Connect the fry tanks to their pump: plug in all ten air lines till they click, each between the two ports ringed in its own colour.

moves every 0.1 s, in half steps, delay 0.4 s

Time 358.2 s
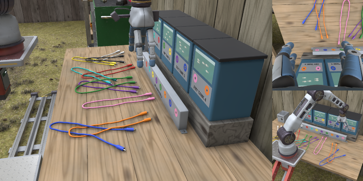C528 R502567433500600500482500598126t518426647i518574647m482574647r482426647e428453464

hold
R500510504t500504500i500496500m500496500r500504500
R499526508t500507500i500493500m500493500r500507500
R497540512t500510500i500491500m500491500r500509500
R497542512500498500500t500510500i500490500m500490500r500510500
R497542512500496500500t500508500i500490500m500490500r500510500
R497542512500494500500t500506500i500490500m500490500r500510500
R497542514500492500500t500505500i500489500m500489500r500511500
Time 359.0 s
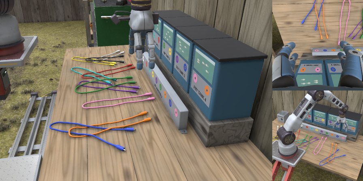C528 R501571435500600500482500598120t518432647i518568647m482568647r482432647e429454464

R499540514500492500500t500506500i500489500m500489500r500511500
R499542514500492502500t500507500i500489500m500489500r500511500
R497542512500494502500t500508500i500489500m500489500r500511500
R497542512500494500500t500508500i500489500m500489500r500511500
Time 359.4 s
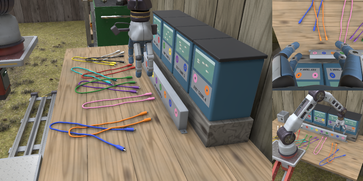C528 R501579437500600500479500598096t518443647i518555647m482555647r482445647e432456464

R497540512500494500500t500508500i500489500m500489500r500511500
R499542514500492500500t500508500i500489500m500489500r500511500
R497542514498492500500t500508500i500489500m500489500r500511500
R497542512498492500500t500509500i500488500m500488500r500512500
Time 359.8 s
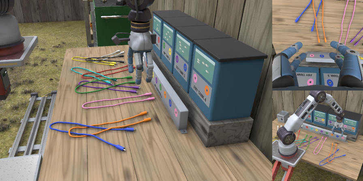C528 R500588440499600500474500597074t518452647i518541647m482541647r482459647e436460464

R497540512500494500500t500510499i500494499m500494499r500506499
R499540512500494500500t500511499i500494499m500494499r500506499
R497542514500492500500t500511500
R499542514500492500500t500501500
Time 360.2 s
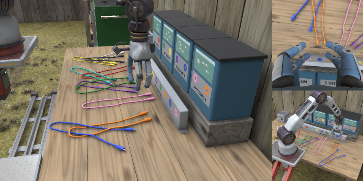C528 R500595442499600499470500595053t518461647i518530647m482530647r482470647e440464464

R497542512500494502500t500507498i500486496m500486496r500514496
R499542512500494502500t500502500i500499500m500499500r500501500
R497542512500492500500t500504501
R497542514500492500500t500503500i500498500m500498500r500502500
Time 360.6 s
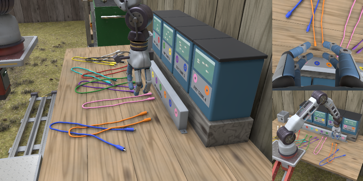C528 R500605445499600499464500593030t518476647i518521646m482521646r482479646e443468465

R497540514500492500500t500501500i500503501m500503501r500497501
R499540512500494500500
R499542510500494500500
R499542512
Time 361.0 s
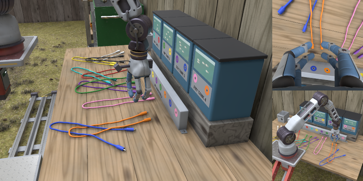C528 R499613448498600499460500592023t518479647i518518646m482518646r482482646e447473465

R497542512500498500500
R497532508
R498516504
hold
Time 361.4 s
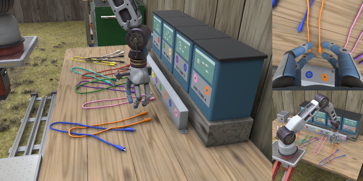C528 R499622450497600499456500590024t518479646i518520646m482520646r482480646e451479465

hold
hold
R500524502
R502546502500498500500
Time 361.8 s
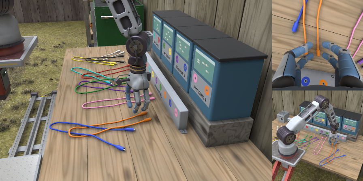C528 R498627452497600499455500589025t518479646i518520646m482520646r482480646e453483466

R502552502
R500538500
R500522500
hold
hold
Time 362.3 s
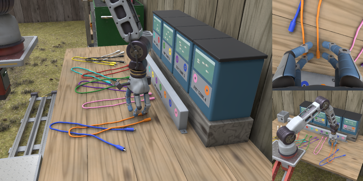C528 R499633452497600499455500589025t518479646i518520646m482520646r482480646e455487466

hold
R500504500t500503500i500497500m500497500r500503500
R500506500t500504500i500495500m500496500r500504500
Rt500504500m500496500
R498506502t500504500i500495500m500496500r500504500
Rt500504500i500495500m500496500r500504500
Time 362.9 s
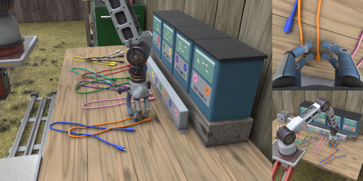C528 R499636452498600499455500589025t518479646i518520646m482520646r482480646e457491465

R498508500t500504500i500495500m500496500
Rt500504500i500495500m500496500r500504500
R498504500t500504500i500495500
R494480502498502502500t500504500i500495500m500496501r500503501
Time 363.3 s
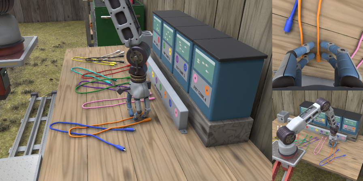C528 R499636452498600499455500589015t518484646i518515647m482518646r482483646e457491465

R492454505498504502500t500504501i500495500m500496501r500504501
R504436520500516500500t500504500i500495500m500501500r500499500
R519444537502526498500t500505500i500494500m500501499
R537464555502532498500t500506499i500494499
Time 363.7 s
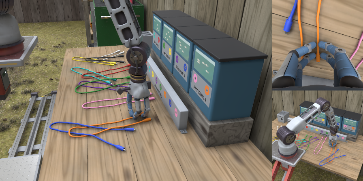C528 R499636452498600499455500589004t518489646i518510647m482514646r482487646e457491465

R547482562500532498500t500502500i500497499m500499500r500501500
R545494561500526500500t500505497i500493496m500493498r500507498
R538496547500518500500
R522498526
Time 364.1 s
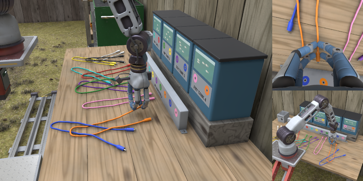C528 R499627455498600499461500592000t518493647i518506648m482514647r482487647e454483469

hold
hold
Ri500494497
Rt500504498
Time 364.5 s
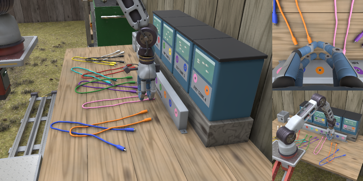C528 R508624466499600499480500598000t518494647i518506648m482511646r482490646e456484477

R493502491t500502498i500496497m500501500r500499500
R480506474500496500500t500495499i500504499m500505501r500495501
R469508458500488500500t500487500i500513500m500511502r500489502
R466510455500478502500t500486500i500515500m500511501r500488501
R469510458500472502500m500508501
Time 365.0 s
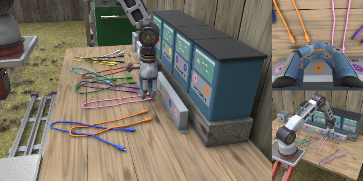C528 R510624468499600500482500598000t518494647i518506647m482508645r482493645e456484477

R471514460500474502500r500496500
R477512470500482502500
R489508485
R498502498498498500500t500501500i500499500
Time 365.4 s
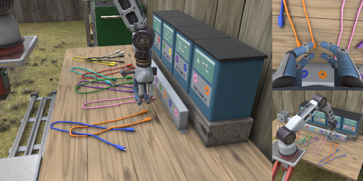C528 R504625461498600500472500596021t518481646i518518646m482518646r482482646e455483473

hold
hold
R498524498500496500500
R498546498500492500500
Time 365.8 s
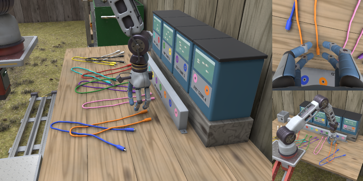C528 R500627456497600499462499593027t518478646i518521646m482520647r482480646e454484468

R498554498
R500538500
R500522500
hold
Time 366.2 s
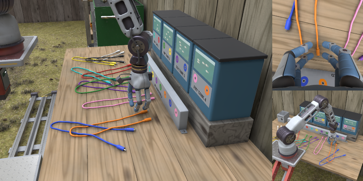C528 R500630456497600499460500592025t518479646i518520646m482520647r482480646e455485469

hold
Rt500502501i500497501m500498501r500502501
Rt500504501i500496501m500496501r500504501
Rt500504500i500495500
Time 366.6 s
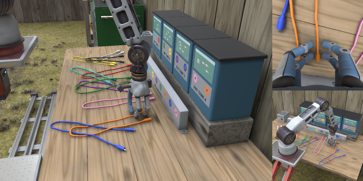C528 R500636456498600499459500591025t518479646i518520646m482520646r482480646e457491468

Rt500506500i500494500m500495500r500505500
Rt500505500i500494500m500494500r500506500
Rt500505500i500494500
Rt500505500i500494500m500495500r500505500
Rt500505500i500494500m500495500r500505500
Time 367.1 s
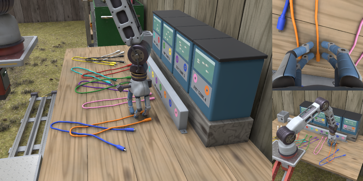C528 R500636456498600499459500591018t518483647i518517647m482519647r482482647e457490468

Rt500505500i500494499m500495500r500505500
Rt500505500i500493499m500499500r500501500
Rt500506499i500492499
Rt500507499
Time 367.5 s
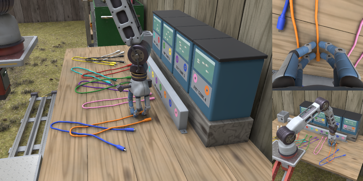C528 R500636456498600499459500591006t518489647i518511647m482515647r482486647e457490468

Rt500509496i500488494m500489496r500511496
R498510500t500520489i500473484m500473487r500527487
R498512500t500529481i500460471m500461476r500539475
Rt500531479i500457468m500460473r500541472
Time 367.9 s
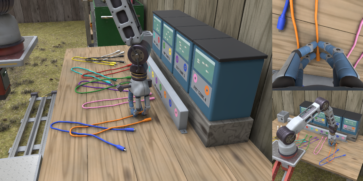C528 R500636456498600499459500591000t518492648i518507648m482514647r482487647e457490468

Rr500540473
Rt500530480i500458469
hold
hold
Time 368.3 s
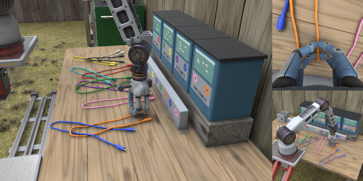C528 R500636456498600499459500591000t518494648i518507648m482511646r482489647e457491468

R494486500
R492460503500502500500
R503438514500512500500
R518438529500524500500
R536460545500530502500
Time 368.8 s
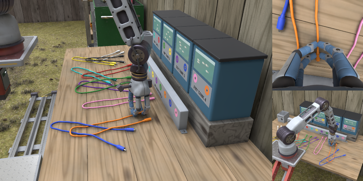C528 R500636456498600499459500591000t518494647i518507647m482511646r482490646e457491468

R548480552500530500500
R548496550500522500500
R537496539500516500500
R522498522
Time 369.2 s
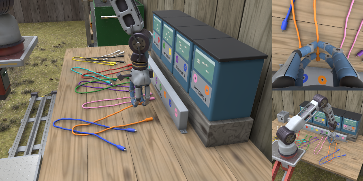C528 R501625459498600499469500595000t518494648i518506647m482511646r482490646e454483470

R509498509
hold
hold
hold
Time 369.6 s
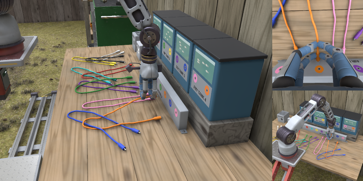C528 R510624468497600499483500599000t518494648i518506647m482511646r482490646e456484477

R516500503
R533500505502500498500
R537500507
R528498504
R524500504
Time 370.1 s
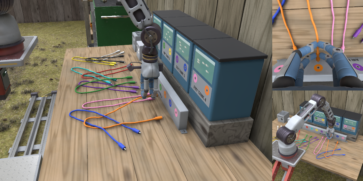C528 R511623469497600499483500599000t518494648i518506647m482511646r482490646e457485478

R524502504
R529500506
R533498505
R528498504
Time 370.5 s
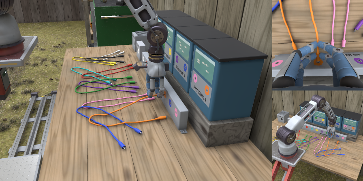C528 R517623470498600500483500599000t518494648i518506647m482511646r482490646e458488479

hold
hold
R508498499
R494498498
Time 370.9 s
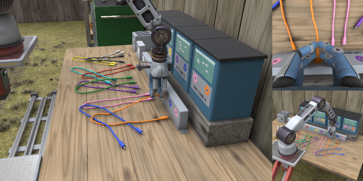C528 R519624471496600500483499599000t518494648i518506647m482511646r482490646e459490479

R494500498
hold
R496500498
hold
hold
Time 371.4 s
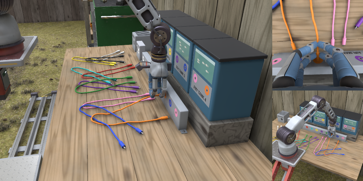C528 R519623471498600500483500599000t518494648i518506647m482511646r482490646e459489479

hold
R498500500t500527482i500462473m500464477r500536476
R502500500t500511491i500481487m500481489r500520489
Rt500493498i500505497m500501499r500498498
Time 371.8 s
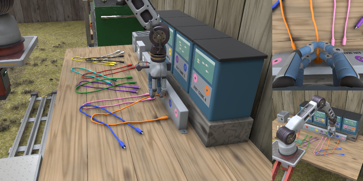C528 R519623470498600500483500599000t518494648i518506647m482511646r482490646e459489479

Rt500487499i500514499m500509500r500490500
Rt500486501i500516501m500510501r500489501
R500494500t500491501i500511502m500509501r500491501
R494468495t500498501m500503501r500497501
R489446485500498500500
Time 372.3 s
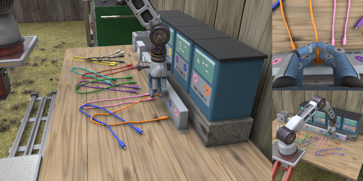C528 R519624470498600500483500599001t518490645i518507645m482513646r482488646e459489479

R490460455t500501500m500499500r500501500
R500500426500496502500
R505534409500496502500
R509548413
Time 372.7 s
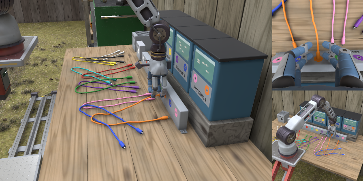C528 R518619470498600500483500599026t518479647i518521647m482522647r482478647e458488479

R508550427498498500500
R506544445498498500500
R504526470
hold
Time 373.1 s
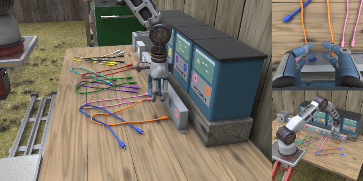C528 R518619457497600500481499598025t518480647i518521647m482521647r482479647e457487471

hold
hold
hold
R498524498500494500500
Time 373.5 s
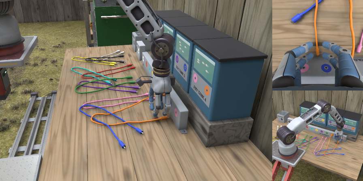C528 R519627445497600500480500598025t518480647i518521647m482521647r482479647e459496464

R498546496500488500500
R496554496
R498538498
R500522498
hold
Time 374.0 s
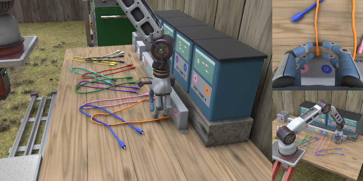C528 R519630445497600499477500597025t518480647i518521647m482521647r482479647e459497464

Rt500504500i500496500m500496500r500503500
Rt500505500i500495500r500504500
Rt500505500i500495500
Rt500505500i500495500m500496500r500504500
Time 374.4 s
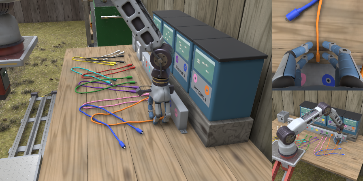C528 R519636445498600499475500597025t518480647i518521647m482521646r482480646e460503463

Rt500505500i500495500m500496500r500504500
Rt500505500i500495500
R498506500t500505500i500495500m500496501r500504501
Rt500505500i500495500m500496501r500504501
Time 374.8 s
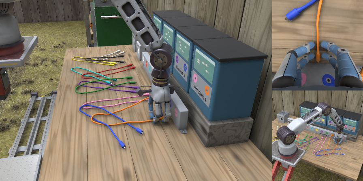C528 R519636445498600500475500597015t518485647i518516647m482519646r482483646e460503463

Rt500505500i500494500m500495500r500504500
Rt500506500i500494500m500494500r500506500
Rt500507499i500493499m500494500r500506500
Rt500508497i500490496m500492497r500508497
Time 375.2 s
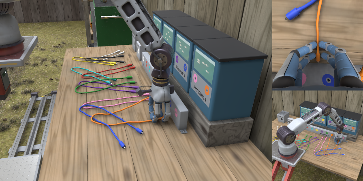C528 R519636445498600499475500597003t518491647i518511647m482517647r482486647e460502463

Rt500520490i500473486m500475488r500524488
Rt500529482i500460473m500462477r500537476
Rt500532479i500456468m500458473r500540472
Rm500459473
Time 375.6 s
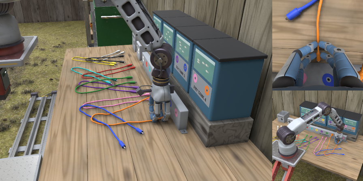C528 R519636445498600499475500597001t518493649i518510649m482515648r482489648e460502463

Rt500532479
R498510500
hold
R498512500
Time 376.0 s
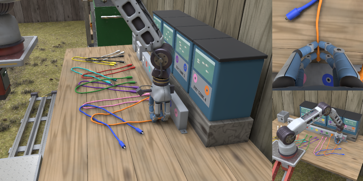C528 R519636445497600499475500597000t518494648i518510648m482512647r482491647e461503463

R494494497
R489462493
R486426479500502498500
R491402463500504498500
R500402446502506498500
R513408435
R530416429500506500500
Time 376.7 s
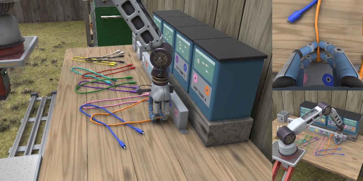C528 R518634444497600499475500597000t518494648i518510648m482512647r482491647e460500463

R549422434500506500500
R561426439500506498500
R566430442500506498500
R558438449500504498500
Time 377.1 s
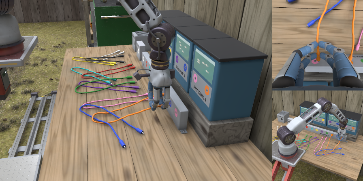C528 R518614434499600500478500597000t518494648i518510648m482512647r482491647e453487458

R547448456
R530464469
R515482485
hold
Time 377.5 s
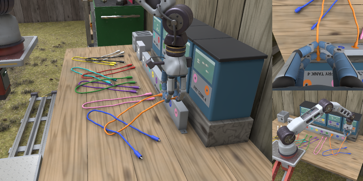C528 R529599421500600500482500598000t518494648i518510648m482512647r482491647e453490454

hold
hold
R518498503
R535498505500498498500
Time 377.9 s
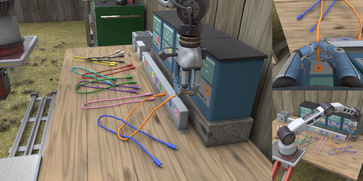C528 R535591415500600500483500598000t518494648i518510648m482512647r482491647e454496451

R537500507
R527498506
R524500504
R526502504
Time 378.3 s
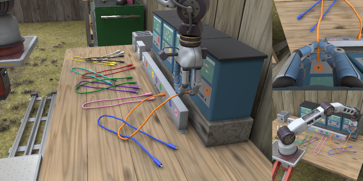C528 R536590415500600500483500598000t518494648i518510648m482512647r482491647e454497451

R529500506
R531500508
R525500506
hold
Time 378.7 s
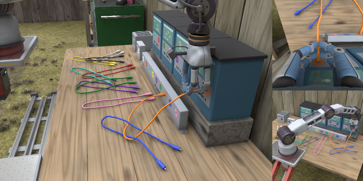C528 R542590416501600500482500598000t518494648i518510648m482512647r482491647e457505452

hold
hold
hold
R506500501
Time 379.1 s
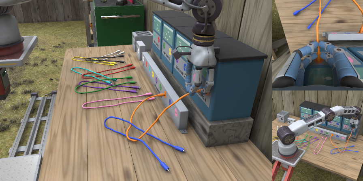C528 R545591416499600500482500598000t518495648i518510648m482514647r482492646e459513452

R494500500
R492500499
hold
hold
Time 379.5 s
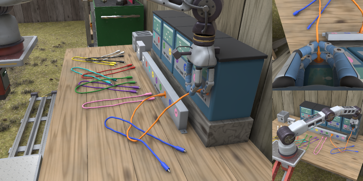C528 R545591416499600500481500598000t518495648i518510648m482514647r482492646e459513452

hold
R500500500t500527482i500460472m500463476r500534476
R502500502t500512491i500478486m500479488r500518489
Rt500492498i500501497m500499498r500496499
Rt500486499i500511499m500507500r500488500
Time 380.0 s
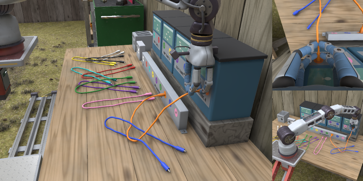C528 R544590416501600500482500598000t518495648i518510648m482513647r482492646e458507452

Rt500485501i500513500m500508501r500488501
R500496498t500491501i500510501m500508501
R496478498t500498500m500503500r500497500
R492456497
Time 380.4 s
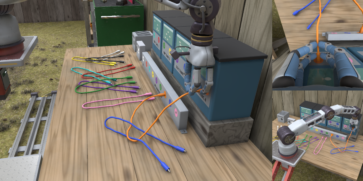C528 R544591416501600500482500598003t518490646i518509646m482514646r482489646e458508452

R485440493500502504500m500499500
R481446488500502506500
R480472482500502506500
R482500475
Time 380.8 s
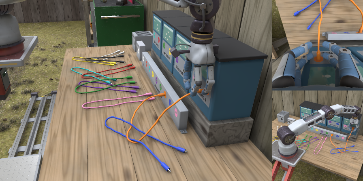C528 R544588416501600500482500598026t518479646i518521647m482521647r482479646e458507452

R488512481
R493506493498500502500
hold
hold
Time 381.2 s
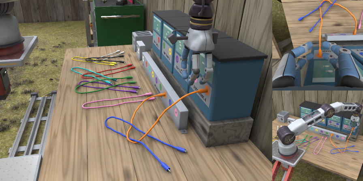C528 R540579413498600500483500599026t518479646i518521647m482521647r482479646e456501451

R500500498
B500496500
B500484500
B500467500
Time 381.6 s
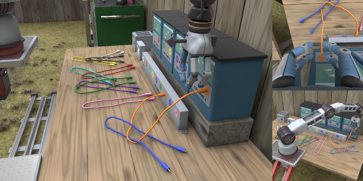C528 R539581412497600499483500599026t518479646i518521647m482521647r482479646e456502450

Ri500499500 B500453500
B500447500
B499450500
B499461499
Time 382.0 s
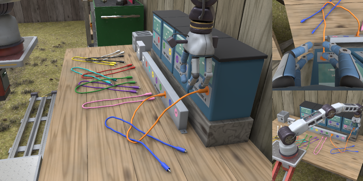C528 R540580408497600499483500599026t518479646i518521647m482521647r482479646e456502448

B500478499
hold
hold
hold
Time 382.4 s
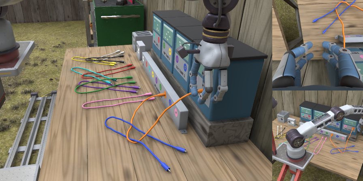C528 R543581388497600499483500599025t518479646i518520647m482521647r482479646e459502429

hold
hold
R498504500
R482524502500504500500
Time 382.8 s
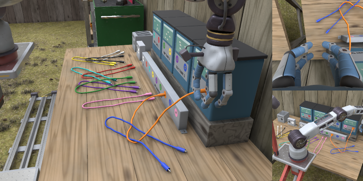C528 R544580384497600499483500599025t518479646i518520647m482521647r482479646e460502423

R468546503500510500500
R462552503500522500500
R466548503500534500500
R466542503500540500500
R466540501500542500500
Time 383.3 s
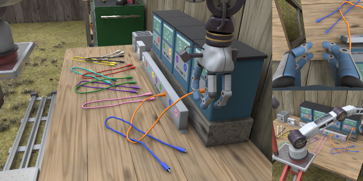C528 R542582384497600499484500599025t518479646i518520647m482521647r482479646e460500423

R466538501500542500500
R466538501500542500500
R468538503500542500500
R468540503500542500500
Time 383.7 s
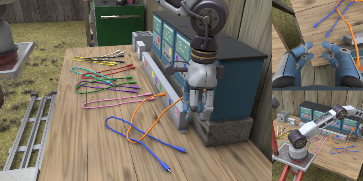C528 R535592385497600500505500600025t518479646i518520647m482521647r482479646e458495422

R468542503500540500500
R470542503500540500500
R472542502500540500500
R472544504500542500500
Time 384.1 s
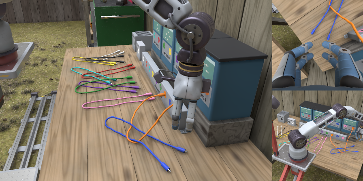C528 R528600385497600501534500594025t518479646i518520647m482521647r482479646e456492421

R474544504500542500500
R476546504500542500500
R480546504500540500500
R482548505500538500500
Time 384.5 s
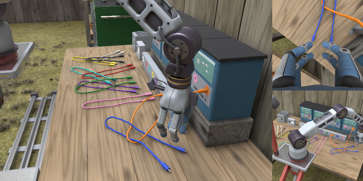C528 R523607386498600501556500583025t518479646i518520647m482521647r482479646e455491420

R486550505500530500500
R489552507500520500500
R494534504500510500500
hold
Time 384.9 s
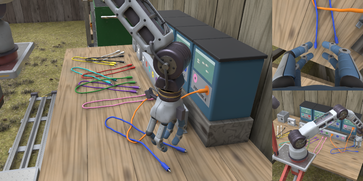C528 R518617387498600502578500563025t518479646i518520647m482521647r482479646e455493419

hold
hold
hold
R500522498500488500500
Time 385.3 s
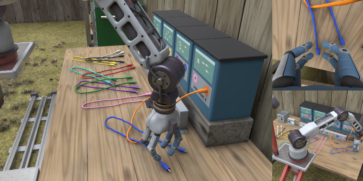C528 R515627388499600502588500547025t518479646i518520647m482521647r482479646e457498418

R498546496500478500500
R498554496500482500500
R498540498500492500500
R500522500
R500510500
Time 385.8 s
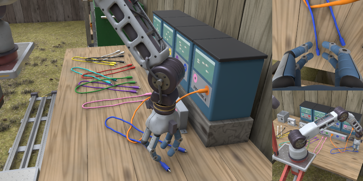C528 R515627388499600502588500547025t518479646i518520647m482521647r482479646e457499418

Rt500503500i500497500m500497500r500503500
R498506500t500504500i500495500m500496501
Rt500504500i500495500
R498506500t500504500i500495500m500496500r500503500
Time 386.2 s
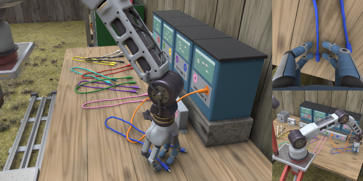C528 R515636387499600502583500556025t518479646i518520647m482520646r482479646e458505417

Rt500504500i500495500m500495500r500504501
Rt500504500i500495500
Rt500504500i500495500m500496500r500504500
Rt500504500i500495500m500496500r500504500
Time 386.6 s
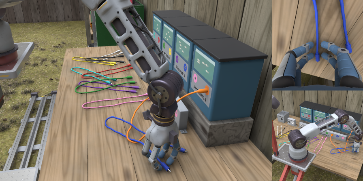C528 R516636387499600502583500556017t518483646i518516647m482518646r482481646e458505417

Rt500504500i500495500m500496500r500504500
Rt500505500i500494499m500496500r500504500
Rt500505500i500494499m500500501r500499500
Rt500502499i500497499m500499500r500501500
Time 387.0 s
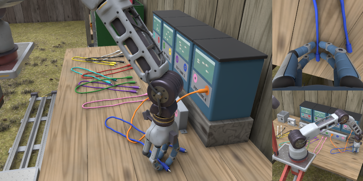C528 R515636387499600502583500556006t518488646i518510647m482515646r482485646e458505417

Rt500513494i500481491m500483493r500517493
Rt500523487i500467480m500469483r500531483
Rt500530481i500458470m500461474r500540474
hold
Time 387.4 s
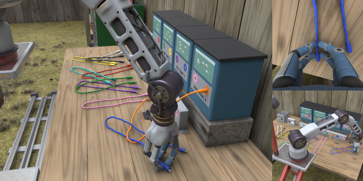C528 R515636387499600502583500556003t518490648i518509648m482513647r482486647e458505417

R496506500500500500500r500538475
hold
R498508500
R498508502
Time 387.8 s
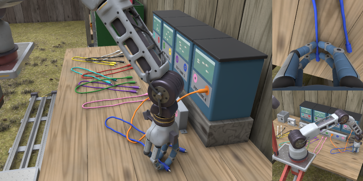C528 R516636387499600502583500556002t518491647i518509647m482511646r482488646e458505417

R498510502
hold
R491494507
R477464518
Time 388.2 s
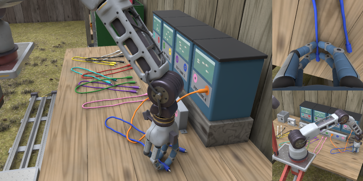C528 R515636387499600502583499556001t518491647i518509647m482511646r482488646e458505416

R468432529500492500500
R467416535500476500500
R465418541500464500500
R466422547500460498500
R466428555500460498500
R469436563500460500500
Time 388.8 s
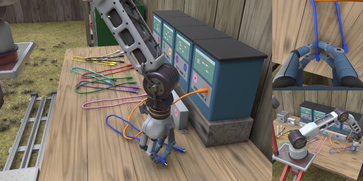C528 R513632389499600502583500556001t518491647i518508647m482511646r482488646e456497418

R470448571498460500500
R475460580500458500500
R479474588500460500500
R488488591500460500500
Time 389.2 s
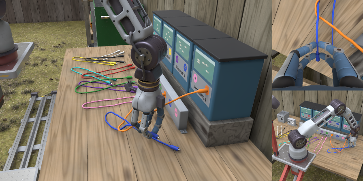C528 R505614400500600502564499577001t518491647i518508647m482511646r482488646e450479425

R500508590500460500500
R513526585500460500500
R527544578500460498500
R536552569500460498500
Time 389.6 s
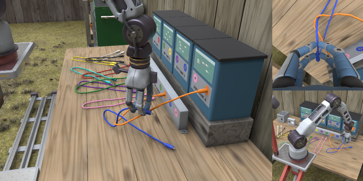C528 R500605415500600501540499592001t518491647i518508647m482511646r482489646e446467435

R541558563500460498500
R543558563500460498500
R539552563500468498500
R533542557500482500500
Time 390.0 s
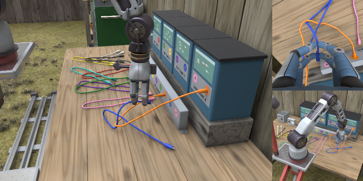C528 R502609433501600500512500599001t518491647i518508647m482511646r482489646e450468445

R524528542
R512512521
R502502506
R500498500502500498500
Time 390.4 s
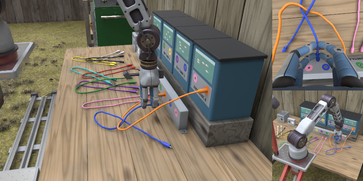C528 R510621446501600500486500599001t518491647i518508647m482511646r482489646e458479453

R500500500
hold
hold
hold
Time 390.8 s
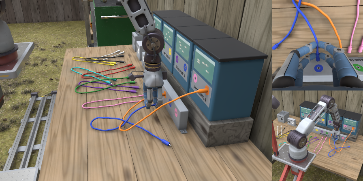C528 R513624451501600500483500599001t518491647i518508647m482511646r482489646e461483456

hold
R516498505500502500500
R533496507
R535498509
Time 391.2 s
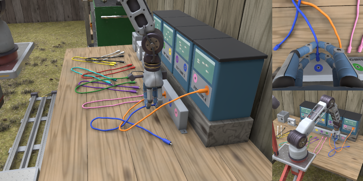C528 R513624451502600501483500599001t518491647i518509647m482511646r482489646e461483456

R527498506500502500500
R523500506
R526500504
R526500504
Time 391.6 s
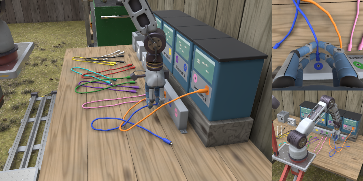C528 R517624452502600501484500599001t518491647i518509647m482511646r482489646e461484457

R530498503
R528498504
R520496502
hold
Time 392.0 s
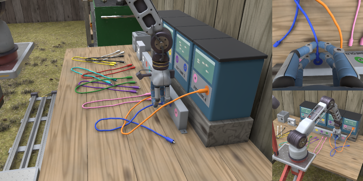C528 R521624453501600501484500599001t518491647i518509647m482510646r482488646e463487457

hold
hold
hold
hold
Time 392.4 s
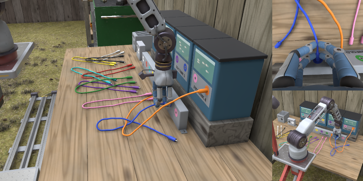C528 R523624453500600501484499599001t518491647i518509647m482510646r482488646e464488458

hold
hold
hold
hold
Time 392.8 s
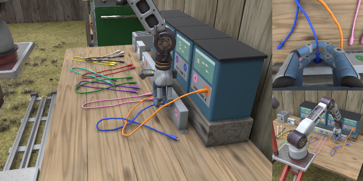C528 R523624453500600501485499599001t518491647i518509647m482510646r482488646e464488458

hold
R506498499
R494498497
R494498497
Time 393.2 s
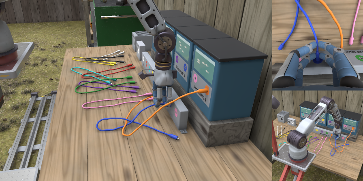C528 R523624453500600501485499599001t518491647i518509647m482510646r482488646e464488458

hold
hold
R498500500i500459471m500463475r500537476
R500500500t500520488i500469480m500472483r500528484
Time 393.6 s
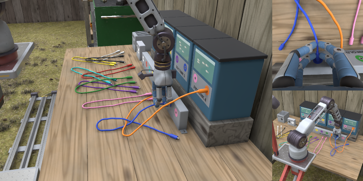C528 R522624453501600501485500599001t518491647i518509647m482511646r482489646e463487458

R502500500t500503497i500492494m500492496r500508496
Rt500490500i500510499m500508500r500493500
Rt500489501i500513500m500510501r500491501
R500494498t500489501i500514501m500510501r500490501
R495472488t500496500i500507501m500505501r500495501
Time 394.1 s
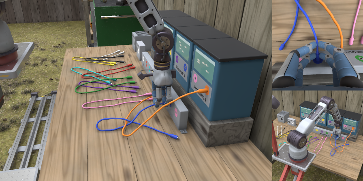C528 R522624453502600501484500599002t518491647i518509647m482511646r482488646e463487458

R490452473500504500500i500501500r500499500
R490458449500518502500
R492486428500530504500m500499500
R495512416501536506500
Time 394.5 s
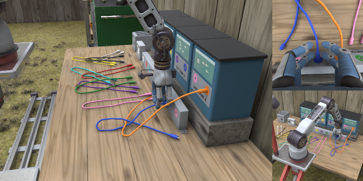C528 R522623453502600501484500599026t518479647i518521647m482521647r482479647e463487457

R499526416500538504500
R509536419498538504500
R518538424498536504500
R521536436500528502500
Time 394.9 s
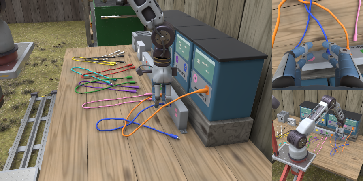C528 R520617442500600501498499600026t518479646i518521647m482521647r482479647e460482452

R518530446500518500500
R511520469500508500500
hold
hold
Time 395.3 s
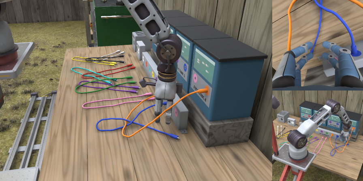C528 R522624426497600501524500597026t518479646i518521647m482520647r482479647e462490442

Rr500501500
hold
hold
R491510513500514500500
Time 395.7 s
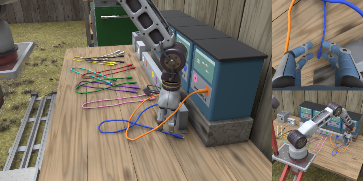C528 R524627420497600501529500596026t518479646i518521647m482520647r482479647e463496437

R484522523500526500500
R478530530500530500500
R480532526500524500500
R486534519500516500500
R493532511
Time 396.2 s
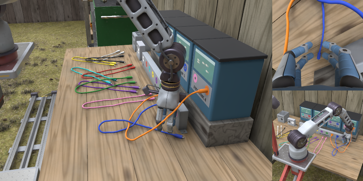C528 R524628421497600501532500595026t518479646i518521647m482520647r482480646e463496438

R498522504
hold
hold
Rt500503500i500497500m500497500r500503500
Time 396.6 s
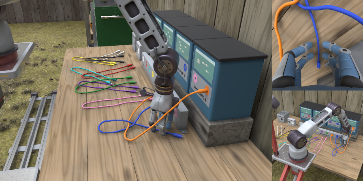C528 R520634426498600501548500588026t518479646i518521647m482520647r482480646e465497440

Rt500505500i500495500m500496500r500504500
Ri500495500m500496500r500504500
Rt500505500i500495500m500496500r500504500
Rt500505500i500495500m500496500r500504500
Rt500505500i500495500m500496500r500504500
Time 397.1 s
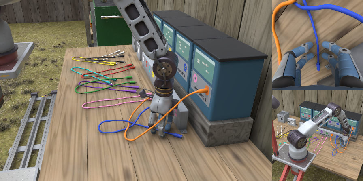C528 R520636427498600501549500587022t518481646i518519647m482519646r482480646e465499440

Rt500505500i500495500m500496500r500504500
Rt500505500i500495500m500496500r500504500
Rt500505500i500495500m500496500r500504500
Rt500505500i500495500m500496501r500504501
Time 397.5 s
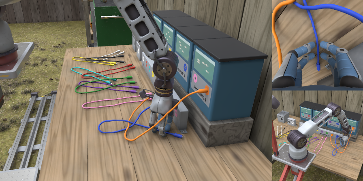C528 R520636427498600501549500587011t518486646i518514647m482516646r482484646e465499440

Rt500506500i500494500m500496501r500504501
Rt500507499i500493499m500495500r500505500
Rt500502499i500497499m500494500r500506500
Rm500494499r500506499
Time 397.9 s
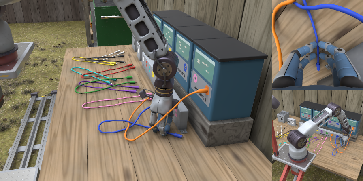C528 R520636427498600501549500587001t518492647i518509647m482511646r482488646e465499440

Rm500493499r500507499
Rm500492499r500507499
Rr500508499
Rt500508496i500489495m500489495r500511495
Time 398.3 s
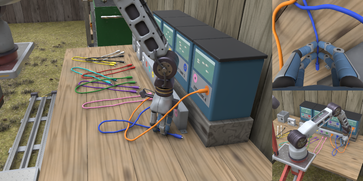C528 R520636427498600501549500587001t518492648i518509648m482508648r482491648e465499440

Rt500519490i500473486m500474485r500526485
Rt500528483i500461474m500461473r500539473
Rt500531480i500457469m500458468r500541469
Rm500459469
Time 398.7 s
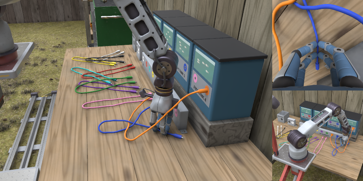C528 R520636427498600501549500587001t518492648i518509648m482507649r482492649e465498440

hold
R498508498
hold
hold
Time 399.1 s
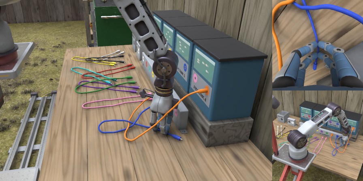C528 R520636427498600501548500588000t518493647i518508648m482506647r482494647e465498440

R492502503500498502500
R485492513500496502500
R476488528500494502500
R471490539500492502500
R471500539500492502500i500458469
R477508532502492500500
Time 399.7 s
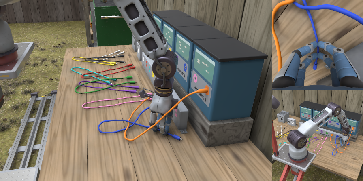C528 R519636427498600501548500588000t518493647i518508648m482506647r482494647e465498440

R484512521t500527482i500462473m500463473r500536473
R493506509500498500500t500512491i500479487m500482487r500518487
R498502502t500494498i500503497m500505497r500494497
Rt500487500i500512500m500514500r500486500
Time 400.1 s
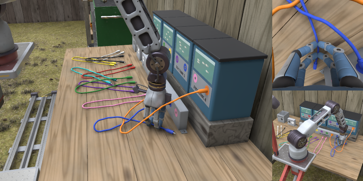C528 R514635434497600501543500590000t518493647i518508648m482506647r482494647e464494444

Rt500486501i500515501m500516501r500484501
Rt500491501i500511501
Rt500498500i500504500m500504500r500496500
Rt500501500
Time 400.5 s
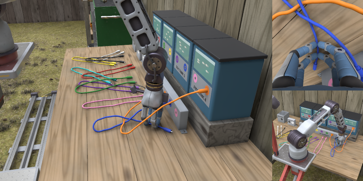C528 R512636436498600501542500591003t518490645i518509645m482508645r482491645e464493446

Rm500499500r500501500
hold
R506494496
R517482489
R530478479
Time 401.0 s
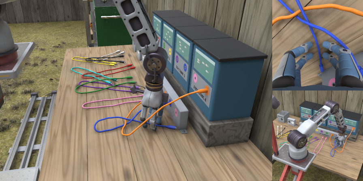C528 R512636436497600501542500591026t518479647i518521646m482521646r482479646e464493446

R538484475
R532492477
hold
hold
hold
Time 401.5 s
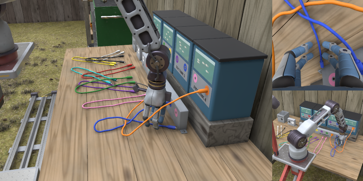C528 R515634435497600501542500591025t518479647i518521646m482521646r482479646e464493445

hold
R508504503500486500500
R514506505500470500500
R517510507500462500500
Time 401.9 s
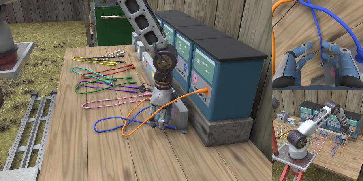C528 R520632431497600501542500591025t518479647i518521646m482521646r482479646e464495443

R514510505500464500500
R512518505500474500500
R510524503500486500500
R506518501500494500500
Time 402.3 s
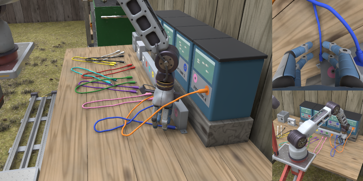C528 R521633432497600501533500594025t518479647i518521646m482521646r482479646e465496444

hold
Rt500504500i500497500m500498501r500502501
Rt500505500i500495500m500497501r500503501
R500506500t500505500m500496501r500504501
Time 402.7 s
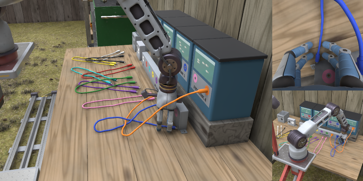C528 R524636433497600500514500599025t518479647i518521646m482520646r482479646e467500445

Rt500505500i500495500m500495500r500505500
Rt500505500i500495500m500495500r500505500
Rt500505500i500495500m500495500r500505500
Rt500505500i500495500m500495500r500505500
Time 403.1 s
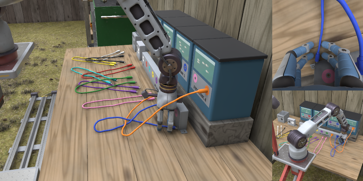C528 R524636433498600500513500599018t518483647i518518647m482519647r482480647e467501445

Rt500505500i500495500m500495500r500505500
Rt500505500i500495500m500495500r500501500
Rt500505500i500494500m500495500
Rt500505500i500493499m500500499
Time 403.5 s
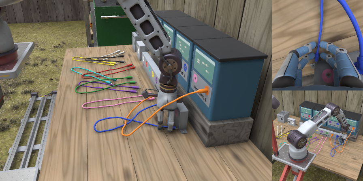C528 R524636433498600500513500599007t518490647i518512647m482514647r482484647e467501445

Rt500506499i500492499m500501500r500501500
Rt500508496i500488495m500490496r500510497
R498510500t500519489i500473485m500474487r500526488
R496512500t500528481i500461472m500462476r500538477
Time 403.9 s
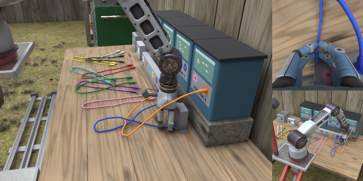C528 R524636433498600500513500599000t518494648i518509648m482510647r482484647e467501445

Rt500530480i500458469m500461473r500540474
hold
Ri500459470r500539475
hold
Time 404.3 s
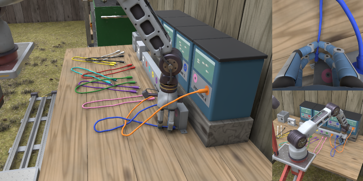C528 R524636433497600500513500599000t518495647i518508648m482508646r482486646e467501445

hold
R490478501500498500500
R480444506500496500500
R473412516500488498500
R471404533500478498500
R474404550500474498500
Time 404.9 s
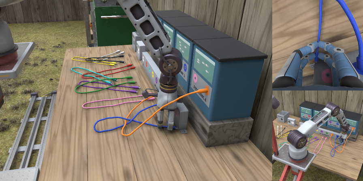C528 R524636433497600500514500599000t518495647i518508647m482508646r482486646e467501445

R483410564500474500500
R504418572500474500500
R526424574500472500500
R540428571502472500500
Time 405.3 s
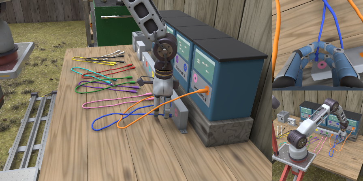C528 R520622436499600500505500600000t518495647i518508647m482507646r482486646e461486447

R542432567502476500500
R533438557502484498500
R522450548500490498500
R510472525500496500500
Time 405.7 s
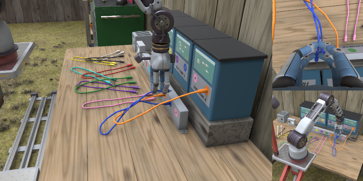C528 R520605450500600499486500599000t518495647i518508647m482508646r482486646e455473456

R505492512
R500500500
hold
hold
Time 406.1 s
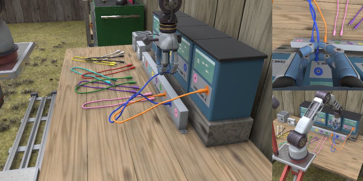C528 R527592462501600500474500596000t518495647i518508647m482508646r482486646e453469463

hold
hold
hold
hold
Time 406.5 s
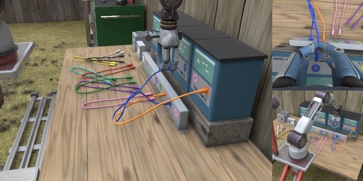C528 R527591463500600500473500596000t518495647i518508647m482508646r482486646e453469464

R518500502
R535500505500502500500
R537500507
R527500506
R524498504
R524500504
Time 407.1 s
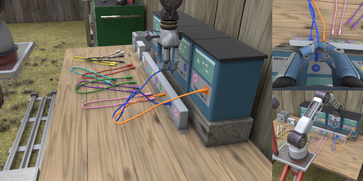C528 R528591463500600500473500596000t518497646i518507647m482507646r482486646e453470464

R527498506
R531498505
R529498506
Rm500462474
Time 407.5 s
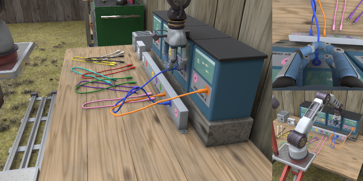C528 R534591464500600500474500597000t518497646i518507647m482507646r482486646e456474465

hold
hold
hold
hold
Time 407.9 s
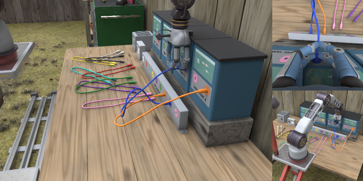C528 R536591465499600500474500597000t518497646i518508647m482508646r482486646e458477465

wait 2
R506498499
R494498499
R494500499
R496500498
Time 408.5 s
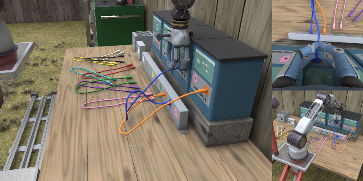C528 R536591465499600500474500597000t518497646i518508647m482508646r482486646e458477465

R496500498
hold
hold
R498500500t500524484i500463474m500466477r500536479
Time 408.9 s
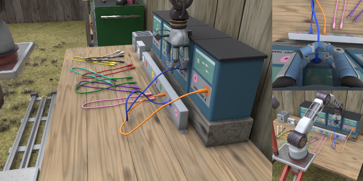C528 R536591465500600500474500597000t518497646i518507647m482507646r482486646e457475465

R502500500t500508493i500481488m500483490r500520490
Rt500489499i500504498m500505499r500501499
Rt500483501i500513500m500513501r500493501
Rt500483502i500516501m500513501r500492501
R498496502t500491501i500511501
R484474505t500498500i500504500m500503500r500498500
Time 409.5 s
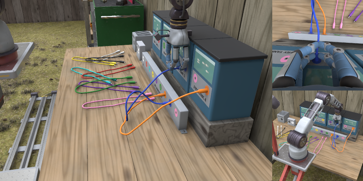C528 R536591465500600500474500597000t518496646i518507647m482508646r482486646e457476465

R467454511
R448464528m500499500
R438498547
R436538554500500502500
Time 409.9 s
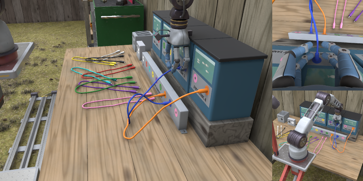C528 R536590465500600500474500597025t518479647i518520646m482521647r482479647e457475465

R442562545498500504500
R451584534
R458590526
R463596515500498502500
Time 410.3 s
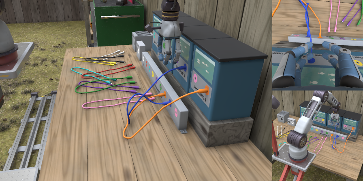C528 R527585470501600500474500597025t518479647i518520646m482521646r482479647e451466468

R467598511
R471596512
R473590514500500502500
R481576518
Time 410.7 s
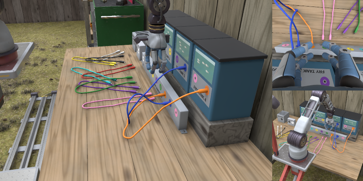C528 R517600478499600499474500597025t518479647i518520646m482521646r482479647e452469473

R487558517
R495532512
hold
R500500500
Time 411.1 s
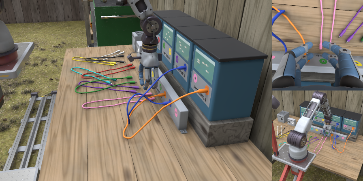C528 R511617480498600499473500596025t518479647i518520646m482521646r482479647e458479475

hold
hold
R502524502500504500500
R502546504500508500500
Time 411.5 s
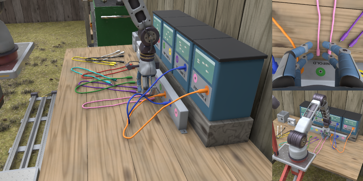C528 R509627483497600499473500596025t518479647i518520646m482521646r482479647e461484477

R502554504
R500538502
R502522502
hold
Rt500503500i500497500m500497500r500503500
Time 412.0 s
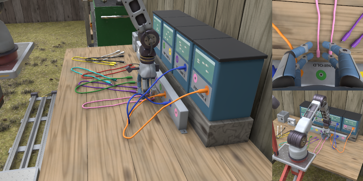C528 R509632483497600499476500597025t518479647i518520646m482521646r482479647e463488478

Rt500505500i500496500m500496500r500504500
Rt500505500i500496500
Rt500505500i500496500m500496501r500504501
Rt500505500i500496500
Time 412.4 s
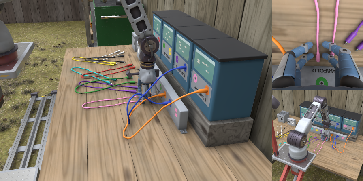C528 R509636484498600499477500597025t518479647i518520646m482520646r482479646e464492478

Rt500505500i500496500m500496500r500504500
Rt500505500i500496500m500495500r500505500
Rt500505500i500496500m500495500r500505500
Rt500505500i500495500m500495500r500505500
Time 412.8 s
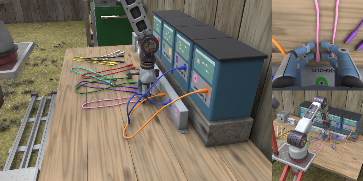C528 R509636484498600500477500597016t518484647i518517646m482518646r482482646e464492478

Rt500505500i500495500m500495500r500505500
Rt500505500i500495500m500499500r500505500
Rt500506500i500494500r500499500
Rt500506499i500493499r500499500
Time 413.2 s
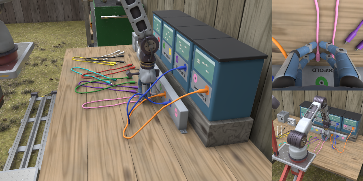C528 R509636484498600500477500597004t518492647i518511646m482514647r482485646e464491478

Rt500507496i500490496m500492497r500508497
Rt500519490i500474486m500476489r500525489
R496508498t500528482i500462474m500464478r500537478
Rt500531479i500458469m500460473r500540473
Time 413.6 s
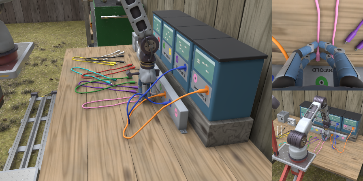C528 R509636484498600500477500597000t518494648i518510648m482514647r482487647e464491478

Ri500458470m500461474r500539474
hold
R496508498r500538474
R496510498
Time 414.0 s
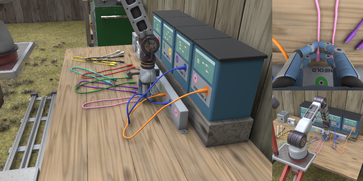C528 R509636484497600500477500597000t518495648i518509648m482512646r482489646e464492478

hold
R493494493
R489464483
R486430471500502500500
R485406461
R486402449
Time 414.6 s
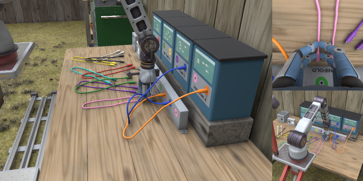C528 R509636484498600500477500597000t518496647i518509647m482511646r482490646e464492478

R489406439500502502500
R492416428
R497426420498504502500
R502438409
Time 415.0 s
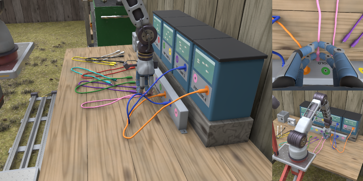C528 R506622477498600500478500597000t518496647i518509647m482511646r482490646e460481474

R508454401
R513470395500502502500
R517486392
R524510402500502502500
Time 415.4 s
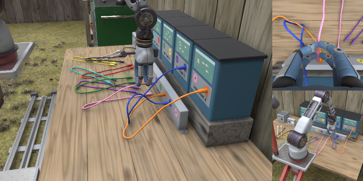C528 R505605462497600499480500598000t518496647i518509647m482511646r482490646e452468465

R530542425498502502500
R533572459498504500500
R531588489
R528588504500502500500
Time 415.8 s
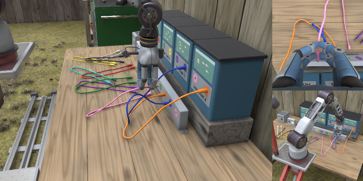C528 R507600444496600500481499598000t518496647i518509647m482511646r482490646e449465453

R525578506
R516552501
R508524499
hold
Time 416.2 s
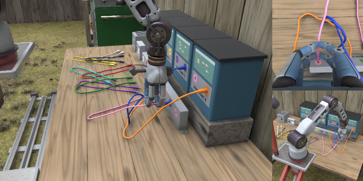C528 R514614434495600500483500598000t518496647i518509647m482511646r482490646e456477446

hold
R518500502500494496500
R537500505499488494500
R539500505500490496500
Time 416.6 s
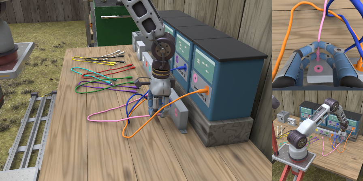C528 R516624434495600500483499599000t518496647i518509647m482511646r482490646e462487446

R528500504
R524500504
R525500506
R529500506
R533500505
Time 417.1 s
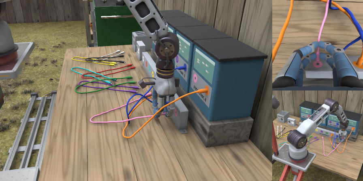C528 R522624435497600499478500597000t518496647i518509647m482511646r482490646e463489447

R526498504
hold
hold
hold
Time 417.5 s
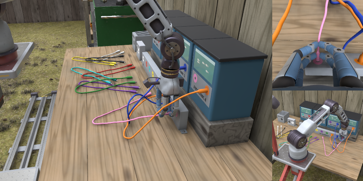C528 R525624435497600499477500597000t518496647i518509647m482511646r482490646e464492447

R508500499
R494500499
R492500499
hold
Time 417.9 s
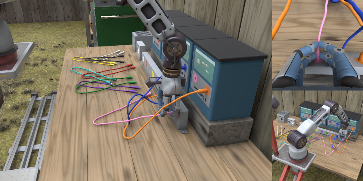C528 R526624435496600499477500597000t518496647i518509647m482511646r482490646e464493447

hold
R498500500t500530480i500459471m500462475r500537475
R502500500t500520486i500470480m500471483r500528483
Rt500500496i500492494m500492496r500507496
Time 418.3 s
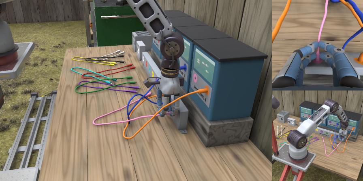C528 R525623435498600499477500597000t518496647i518509647m482511646r482490646e464491447

Rt500486499i500510499m500507500r500492500
Rt500484500i500513500m500509501r500489501
R500494500i500515501m500510501r500489501
R492466505t500495501i500507501m500505501r500494501
R487434511i500502500m500501500r500499500
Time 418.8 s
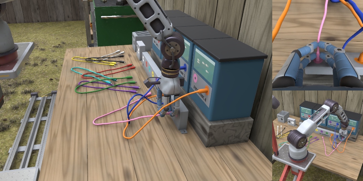C528 R525624435497600499477500597000t518493646i518508646m482512646r482489646e464491447

R482408520500496500500i500499500
R478400526500490500500t500501500
R477396534500486500500
R476398544500484500500
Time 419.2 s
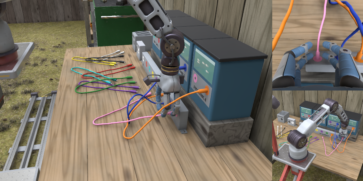C528 R525619436498600499477500597027t518479647i518522646m482521647r482478647e463489448

R477408558500484502500
R476420572500484502500
R479440588500484502500
R480458598500482500500
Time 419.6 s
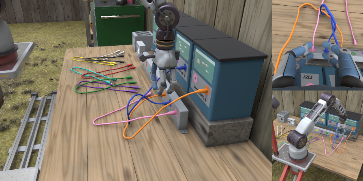C528 R520599442498600499471501596025t518480647i518521646m482521647r482479647e455473451

R481484604500482502500
R477508606502484502500
R474540595502484502500
R470564577500484500500
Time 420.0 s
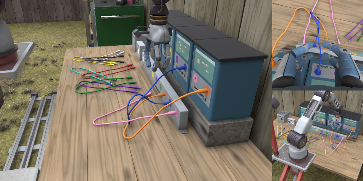C528 R516584457498600498460501592025t518480647i518521646m482521647r482479647e446461460

R470588553500482500500
R471600533500484500500
R473608516502484500500
R477610512502484500500
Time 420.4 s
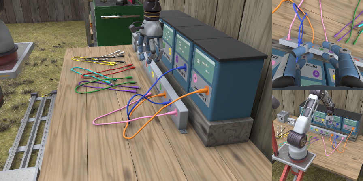C528 R511588477498600498449500586025t518480647i518521646m482521647r482479647e444459471

R487608515500484500500
R500600522500486500500
R515572531
R525544534
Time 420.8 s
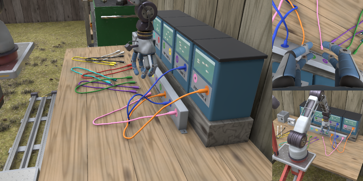C528 R506608484498600498439500580025t518480647i518521646m482521647r482479647e451467477

R520520526
hold
hold
hold
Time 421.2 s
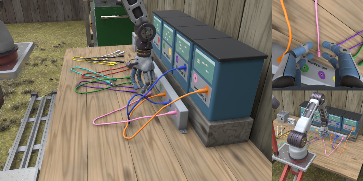C528 R506626489497600498433500575025t518480647i518521646m482521647r482479647e459481481

hold
R498522500
R498546500500498500500
R498554500
R500540500
R502520500500500498500
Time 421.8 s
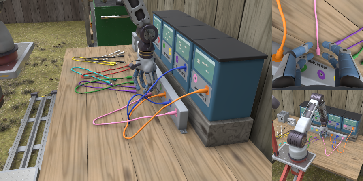C528 R508627491498600498434500575025t518480647i518521646m482521647r482479647e460485483

R500508500
Rt500504499i500497500m500497500r500503500
Rt500506499i500496500m500496500r500504500
Rt500505500i500496501
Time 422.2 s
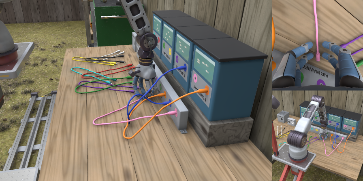C528 R508636491498600498433500574025t518480647i518521646m482521647r482479647e463491483

Rt500504500i500496500r500504500
Rt500504500i500495500m500496500
Rt500505500i500495500m500496501r500504501
Rt500504500i500495500
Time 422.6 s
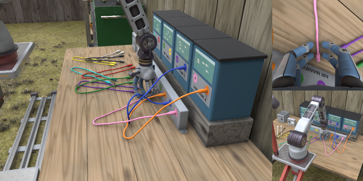C528 R508636491499600498433500574019t518483646i518518646m482520646r482481646e463491483

Rt500504500i500495500m500496500r500504500
Rt500504500i500495500m500495500r500505500
Rt500504500i500495500m500495500r500505500
Rt500505500i500494500m500495500r500505500
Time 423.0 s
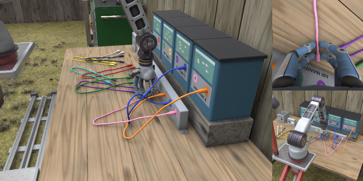C528 R508636491499600499433500574009t518489646i518514647m482517646r482484646e463491483

Rt500505500i500493499m500499500r500501500
Rt500506500i500492499
Rt500507497i500489496m500491497r500509497
Rt500519489i500473485m500475488r500525487
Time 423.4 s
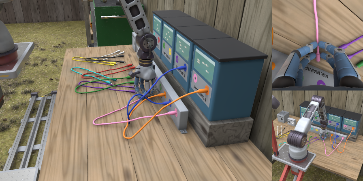C528 R508636491499600499433500574001t518493647i518509647m482515647r482487647e463491483

Rt500528482i500460473m500462477r500538477
Rt500531479i500457468m500459473r500540472
Rr500539473
hold
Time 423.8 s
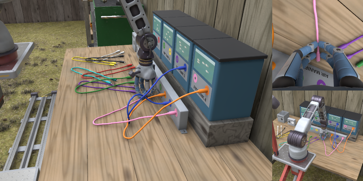C528 R508636491498600498433500574000t518494648i518509648m482514647r482488647e463491484

R498508498i500458469
R498510498
hold
R498494494
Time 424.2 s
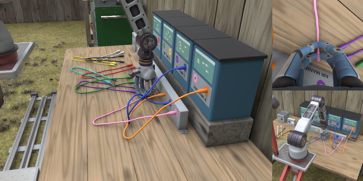C528 R508636491498600498433500574000t518495648i518508648m482512646r482491646e463491484

R497462488
R497424482500506500500
R498398478500514500500
R502392472500520500500
R505392467500522500500
R511396461500524500500
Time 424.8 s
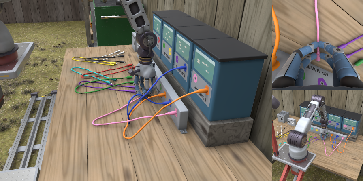C528 R508631490498600498433500574000t518495648i518507648m482512646r482491646e462489483

R514402453500524500500
R521408442500522500500
R531416433500522498500
R538432425500524498500
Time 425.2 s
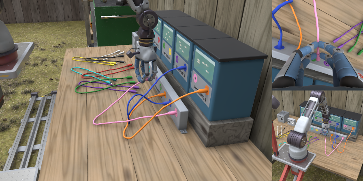C528 R508610484499600499444500583000t518495648i518507648m482512646r482491646e454473478

R545446418500524500500
R551460409502522500500
R552470405502522500500
R548490406500522498500
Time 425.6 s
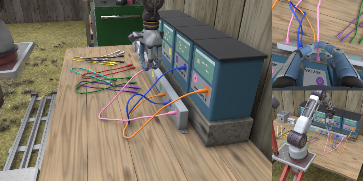C528 R513592472500600499458501591000t518495648i518507648m482512646r482491646e447462470

R543518412500522498500
R538536427500516500500
R538538445500508500500
R529526467
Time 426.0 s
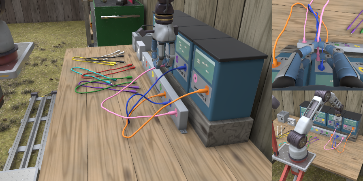C528 R523584453500600500474500596000t518495648i518507648m482512646r482491646e448463460

R515512485
R504504498
hold
hold
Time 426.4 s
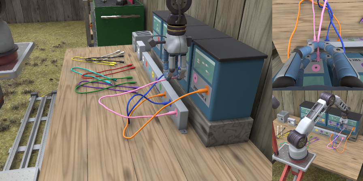C528 R531590439500600501483499598000t518495648i518507648m482512646r482491646e454472452

hold
hold
hold
hold
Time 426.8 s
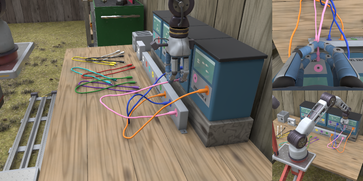C528 R532591438500600500482500598000t518495648i518507648m482512646r482491646e455474451

R518498502
R534498503500498500500
R537500505
R528500504
R524500504
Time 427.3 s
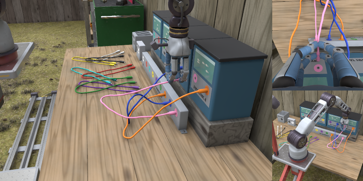C528 R532591438500600500482500598000t518495648i518507648m482512646r482491646e455474451

R524500504
R529498506
R533498505
R524500504
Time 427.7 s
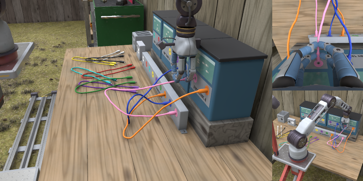C528 R538591439500600500482500598000t518495648i518507648m482512646r482491646e458478451

R522500504
hold
hold
hold
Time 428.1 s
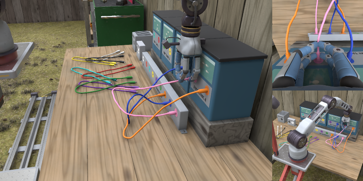C528 R541591440499600500481500598000t518495648i518507648m482512646r482491646e460482451

R506500499
R494500499
R494500499
R496500498
hold
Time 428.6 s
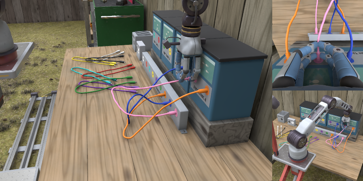C528 R541591440499600500481499598000t518495648i518507648m482512646r482491646e460482451

hold
R500500500t500527482i500462473m500463477r500535477
R502500500t500511491i500480487m500480489r500518489
Rt500492498i500504497m500500498r500497499
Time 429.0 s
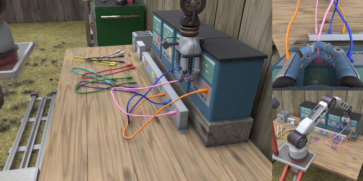C528 R540591440501600500482500598000t518495648i518507648m482512646r482491646e459480451

Rt500485499i500513499m500508500r500489500
Rt500485500i500515500m500509500r500488501
R498494502t500491501i500511502m500508501
R483474511t500498501i500504501m500503501r500497501
R464452527
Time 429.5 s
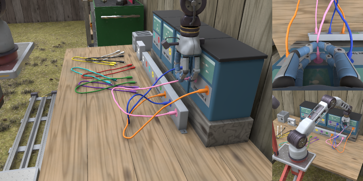C528 R540591440500600500482500598001t518491645i518508645m482514646r482488645e459481451

R446452551500502500500m500499500
R436474574
R431496588498504502500
R433510592
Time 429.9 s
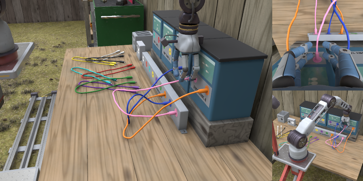C528 R538587441501600500482500598026t518479647i518521647m482522647r482479647e458479452

R436522594500504502500
R438528594
R439532591500504502500
R441536591
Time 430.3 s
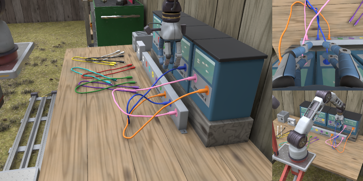C528 R526583456500600499484501599026t518479647i518521647m482521647r482479647e450465459

R441542589500504502500
R443548587
R447556583502504502500
R449564581
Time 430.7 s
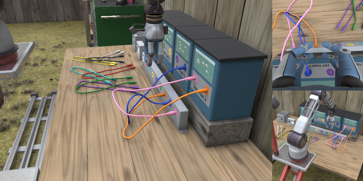C528 R513589475500600499486501599026t518479647i518521647m482521647r482479647e446461469

R452572576500504502500
R456576574
R462576573500504502500
R464574577
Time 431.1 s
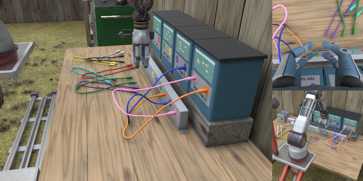C528 R502599493499600500488500599026t518479647i518521647m482521647r482479647e445462480

R469568583
R471560585500502500500
R476548574
R481536558
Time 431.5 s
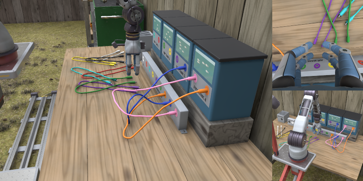C528 R494614508498600499491501600026t518479647i518521647m482521647r482479647e448469491

R491518533
hold
hold
R500500500
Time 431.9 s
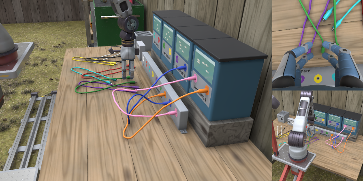C528 R488626524497600499492501600026t518479647i518521647m482521647r482479647e450479504

hold
hold
R502524504
R502546506
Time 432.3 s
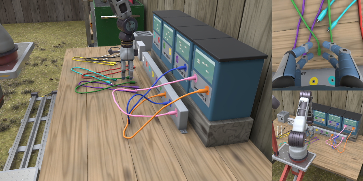C528 R487627527497600499492501600026t518479647i518521647m482521647r482479647e449481507

R502554506
R500540502502502500500
R500522500
R500508498500500500500
Rt500504500i500496500m500497500r500503500
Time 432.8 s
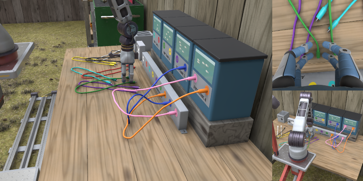C528 R488633528497600499492501600026t518479647i518521647m482521647r482479647e451485509

R500506500t500506500i500495500m500496500r500504500
Rt500506500i500495500
Rt500506500i500495500m500496501r500504501
Rt500506500i500495500m500496501r500504501
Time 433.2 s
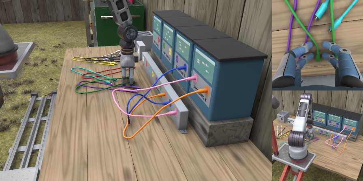C528 R488636528498600500492500600026t518479647i518521647m482521646r482480646e453488509

Rt500506500i500495500m500495500r500505500
Rt500506500i500495500m500494500r500506500
Rt500506500i500495500m500494500r500506500
Rt500506500i500494500r500505500
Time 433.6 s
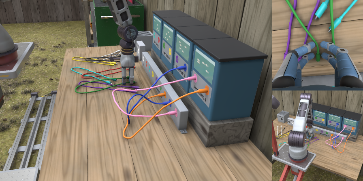C528 R488636528498600500492500600011t518487647i518515647m482519647r482483647e453488509

Rt500507499i500493499m500494500r500506500
Ri500492498m500499499r500501499
Rt500505498i500495498m500497499r500503499
Rt500516492i500479490m500481492r500519492
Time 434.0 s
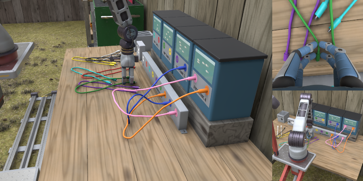C528 R488636528498600500492500600002t518493648i518511648m482515647r482488647e452488509

Rt500526485i500465479m500467482r500533481
Rt500532479i500456469m500458473r500541472
Rt500532478m500459473
hold
Rr500539473
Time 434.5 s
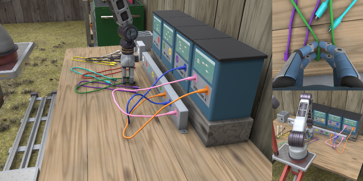C528 R488636528497600500492500600001t518494648i518511648m482514647r482490647e453488509

hold
R498510498
hold
hold
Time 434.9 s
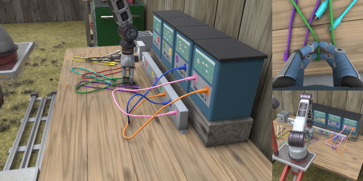C528 R488636528497600500492500600000t518495648i518511648m482512647r482491646e453488509

R496496496
R493468491
R500444474500498500500
R514436449500496500500
R530456427500496502500
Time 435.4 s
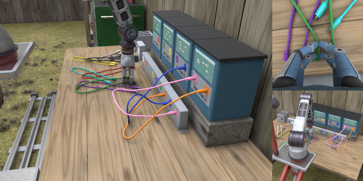C528 R488636528497600500492500600000t519495648i518511648m482512647r482491646e453488509

R543476416500494502500
R549492412498494502500
R551496409498494502500t500531479
R549498410498494502500
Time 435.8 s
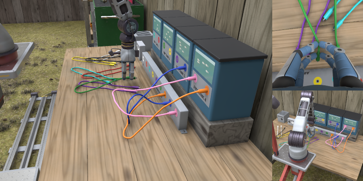C528 R489626521497600500490500600000t519495648i518511648m482512647r482491647e451481504

R549496412500494502500
R542496422
R535498437500496500500
R525500458
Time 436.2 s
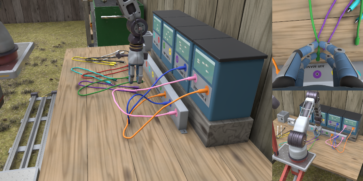C528 R499624503496600499486500599000t519495648i518511648m482512647r482491647e455479492

hold
hold
hold
R500500500
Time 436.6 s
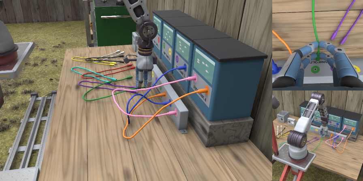C528 R506624488495600500483500599000t519495648i518511648m482512647r482491647e459481481

R504498500500498498500
R518498500500488496500
R534500499501478492500
R536502501501482494500
R528500502
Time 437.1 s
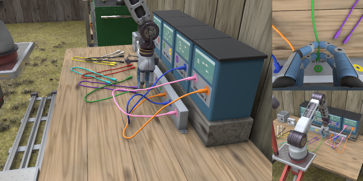C528 R507624486495600499483500599000t519495648i518511648m482512647r482491647e459482479

R525498506
R524500504
R529500506
R533500505
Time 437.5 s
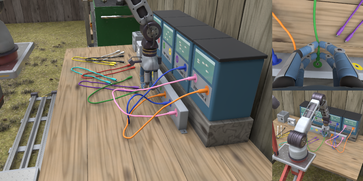C528 R513623486499600500473500596000t519495647i518511648m482512647r482491647e460483479

hold
R522498504
hold
hold
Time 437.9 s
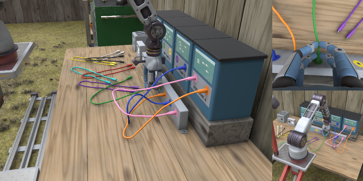C528 R516624487498600499472500596000t519495647i518511648m482512647r482491646e461486479

R506498501
R494498499
R494500499
hold
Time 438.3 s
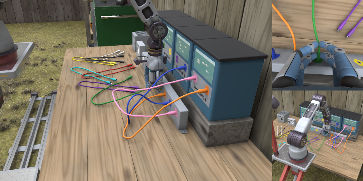C528 R517623487497600499472500596000t519495647i518511648m482513647r482491646e462486479

R496500498
hold
hold
R498500500t500527483i500460473m500463477r500535477
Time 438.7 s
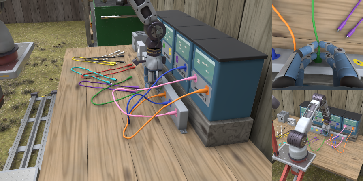C528 R516623487499600500472500596000t519495647i518511648m482512647r482491646e461485479

R500500500t500511492i500477487m500479489r500518489
R502500500t500491498i500500496m500500498r500497498
Rt500485499i500509499m500508500r500489500
Rt500484500i500512499m500509500r500488500
R498494500t500491501i500510501r500491501
R490472501t500498500i500504500m500503500r500497500
R480448504500504500500m500500501
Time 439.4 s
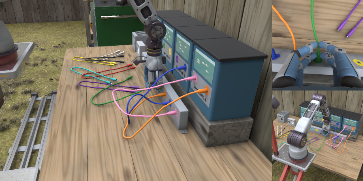C528 R517624487499600500472500596004t519491646i518510646m482514646r482488646e461485479

R465448513500516500500t500501500m500499500
R454472524500528502500
R447500533500534502500
R447520535500536502500
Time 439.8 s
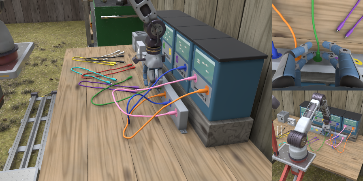C528 R516620487499600500472500596026t519479646i518521646m482521646r482479646e460483479

R447530535500536502500
R447532535500536502500
R447532535500536502500
R449534534500536502500
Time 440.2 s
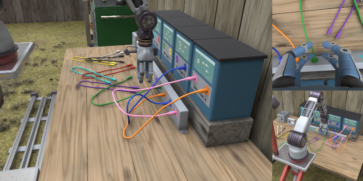C528 R506616492499600500491500600025t519479646i518521646m482520646r482479646e455475482

R453534532500528500500
R458532528500518500500
R475520516500510500500
hold
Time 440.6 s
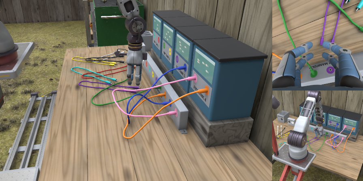C528 R496622499498600500517500599025t519480646i518521646m482520646r482479646e454476487

R500500500
hold
hold
R502524504
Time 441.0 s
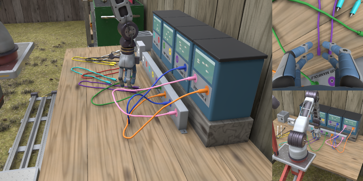C528 R489627504498600500529500596025t519480646i518521646m482520646r482479646e454478493

R503546508500502500500
R502552506
R502538502500502500500
R502522500
R500510500
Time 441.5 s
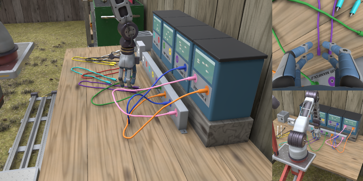C528 R489628504498600501529500596025t519480646i518521646m482520646r482479646e454479493

Rt500501500i500499500m500500501r500500501
Rt500504500i500496500m500497501r500503501
R500504500t500504500
Rt500504500i500496500m500496500r500504500
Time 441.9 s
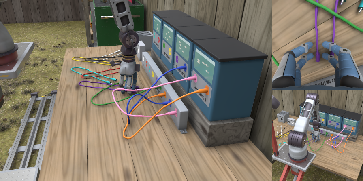C528 R489636505498600501530500595025t519480646i518521646m482520646r482479646e458486494

Rt500504500i500496500m500495500r500505500
Rt500504500i500496500m500495500r500505500
Rt500504500i500496500
Rt500504500i500496500m500496500r500505500
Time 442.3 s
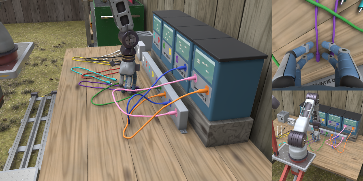C528 R489636505498600501530500595019t519483646i518518646m482519646r482480646e458486494

Rt500504500i500496500m500496500
Rt500504500i500496500m500496500r500505500
Rt500504500i500496500m500496500
Rt500504500i500496500m500501500r500500501
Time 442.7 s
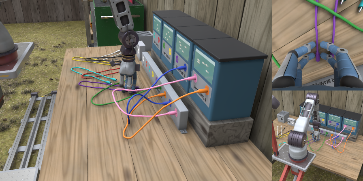C528 R489636505498600500530500595011t519487646i518514646m482515646r482483646e458486494

Rt500505500i500495500
Rt500506500i500495500r500499500
Rt500506499i500494499r500499500
Rt500504498i500496498m500498499r500502499
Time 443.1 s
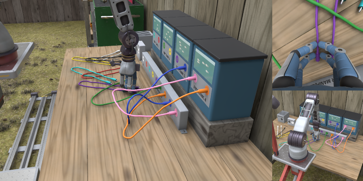C528 R489636505498600500530500595001t519492647i518509646m482513647r482486647e458486494

Rt500514492i500480490m500483493r500518492
Rt500524485i500467479m500469483r500532482
Rt500530480i500458470m500462475r500539475
hold
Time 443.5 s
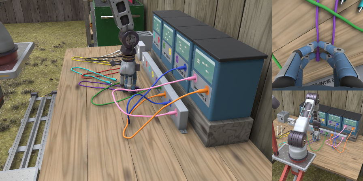C528 R489636505498600500530500595000t519494648i518509648m482514647r482486647e458486494

R498506500m500463476
hold
R498508500
hold
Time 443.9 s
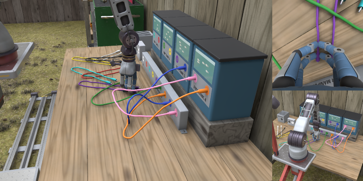C528 R489636505497600501530500595000t518495647i518508647m482511645r482490645e458486494

R500508504
R506506526
R512504553
R518500573
R518492569
R508468544500498500500
R499444512502494500500
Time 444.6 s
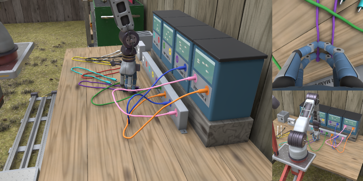C528 R490636506497600501530500595000t518495647i518507647m482511645r482490645e458486495

R499436490502484502500
R506448479500472502500
R520470470500464502500
R531486463500462502500
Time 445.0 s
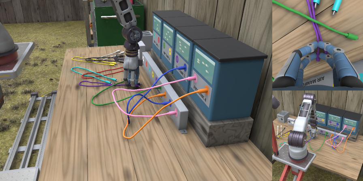C528 R493634519497600500530501596000t518495647i518508647m482511645r482490645e455487502

R539498459500464502500
R539500459500464502500
R539502461500470502500
R533500463500478502500
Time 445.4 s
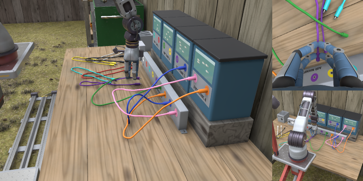C528 R494623515497600500513500599000t518495647i518508647m482511645r482490645e452479498

R520500476500488500500
hold
hold
R500500500498500500500
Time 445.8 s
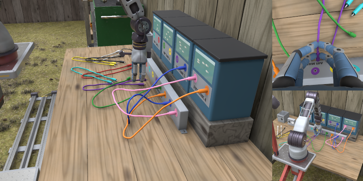C528 R502623507495600500489500599000t518495647i518508647m482511645r482490645e456481492

hold
hold
hold
R518500502502496498500
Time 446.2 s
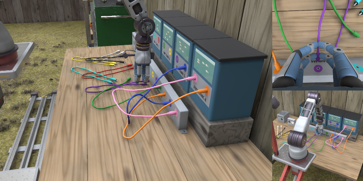C528 R504623504495600500483500599000t518495647i518508647m482511645r482490645e457482490

R532500503502492496500
R536500503
R528500504
R525500506
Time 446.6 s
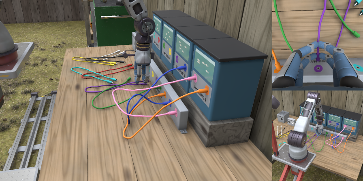C528 R504623504495600499483500599000t518495647i518508647m482511645r482490645e457482491

R523500506
R527498506
R533498505
R529498506
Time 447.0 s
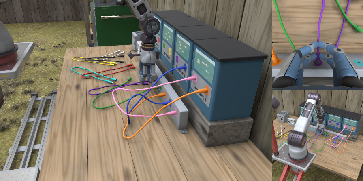C528 R511623505496600499480500598000t519495647i518508647m482511645r482490645e458485490

hold
hold
R506498501
R494498499
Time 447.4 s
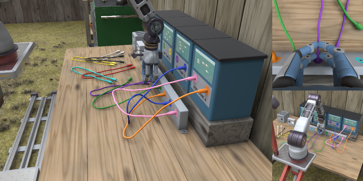C528 R514624505495600499480500598000t519495647i518508647m482511645r482490645e460487490

R492498499
hold
R496500498500500500500t500528482i500461473m500465479r500535478
Rt500525485i500466478m500470483r500530482
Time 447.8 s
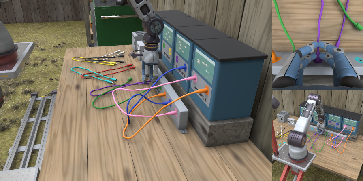C528 R513623505496600499480500598000t519495647i518508647m482511645r482490645e459487491

Rt500521488i500471483m500476487r500524487
R496500500t500518490i500475486m500478489r500521489
R500500500t500505495i500489493m500490495r500509495
Rt500490499i500506498m500504500r500495500
R500500500t500485500i500513500m500509501r500490501
Rt500486501i500515501m500509501r500490501
Rt500493500i500509501r500493501
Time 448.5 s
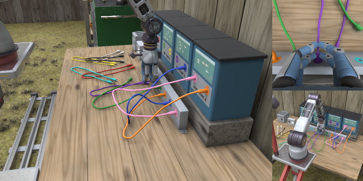C528 R513623505497600499480500598000t519495647i518508647m482511646r482490646e459486490

R496484502500498500500m500502500r500498500
R486454505500496500500
R477442512500486500500
R470456521500474500500
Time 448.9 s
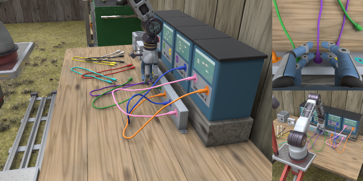C528 R513623505497600499480500598021t519481647i518518646m482518646r482482646e459486490

R466484529500464500500
R465504535500460500500
R467516537500458500500
R469520539500458500500
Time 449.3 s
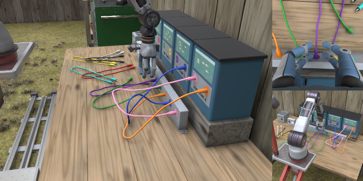C528 R510615507497600499473500596026t519479646i518521646m482521646r482479646e456480491

R469522537500460500500
R469522537500460500500
R469522537500460500500
R469520537500458500500
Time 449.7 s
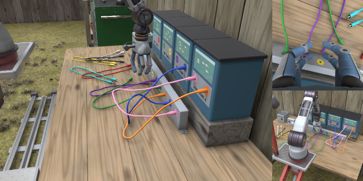C528 R503616514498600498447500585026t519479646i518521646m482521646r482479646e452477495

R469522537500460500500
R469522537500460500500
R469526537500464500500
R469526535500472500500
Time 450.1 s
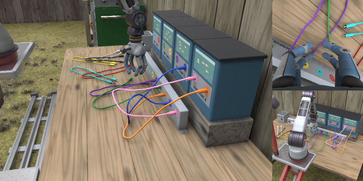C528 R497620521498600498426500567026t519479646i518521646m482521646r482479646e451478501

R476522528500484500500
R489512515
R498504504502498502500
hold
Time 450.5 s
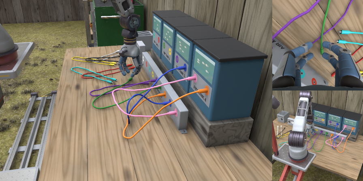C528 R491625529499600497411500545026t519479646i518521646m482521646r482479646e449481508

R500500500500500500500
hold
hold
R507520509
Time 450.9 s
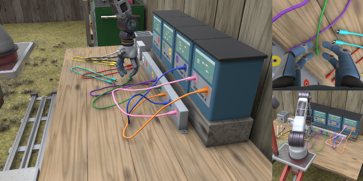C528 R489627532499600498408500540026t519479646i518521646m482521646r482479646e448482511

R511540517
R511548517500498500500
R504538504
R495522484
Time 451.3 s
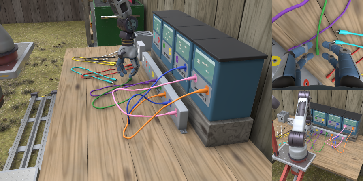C528 R489628532499600497408500540026t519479646i518521646m482521646r482479646e448483511

R488508471
hold
R498500496
Rm500500501r500500501
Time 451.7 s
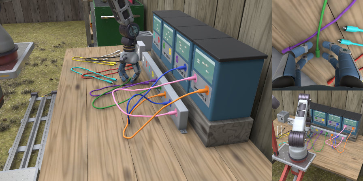C528 R490636534499600497408500539026t519479646i518521646m482521646r482479646e451490513

hold
hold
R502504498500502500500
R502508496t500501500i500499500m500498500r500502500
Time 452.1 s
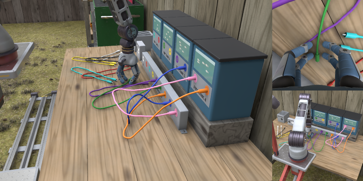C528 R489636531499600498408500539026t519479646i518521646m482520646r482480646e452489512

Rt500504500i500495500m500495500r500505500
Rr500505500
Rt500504500i500495500r500505500
R500506498t500504500i500495500m500495500r500505500
Rt500504500i500495500m500495500r500505500
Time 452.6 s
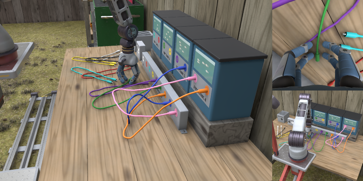C528 R489636531499600498408500540025t519479646i518521646m482521647r482481647e452489512

Rt500504500i500495500m500495500r500505500
Rt500504500i500495500m500495500r500505500
Rt500504501i500495500m500495500r500501500
Rt500504501i500495500m500499500
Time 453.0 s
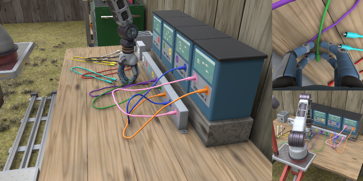C528 R489636531499600498408500540014t519485646i518515647m482517647r482485647e452489512

Rt500505500i500494499
Rt500506499i500493499
Rt500507499i500492499
Rt500508496i500488495m500490496r500510496
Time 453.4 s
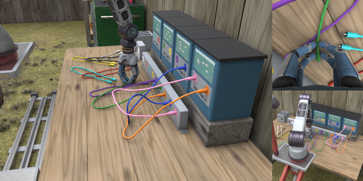C528 R489636531500600498408500540004t519490646i518510647m482514647r482488647e452489511

Rt500519489i500473484m500474487r500526487
Rt500529482i500460472m500462476r500538476
Rt500531480i500457469m500460474r500539473
hold
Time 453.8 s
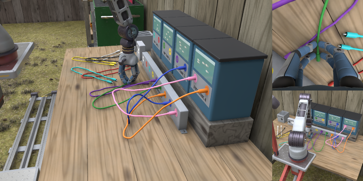C528 R489636531499600498408500540002t519491648i518509648m482514647r482487647e452489512

Rr500538474
R500508498
hold
R500510498
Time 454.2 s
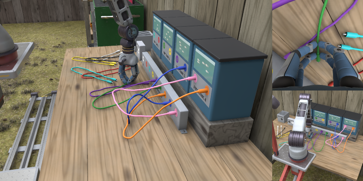C528 R489636531499600497408500540001t519492647i518509648m482512646r482490646e452489512

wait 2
R496482498500502500500
R496454498500508500500
R500434500502518498500
R506436499502530498500
R514442501500536500500
R524446502500538500500
R532450503500538500500
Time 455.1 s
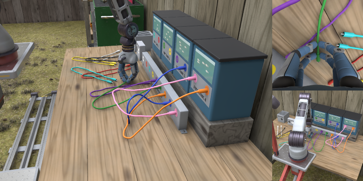C528 R489632530499600497409500542001t519492647i518509648m482512646r482490646e450486511

R537452505500538500500
R537454507500536500500
R537454505502536498500
R539454505502536498500
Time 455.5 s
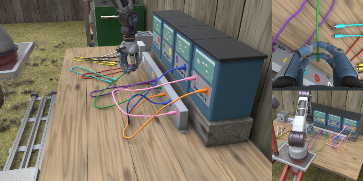C528 R491620531499600498421500562001t519492647i518509648m482512646r482490646e447478508

R539454505500538500500
R539454507500538500500
R539454505500538500500
R539454505502538498500
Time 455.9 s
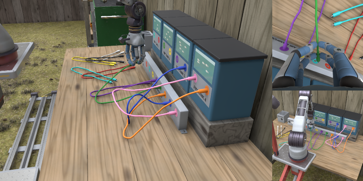C528 R498612532499600499437500578001t518492647i518509648m482512646r482490646e446474505

R537456505502536498500
R535456505500526500500
R535460505500516500500t500530481
R522474504
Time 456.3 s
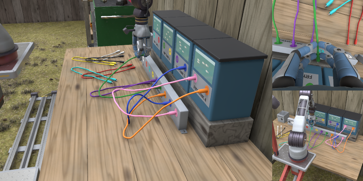C528 R506601533500600499463500593001t518492647i518509648m482512646r482490646e446472503

hold
R500500500
hold
hold
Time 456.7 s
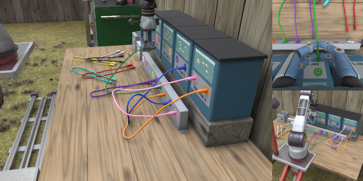C528 R514592534500600500482500598001t518492647i518509648m482512646r482490646e446472502

R518500502
R535500505500502500500
R539500507
R526500504
R524500504
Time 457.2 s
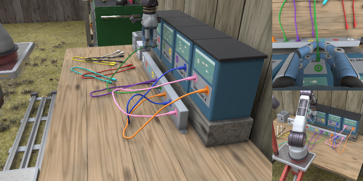C528 R515591534500600500483500599001t518492647i518509648m482512646r482490646e446472502

R524500504
R527500506
R531498505
R529498506
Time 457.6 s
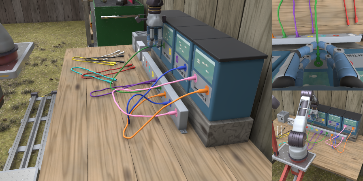C528 R521591535500600500484500599001t518492647i518509648m482512646r482490646e449476502

hold
hold
hold
R506498501
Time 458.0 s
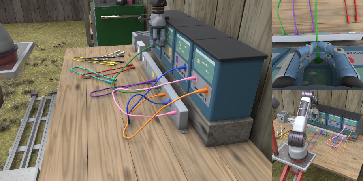C528 R524591535499600500484500599001t518492647i518509648m482512646r482490646e451480503

R494498499
R492498499
hold
hold
R500500500i500458470m500461475r500538475
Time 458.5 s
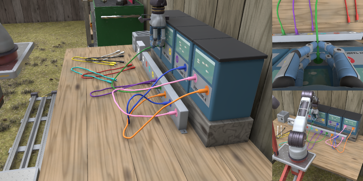C528 R524591535500600500484500599001t518492647i518509648m482512646r482490646e451479503

R502500500t500521487i500468479m500470483r500528483
Rt500502496i500491493m500491495r500507495
Rt500489499i500509498m500506500r500492500
Rt500487501i500513500m500509501r500489501
R498494498t500488501i500514501m500509501r500489501
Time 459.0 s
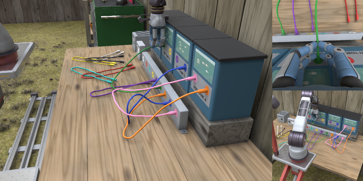C528 R524591535501600500484500599001t518492647i518509648m482512646r482490646e450478502

R487474491t500495501i500507501m500505501r500494501
R472454478t500499500i500501500m500501500r500499500
R460458453500498500500t500501500
R454484434500498502500
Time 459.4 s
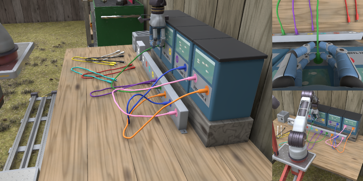C528 R524591535500600500484500599015t518483646i518515646m482516646r482484646e450478502

R456526433500496502500
R462562449498496502500
R468588473498496502500
R473598490
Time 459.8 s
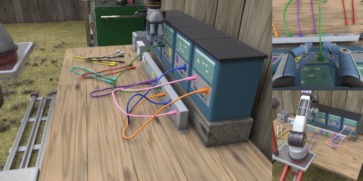C528 R520585532501600500484500599027t518478647i518521646m482521647r482479646e446470499

R478602502500498502500
R481602510500496502500
R483598513500496502500
R487592517
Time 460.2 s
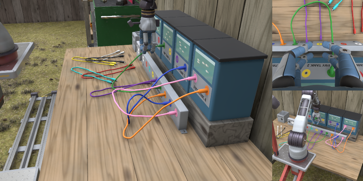C528 R512592521499600500481500598025t518479647i518521646m482521647r482479646e446468495

R494578519
R498560518498498500500
R501532512
R500512504500500500500
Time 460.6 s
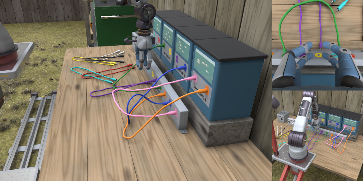C528 R507615522498600500479500598025t518479647i518521646m482521647r482479646e452479499

R500500500
hold
hold
hold
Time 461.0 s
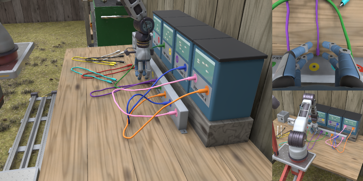C528 R506627525497600499477500597025t518479647i518521646m482521647r482479646e456489503

R500524500500504500500
R502546502500508500500
R502554502
R502538502500504500500
R500522500
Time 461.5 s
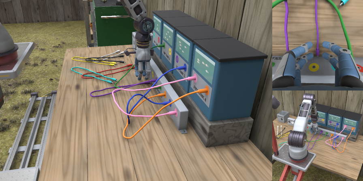C528 R506627525497600499478500598025t518479647i518520646m482521647r482479646e456489503

hold
Rt500503500i500497500m500497500r500503500
Rt500505500i500495500m500496500r500504500
Rt500505500
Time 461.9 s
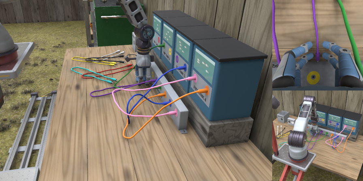C528 R507635525497600500481500598025t518479647i518521646m482521647r482479646e458496504

Rt500505500i500495500m500496500r500504500
Rt500505500i500495500m500496501r500504501
Rt500505500i500495500
Rt500505500i500495500m500496500r500504500
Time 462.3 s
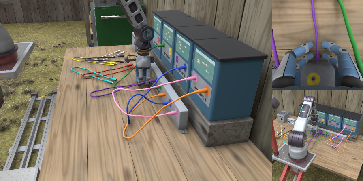C528 R507636525498600500482500598020t518482647i518518646m482519646r482480646e458496504

Rt500505500i500495500m500494500r500505500
Rt500505500i500495500r500505500
Rt500505500i500495500m500495500r500505500
Rt500506500i500494500m500497500r500505500
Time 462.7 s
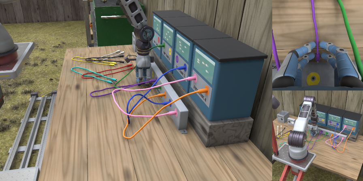C528 R507636525498600500482500598008t518488647i518512646m482517647r482483647e458496504

Rt500507499i500493499m500499500r500500499
Rt500503499i500495499
Rt500514493i500481491m500482493r500517493
Rt500524486i500467480m500468483r500532484
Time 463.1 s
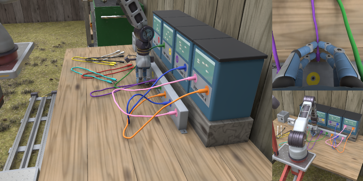C528 R507636525498600500482500598000t518493647i518509647m482514647r482487647e458496504

Rt500531479i500457468m500459473r500540474
Rm500460473
Ri500458469
R498508498
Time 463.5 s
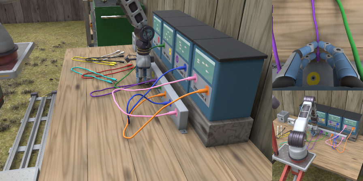C528 R507636525498600500482500598000t518494648i518508648m482514647r482487646e458496504

hold
R498510498
hold
R494494495
R489466491
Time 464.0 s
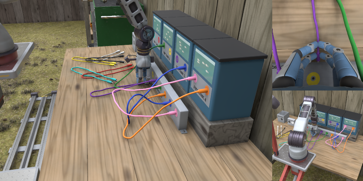C528 R507636525498600500482500598000t518495647i518507648m482512646r482491646e458496504

R488432479
R489412463
R493412444500500498500
R500420430
R514428425
R528434423500502500500
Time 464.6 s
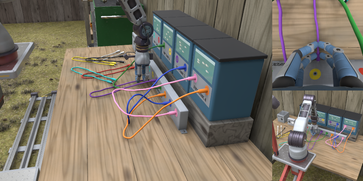C528 R505630524498600500482500598000t518495648i518507648m482512647r482491646e456490503

R542436428
R554438431
R561440437500500498500
R559442439
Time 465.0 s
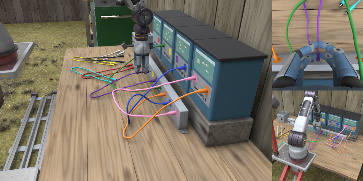C528 R505613510499600500482500598000t518495648i518507648m482512647r482491646e452475493

R549448444
R538456453
R523470466
R511484483
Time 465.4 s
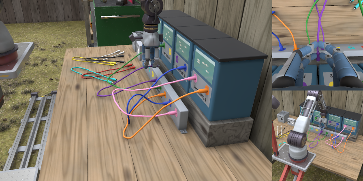C528 R515600496499600500483500599000t518495648i518507648m482512647r482491646e451470483

hold
hold
hold
hold
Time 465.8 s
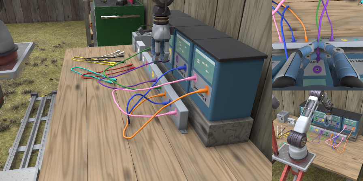C528 R523592487500600500483500599000t518495648i518507648m482512647r482491646e451468476

hold
R500500502
R500502502
hold
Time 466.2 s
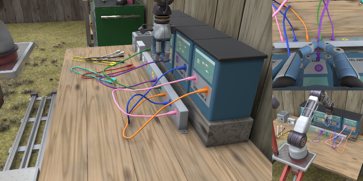C528 R523591486500600500483500599000t518495648i518507648m482512647r482491646e451468476

hold
hold
R518498504
R535496507500498500500
R537498507
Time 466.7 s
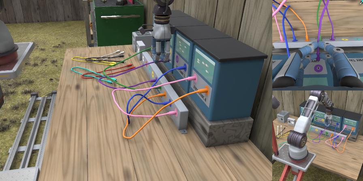C528 R523591486500600500483500599000t518495648i518507648m482512647r482491646e451468476

R526498504500498498500
R524500504
R524498504
R527500506
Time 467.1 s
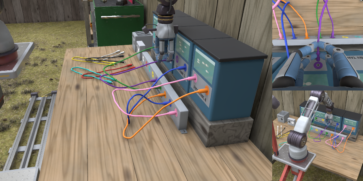C528 R528591487500600500482500598000t518495648i518507648m482512647r482491646e453470477

R531498505
R529498506
hold
R520500504
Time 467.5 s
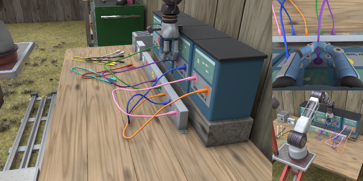C528 R531591487500600500482500598000t518495648i518507648m482512647r482491646e455474477

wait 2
R506500501
R494500501
R494500501
R494500501
hold
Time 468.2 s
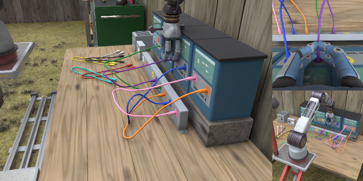C528 R533591488499600500482500598000t518495648i518507648m482512646r482491646e456475477

hold
hold
R498500500t500527482i500462473m500464477r500534478
R502500500t500511491i500480487m500480489r500518490
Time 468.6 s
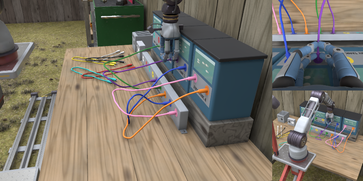C528 R532590488501600500482500598000t518495648i518507648m482512646r482491646e455473477

Rt500492498i500504497m500501498r500497499
Rt500486500i500513500m500509500r500489501
Rt500485501i500516501m500510501r500489501
R496496502t500491501i500511501m500508501r500491501
R479472510t500498500i500504500m500503500r500497500
R457446520
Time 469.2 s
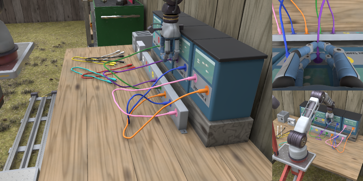C528 R532591488501600500482500598000t518492646i518507646m482512646r482489646e455474477

R435438538500508500500m500499500r500501500
R420448553500516502500
R411460568500520502500
R412468572500522502500
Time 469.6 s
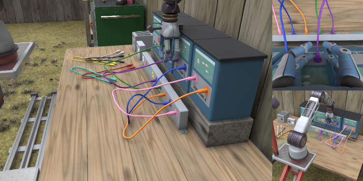C528 R532590488501600500482500598026t518479647i518521646m482521647r482479647e454472477

R412476576500522502500
R412480576500522502500
R410486576500522502500
R410490576502522502500
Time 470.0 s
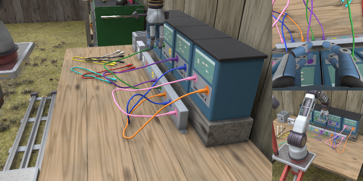C528 R516578498501600500491500600026t518479647i518521646m482521647r482479646e442458482

R410498578502520502500
R410504576500520504500
R410518574500522502500
R411532568500522502500
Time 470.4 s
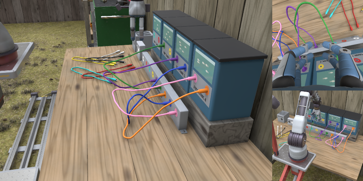C528 R498573514500600500506500600026t518479647i518521646m482521647r482479646e430450488

R416556557500522502500
R429576542502520502500
R446596523502520502500
R462606507502522502500
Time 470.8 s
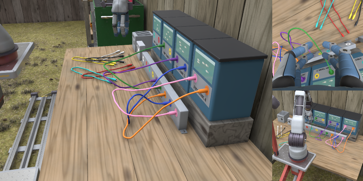C528 R480574529499600500521500598026t518479647i518521646m482521647r482479646e421446496

R475614494500522502500
R483616487500522500500
R486616481500518500500
R488610481500516500500
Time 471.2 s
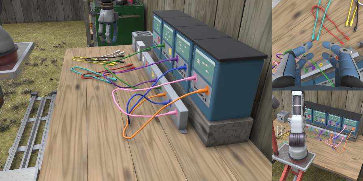C528 R465589539499600501535500594026t518479647i518521646m482521647r482479646e421450505

R492590481
R495570482502504500500
R497538488
R499516494500500500500
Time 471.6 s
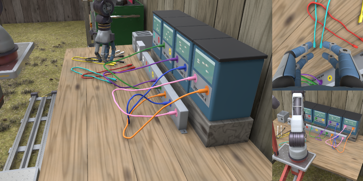C528 R461612537498600501549500587026t518479647i518521646m482521647r482479646e431463513

R500500500
hold
hold
hold
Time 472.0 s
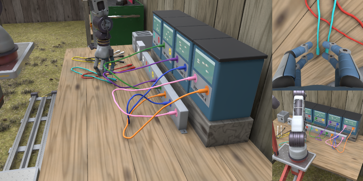C528 R459627533498600502553500585026t518479647i518521646m482521647r482479646e439474517

R500524502
R500546504500502500500
R500552504
R498538502
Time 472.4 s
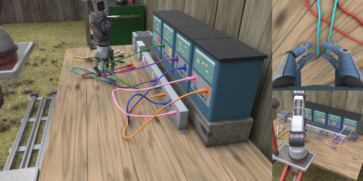C528 R459627533498600501553500585026t518479647i518521646m482521647r482479646e439474517

R500522500
hold
R500506500
Rt500502500i500499500m500499501r500501501
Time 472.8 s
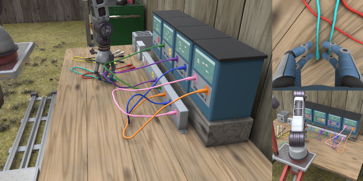C528 R459634534497600501553500585026t518479647i518521646m482521647r482479646e441480519

Rt500505500i500495500m500496501r500504501
Rt500505500
Rt500505500i500495500m500495500r500505500
Rt500505500i500495500m500494500r500506500
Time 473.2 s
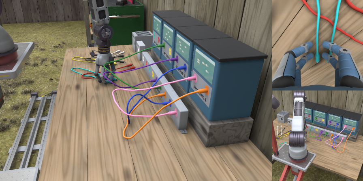C528 R459636534498600501553500585026t518479647i518521646m482520646r482480646e442482520

Rt500505500i500495500m500494500r500506500
Rt500505500i500495500m500495500
Rt500505500i500495500m500494500r500506500
Rt500505500i500495500r500506500
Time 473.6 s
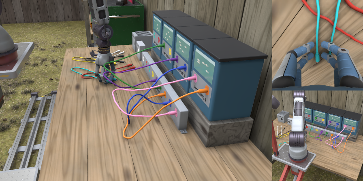C528 R460636534498600501553500585017t518484647i518517646m482518647r482481647e442482520

Rt500506500i500495500m500499500
Rt500507499i500494499r500501499
Rt500508499i500493499
Rt500509496i500489495m500490496r500510496
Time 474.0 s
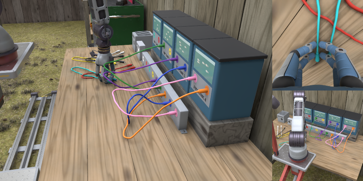C528 R460636534498600501553500585004t518491647i518511647m482513647r482485647e442482520

Rt500519489i500473485m500475487r500525488
Rt500529481i500460473m500462476r500538477
Rt500532479i500457470m500460473r500540474
hold
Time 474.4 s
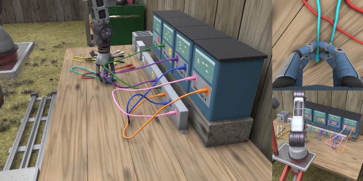C528 R460636534498600501553500585002t518493648i518511648m482513647r482486647e442482520

hold
hold
hold
R498508498
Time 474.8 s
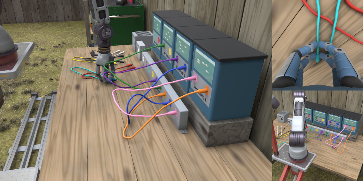C528 R460636534498600502553500585001t518493648i518510648m482511646r482489646e442482520

R498510498
R500510502
R509508517
R521508536
R535506553
R539504563
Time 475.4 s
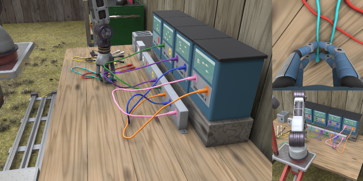C528 R460636534498600502553500585001t518493648i518510648m482511646r482489646e442482520

R542502569
R542500567
R539500561
R534494551
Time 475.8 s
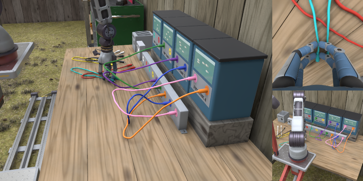C528 R463636540497600502553500585001t518493648i518510648m482511646r482489646e442484522

R518468529
R505442508502494500500
R503438490502482498500
R517452483500470498500
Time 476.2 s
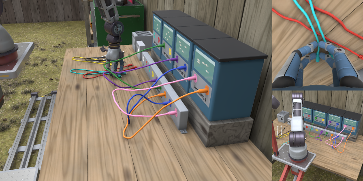C528 R471636553497600501553500585001t518493648i518510648m482511646r482489646e441488526

R530472475498464498500
R540488473500464500500
R544498470500464500500
R546500472500464498500
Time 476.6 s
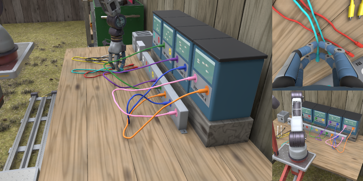C528 R474627555498600502549499587001t518493648i518510648m482511646r482489646e439483525

R546502472500462498500
R546502470498462498500
R546502470500462498500
R546502472500464498500
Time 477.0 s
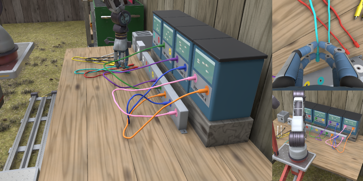C528 R481624550498600501526499597001t518493648i518510648m482511646r482489646e441481520

R546502472500472498500
R542500474500480498500
R527500484500488498500
hold
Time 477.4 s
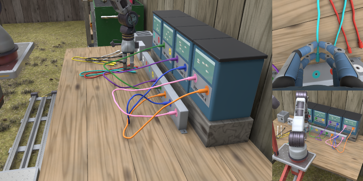C528 R490624544499600500499500600001t518493648i518510648m482511646r482489646e446483516

R500500500
R500500500
hold
hold
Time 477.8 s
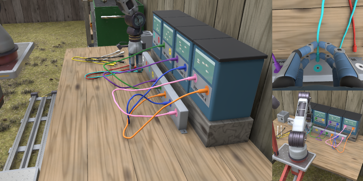C528 R498624539500600500484500599001t518493648i518510648m482511646r482489646e449485512

R516500503500494502500
R533498505500488504500
R537498505
R526498504
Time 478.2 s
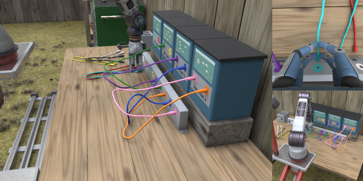C528 R498624539501600500483500599001t518493648i518510648m482511646r482489646e449485512

R524500504
R524500504
R528500504
R531498505500498498500
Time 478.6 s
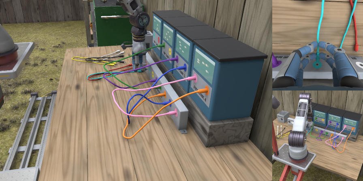C528 R503624540499600500478499597001t518493648i518510648m482511646r482489646e451488511

R527498506
hold
hold
R506498503
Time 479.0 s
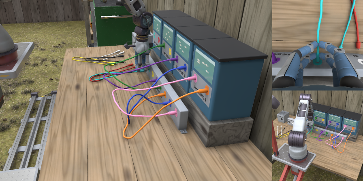C528 R507624540498600500478500598001t518493648i518510648m482511646r482489646e453491511

R494498500
R494500499
hold
R496500498
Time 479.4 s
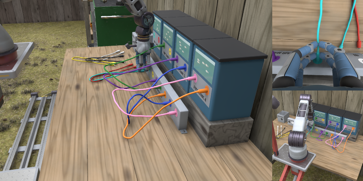C528 R507624540498600499477500597001t519493648i518510648m482511646r482489646e453491511

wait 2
R498500500t500528482i500461474m500464477r500535478
R502500500t500512491i500479487m500480489r500519490
Rt500493498i500501497m500501499r500499499
Rt500487499i500511499m500509500r500491500
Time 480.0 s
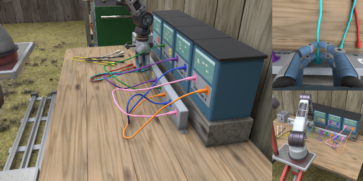C528 R507624540499600500477500597001t518493648i518510648m482511646r482489646e452490511

Rt500486501i500513501m500510501r500490501
R500494502t500491501m500509501r500491501
R492468505t500498500i500504500m500503500r500497500
R485446511500502502500i500501500
R479460538500506502500i500499500r500501500
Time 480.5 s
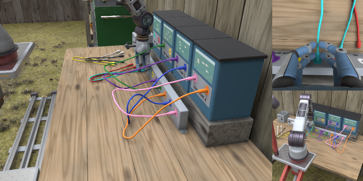C528 R507624540499600500477500597009t518487646i518512645m482514646r482486646e452490511

R477498566500510502500
R477532584498510502500
R483546584498510502500
R488550571500508502500
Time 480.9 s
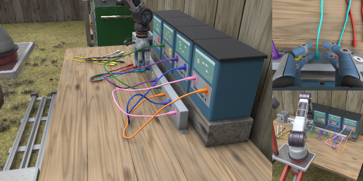C528 R506618541499600500477500597026t518479646i518521646m482521646r482479646e450486511

R490542553502506502500
R494524529502504500500
hold
hold
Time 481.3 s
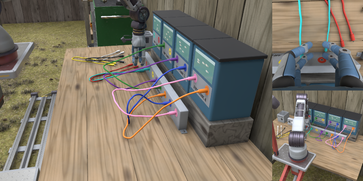C528 R502622556498600499484500599025t518479646i518520647m482521646r482479646e448492520

hold
R502524504500506500500
R502546506500510500500
R502554504500508500500
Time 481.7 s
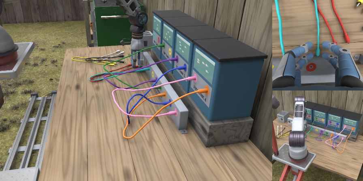C528 R500627563497600500487500599025t518479646i518520647m482521646r482479646e448498524

R500538502
R500522500
hold
Rt500503500i500497500m500497500r500503500
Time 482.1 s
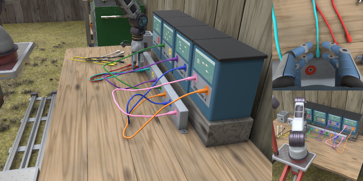C528 R501632564497600500491500600025t518479646i518520647m482521646r482479646e449502525

Rt500505500i500495500m500496501r500504501
Ri500495500
Rt500505500i500495500m500496500r500504500
Rt500504500i500495500m500495500r500505500
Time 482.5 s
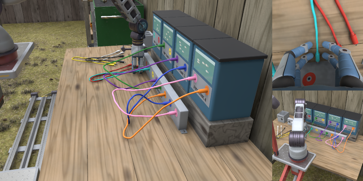C528 R501636564498600500492500600025t518479646i518520647m482521646r482479646e449505525

Rt500504500i500495500m500495500r500505500
Rt500504500i500495500m500495500r500505500
Rt500504500i500495500m500495500r500505500
Rt500504500i500495500m500495500r500505500
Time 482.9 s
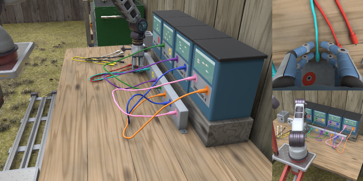C528 R501636564498600500492500600015t518485646i518515647m482518647r482481647e449505525

Rt500504500i500495500m500495500r500505500
Rt500505500i500494500m500499500r500499500
Rt500505500i500493500r500499500
Rt500506500i500493499
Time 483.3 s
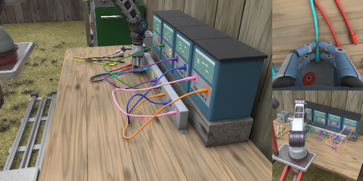C528 R501636564498600500492499600005t518489646i518510647m482514647r482485646e449505525

Rt500508496i500488494m500489496r500511496
Rt500520489i500472483m500473487r500527487
Rt500529481i500460471m500462476r500539476
Rt500531480i500457468m500460473r500541474
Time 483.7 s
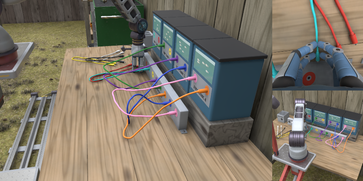C528 R501636564498600500492499600000t518492648i518507648m482513647r482486647e449505525

Rr500540474
R498508498
R498510498
hold
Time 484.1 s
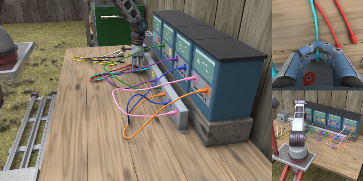C528 R501636564497600501492499600000t518493647i518506648m482510646r482488646e449506525

hold
R494496499
R488468499
R482434503
R479408510500496498500t500528481
R478404520500494498500
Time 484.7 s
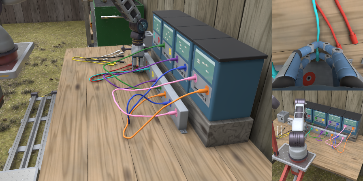C528 R501636564498600500492499600000t518496646i518506648m482510646r482489646e449505525

R483404532500494498500
R500410542500494500500
R522416546500494500500
R540422547500494498500
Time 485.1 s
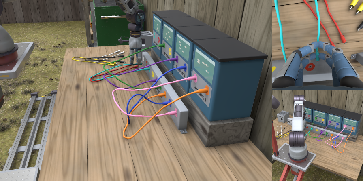C528 R497623565498600500490500600000t518496647i518506648m482509646r482488646e446495525

R548428544500494498500
R544436541500494498500
R533446533
R518460523
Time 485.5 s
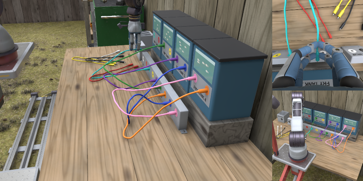C528 R499605574499600500486499599000t518495647i518506648m482509646r482488646e440486525

R509482511
hold
hold
hold
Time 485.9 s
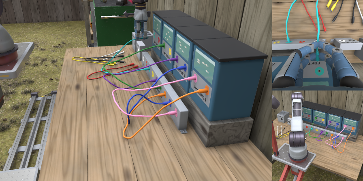C528 R506592581500600500483500599000t518495647i518506648m482509646r482488646e441488527

R518498502
R535498505
R537500507
R527500506
R524500504500498500500
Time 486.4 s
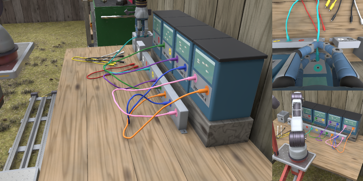C528 R507591582500600500483500599000t518495647i518506648m482509646r482488646e441489527

R526500504
R529500506
R531498505
R524500504
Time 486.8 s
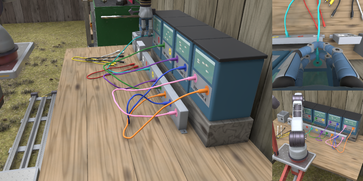C528 R513590583500600500483500599000t518495647i518506648m482509646r482488646e444495527

hold
hold
hold
R506500501
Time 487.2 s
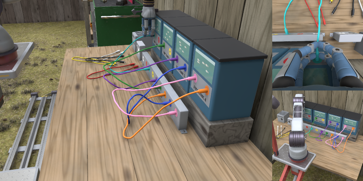C528 R516591584499600500483500598000t519495647i518506648m482509646r482488646e446501528

R494500499502500498500
R494500499
hold
hold
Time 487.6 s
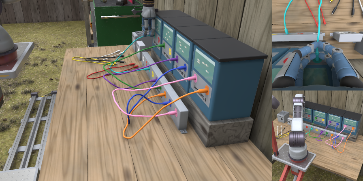C528 R516591584499600499483500598000t519495647i518506648m482509646r482488646e446501528

R500500500t500528482i500459469m500462474r500539474
R502500502t500518488i500470480m500472483r500530483
Rt500500496i500494493m500493495r500509495
Rt500486500i500512499m500509500r500493500
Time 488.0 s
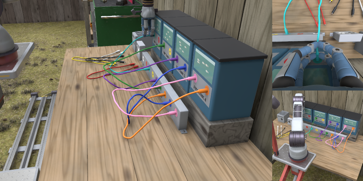C528 R516590583500600500483500599000t519495647i518506648m482509646r482488646e445498527

Rt500484501i500516500m500512501r500492500
R500496498m500512501r500491500
R491474487t500495501i500507501m500506501r500495501
R480452472m500501500r500499500
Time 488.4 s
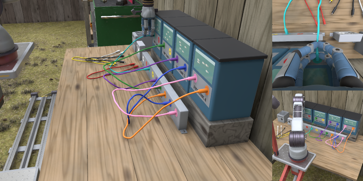C528 R516590584500600500483500599000t519494646i518506647m482510646r482487646e445499528

R462460451500492500500t500501500
R446494436498484502500r500501500
R440532433498478502500
R443560445498476502500
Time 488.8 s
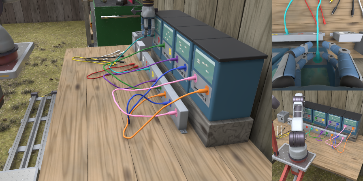C528 R515589583500600500483500599025t519479647i518520647m482522647r482479646e445497527

R453584466498476502500
R463596487498476502500
R473602508500476502500
R480602524500476502500
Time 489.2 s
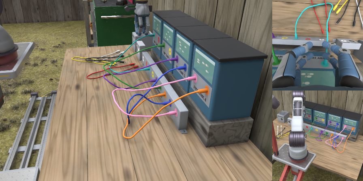C528 R507585573500600500476500597025t519480647i518520647m482521647r482479647e440479521

R483598534500476502500
R485592535498478502500
R487576531500484500500
R488560527500492500500
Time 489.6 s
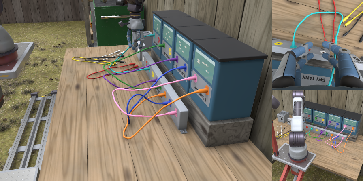C528 R498605568499600499458500591024t519480647i518520647m482521647r482479647e440483523

R491532517
hold
hold
hold
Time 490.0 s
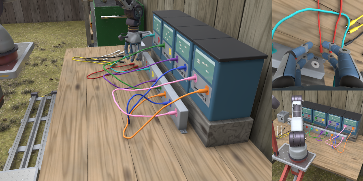C528 R495621574497600498446500584024t519480647i518520647m482521647r482479647e443497530

hold
hold
R502524502500496500500m500499500
R502546502500492500500
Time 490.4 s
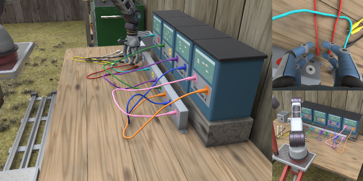C528 R494627577497600498444500583024t519480647i518520647m482521647r482479647e442501532

R500556502
R500540500
R500524500
hold
Rt500504500i500496500m500497501r500503501
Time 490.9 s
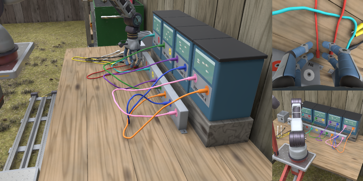C528 R494633577497600498441500581024t519480647i518520647m482520646r482479647e443505532

R500506500t500505500i500495500m500496501r500504501
Rt500505500i500494500m500496500
Rt500505500i500494500m500494500r500505500
Rt500505500i500494500m500494500r500506500
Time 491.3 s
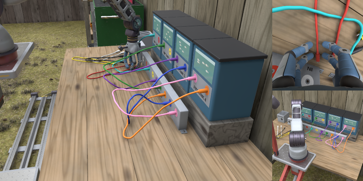C528 R494636577498600499441500581024t519480647i518520647m482520646r482480646e444508533

Rt500505500i500494500m500495500
Rt500505500i500494500m500495500r500505500
Rt500505500i500494500m500495500r500505500
Rt500505500i500494500m500499500r500503500
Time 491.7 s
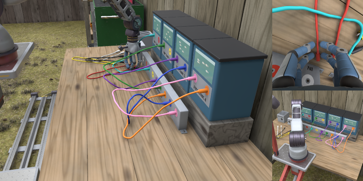C528 R494636577498600499441500581010t519487647i518513647m482515647r482483647e444508533

Rt500506499i500493499r500500499
Rt500507499i500492498
Rt500508497i500489495m500491497r500509497
Rt500519490i500474485m500475488r500525489
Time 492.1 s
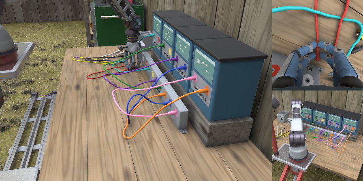C528 R494636577498600499441500581000t519492647i518508648m482513647r482486647e444508533

Rt500528482i500461473m500463477r500538478
Rt500530480i500458468m500460473r500540474
Rt500530480
R500508498
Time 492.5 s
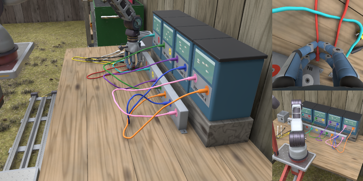C528 R494636577498600499441500581000t519493648i518507648m482512647r482487646e444508533

Ri500458469
R500510498
hold
hold
R500512498
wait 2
R497488488500502500500
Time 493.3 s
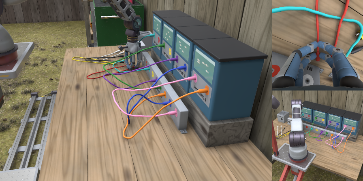C528 R494636577498600499441500581000t519494647i518507647m482511646r482489646e444508533

R494464478500506500500
R496450472500516500500i500459469r500538475
R501454468498526500500t500526484i500463475m500466479r500533480
R505468461498534500500t500522487i500468481m500471484r500527485
R506476455500534500500t500517490i500474485m500477488r500522489
R506484451500534500500t500513493i500480490m500483492r500516493
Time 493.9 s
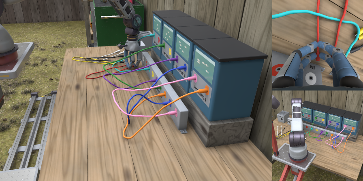C528 R493633575498600499442500582000t519494648i518507648m482511646r482490646e444504532

R508486449500532500500t500511495i500483492m500486494r500513495
R508490451500528500500t500512494i500482491m500485493r500514494
R508492455500522500500t500513494i500481491m500483493r500516493
R506494471498512502500t500514493i500480490m500482492r500517492
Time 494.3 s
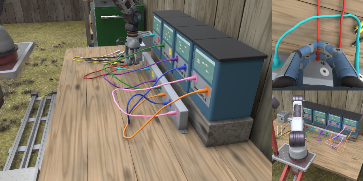C528 R494626566498600499463500593000t519493647i518507648m482511647r482489646e444495527

Rt500515493i500478489m500481491r500519492
Rt500516492i500477488m500480490r500520491
R498500500500500500500t500517491i500476487m500478489r500521490
Rt500518491i500475486m500477489r500522489
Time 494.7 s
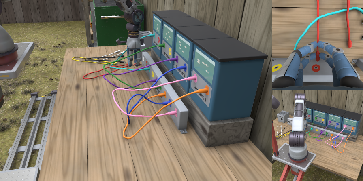C528 R495624558498600500479500598000t519493648i518507648m482511647r482488647e446490522

R500500500t500518490i500474485m500476488r500523488
Rt500519489i500472484m500475487r500524487
R510500503500500498500t500520489i500471483m500474486r500526487
R527500506502500496500r500525487
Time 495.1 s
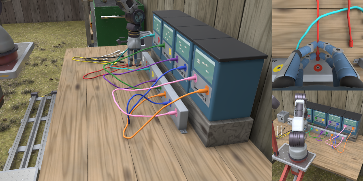C528 R496623556497600499481500598000t519493648i518507648m482511647r482489647e446490521

R535500507501500494500t500516492i500478488m500480490r500519491
R531500505t500511495i500484493m500487495r500512495
R524500504t500508497i500488495m500491497r500509497
R524500504t500509496i500487494m500490496
R527500506i500486494m500488495r500511496
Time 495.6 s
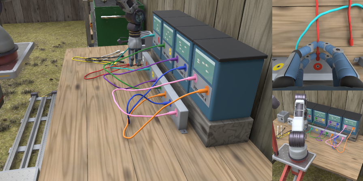C528 R498623557498600500481500598000t519493647i518507648m482511647r482489646e447491521

R533498507t500511495i500484493m500487494r500513495
R531498505t500512494i500483492m500486494r500514494
R516500503t500507497i500489495m500492497r500509496
Ri500489495
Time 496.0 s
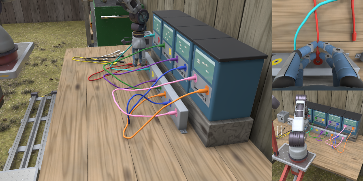C528 R503624558499600500481500598000t519493648i518507648m482512647r482488647e448494521

Rr500508497
hold
hold
R502500500
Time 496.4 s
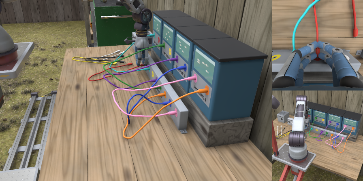C528 R507623558499600500481500598000t519495647i518505648m482509646r482490646e449496520

R498500500t500505498i500492497m500496499r500505499
R498500500t500504498i500493497
Rm500495498r500505498
Ri500493496m500495498
Ri500494497
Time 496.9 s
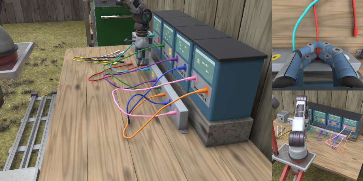C528 R507623558500600500481500598000t519494647i518506648m482510646r482490646e449496520

Rt500504497i500494497
R488510499
R464522497500502502500i500494497
R451538496498502504500t500503498
R458550498499502506500
R474552500i500495498
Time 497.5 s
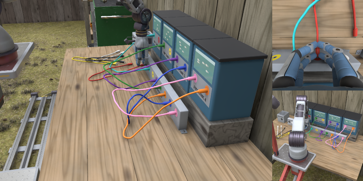C528 R507623558500600500481500598000t519494647i518506647m482510646r482489646e449495520

R490538501i500496498
R498522500t500502499i500498498m500500499r500501500
Rt500494500i500506500m500506501r500495501
Rt500486500i500515500m500512501r500489501
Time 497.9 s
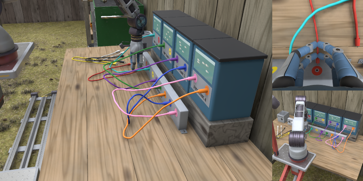C528 R499631558498600499483500599000t519493646i518505647m482506645r482492645e448497522

Rt500485500i500516500m500512501r500488501
Rt500491500i500511500m500509501
hold
hold
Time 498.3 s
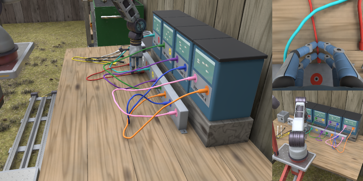C528 R498635558497600500483500598003t519490646i518508646m482510645r482490646e449500523

Rt500501500
Ri500499500
hold
R500492500
R500478500t500501500i500499500
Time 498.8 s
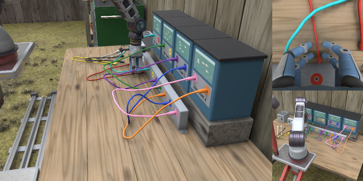C528 R498635558497600500483500599027t519478646i518522646m482520646r482480647e449500523

R500474500
R500484500
R500496500
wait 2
R510514503500492500500
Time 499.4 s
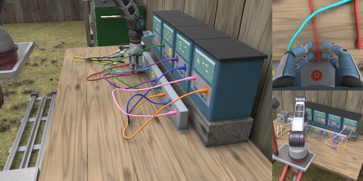C528 R498632558497600500483500599025t519479646i518521646m482520646r482480647e448498523

R519528506500484500500
R517534507500486500500
R508526503
R502516502
hold
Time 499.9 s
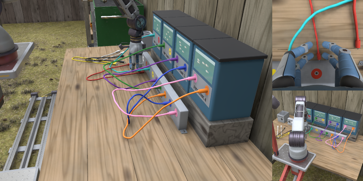C528 R499631558497600500481500598025t519480646i518520646m482520646r482480647e449498523

Rt500502500i500497500m500497500r500503500
Rt500504500i500495500m500496500
hold
Rt500504500i500495500m500496500r500504500
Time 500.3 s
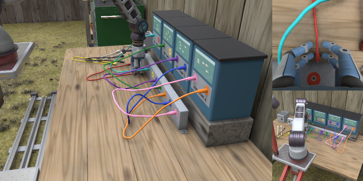C528 R501636559498600499475500597025t519480646i518520646m482520646r482480646e450504523

Rt500504501i500495500m500496501
Ri500495500r500503501
Rt500504500i500495500m500496500r500503500
Rt500506500i500495500m500495500r500504500
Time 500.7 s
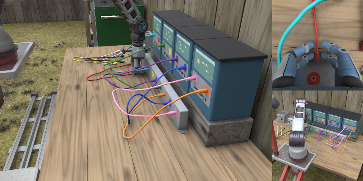C528 R501636559498600500475500597018t519483646i518517646m482518646r482482646e450504523

Ri500495500m500495500r500505500
Rt500505500i500495500m500496500
Rt500506500i500495500m500501500r500499500
Rt500506499i500494499
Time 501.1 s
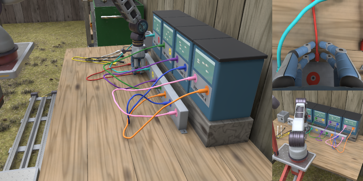C528 R501636559498600500475500597008t519487647i518511647m482515647r482484646e450503523

Rt500508499i500493499
Rt500508496i500490495m500492497r500508497
R498508498t500519489i500474485m500476489r500524489
Rt500528482i500461473m500464479r500536479
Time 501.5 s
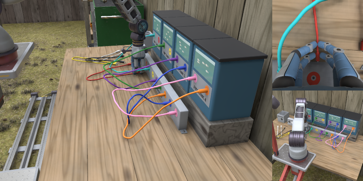C528 R501636559498600500475500597000t519492648i518508648m482513647r482486647e450503523

Rt500531480i500458469m500462475r500538476
hold
R498508498
hold
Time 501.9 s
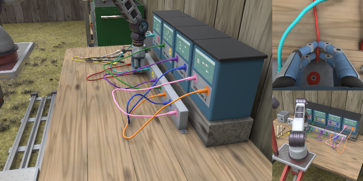C528 R501636559497600499475500597000t519494648i518508648m482511646r482488646e450504523

R498510498
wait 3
R492476497500502502500
R484444495498504504500
R475428490498506504500t500529481i500460471m500465477r500536477
R473442484498506504500t500526484i500465477m500470482r500531482
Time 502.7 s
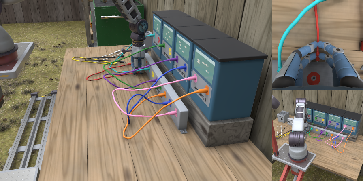C528 R501636559498600500475500597000t519494647i518507647m482510645r482489645e450504523

R481466486t500522488i500470482m500476487r500525487
R492486495500502502500t500518491i500476487m500481491r500519491
R498500500t500513494i500482492m500487495r500513495
Rt500509496i500488495m500493497r500507497
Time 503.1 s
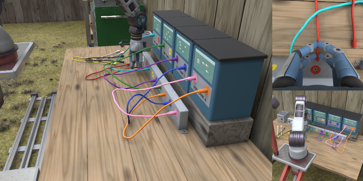C528 R497626558496600499478500598000t519494647i518507647m482509645r482489645e448496522

Rm500493497
Rm500492497r500509497
Rt500511495i500486493m500491496r500510496
R510500501500500496500i500485493m500489496r500512496
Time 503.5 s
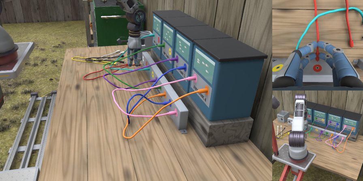C528 R496623556495600499479500598000t519493648i518507648m482510646r482488646e447491521

R527502506503500488500t500512494i500483492m500488495r500513495
R535504507503500486500t500513493i500482491m500487494r500514494
R531502505501500490500t500514493i500481490m500485493r500515493
R524500504t500515493i500480490m500484493r500516493
R524498504t500513494i500483492m500488495r500513495
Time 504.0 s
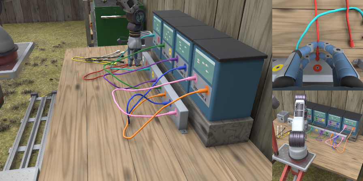C528 R496623557495600499479500598000t519493648i518507648m482511646r482488646e447491521

R527500506t500509496i500488495m500493497r500508497
R535498507t500510496m500492497
R531498507t500511495i500486493m500490496r500510496
R518500502i500487494
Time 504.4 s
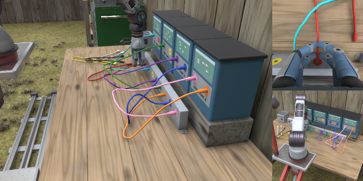C528 R502624558502600500479500598000t519493648i518507648m482510646r482488646e447492521

Rt500507497i500489496m500493498r500507498
hold
Ri500489495r500507497
Rr500508497
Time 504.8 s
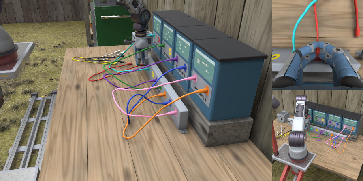C528 R507623558502600500479501598000t519495647i518506647m482510646r482488646e449495521

R502500502
R498500500
R498500500
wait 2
Rt500505497i500491496m500495498r500506498
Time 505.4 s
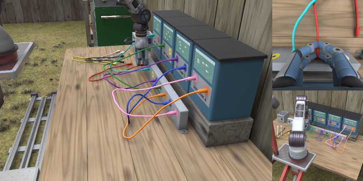C528 R507623558502600500479500598000t519495647i518506647m482510646r482488646e449495521

Rt500497499i500500498m500501499r500500499
R500500500t500488499i500511499m500508500r500494500
Rt500486500i500514500m500510501r500492501
Rm500509501r500492500
Rr500496500
Rm500502500
hold
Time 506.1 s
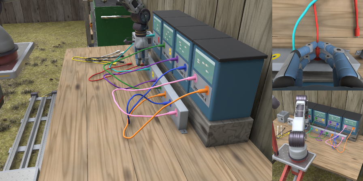C528 R507623558503600500479500598002t519490646i518508646m482512646r482486646e449495521

hold
hold
hold
hold
R492500499502500498500
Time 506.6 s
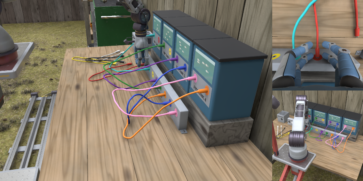C528 R507623558502600500479500598024t519480647i518520647m482520646r482480646e449495521

R478504496501504494500
R467504495501506492500
R467506495501506492500
R476504496501504494500
hold
R498500498
hold
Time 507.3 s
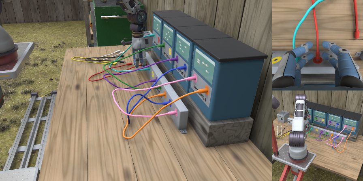C528 R503624558506600501481500598024t519480647i518520647m482520646r482480646e447492521

hold
R512500503500500504500
R520500504499500506500t500502499i500497499m500499500r500501500
R518502504499500506500t500506499i500494499m500495500r500504500
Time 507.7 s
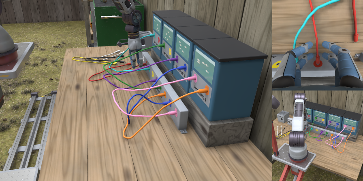C528 R500624557509600501483500599024t519480647i518520647m482520646r482480646e445489521

Rt500505500i500494500
Rt500504500i500495500m500495500r500504500
Rt500504500i500495500m500495500r500504500
Rt500504500i500495500m500495500r500504500
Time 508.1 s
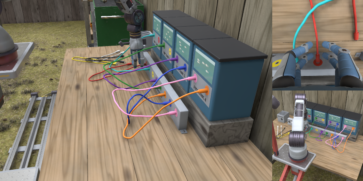C528 R502624558506600501483500599023t519480647i518520647m482520646r482480646e447491521

Rt500504500i500495500m500495500r500504500
Rt500504500i500495500m500495500r500504500
Rt500504500i500495500m500500499r500499500
Rt500504501i500495500m500500499r500499500
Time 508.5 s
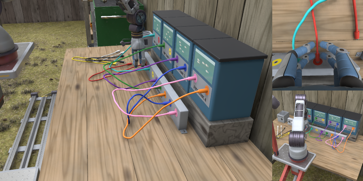C528 R503625558505600501483500599011t519486646i518513647m482514647r482485646e447492521

Rt500504501i500497500
Rt500503498i500494497m500493498r500507498
Rt500504496i500491495m500490496r500511496
Rt500501498i500495497m500494498r500506498
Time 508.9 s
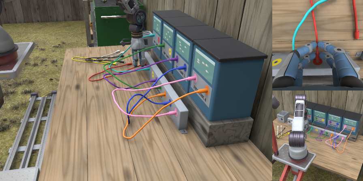C528 R503624558505600501483500599001t519491646i518508647m482512647r482486647e447492521

hold
hold
R502500500
R508500501
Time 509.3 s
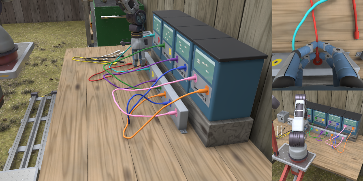C528 R503625558505600501483500599000t519493646i518505646m482511646r482487647e447492521

R516500503
R524498504
R526500504
R520500504
hold
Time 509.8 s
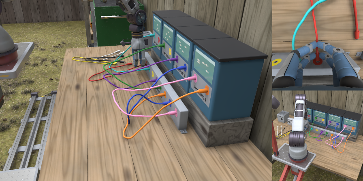C528 R503625558505600501483500599000t519492646i518505646m482511646r482487647e447493521

hold
hold
R500500500
R498500500
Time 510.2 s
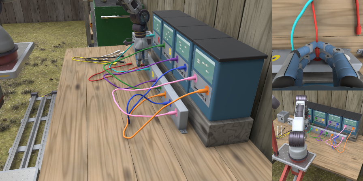C528 R507624559505600501483500599000t519492646i518505646m482511646r482487646e449495521

R498500500
hold
hold
Rt500501499i500498498m500496498r500504498
R500500500t500496500i500505500m500501499r500500499
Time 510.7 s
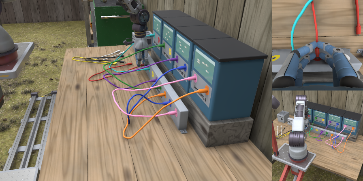C528 R507624559505600501483500599000t519492646i518505646m482511646r482487646e448494521

Rt500490501i500513501m500507500r500495500
Rt500489501i500514501m500509501r500493501
hold
Rm500504500r500497500
hold
Ri500501500
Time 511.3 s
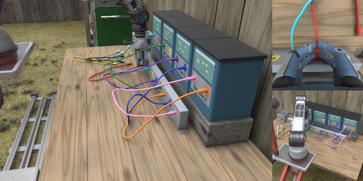C528 R507624559505600501483500599006t519487646i518510646m482513646r482485646e448494521

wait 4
R492500499
R478502496500500498500
R467502495
R469502495502500498500
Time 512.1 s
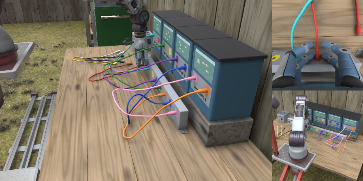C528 R507624559505600501483500599024t519480647i518520647m482520646r482480647e448494521

R480500496
hold
hold
hold
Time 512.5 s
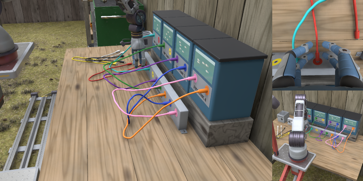C528 R502624558506600501483500599024t519480647i518520647m482520646r482480647e447492521

R498500498t500503500i500498500m500499500r500502500
R496500498t500506500i500495500m500496500r500505500
Ri500495500
Rt500506500i500495500m500496500r500505500
Rt500506500i500495500m500496500r500505500
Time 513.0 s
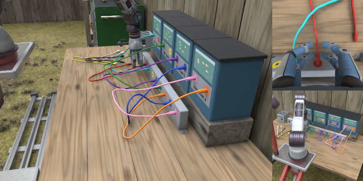C528 R500625558506600502483500599024t519480647i518520647m482520646r482480647e446490521

Rt500506500i500495500m500496500r500505500
Rt500506500i500495500m500495500r500505500
Rt500505500i500495500m500495500r500505500
Ri500495500m500495500r500505500
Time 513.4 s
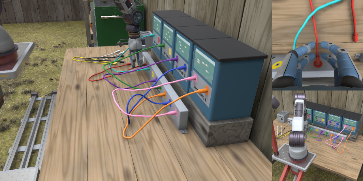C528 R500625557506600502483500599013t519487647i518515647m482517646r482485647e446490521

Ri500494500m500495500r500505500
Rm500495500r500501499
Rt500503499i500495499m500495500r500500499
Rt500504499i500495498m500499499r500502499
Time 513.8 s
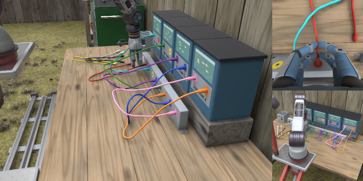C528 R500625557506600502483500599001t519493647i518510647m482512646r482490647e446490521

Rt500508496i500488495m500491496r500511496
hold
Rt500508496
Rt500509496i500487494m500491496r500510496
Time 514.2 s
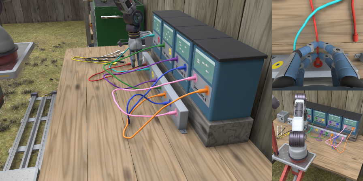C528 R500624557506600501483500599000t519494648i518507648m482508647r482492647e446490521

Ri500486493m500490495r500511495
Rt500510495i500485492m500488494r500513494
Rt500504498i500493497m500496498r500505498
Ri500494497m500497498r500504498
R502502500
R508502501t500504498i500494497
R512500503m500497498
Ri500494497
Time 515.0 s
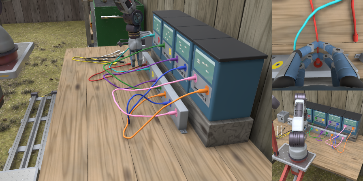C528 R500624557506600501483500599000t519495647i518506647m482506646r482494647e446490521

R510498501500500498500r500503498
Rt500503498
R508498503m500497499
Ri500495498
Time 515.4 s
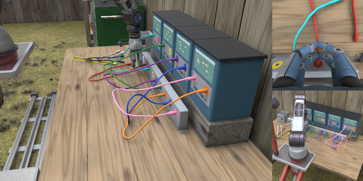C528 R500625557506600501483500599000t519495647i518507647m482507646r482494646e446491521

R512498503
R516498503
R518498504
hold
R516494505t500503498
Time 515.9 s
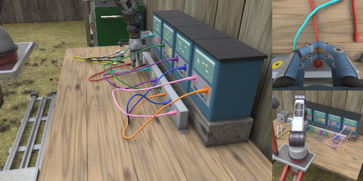C528 R500625557506600501483500599000t519494647i518506647m482507646r482494646e446491521

hold
Ri500496498
hold
R512492503
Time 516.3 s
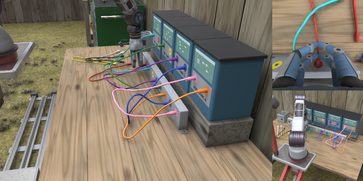C528 R501625557505600500483501599000t519494647i518507647m482507646r482494646e447492521

R510490503t500503499
R510488503
R510488503
R510486503t500502498
R510486503m500496498
hold
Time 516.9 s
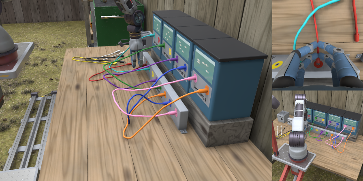C528 R501625557505600500483500599000t519494646i518507647m482508646r482494646e446491521

Rr500503499
R510496501m500493497
hold
hold
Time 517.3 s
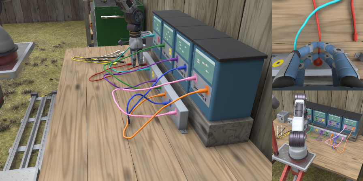C528 R501623557505600501483500599000t519493646i518506646m482510647r482496645e446490521

Rm500492497
R508494499r500503499
R508494497
hold
R510496499m500491497r500503500
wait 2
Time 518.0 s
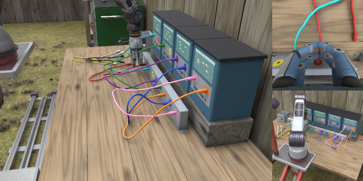C528 R501623557506600501483500598000t519493645i518506646m482510647r482497645e446490521

R504498500
R498500498i500497498r500502499
Rt500498500i500502500m500495497r500497500
Rt500489501i500511501m500505499r500489501
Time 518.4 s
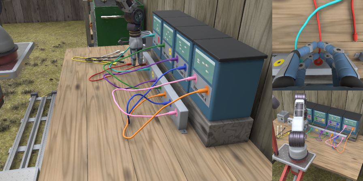C528 R501623557506600501483500598000t519493645i518506646m482511648r482497646e446489521

Rt500484501i500517501m500511499r500484501
R500500500m500512500
Ri500508500
Rt500499500i500502500m500503500
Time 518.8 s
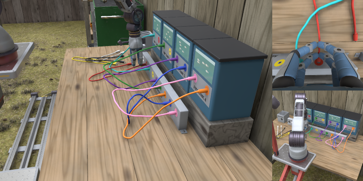C528 R500623557507600501483500599000t519492646i518508646m482509647r482495646e446489521

hold
Rt500501500i500499500
R500502502
R500504502t500501500
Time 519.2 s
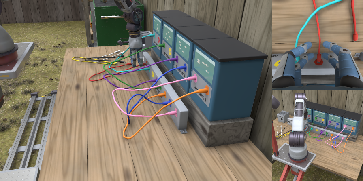C528 R500623557507600501483500599029t519477646i518523647m482520647r482481647e446489521

R500506502i500499500
R502504502t500501500
R504504504t500501500
R508504503
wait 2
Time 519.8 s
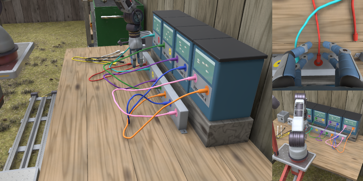C528 R500624557507600501483500599027t519478647i518522647m482521646r482480647e446489521

hold
R502506502501504492500
R504508504503508484500
R502510504502510480500
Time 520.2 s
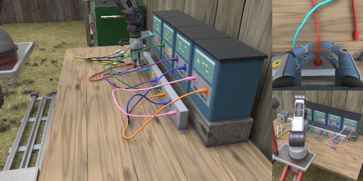C528 R502624558507600501483500599026t519479646i518521647m482521646r482480647e446491521

R502508504502508480500
R502506504503506486500
hold
hold
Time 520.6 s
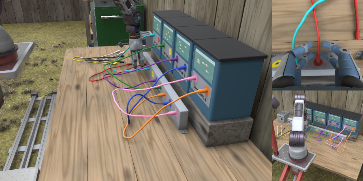C528 R502625558512599502486500599026t519479646i518521647m482521646r482480647e445490522

Rt500501500i500498499m500499500r500503499
Rt500505500i500494499m500495500r500506499
Ri500495500r500506500
Rt500505500i500496500m500495500r500505500
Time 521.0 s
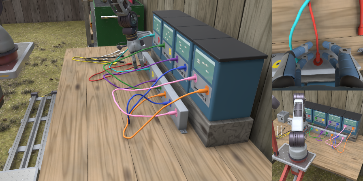C528 R503626558522598502490500600026t519479646i518521647m482521646r482480647e444489523

Rt500505500i500496500m500495500r500505500
Rt500505500i500495500m500495500r500505500
Rt500505500m500495500r500501500
Rt500505500i500495500m500500499
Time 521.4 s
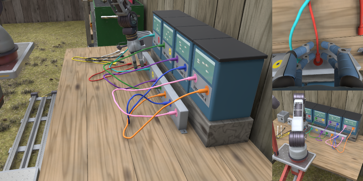C528 R503626558522598502490500600018t519483646i518517646m482517646r482484646e444489523

Rt500505500i500495500m500501499r500500499
Rt500505500i500495500
Rt500506500i500494500
Rt500507499i500493499
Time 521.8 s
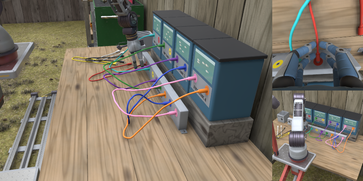C528 R503626558522598502490500600006t519490647i518512646m482513647r482487647e444489523

Rt500504498i500495498m500498500r500502500
Rt500516492i500479490m500482493r500518493
Rt500526485i500465479m500468484r500532483
Rt500532479i500457469m500461475r500539474
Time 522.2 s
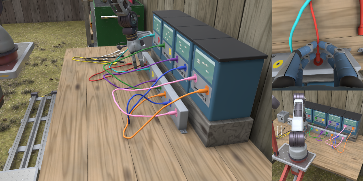C528 R503626558522598502490500600002t519492648i518511648m482515646r482487647e444489523

hold
hold
hold
hold
hold
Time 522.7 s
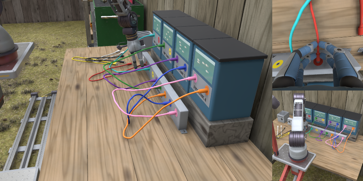C528 R503626558522598502490500600001t519493648i518510648m482512646r482490646e444489523

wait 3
R502496500499496508500
R504494498498492518500
R506492498496490524500
R506490499498490522500
R506494499499494514500
R508496501
R510498503
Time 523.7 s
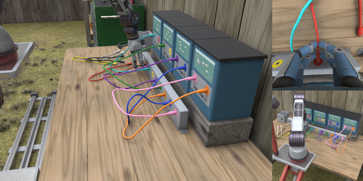C528 R503626558516599502488500599001t519493648i518510648m482512646r482490646e445490522

R514498503
R516498505
R518498504
hold
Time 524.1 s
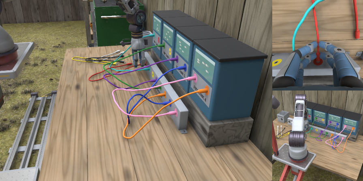C528 R503625558505600501484500599001t519493648i518510648m482512646r482490646e447492521

hold
hold
R506498503
R504500502
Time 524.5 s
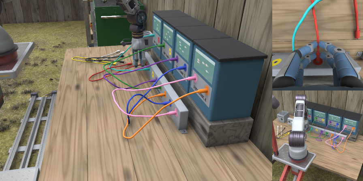C528 R503625558505600501484500599001t519493648i518510648m482512646r482490646e448493521

R512500503
R520500504
R523500506
hold
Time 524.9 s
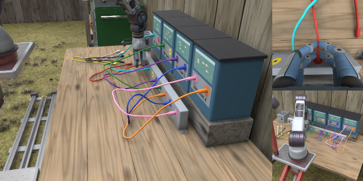C528 R504625558505600501484500599001t519493648i518510648m482512646r482490646e448493521

Rm500463476
hold
hold
R506498503
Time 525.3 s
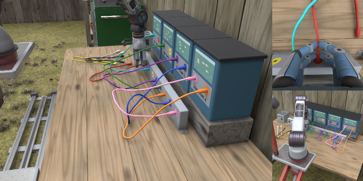C528 R504625558504600500483500599001t519493648i518510648m482512645r482490646e448494521

R494498500
R492500499
hold
hold
R498500500i500458470r500537475
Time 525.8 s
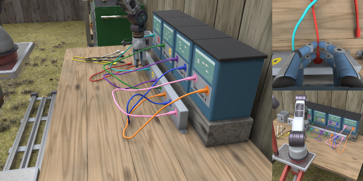C528 R504624558505600501484500599001t519493648i518510648m482512646r482490646e448493521

R502500500t500522486i500468479m500472484r500528483
Rt500502495i500491493m500492496r500507495
Rt500489498i500508498m500507500r500492500
Rt500487500i500512500m500509501r500490501
R498496500t500487501i500513501m500510501r500490501
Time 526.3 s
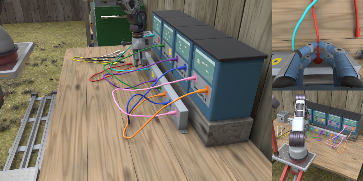C528 R504624558506600501484500599001t519493648i518510648m482512646r482490646e447492521

R492474501t500495501i500506501m500505501r500495501
R484452503500498500500m500501500
R467456517498488504500t500501500m500499500
R451482532497480508500t500501500i500499500r500501500
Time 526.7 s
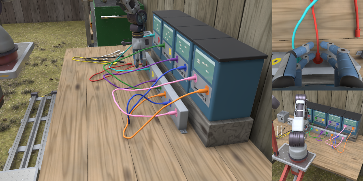C528 R504624558506600501484500599015t519484646i518515646m482516646r482484646e448493521

R443516543497476510500
R446536545497476510500
R455546540499482508500
R465540535498488504500
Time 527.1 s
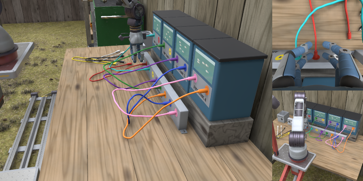C528 R501617559505600501481500598026t519479647i518521647m482521646r482479647e444487521

R477526542500494502500
R483516556
R487510565500498500500
R488510569500496500500
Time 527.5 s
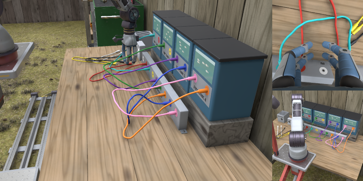C528 R489624569498600499465500594025t519479647i518520646m482521646r482480647e441491527

R491508561500494500500
R492506549500494500500m500500501
R494504529
hold
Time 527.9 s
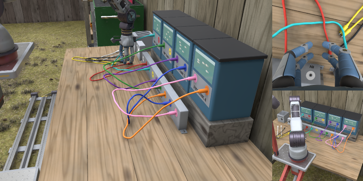C528 R486627580497600499462500593025t519479647i518520646m482520646r482480647e439497533

hold
hold
R504510504500488500500
R509518507500478500500
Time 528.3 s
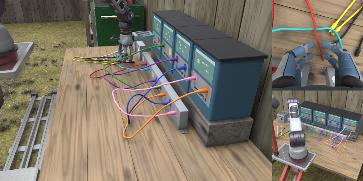C528 R484628588497600499459500591025t519479647i518520646m482520647r482480647e437503538

R509524509500472500500m500501499
R507522507500472500500
R502526504500480500500
R502526498500490498500
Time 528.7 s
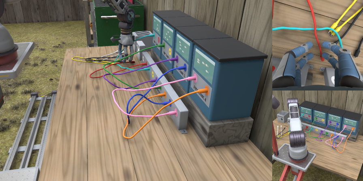C528 R485629589497600499455500589025t519479647i518520646m482520647r482480647e437503538

R506518479500500498500
R513508459500504500500
R517502442498508500500
R517500438498510500500
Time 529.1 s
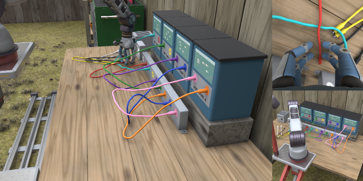C528 R486634590497600499441499581025t519479647i518520646m482520646r482480647e438509539

R517500438500512500500
R514498449500510500500m500500501
R516486481500502500500
R517476511500494500500m500499500
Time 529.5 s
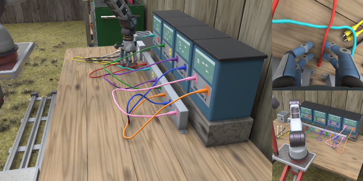C528 R488636583497600499443500582025t519479647i518520646m482521646r482480647e440508537

R511480517
hold
R500500502
hold
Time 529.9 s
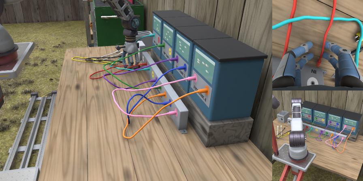C528 R492634574498600499447500585025t519479647i518520646m482521647r482480647e443504532

hold
R515506511500514500500
R528512520500526500500
R528522520500522500500
R517524513500510500500
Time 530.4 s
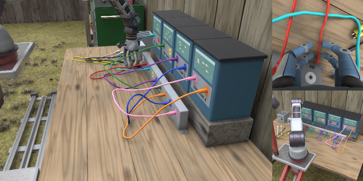C528 R493632576498600499446500584025t519479647i518520646m482520646r482480647e443504532

R508520505
hold
Rt500504500i500497500m500497501r500503501
R500506500t500505500i500495500m500496501
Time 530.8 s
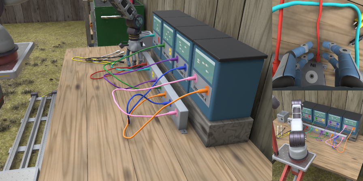C528 R496635579497600499456500590025t519479647i518520646m482520646r482480647e444509533

Rt500505500r500504500
Rt500505500i500495500m500495500r500505500
Rt500505500i500495500m500495500r500505500
Rt500505500i500495500m500495500r500505500
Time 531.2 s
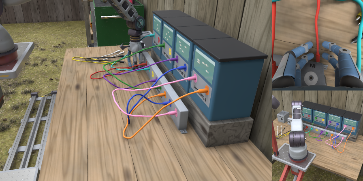C528 R498636579498600499457500590023t519480647i518520646m482520646r482481646e445512533

Rt500505500i500495500m500495500r500505500
Rt500505500i500495500m500495500r500505500
Rt500505500i500495500m500499500r500499500
Rt500506500i500494500r500499500
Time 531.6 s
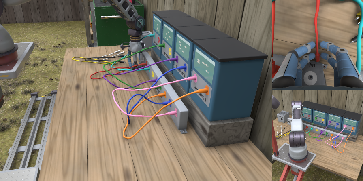C528 R498636580498600500457500590011t519487647i518514647m482516647r482485646e445512533

Rt500507499i500493499
Rt500508496i500489495m500490496r500510496
Rt500520489i500472485m500474488r500526488
Rt500529482i500460473m500462477r500538477
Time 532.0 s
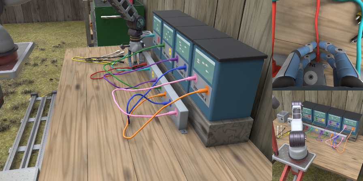C528 R498636580498600500457500590003t519491648i518511648m482514647r482487647e445512533

Rt500532480i500457470m500460474r500540474
Rr500539474
R498508498
R498510498
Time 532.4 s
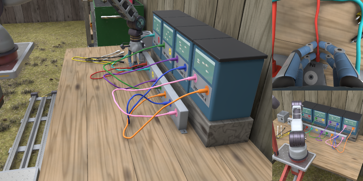C528 R498636579498600499457500590002t519492648i518510648m482512646r482488646e445512533

hold
Rt500531480
R498512498
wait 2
R493484485500502500500
R490456473
R491422463500508498500
R493410460500514498500
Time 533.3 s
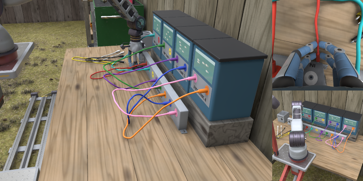C528 R498636579497600499457500590002t519493647i518511647m482512646r482489646e445512533

R498404456500518498500
R510406455500516498500
R528412455500516498500
R543418458500516498500
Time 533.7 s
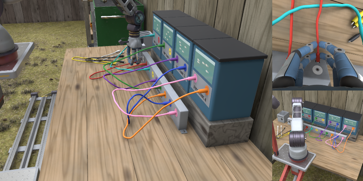C528 R496626574498600499461500592002t519493647i518510648m482512646r482489646e444502530

R551422464500518498500
R552426470500516498500
R544436476500510498500
R535450483500506498500
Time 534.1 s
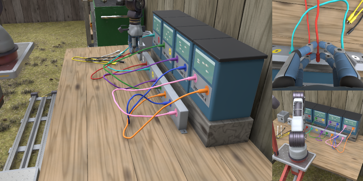C528 R499607565500600500472500596002t519493647i518510648m482512646r482489646e442485523

R519472490
R508490497
hold
hold
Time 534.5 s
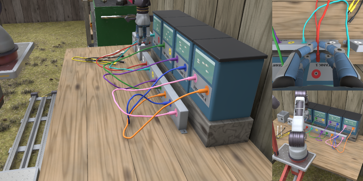C528 R509593559501600500481500598002t519493647i518510648m482512646r482489646e443478516

hold
hold
hold
hold
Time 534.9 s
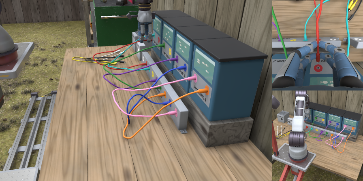C528 R511591558502600500482500598002t519493647i518510648m482512646r482489646e443477515

hold
hold
hold
hold
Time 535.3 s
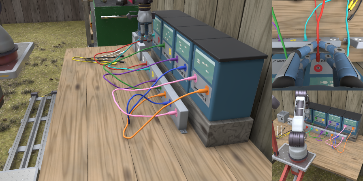C528 R511591558502600500482500598002t519493647i518510648m482512646r482489646e443478515

R518500502
R535500505500498500500
R537502505
R526500504
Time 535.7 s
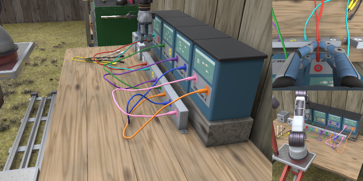C528 R511591558502600500482500598002t519493647i518510648m482512646r482489646e443478515

R522500504
R524502504
R527500506
R531498505
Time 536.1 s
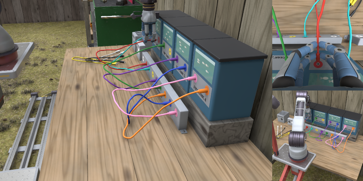C528 R516591559502600500481500598002t519493647i518511648m482512646r482489646e445482515

R526498504
hold
hold
hold
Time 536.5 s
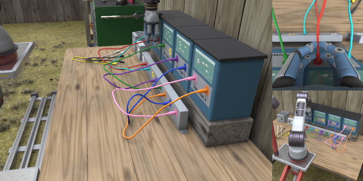C528 R520591560501600500481501598002t519493647i518510648m482511646r482489646e447486516

R506498501
R494498499
R492498499
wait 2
R500500500t500530481i500458471m500461475r500538475
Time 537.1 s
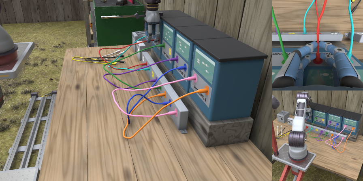C528 R520591560501600500481501598002t519493647i518510648m482511646r482489646e448486516

R502500500t500521487i500468480m500471483r500529483
Rt500502495i500490493m500491495r500508495
Rt500489499i500508499m500507500r500492500
Rt500487500i500512500m500509501r500490501
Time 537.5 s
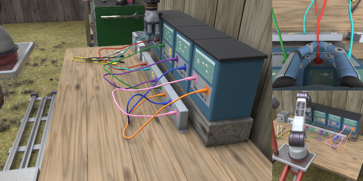C528 R519591560502600500481500598002t519493647i518510648m482512646r482489646e447485515

R498494500t500488501i500513501m500510501r500490501
R488470505500500502500t500495501i500506501m500505501r500495501
R477446510500502504500t499500500i500501500m500501500r500499500
R469446513499502506500t500501500
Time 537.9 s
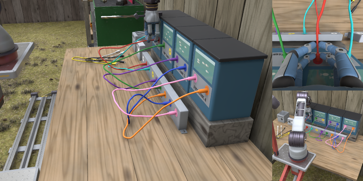C528 R520591560502600500481500598010t519486646i518512646m482515646r482486645e447485515

R469466513499504508500t500501500
R481486510
hold
hold
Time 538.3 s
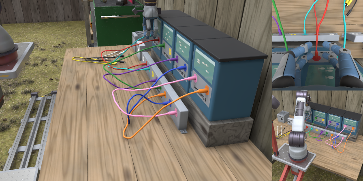C528 R517584561500600500482500598026t518479647i518521647m482521647r482479647e445482515

hold
hold
B500503500
B500512500
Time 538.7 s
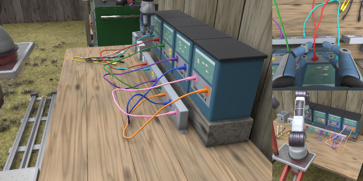C528 R513581562497600500483500599025t518479647i518521647m482521647r482479646e443479515

B500525500
B500538500
B500549500
B501558501
B501565501
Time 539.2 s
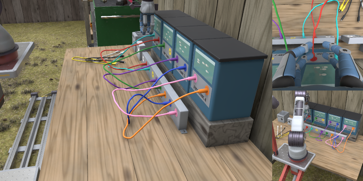C528 R513581564497600500483500599025t518479647i518521647m482521647r482479646e443479517

B500568500
B500569500
B500566500
B500562501
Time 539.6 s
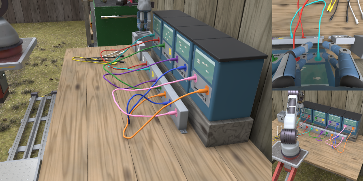C528 R509581586497600500483500599025t518479647i518521647m482521647r482479646e440479535

B501554500
B501545500
B500533500
B500520501
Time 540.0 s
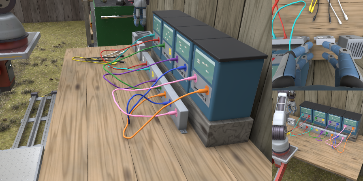C528 R504581613497600500483500599025t518479647i518521647m482521647r482479646e435479562

hold
hold
hold
hold
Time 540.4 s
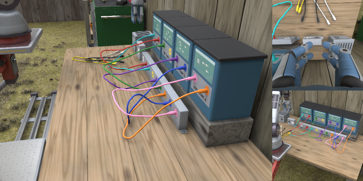C528 R501581630497600500483500599025t518479647i518521647m482521647r482479646e431479581

hold
R482526495
R463552491500498500500
R445572488500492500500
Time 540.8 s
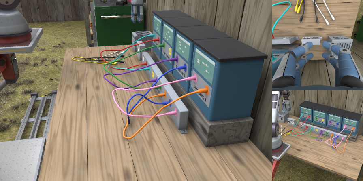C528 R501581631497600500483500599025t518479647i518521647m482521647r482479646e431479583

R439576487500488500500
R433580485500486500500
R433582485500486500500
R431582485500486500500
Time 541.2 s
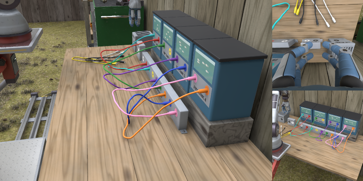C528 R496588630497600500482500598025t518479647i518521647m482521647r482479646e430478584

R433582485500484500500
R439582487500484500500
R449582488500486500500
R465574491500492500500
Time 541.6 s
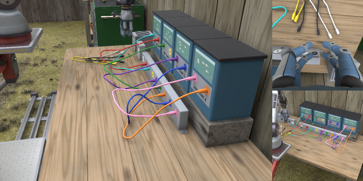C528 R483604627497600499472500596025t518479647i518521647m482521647r482479646e428478586

R481558493500496500500
R494534498
R498514500
hold
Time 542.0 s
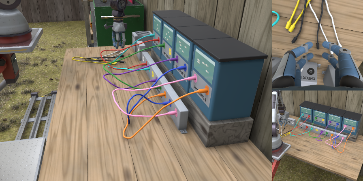C528 R471621624498600499463500593025t518479647i518521647m482521647r482479646e428482590

hold
hold
hold
hold
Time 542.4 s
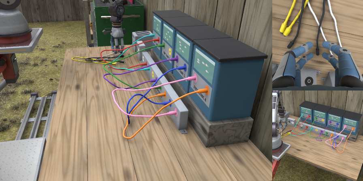C528 R470627624497600499462500592025t518479647i518521647m482521647r482479646e430486592

R500498498
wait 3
R504524496500498500500
R504546494
R504554494
R500540498
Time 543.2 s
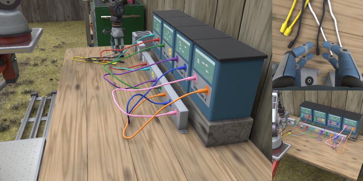C528 R470627624497600499462500592025t518479647i518521647m482521647r482479646e430486592

R498520504
R497504508
hold
R498506502
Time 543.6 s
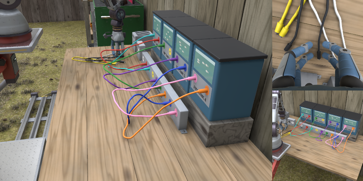C528 R470633623497600499461500592025t518479647i518521647m482521647r482479646e432491593

R500506500r500501501
Rt500504500i500497500m500498501r500503501
Rt500505500i500495500m500496501r500504501
Rt500505500i500495500r500505500
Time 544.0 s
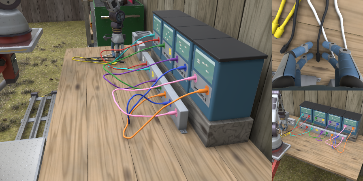C528 R470636624498600499461500592025t518479647i518521647m482520646r482479646e432493594

R498506498t500505500i500495500m500494500r500506500
R498506498t500505500i500495500m500494500r500506500
Rt500505500i500495500m500494500r500505500
Rt500505500i500495500m500494500r500505500
Rt500505500i500495500m500494500r500505500
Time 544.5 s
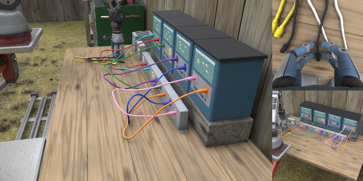C528 R470636624498600499461500592018t518484647i518518647m482518647r482480647e432493594

Rt500505500i500495500m500499500r500501500
Rt500506500i500494500
Rt500507499i500493499
Rt500503499i500495499
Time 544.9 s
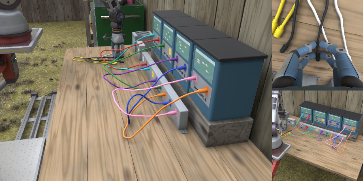C528 R470636624498600500461500592005t518491647i518511647m482513647r482486647e432493594

Rt500514493i500481491m500482493r500517493
Rt500524486i500467480m500468483r500531483
Rt500532479i500457469m500459472r500540473
Rm500460473
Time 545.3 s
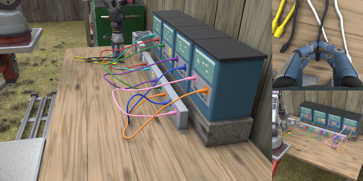C528 R470636624498600499461500592001t518493648i518510648m482514647r482486647e432493594

Rr500538474
hold
hold
R498508498
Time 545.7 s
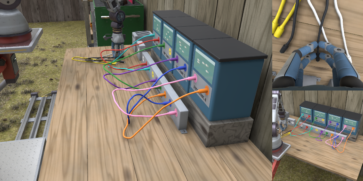C528 R470636624497600499461500592000t518494648i518510648m482511647r482489646e432493594

hold
R498510498
R496494500
R492468503
R496444520500504500500
R504438546500512498500
R516456571500518498500
R525476586500520498500
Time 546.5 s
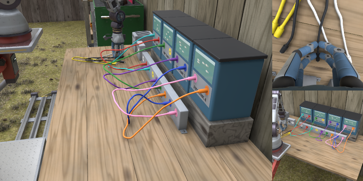C528 R470636624497600499461500592000t518494648i518510648m482511647r482490646e432493594

R531492592500520498500
R531498590502520498500
R528498580502516498500
R523498566502510498500
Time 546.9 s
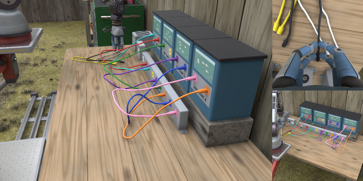C528 R470625632498600499468500595000t518494648i518510648m482511647r482490646e428488595

R516498545
R506500522500502500500
hold
R500500500
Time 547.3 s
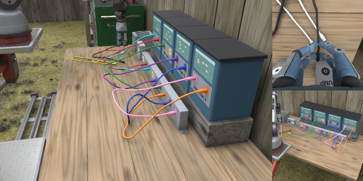C528 R477624650499600500481500598000t518494648i518510648m482511647r482490646e427497602

hold
R504500500
R518498503502494500500
R531496506502490500500
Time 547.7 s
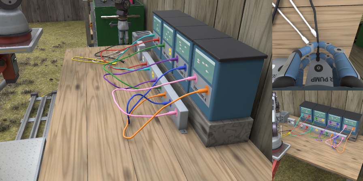C528 R479624655500600500483500599000t518494648i518510648m482511647r482490646e426502604

R535496505500492500500
R526500504
R524500504
R524500504
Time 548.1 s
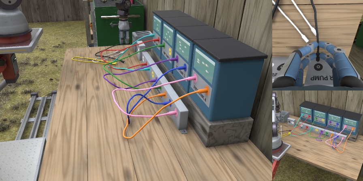C528 R481624656500600500480500598000t518494648i518510648m482511647r482490646e427502604

R527500506
R531498506
R526498504502500498500
hold
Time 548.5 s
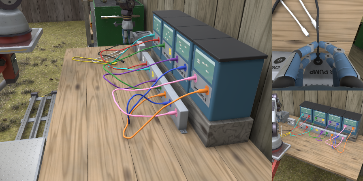C528 R486623657499600500478500598000t518494647i518510648m482511647r482490646e429507603

hold
R506498502
R494498498
R492498499
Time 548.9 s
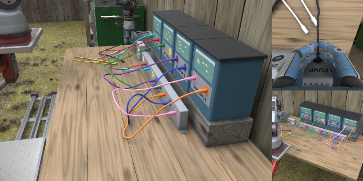C528 R488624657498600499478500597000t518494647i518510648m482511647r482490646e430511603

hold
hold
R500500498t500530480i500458469m500461473r500537475
R502500500t500521487i500468479m500470482r500528484
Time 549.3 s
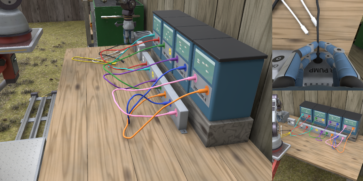C528 R487624657499600500478500597000t518494647i518510648m482512647r482490646e430509603

Rt500501496i500491493m500491495r500507496
Rt500487499i500508498m500507499r500492500
Rt500485500i500512499m500509500r500490501
R500494498t500487501i500513501m500510501r500490501
R493470493500502500500t500495500i500507501m500505501r500494501
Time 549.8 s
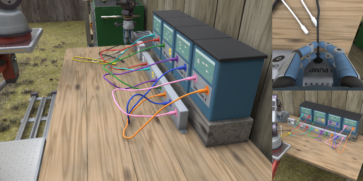C528 R487623657500600500478500597000t518494647i518510648m482511647r482490646e430508603

R487446483500506500500t501500500i500502500m500501500r500498500
R484446473500518500500t500501500r500501500
R485468465500530500500i500499500r500501500
R489488457500538502500
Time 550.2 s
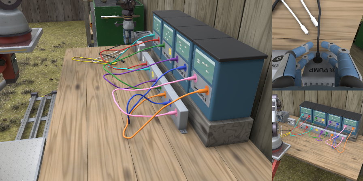C528 R487623657500600500478500598024t518479647i518519646m482519646r482481646e430508603

R488500455500540502500
R490508453500540502500
R490512455500540500500
R494514452500540500500
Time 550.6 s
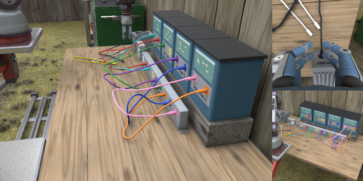C528 R485614652500600501489499599026t519479646i518521646m482521647r482479647e428496600

R492516452498538502500
R492514452500538502500
R492514454500540502500
R492514454500540500500
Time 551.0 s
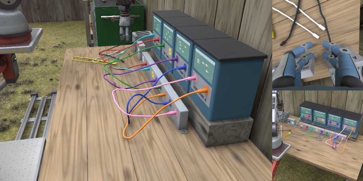C528 R482615643500600501517499598025t518479646i518520646m482521646r482480647e428490596

R490514455500538500500
R492514452500538500500
R492514452500540502500
R492516454500540502500
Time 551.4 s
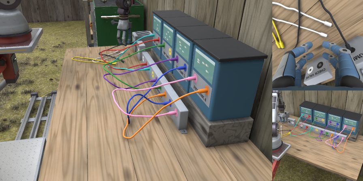C528 R481618633499600502544499590025t518479646i518520646m482521646r482480647e430487592

R492516454500538502500
R492518454500538500500
R490516455500538500500
R492518452500528500500
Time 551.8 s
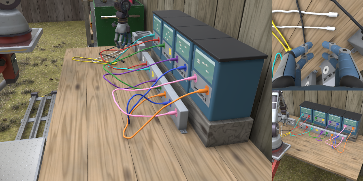C528 R479621624499600502567499575025t518479646i518520646m482521646r482480647e432485588

R492518454500518502500
R494514470
hold
hold
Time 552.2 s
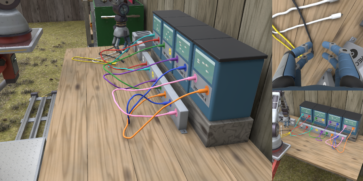C528 R477624615499600503584499554025t518479646i518520646m482521646r482480647e433483584

R500500500
hold
R500512500
R498534502500496500500
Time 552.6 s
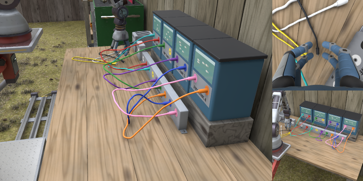C528 R476627608498600503588500547025t518479646i518520646m482521646r482480647e435483582

R498550504500494500500
R498548502
R500532500
hold
Rt500501500i500499500m500499500r500502500
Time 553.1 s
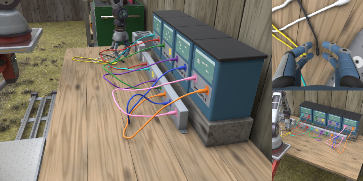C528 R476630608498600503588500548025t518479646i518520646m482521646r482480647e436486582

Rt500505500i500496500m500496500r500504500
Ri500496500
Rt500505500i500496500m500496500r500504500
Rt500505500i500496500m500496500r500504500
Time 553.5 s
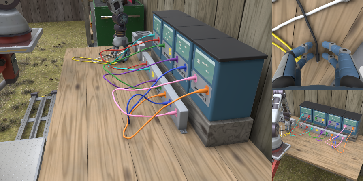C528 R476636609499600503587500549025t518479646i518520646m482520646r482479646e438491584

R498504500500500500500t500505500i500496500r500504500
Rt500505500i500496500m500496500
Rt500505500i500495500m500496500r500504500
R500504500t500505500i500495500r500504500
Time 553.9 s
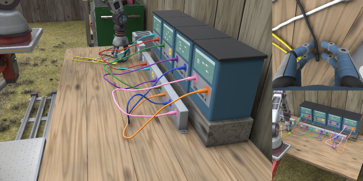C528 R476636609499600502587500549016t518484646i518516646m482518646r482481646e438491584

Rt500505500i500495500m500496500
Rt500505500i500495500m500499501r500504501
Rt500506499i500494499m500501500r500499500
Rt500507499i500493499
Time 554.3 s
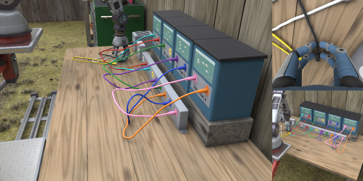C528 R476636609499600502587500549005t518491647i518512646m482514646r482485646e438491584

Rt500507496i500490496m500493497r500508497
Rt500518490i500475486m500477489r500524489
Rt500528482i500462474m500465479r500536479
Rt500531480i500458470m500462475r500538475
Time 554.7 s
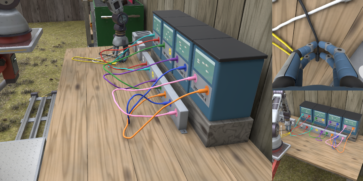C528 R476636609499600502587500549001t518493648i518510648m482513647r482486647e438491584

hold
R498506498
hold
R498508498
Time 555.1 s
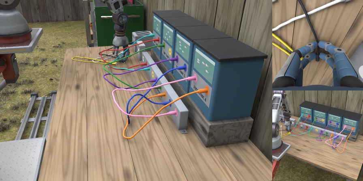C528 R476636609499600503587500549001t518493648i518510648m482511645r482489645e438491584

hold
R498506498
R494482500500496500500
R490458501500492500500
R492452503500480500500
R496466502498468500500
R498478504498462500500
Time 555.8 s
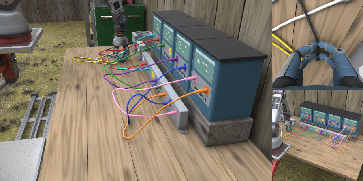C528 R476636609499600503587500549000t519493647i518510648m482511645r482490645e438491584

R501478508500460500500
R505482510500460500500
R507486513500460498500
R509492517500462498500
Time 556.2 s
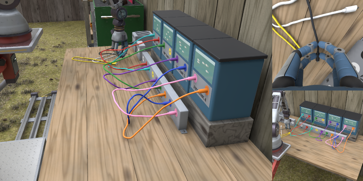C528 R474628609499600502578500563000t519493647i518510648m482511645r482490645e435484583

R512496519500462500500
R512498519500460500500
R512500519500460500500
R512498519500460498500
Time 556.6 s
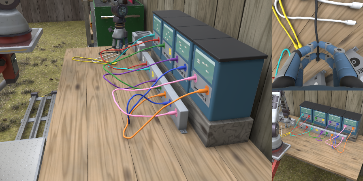C528 R475625612499600502557499582000t519493647i518510648m482511645r482490645e434482583

R511500517500462498500
R512498519500462498500
R512500519500460500500
R512500519500460500500
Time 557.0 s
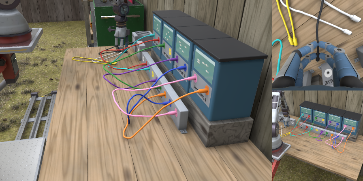C528 R478624615499600501533499594000t519494647i518510648m482511645r482490645e433484585

R512498519500462500500
R514498523500466498500
R514498523500474498500
R509500517500484500500
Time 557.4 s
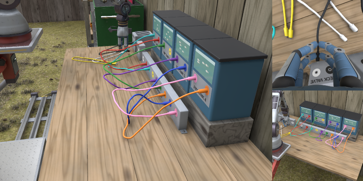C528 R480624619499600501505499600000t519494647i518510648m482511645r482490645e433486587

hold
hold
hold
R518496503500494498500
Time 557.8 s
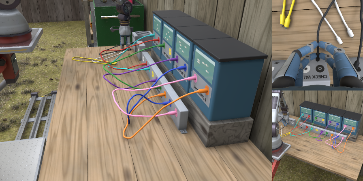C528 R483624624500600500484500599000t519494647i518510648m482511645r482490645e433488588

R535496505500488498500
R537496505500490500500
R528500504500494500500
R524500504
R524500504
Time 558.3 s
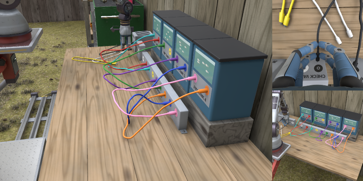C528 R484624624500600500481500598000t519494647i518510648m482511645r482490645e434489589

R527498506
R531498506
R524500504
hold
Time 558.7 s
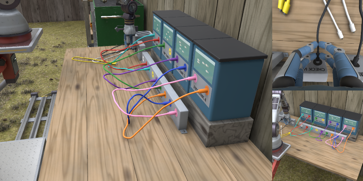C528 R490623625500600500476500597000t519494647i518510648m482511645r482490645e436493588

hold
R506498502
R494498498
R492498499
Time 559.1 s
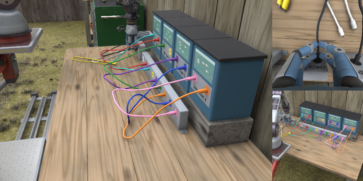C528 R492624625499600499476500597000t519494647i518510648m482511645r482490645e437495588

hold
hold
R500500498i500459470m500463476r500536476
R502500500t500520487i500469480m500472484r500527484
Rt500501496i500491494m500492496r500507496
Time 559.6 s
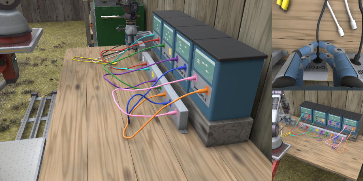C528 R492624625500600500476500597000t519494647i518510648m482511645r482490645e436494588

Rt500488499i500509499m500508501r500492501
Rt500486500i500512500m500510501r500490501
R498494498t500487501i500514500m500511501r500490501
R488470495500502500500t500495501i500506501m500505501r500495501
R475446490500506500500m500501500
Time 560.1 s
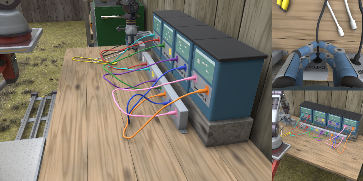C528 R492624625500600500476500597001t519492646i518509647m482511646r482489645e437494588

R456450477500518500500t500501500i500499500
R439478463500530502500r500501500
R428508454500536504500
R426524454500538504500
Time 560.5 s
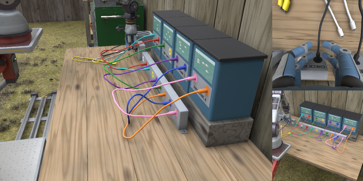C528 R491622625500600500477500597027t519478647i518521646m482522647r482479647e436492588

R428534454498538502500
R428536452498538502500
R430538451500538502500
R432536453500536502500
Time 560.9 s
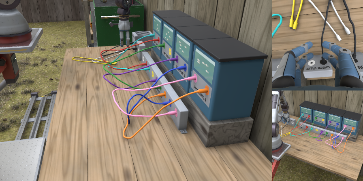C528 R480616619500600501494499600025t519479647i518520646m482521646r482479647e431480585

R439534461500528502500
R449530468500518502500
R470520480
hold
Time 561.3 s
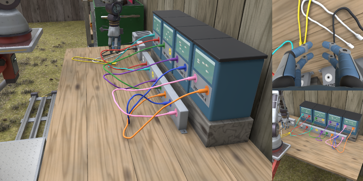C528 R465623609499600501521500598025t519479647i518520646m482521646r482479647e429477584

hold
hold
R504516504500498500500
R507530507500496500500
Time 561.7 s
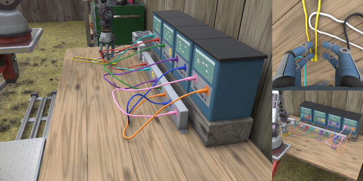C528 R455629603498600501535500594025t519479647i518520646m482521646r482479647e430477584

R506536506
R504528506500498500500
R508516521500492500500
R513506541500484500500
R518500553500478500500
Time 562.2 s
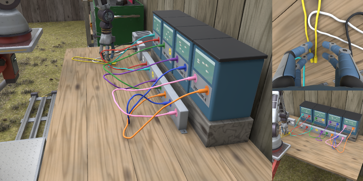C528 R456632603498600501534500594025t519479647i518520646m482521646r482479647e431480585

R518498547500480500500
R507478513
R498460474500500500500
R495464438500508500500
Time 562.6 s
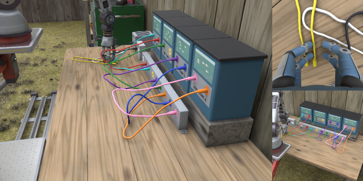C528 R458636607497600501528500596025t519479647i518520646m482521646r482479647e432485588

R498482422500510500500
R498492424500508500500
R497494440500506500500
R497498466
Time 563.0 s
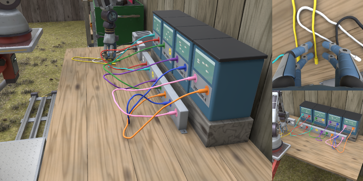C528 R459632611497600501520500598025t519479647i518520646m482521646r482480647e430483588

R499500486
hold
hold
R502520500500494500500
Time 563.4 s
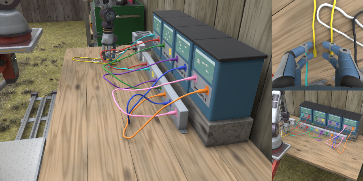C528 R459629596497600501526500597025t519479647i518520646m482521646r482480647e433477579

R502538500500488500500
R502542500500488500500
R500532500
R500518500
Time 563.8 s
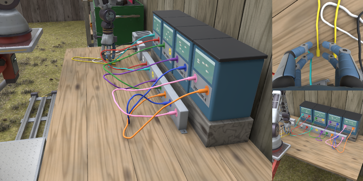C528 R459629595497600501526500597025t519479647i518520646m482521646r482480647e433477579

hold
Rt500503500i500497500m500497500r500499500
Rt500505500i500496500m500496500
Rt500505500i500496500
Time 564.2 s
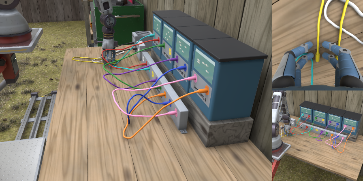C528 R459636594497600501520500598025t519479647i518520646m482521646r482480646e436483580

Rt500505500i500496500m500496500r500498501
Rt500505500i500496500m500496500
Rt500505500i500496500m500496500
Rt500505500i500496500m500496500
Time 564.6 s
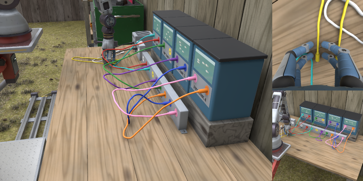C528 R459636595498600500520500598019t519483647i518518646m482519646r482479646e436483580

Rt500505500i500495500m500496500
Rt500505500i500495500m500496500
Rt500505500i500495500m500496500
Rt500505500i500495500m500496501
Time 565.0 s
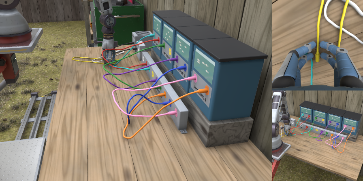C528 R459636595498600500520500598008t519489647i518513646m482515646r482479646e436483580

Rt500506500i500494500m500496501
Rt500506499i500493499m500495500
Rt500504498i500496498m500498499r500500501
Rt500515492i500479490m500483492r500517495
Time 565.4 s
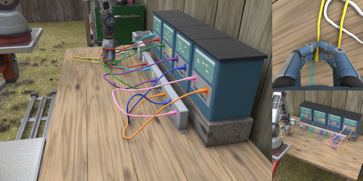C528 R459636595498600500520500598000t519493647i518510647m482511646r482479646e436483580

Rt500525485i500466479m500470482r500531486
Rt500531479i500457468m500464473r500540477
Ri500457469
Rm500465474
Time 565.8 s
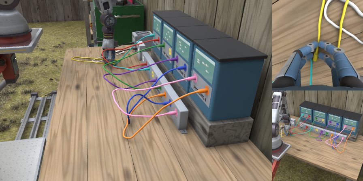C528 R459636595497600501519500598000t519494648i518510648m482507646r482479646e436483580

Rr500537479
hold
R498508498
hold
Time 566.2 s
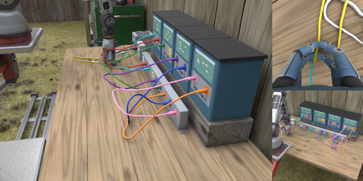C528 R459636595497600501520500598000t518496647i518509647m482504645r482483645e436483580

hold
R498510498
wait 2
R493506509
R487504519
R486500525
R488498523t500530480i500459470m500466475r500536479
R493498517t500520487i500469480m500476484r500528486
R496500506t500500496i500492493m500497496r500511496
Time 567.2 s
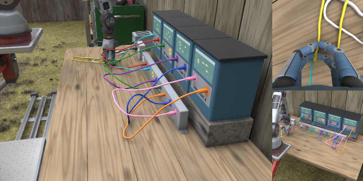C528 R459636595497600501520499598000t518496647i518508647m482504645r482483645e436483580

Rt500486499i500510499m500514501r500498501
R500500500t500484500i500513500m500516502r500496501
Rt500486501i500514501m500515502
R500500500500502500500t500502501i500499501m500500501r500500501
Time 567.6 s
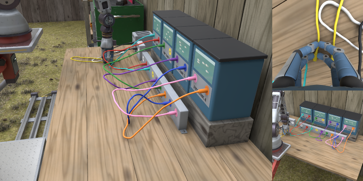C528 R456636599497600501520500598000t518496647i518508647m482505645r482483645e434483584

R500502500500514500500t500504500i500496500m500496500r500504500
R500504500500524500500t500505500
R500504498500532500500t500505500i500495500m500495500r500505500
R500506498500530500500t500505500i500495500m500495500r500504500
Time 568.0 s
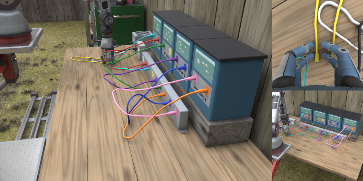C528 R456636600497600501520500598023t518480646i518519646m482520646r482480646e434483584

R500506498500520500500t500505500i500495500r500504500
R498506498t500505500i500495500m500496500r500504500
Rt500505500i500495500m500501500r500504500
R498508498t500506500i500495500r500499500
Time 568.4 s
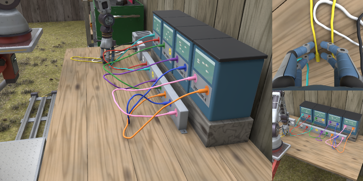C528 R456636600498600501533500594013t518485647i518515647m482516646r482485646e434483584

Rt500506500i500495500
R500510500t500506499i500494499
Rt500508499i500493499
Rt500504498i500495498m500499500r500501500
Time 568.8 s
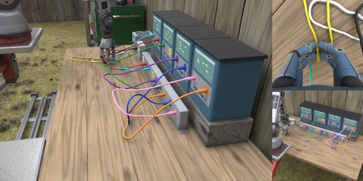C528 R456636599498600501541499591001t518491647i518508647m482514647r482488646e434483584

Rt500515492i500480490m500483493r500516493
Rt500525485i500466478m500469483r500531483
Rt500532480i500458469m500462476r500537476
hold
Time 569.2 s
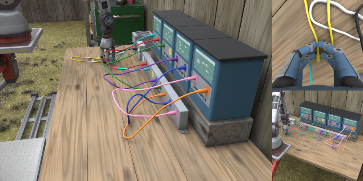C528 R456636599498600501541500591000t518493648i518508648m482515646r482486646e434483583

R487496489t500531480
R468470472
R452442454500498500500
R445424442500492500500
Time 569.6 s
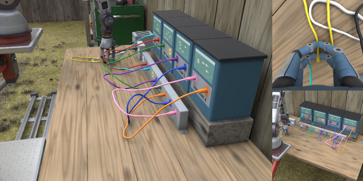C528 R457636599498600502541500591000t519494647i518507647m482511645r482490645e434483583

R452426430500484500500
R463434415498480502500
R476444404498478502500
R482448397500476502500
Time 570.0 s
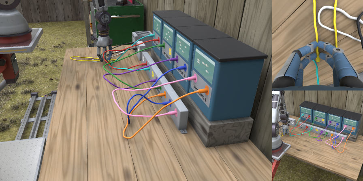C528 R451631595498600502541500591000t519494647i518507647m482511645r482490645e431477581

R486452395500476500500
R491458392498478500500
R505470393498478500500
R523488392500476502500
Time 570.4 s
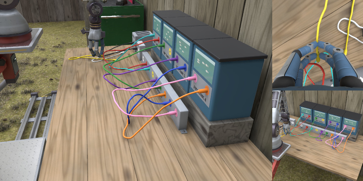C528 R444618581497600501531500595000t519494647i518507647m482511645r482490645e426462568

R542504394500476502500
R554512399498476502500
R570516420498478500500
R592518450498478500500
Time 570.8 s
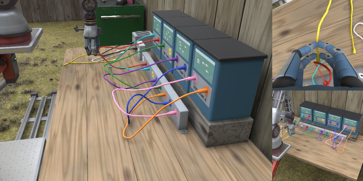C528 R442608557497600501513500599000t519494647i518507647m482511645r482490645e424453551

R608522473500478500500
R613522479500480500500
R608524469500488498500
R603526456498494498500
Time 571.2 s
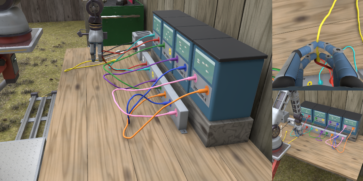C528 R452610537496600500497499600000t519494647i518507647m482511645r482490645e429456536

R600528450
R599532460
R592534473
R577530484
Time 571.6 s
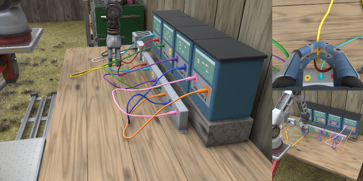C528 R474614531496600500484499599000t519494647i518507647m482511645r482490645e438465531

R551520490
R524510496
hold
hold
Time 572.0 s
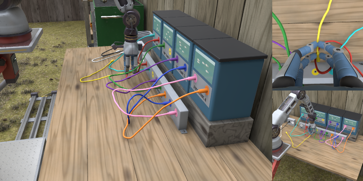C528 R493621522496600499483500599000t519494647i518507647m482511645r482490645e446478526

hold
hold
hold
hold
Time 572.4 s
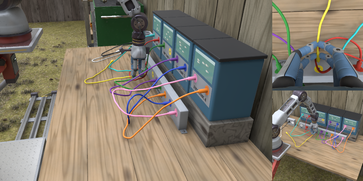C528 R500623521496600499483500599000t519494647i518507647m482511645r482490645e449483526

R502498498500512500500
R502498498500524500500
R500498496500532500500
R500498496500532500500
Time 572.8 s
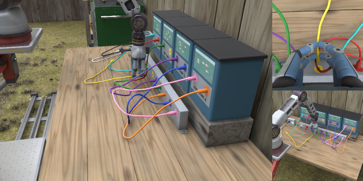C528 R500623521496600499483500599000t519494647i518507647m482511645r482490645e449483526

R500498496500534500500
R500498496500532498500
R498498496500532498500
R498494496502530500500
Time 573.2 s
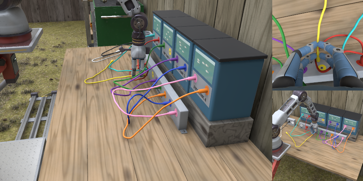C528 R500623520496600500500500600000t519494647i518507647m482511645r482490645e449482525

R496482494502516500500
R493464493500500500500
R489452493500492500500
R488448495500490500500
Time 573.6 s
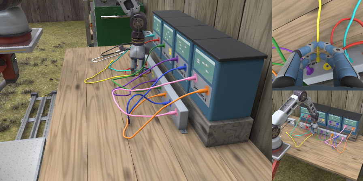C528 R500622520497600500522500598000t519494647i518507647m482511645r482490645e448482524

R486450495500490500500
R486456497500490500500
R492474499
R496488500
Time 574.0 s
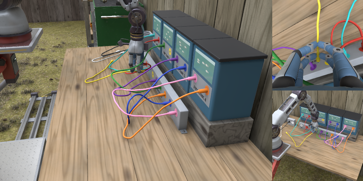C528 R498615518498600501524500597000t519494647i518507647m482511645r482490645e446477524

R500498500500498502500
hold
hold
hold
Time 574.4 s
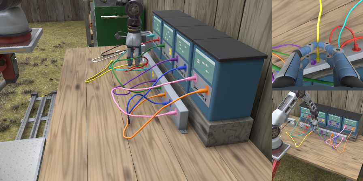C528 R496608518498600501518500598000t519494647i518507647m482511645r482490645e441470523

hold
R481504491500490500500
R459508483500478500500
R442512477500472500500
R440512477500470500500
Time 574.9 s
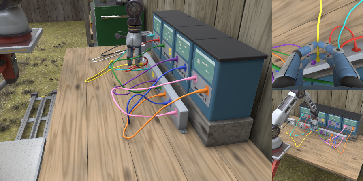C528 R496607518497600501518500598000t519494647i518507647m482511645r482490645e441470523

R444512476500472500500
R452508480500474500500
R471506488
hold
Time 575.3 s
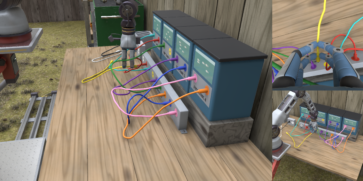C528 R488609514497600500503500600000t519494647i518507647m482511645r482490645e439467522

hold
R498500500
hold
R496500498500494500500
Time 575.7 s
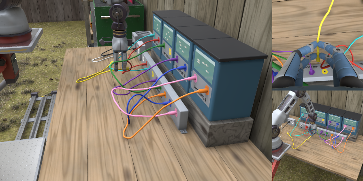C528 R480611511497600500489500599000t519494647i518507647m482511645r482490645e437465519

R487500493500484500500
R481502489500474500500
R479502490500468500500
R481502491500466500500
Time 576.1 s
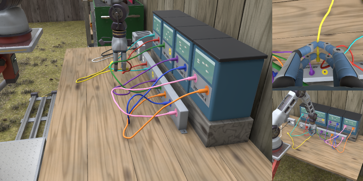C528 R479611511497600500489500599000t519494647i518507647m482511645r482490645e437465519

R483500493500464500500
R485500493500464500500
R483500493500464500500
R483500491500466500500
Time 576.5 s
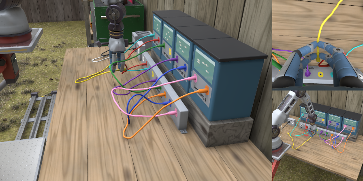C528 R476611509497600499470500596000t519494647i518507647m482511645r482490645e436464518

R483502491500466500500
R481502491500464500500
R481502491500464500500
R487500493500472500500
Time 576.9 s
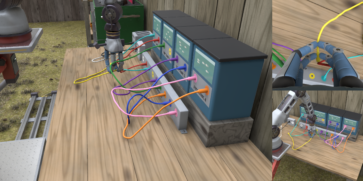C528 R472611508498600499447500585000t519494647i518507647m482511645r482490645e435463517

hold
R498500500
hold
hold
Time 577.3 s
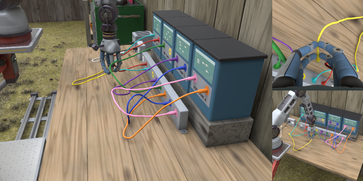C528 R469612506498600498428500570000t519494647i518507647m482511645r482490645e434462515

hold
hold
hold
R519506511500506500500
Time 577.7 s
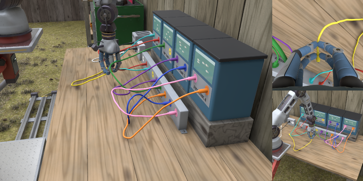C528 R468612506498600498426500567000t519494647i518507647m482511645r482490645e433462515

R538512523500514500500
R544516529500524500500
R540514525500532500500
R538514523500536500500
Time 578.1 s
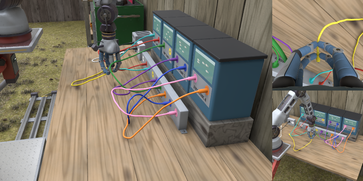C528 R469612506498600498426500568000t519494647i518507647m482511645r482490645e433462515

R540514521500538500500
R540514519500538500500
R540516519500536500500
R540514519500536500500
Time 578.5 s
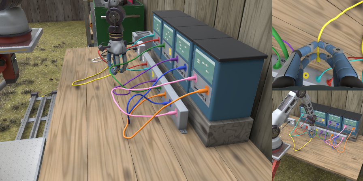C528 R477615511498600499440500580000t519494647i518507647m482511645r482490645e438466519

R540516519500536500500
R546516518500532498500
R550520520500526500500
R554520518500516500500
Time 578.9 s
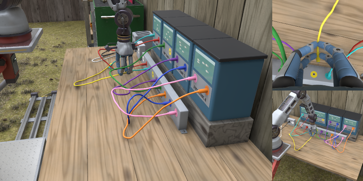C528 R484617515497600499460500592000t519494647i518507647m482511645r482490645e442471521

R552520518
R533512511
hold
hold
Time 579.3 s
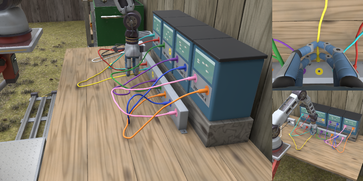C528 R494621519497600500483500599000t519494647i518507647m482511645r482490645e446477524

hold
hold
hold
R518500503
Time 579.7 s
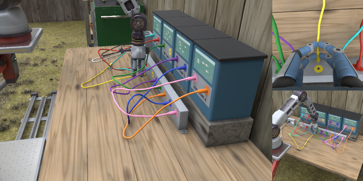C528 R500623521497600500484500599000t519494647i518507647m482511645r482490645e449483525

R535500507500498500500
R539500507
R529498506
R524500504
R525500506
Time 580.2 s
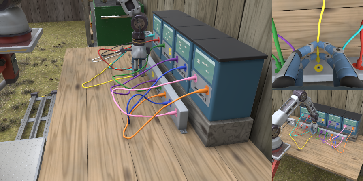C528 R501623521497600500484500599000t519494647i518507647m482511645r482490645e449483525

R526500504
R531498506
R528498504
hold
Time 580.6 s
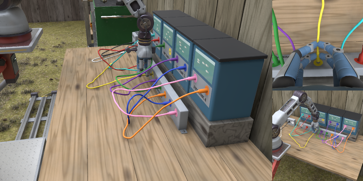C528 R508623522497600500484500599000t519494647i518507647m482511645r482490645e451486526

hold
hold
hold
R506498502
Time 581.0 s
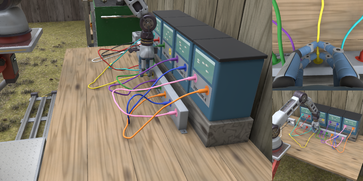C528 R510624523496600500484499599000t519494647i518507647m482511645r482490645e452489527

R494498498
R494498498
hold
hold
hold
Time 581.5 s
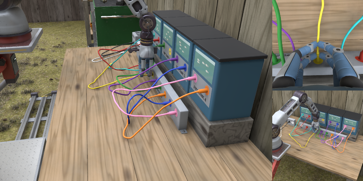C528 R509624523497600500484500599000t519494647i518507647m482511645r482490645e452488527

R498500500t500528483i500463474m500468481r500532480
R500500500t500512491i500481487m500483491r500517491
Rt500493498i500504498m500502500r500497500
Rt500486499i500513499m500509501r500490501
Rt500485501i500516501m500510502r500489502
R500494500t500491501i500511501r500490501
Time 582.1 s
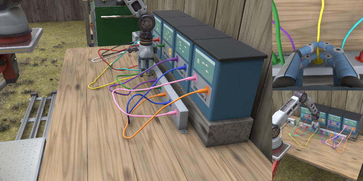C528 R509624523498600500484500599000t519493647i518507647m482511645r482490645e451487527

R494464500t500498501m500503501r500493501
R484428499t500501500
R468402501
R454398502i500499500
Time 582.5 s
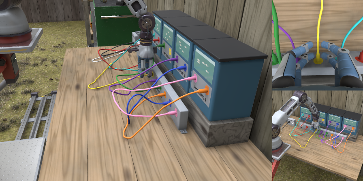C528 R509623523497600500484500599024t519479647i518519646m482520647r482481646e451487527

R440398507r500501500
R431404512500498500500
R424414524500486500500r500502500
R419424537500472502500r500502500
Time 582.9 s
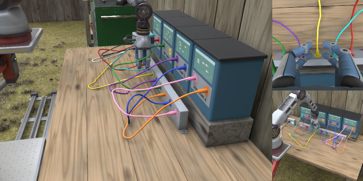C528 R505609523498600500484500599026t519479647i518521646m482521647r482476647e446477527

R420442559500462502500r500502500
R422458574500460502500r500502500
R427476588500460502500
R431488594500460502500
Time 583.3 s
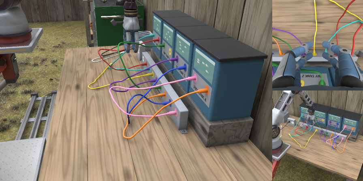C528 R493592525499600500480500598025t519479647i518520646m482521647r482477647e431458528

R434494600500460502500
R434498600500462500500
R436512597500462500500
R443532591500462500500
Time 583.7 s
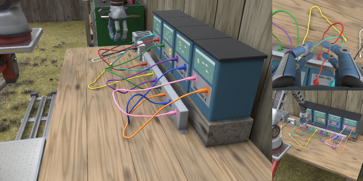C528 R475582542498600499452500588025t519479647i518520646m482521647r482479647e418447536

R456564576500460502500
R470590555502460502500
R485610535502460502500
R494614521502462500500
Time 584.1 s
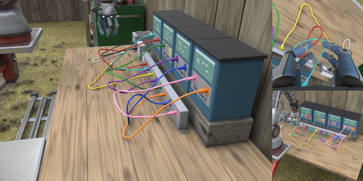C528 R462583562499600498430501571025t519479647i518520646m482521647r482479647e411443547

R499616514500468500500
R499610512500474500500
R499594512500484498500
R499574508
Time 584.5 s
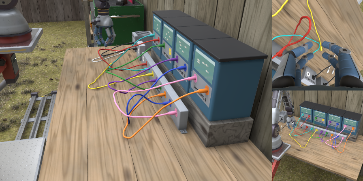C528 R457602572498600497413500549025t519479647i518520646m482521647r482479647e419451558

R500542506
hold
R500500500502500500500
hold
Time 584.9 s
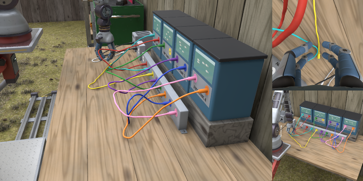C528 R456623575499600497406500534025t519479647i518520646m482521647r482479647e433468566

hold
R500498500
R495510488500498500500
R483528469500492500500
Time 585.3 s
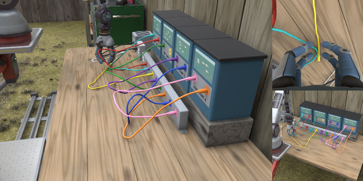C528 R457627575499600498406500534025t519479647i518520646m482521647r482479647e435472568

R479544462498490502500
R486546475498494504500
R486536495498498504500
R477516510498498504500
R465502519498494504500
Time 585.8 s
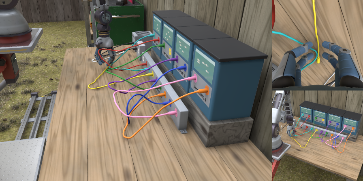C528 R455629572499600498405500532025t519479647i518520646m482521647r482479647e437474567

R462500523498494504500
R474494526498498500500
R497484534502502496500
R515478541504506494500
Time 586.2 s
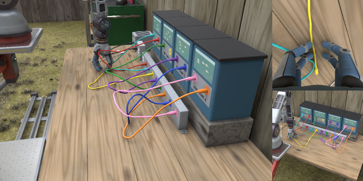C528 R451636570497600497404498529025t519479647i518520646m482521647r482479647e440480567

R522480546504508494500
R517488539502506496500
R508494521
hold
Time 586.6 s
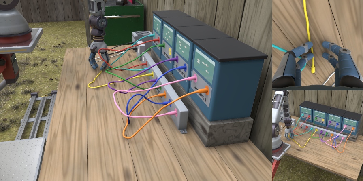C528 R447634576496600496404498527025t519479647i518520646m482521647r482479647e437478573

hold
hold
hold
hold
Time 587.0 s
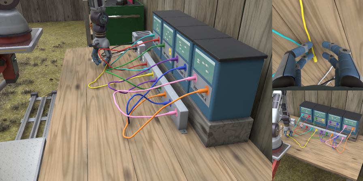C528 R450632583499600497405500531025t519479647i518520646m482521647r482479647e434476576

R500502500
hold
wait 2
R513510509
R524520520
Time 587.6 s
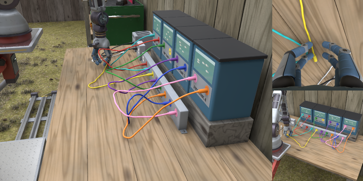C528 R450632583499600497405500531025t519479647i518520646m482521647r482479647e434476576

R522528518500498500500
R511526509500496500500
R508516503500490500500
R508504501500480500500m500499500
R510504499500474500500
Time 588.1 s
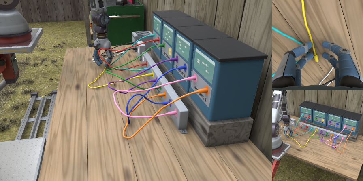C528 R452634585499600497405500531025t519479647i518520646m482521647r482479647e435479577

R508502499500476500500
R504504498m500498500r500498500
R500506500498500500500
hold
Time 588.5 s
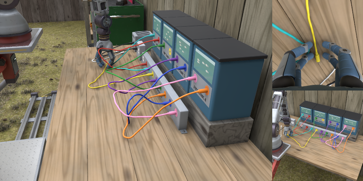C528 R454636586499600498403500524025t519479647i518520646m482522647r482480646e436481578

R500506500t500502500i500499500r500500501
Rt500505500i500496501m500496501r500503501
hold
Rt500505500i500495500r500504500
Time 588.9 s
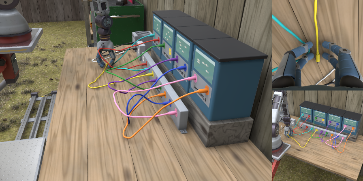C528 R455636586499600498401500514025t519479647i518520646m482521646r482480646e437482578

Rt500505500i500494500m500494500r500505500
Rt500505500i500494500r500505500
Rt500505500i500494500m500494500r500505500
Rt500505500i500494500m500494500r500505500
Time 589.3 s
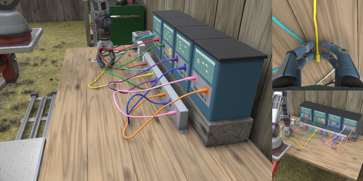C528 R455636586499600498401500515018t519484647i518518647m482520647r482481647e436481578

Rt500505500i500494500m500494500r500505500
Rt500505500i500494500r500505500
Rt500506500i500493499m500494500r500505500
Rt500507499i500492499m500499500r500500499
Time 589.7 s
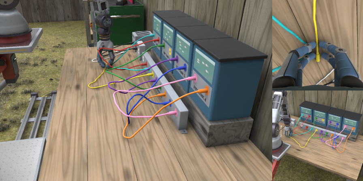C528 R455636586499600498401500515005t519490647i518511647m482517647r482486647e436481578

Rt500508496i500488495m500490496r500509496
Rt500519489i500472484m500474487r500525487
Rt500528482i500459472m500461477r500538477
Rt500531480i500456468m500459474r500540473
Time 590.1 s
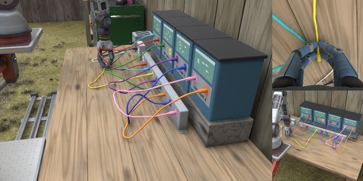C528 R455636586499600498401500515000t519493648i518508648m482515647r482489647e436481578

hold
hold
hold
hold
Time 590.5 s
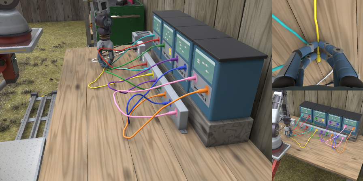C528 R455636586499600497401499515000t519494647i518508648m482513646r482491646e436482578

R502510498
hold
R502512498
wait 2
R494472494
R489436489502502498500
R485412485502512498500
R487414485500524500500
R489422485500532500500
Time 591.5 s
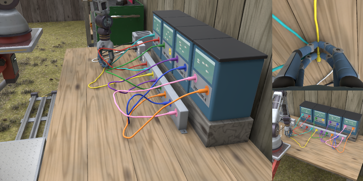C528 R455636586499600497401499515000t519495647i518508648m482513646r482492646e436482578

R491428485500538500500
R491432483500540500500
R491432483500542500500
R490432481500542500500
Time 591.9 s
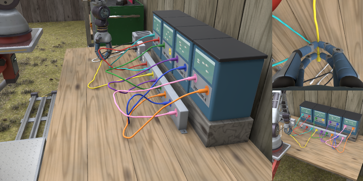C528 R452622583500600498403500523000t519495647i518507648m482513646r482492646e429468573

R492434481500542500500
R492434479502540500500
R494436474502540500500
R495438466500540500500
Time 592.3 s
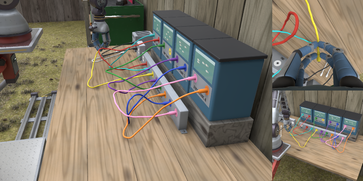C528 R451607580500600498413501549000t519495647i518507648m482513646r482492646e421456566

R499444460500542500500
R502454452500542500500
R507462443500542500500
R509472437500540500500
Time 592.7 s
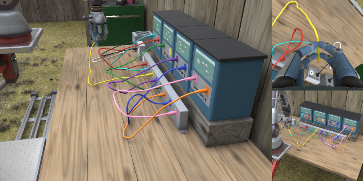C528 R449594576500600500430500572000t519495647i518507648m482513646r482492646e411446559

R511480433500540500500
R515490431500540500500
R518496426500536500500
R521498410500524500500
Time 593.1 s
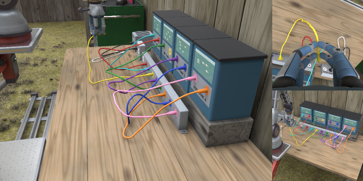C528 R449584566500600500454500589000t519495647i518507648m482513646r482492646e404439550

R524496394
R529496385
R535498387
R552500396
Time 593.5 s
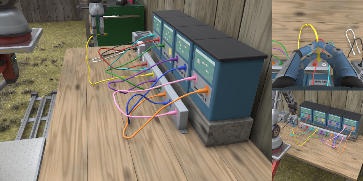C528 R452581552500600500480500598000t519495647i518507648m482513646r482492646e403438542

R569502406
R588508427
R602510444
R611512463
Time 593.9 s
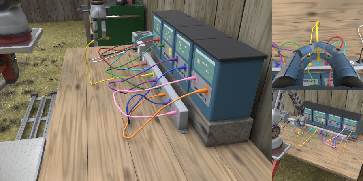C528 R457580530500600501484499599000t519495647i518507648m482513646r482492646e406438531

R616514473
R617520481
R617522487
R614526495
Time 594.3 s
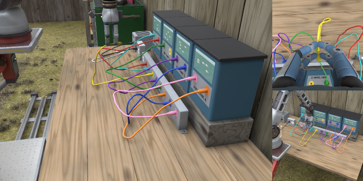C528 R474581514500600501484499599000t519495647i518507648m482513646r482492646e416445522

R608528501
R593528507
R571522508
R541514507
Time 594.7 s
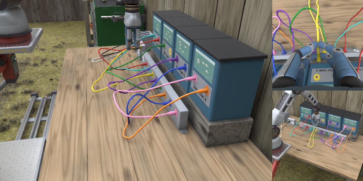C528 R497585509500600500484500599000t519495647i518507648m482513646r482492646e430457520

hold
R500500500500500498500
R498500500
hold
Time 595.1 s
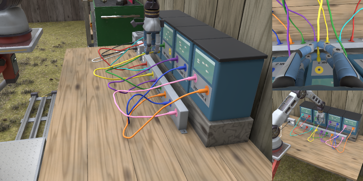C528 R516590510499600500484500599000t519495647i518507648m482513646r482492646e441471520

hold
hold
hold
R518498503
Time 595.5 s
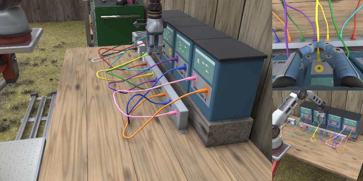C528 R518591510500600500484500599000t519495647i518507648m482513646r482492646e442472520

R537498505
R539500507
R529500506
R522500504
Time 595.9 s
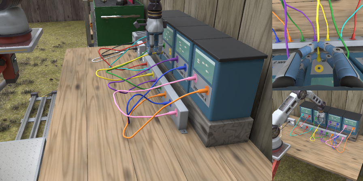C528 R518591510500600500484500599000t519495648i518507648m482513646r482492646e442472520

R524500504
R528498504
R533500505
R524500504
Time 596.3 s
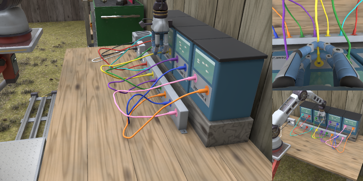C528 R525591511500600500484500599000t519495648i518507648m482513646r482492646e445477521

hold
hold
R506500500
R494500498
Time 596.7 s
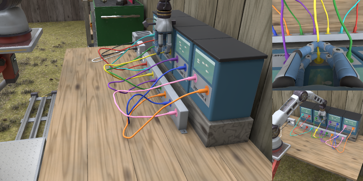C528 R528591511499600500484500599000t519494648i518507648m482513646r482492646e448481521

R492500499
hold
hold
R498500498t500530480i500458469
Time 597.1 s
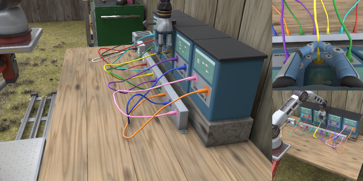C528 R528591511499600500484500599000t519494648i518507648m482513646r482492646e447480521

R500500500t500520487i500469479m500470483r500528483
Rt500501495i500493493m500490495r500506495
R500500500t500487499i500511499m500506500r500490500
Rt500485500i500515500m500508500r500488501
R500496498t500487501i500515501m500508500r500488501
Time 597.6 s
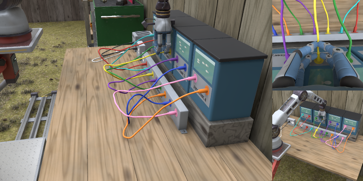C528 R527591512501600500484500599000t519495648i518507648m482513646r482492646e446479521

R490468503t500495501i500507501r500494501
R477440510t499500500m500501500
R454430530t500501500i500499500r500501500
R434446549t500501500i500499500
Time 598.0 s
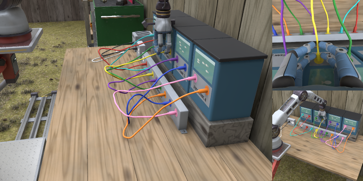C528 R527590511501600500484500599015t519484646i518514646m482517646r482485646e447479521

R421468569
R418490575
R418504581
R420504579
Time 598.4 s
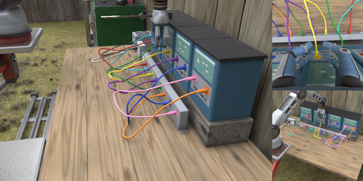C528 R523581514501600500484500599026t518479647i518521647m482521646r482479647e441470523

R420504579500500502500
R420506579
R418506581
R418506581
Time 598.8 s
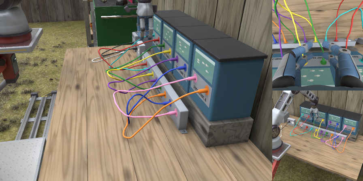C528 R507578529501600500484500599025t518479647i518521647m482521646r482479647e431457530

R418506579500498502500
R420506579
R422506578
R420506581500500502500
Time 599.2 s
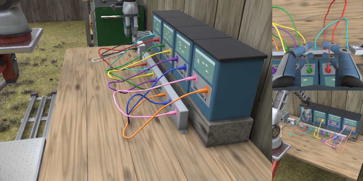C528 R492579543500600500484500599025t518479647i518521647m482521646r482479647e423450539

R420508579
R420514579
R422526576502500504500
R426540572
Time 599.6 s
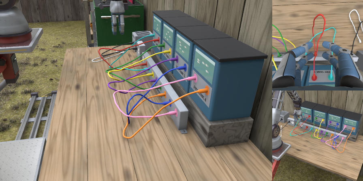C528 R474580561500600499483501599025t518479647i518521647m482521646r482479647e415445547

R435560563
R442574557
R450588550500498502500
R456594546
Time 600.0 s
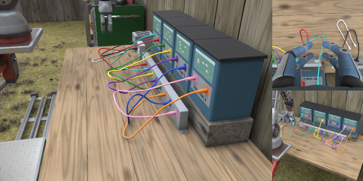C528 R460582575500600499484501599025t518479647i518521647m482521646r482479647e408443556

R459598541
R459598539
R461594539500500500500
R463590537
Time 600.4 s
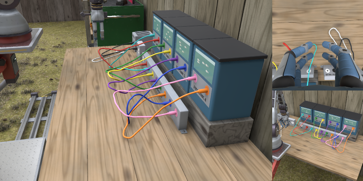C528 R446597589498600500483500599025t518479647i518521647m482521646r482479647e412450568

R469576533
R476560524
R487532513
R496512504
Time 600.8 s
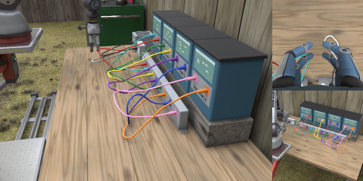C528 R437617598497600499483500599025t518479647i518521647m482521646r482479647e418463583

R500500502
hold
hold
hold
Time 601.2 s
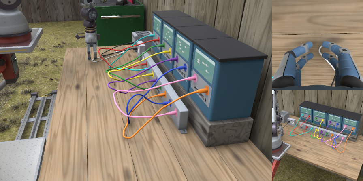C528 R432630603497600499483500599025t518479647i518521647m482521646r482479647e421474592

R498516502
R494532506
R494538506498500502500
R496528502
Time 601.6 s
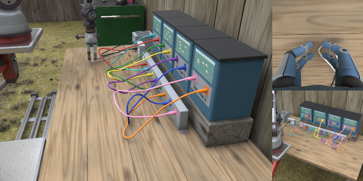C528 R432630603498600500483500598025t518479647i518521647m482521646r482479647e421474592

R500516500
hold
hold
Rt500502500i500498500
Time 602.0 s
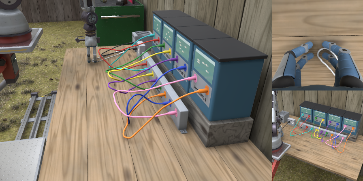C528 R431635604497600499483501599025t518479647i518521647m482521646r482479647e422479595

Rt500505500i500494500m500496501r500504501
Rt500505500
Rt500505500i500494500r500505500
Rt500505500i500494500m500495500r500506500
Rt500505500i500494500m500494500r500506500
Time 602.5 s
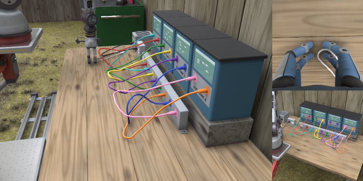C528 R431636604497600499483501599023t518481647i518519647m482521646r482480646e422480595

Rt500505500i500494500r500506500
Rt500505500i500494500m500495500r500506500
Rt500505500i500494500m500495500r500506500
Rt500504500m500495500r500506500
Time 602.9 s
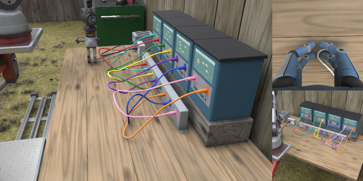C528 R431636604497600499483500598008t518488647i518512647m482517647r482484647e422480595

Ri500497499m500495500r500506500
Rt500503499m500495500r500506500
Rt500504499i500497499m500495500r500505500
R500504500t500507499i500493499m500494500r500506500
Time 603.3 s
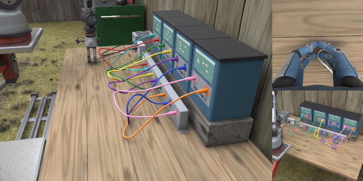C528 R431636604497600499483501599000t518493647i518507648m482512647r482489647e422480595

Rt500506499m500493499r500507499
R500504500i500493498m500492499
R500504496t500506497i500491496m500493497r500507497
R494500474496500504500t500511495i500484493m500487494r500514494
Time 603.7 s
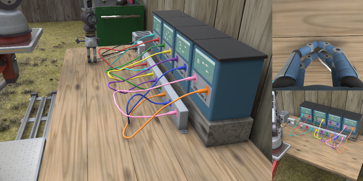C528 R431636604497600499483500599000t518494648i518507648m482509648r482493648e422480595

R490496449494500506500t500515492i500478488m500480489r500521489
R488494425493498511500t500518491i500474486m500476487r500524487
R489494413495494510500i500474486
R488496405495494510500
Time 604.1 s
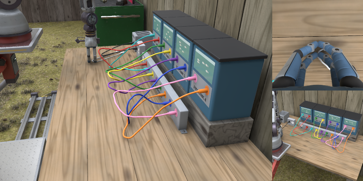C528 R431636604497600499483500598000t519495648i518507649m482508648r482494648e422480595

R490498404495494510500t500517491
R496498404497494510500
R500498404499492510500
R504498403501494510500
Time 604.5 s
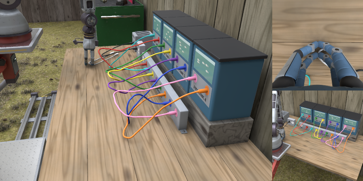C528 R429635588491599495480503598000t519496648i518506649m482507648r482495648e427478588

R506500405503494508500
R508500403505494508500
R510500405504494506500
R513502407504494504500
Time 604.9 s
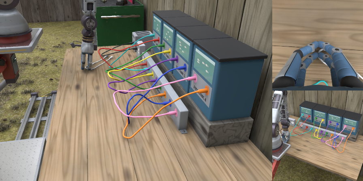C528 R428634568484598493475503597000t519496648i518506649m482507648r482495648e436478575

R511504413506494504500
R510504427
R510504445504500500500
R506502471
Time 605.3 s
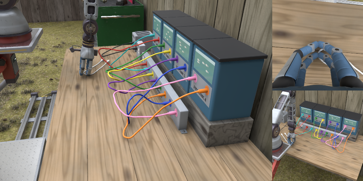C528 R430634549480598496472499596000t519496648i518506649m482507648r482495648e444478555

R503502490500500500500r500523487
hold
hold
hold
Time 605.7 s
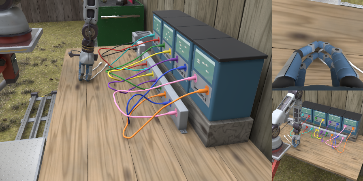C528 R432635535479598499470495595000t519496648i518506649m482507648r482495648e447479537

hold
hold
hold
hold
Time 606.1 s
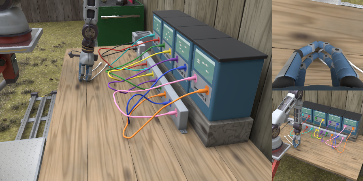C528 R432635534479598498470495595000t519496648i518506649m482507648r482495648e447479536

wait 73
R479500494500502504500
R461498487499504508500
R450498482499506510500
R457500483501506510500i500475486m500477487
R473502490t500509494i500484490m500485491r500514491
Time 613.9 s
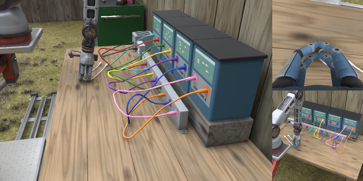C528 R432635534479598498470495595000t519496648i518506649m482507648r482495648e447479536

R488502497t500495498i500501496m500501497r500498497
R498500500t500485499i500513498m500512499r500486499
Rt500485500i500514500m500514500r500484500
hold
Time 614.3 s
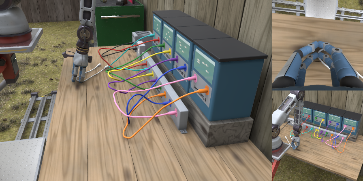C528 R423635531473596499473493596000t519496648i518506649m482507648r482495648e448480532

Rm500505500r500495500
Ri500502500
hold
hold
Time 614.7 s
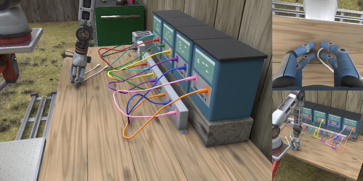C528 R422635531472596500474493596020t518482647i518517646m482518647r482482647e448480531

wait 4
R501474516
R505450538
R512450571
R517474593500498500500
R518490595502484496500
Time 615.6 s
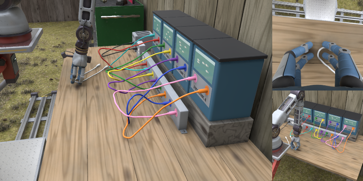C528 R422635531472596500474493596025t518479647i518520647m482521646r482480646e448480532

R516496579503472492500
R515500567505464490500
R519500563507462487500
R525500558507462487500
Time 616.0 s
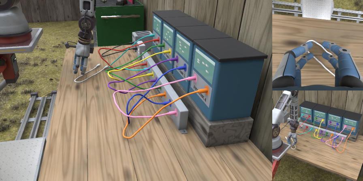C528 R424626546473596499472493596025t518479647i518520647m482521646r482480646e442472544

R533500556505462488500
R540502551505462490500
R544502547505462488500
R549502540505464488500
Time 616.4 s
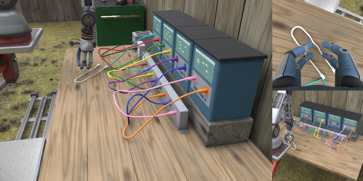C528 R428626560481598496449493586025t518479647i518520647m482521646r482480646e437470560

R553502536505464488500
R556504528505466490500
R552504522505472490500
R533502513504482494500
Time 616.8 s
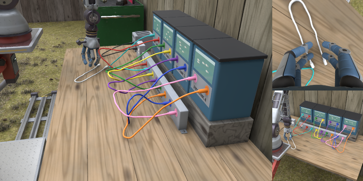C528 R437627570490599496427496569025t518479647i518520647m482521646r482480646e434470568

hold
hold
hold
R513522493
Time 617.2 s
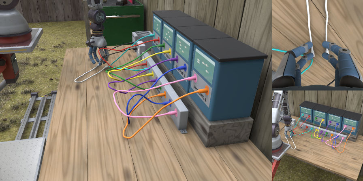C528 R448627575498600498414500551025t518479647i518520647m482521646r482480646e433471570

R523544488
R521552490498498502500
R508540497
R504522500
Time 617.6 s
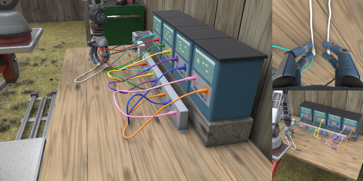C528 R448627576499600498413500550025t518479647i518520647m482521646r482480646e434471570

R504506498t500502500i500498500m500499500r500501500
Rt500505500i500495500m500496501r500503501
R502504500t500505500i500495500r500503501
R500506500t500505500i500495500m500495500r500504500
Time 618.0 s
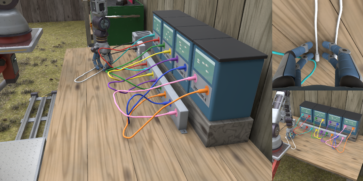C528 R452636574498600497413499549025t518479647i518520647m482521646r482480646e439480570

Rt500505500i500495500m500494500r500505500
R502508500t500505500i500495500r500505500
R502508500498502502500t500505500i500495500r500505500
R502510500t500505500i500494500m500494500r500505500
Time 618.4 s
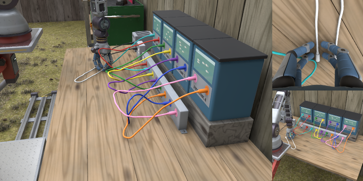C528 R452636574498600497413500549016t518484647i518516647m482520647r482482647e440480570

Rt500505500i500494500r500505500
Rt500505500i500495500r500505500
Rt500506500i500493499r500505500
Rt500507499i500492499m500494500r500505500
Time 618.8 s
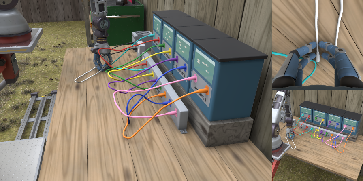C528 R452636574498600498413499549003t518491647i518510647m482519647r482487646e440480570

Rt500503499i500497499m500497500r500499500
R502512500t500514493i500480490m500483493r500516493
Rt500524486i500466479m500468484r500530482
Rt500531479i500456468m500459474r500539472
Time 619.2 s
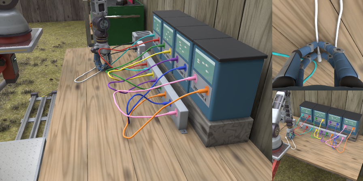C528 R452636574497600498413499550000t518494648i518508648m482518647r482491647e440480570

Rm500460475
Rr500538473
Rt500528481
hold
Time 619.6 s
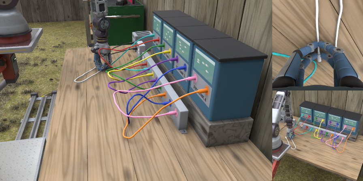C528 R452636574497600497413499550000t519495647i518508648m482515646r482493646e440480570

hold
R506488496500506500500
R509466493500514500500
R511458491500524500500
R511466491500534500500
R515476489498538500500
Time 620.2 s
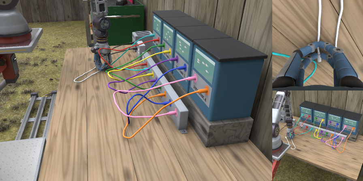C528 R452636574497600497413499550000t519497647i518507648m482514646r482493646e440480570

R517478487498540500500
R519480486500538500500
R521484484500538500500
R523488486498538500500
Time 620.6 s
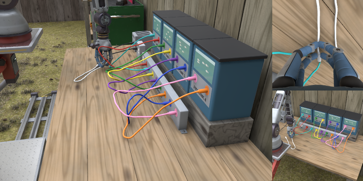C528 R454630572496600498422499562000t519497647i518507648m482514646r482493646e438475566

R525490486498538500500
R525490484500538500500
R527492486500540500500
R527494488500540500500
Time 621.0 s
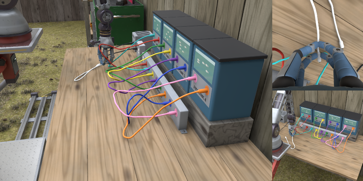C528 R457626569496600498442499581000t519497647i518507648m482514646r482493646e437472562

R529496490498538500500
R544494493500530500500
R560496497500520500500
R578496502500510500500
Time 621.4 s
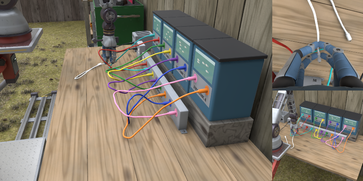C528 R462624566495600499466499594000t519497647i518507648m482514646r482493646e438471559

R589500509
R588502523
R579504536
R550504550
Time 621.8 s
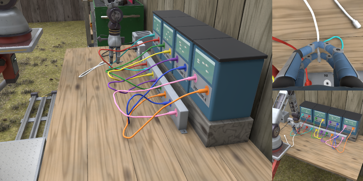C528 R471623565495600500487500599000t519497647i518507648m482514646r482493646e440473556

R522506554
R505504540
R501502516
hold
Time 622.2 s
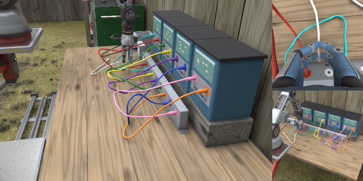C528 R488623569495600499488500599000t519497647i518507648m482514646r482493646e444479556

hold
hold
hold
hold
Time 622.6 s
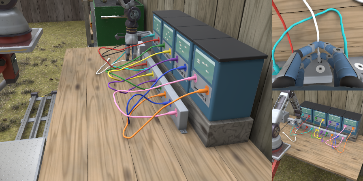C528 R491624576495600499488500599000t519497647i518507648m482514646r482493646e444482561

hold
hold
hold
R516500505
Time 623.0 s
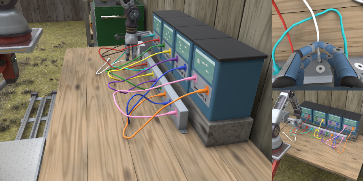C528 R491624576495600499488500599000t519497647i518507648m482514646r482493646e444482561

R533498509500502500500
R537498509
R529498506
R526500504
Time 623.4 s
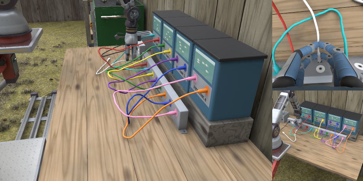C528 R491624576495600499488500599000t519497647i518507648m482514646r482493646e444482561

R528500504
R531498506
R537498507
R533496505
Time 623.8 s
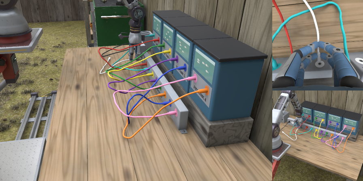C528 R497623578495600499489500599000t519497647i518507648m482514646r482493646e446485561

R526498504
hold
hold
R508498501
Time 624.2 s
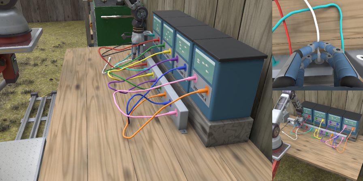C528 R500624578494600499489500599000t519497647i518507648m482514646r482493646e447488561

R494498498
R492500499
R494500498
hold
hold
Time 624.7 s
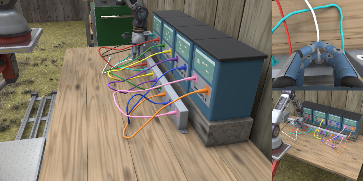C528 R500624578494600499489500599000t519497647i518507648m482514646r482493646e447488561

R498500498t500525483i500461473m500465479r500534477
R500500498t500509492i500480487m500479490r500517490
Rt500490499i500504497m500499499r500495499
R500500500t500483501i500514500m500506501r500487501
Rt500483502i500516501m500507501r500486501
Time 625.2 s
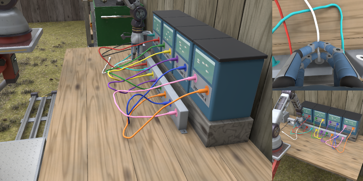C528 R500623578496600500489500599000t519497647i518507648m482514646r482493646e446487561

R500494500t500491501i500511502
R490466499t500498500i500504500r500496500
R478434498m500500499r500500501
R454416498m500499500r500501500
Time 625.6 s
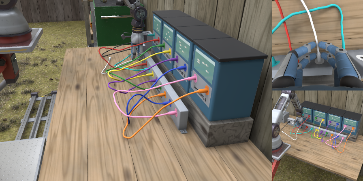C528 R500624578495600499489500599013t519484646i518514646m482518646r482485646e447487561

R432420497500498502500
R424438498500488502500
R428460500500476500500
R436478505500468500500
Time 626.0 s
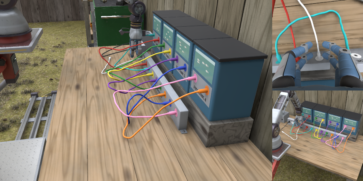C528 R498617578496600499489500599025t519479647i518520646m482521647r482478647e444481560

R441486511500462500500
R447496518500460500500
R450502528500460500500
R457508534500460500500
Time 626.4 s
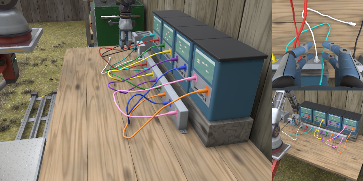C528 R482604578496600499478500598025t519479647i518521646m482520647r482479646e433466560

R461514539500460500500
R467520541500460500500
R471524544502460500500
R475524544502460500500
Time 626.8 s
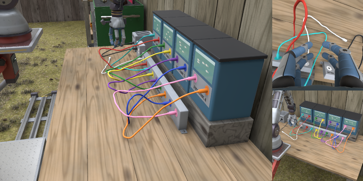C528 R472603582497600498452500588025t519479647i518521646m482520647r482479646e428461563

R476524546500460500500
R477528544500460500500
R477532544502460500500
R481534540502460500500
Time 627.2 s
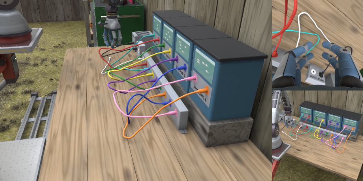C528 R466607589497600497432500573025t519479647i518521646m482520647r482479646e426462569

R481538538500460500500
R485542533500460500500
R486546531502462500500
R490550525502470500500
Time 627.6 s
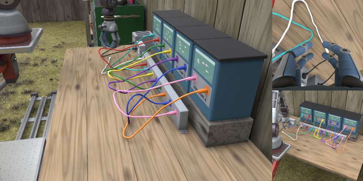C528 R460613599498600497412500548025t519479647i518521646m482520647r482479646e425466577

R494550521500482500500
R497534510500492500500
hold
hold
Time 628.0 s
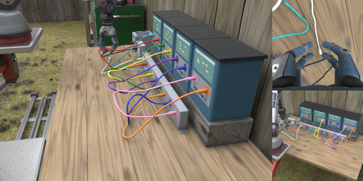C528 R458621605499600497403500526025t519479647i518521646m482520647r482479646e426472584

hold
hold
R500522506500488500500
R501546512500476500500
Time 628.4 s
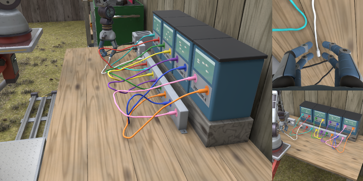C528 R457627608499600497401500517025t519479647i518521646m482520647r482479646e427478588

R501554510500480500500
R502540504
R502522500
hold
Rt500504499i500497500m500496500r500503500
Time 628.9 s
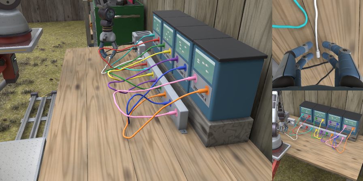C528 R457632609499600497400500509025t519479647i518521646m482520647r482479646e429482589

Rt500506499i500496500
Rt500505500i500496500r500504500
Rt500504500i500495500m500496500
Rt500504500i500495500m500496500r500504500
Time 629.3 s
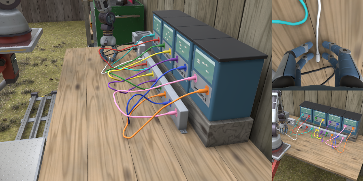C528 R457636610500600498400500506025t519479647i518521646m482520646r482480646e430486591

Rt500504500i500495500
Rt500504500i500495500m500496500r500503500
Rt500504500i500495500r500503500
Rt500504500i500495500m500496500r500503500
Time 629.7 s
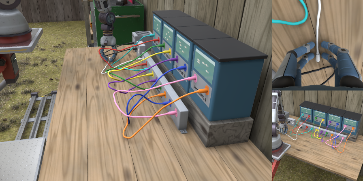C528 R457636610500600498400500506015t519485646i518516646m482519646r482482646e430486591

Rt500504501i500495500m500496501r500503501
Rt500504500i500495500r500503501
Rt500506500i500494500m500496501r500504501
Rt500507499i500493499m500495500r500505500
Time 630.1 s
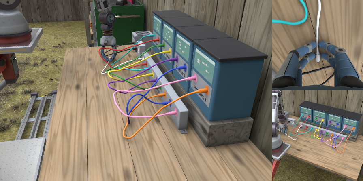C528 R457636610500600498400500506004t519490646i518510647m482517646r482485646e430486591

Rt500505499i500492499m500499500r500501500
Rt500514494i500481491m500483493r500517493
Rt500524485i500466479m500468482r500531482
Rt500532478i500457467m500459472r500541471
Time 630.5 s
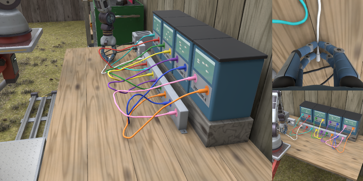C528 R457636610500600498400500506000t519493648i518509648m482515647r482488647e430485591

R500508498t500531479i500457468r500540472
Rr500539473
Rm500460474
R500508498
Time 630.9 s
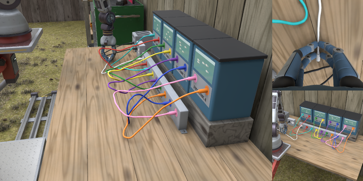C528 R457636610499600497400500506000t519494648i518508648m482513647r482490647e430485591

R500510498
hold
R500512498
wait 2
R500494496500512500500
R502476494500524500500
R506464494500534500500
R508464495500538500500
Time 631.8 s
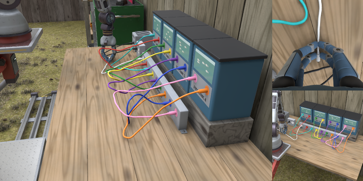C528 R457636610500600497400500506000t518495648i518508648m482512646r482491646e430486591

R514468497500540500500
R518470497500540500500
R524474500500542500500
R526480500498542500500
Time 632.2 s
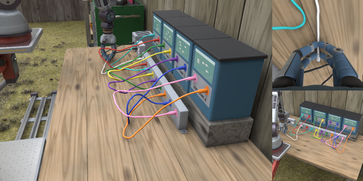C528 R458632609499600497402500520000t518495648i518507648m482512646r482491646e429482589

R530486502498542500500
R532490501500540500500
R532492501500540500500
R534494501500540500500
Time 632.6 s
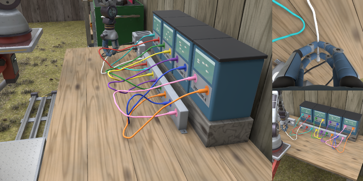C528 R461626608499600498412500547000t518495648i518507648m482512646r482491646e429478586

R534496503500540500500
R534498503500542500500
R533498505500542500500
R532498503500540500500
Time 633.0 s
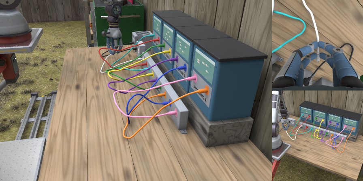C528 R467624609498600498429500570000t518495648i518507648m482512646r482491646e430479584

R535500505500540500500
R537502505500540500500
R541502505500532500500
R543500505500520500500
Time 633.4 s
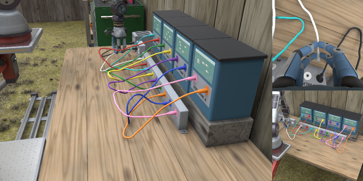C528 R474623609497600498452500588000t518495648i518507648m482512646r482491646e433481583

R529502506500510500500
R512502503
hold
hold
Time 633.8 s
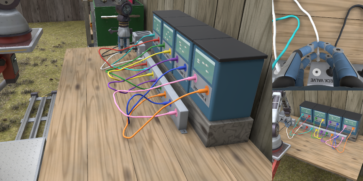C528 R481623610497600499477500597000t518495648i518507648m482512646r482491646e436484582

hold
R516500505
R533500507500498498500
R535500507
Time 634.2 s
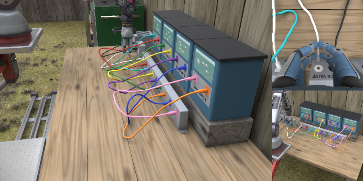C528 R485623611497600499481500598000t518495648i518507648m482512646r482491646e437486582

R526500504
R524500504
R529500506
R531500506
R535498505
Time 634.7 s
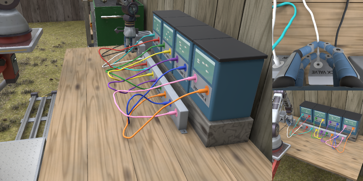C528 R490623612497600499480500598000t518495648i518507648m482512646r482491646e438489581

R529498506
hold
hold
R506498502
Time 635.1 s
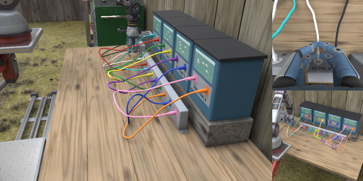C528 R493623612497600499480501598000t518495648i518507648m482512646r482491646e440492581

R494498498
R492500499
R494500498
hold
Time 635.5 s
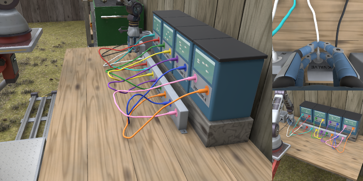C528 R495623613496600498480501598000t518495648i518507648m482512646r482491646e440493581

hold
R498500498t500527482i500462473m500464477r500535477
R500500500t500511491i500480487m500480489r500518489
Rt500492497i500504497m500500498r500497498
R500500500t500486499i500513499m500508500r500489500
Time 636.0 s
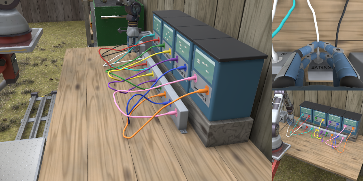C528 R494623612498600499480500598000t518495648i518507648m482512646r482491646e440491581

Rt500485501i500516501m500509501r500488501
R500494500t500491501i500511501m500508501
R494466498t500498501m500503501r500497501
R488432495500502500500t500501500i500501500
R481402487i500499500m500499500r500501500
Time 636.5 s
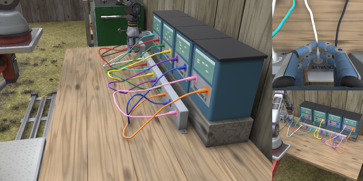C528 R494623613498600499480500598002t518490645i518508645m482514646r482488645e440491581

R476394480t500498500i500502501m500501500r500499500
R470392470500502500500t500494500i500505500m500505500r500495500
R465396465t500492500i500508500m500508500r500492500
R462400457500502502500
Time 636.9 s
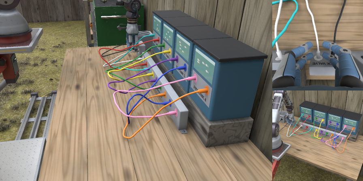C528 R493617612498600499481500598026t518479647i518521646m482521647r482479647e437486580

R462406457
R467422461
R474438470
R487466483
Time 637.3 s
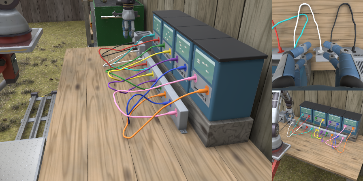C528 R487595607498600500482500598035t518474647i518525647m482525647r482475647e428467574

hold
R500502500
hold
R500500500
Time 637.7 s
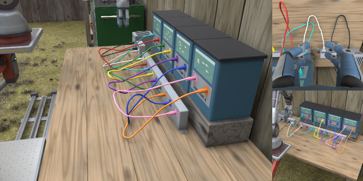C528 R480579599498600500482500598042t518471647i518529647m482529647r482471647e419454566

hold
hold
hold
hold
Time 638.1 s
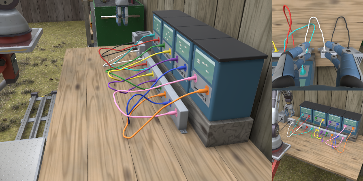C528 R480577598497600500482500598042t518471647i518529647m482529647r482471647e418453565

hold
hold
hold
hold
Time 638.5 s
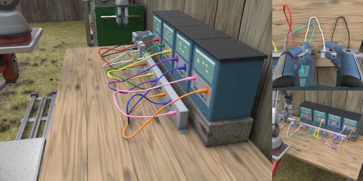C528 R480577598497600500482500598042t518471647i518529647m482529647r482471647e418453565

hold
hold
hold
hold
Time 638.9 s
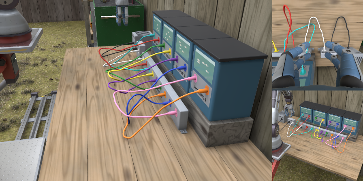C528 R480577598497600500482500598042t518471647i518529647m482529647r482471647e418453565

done
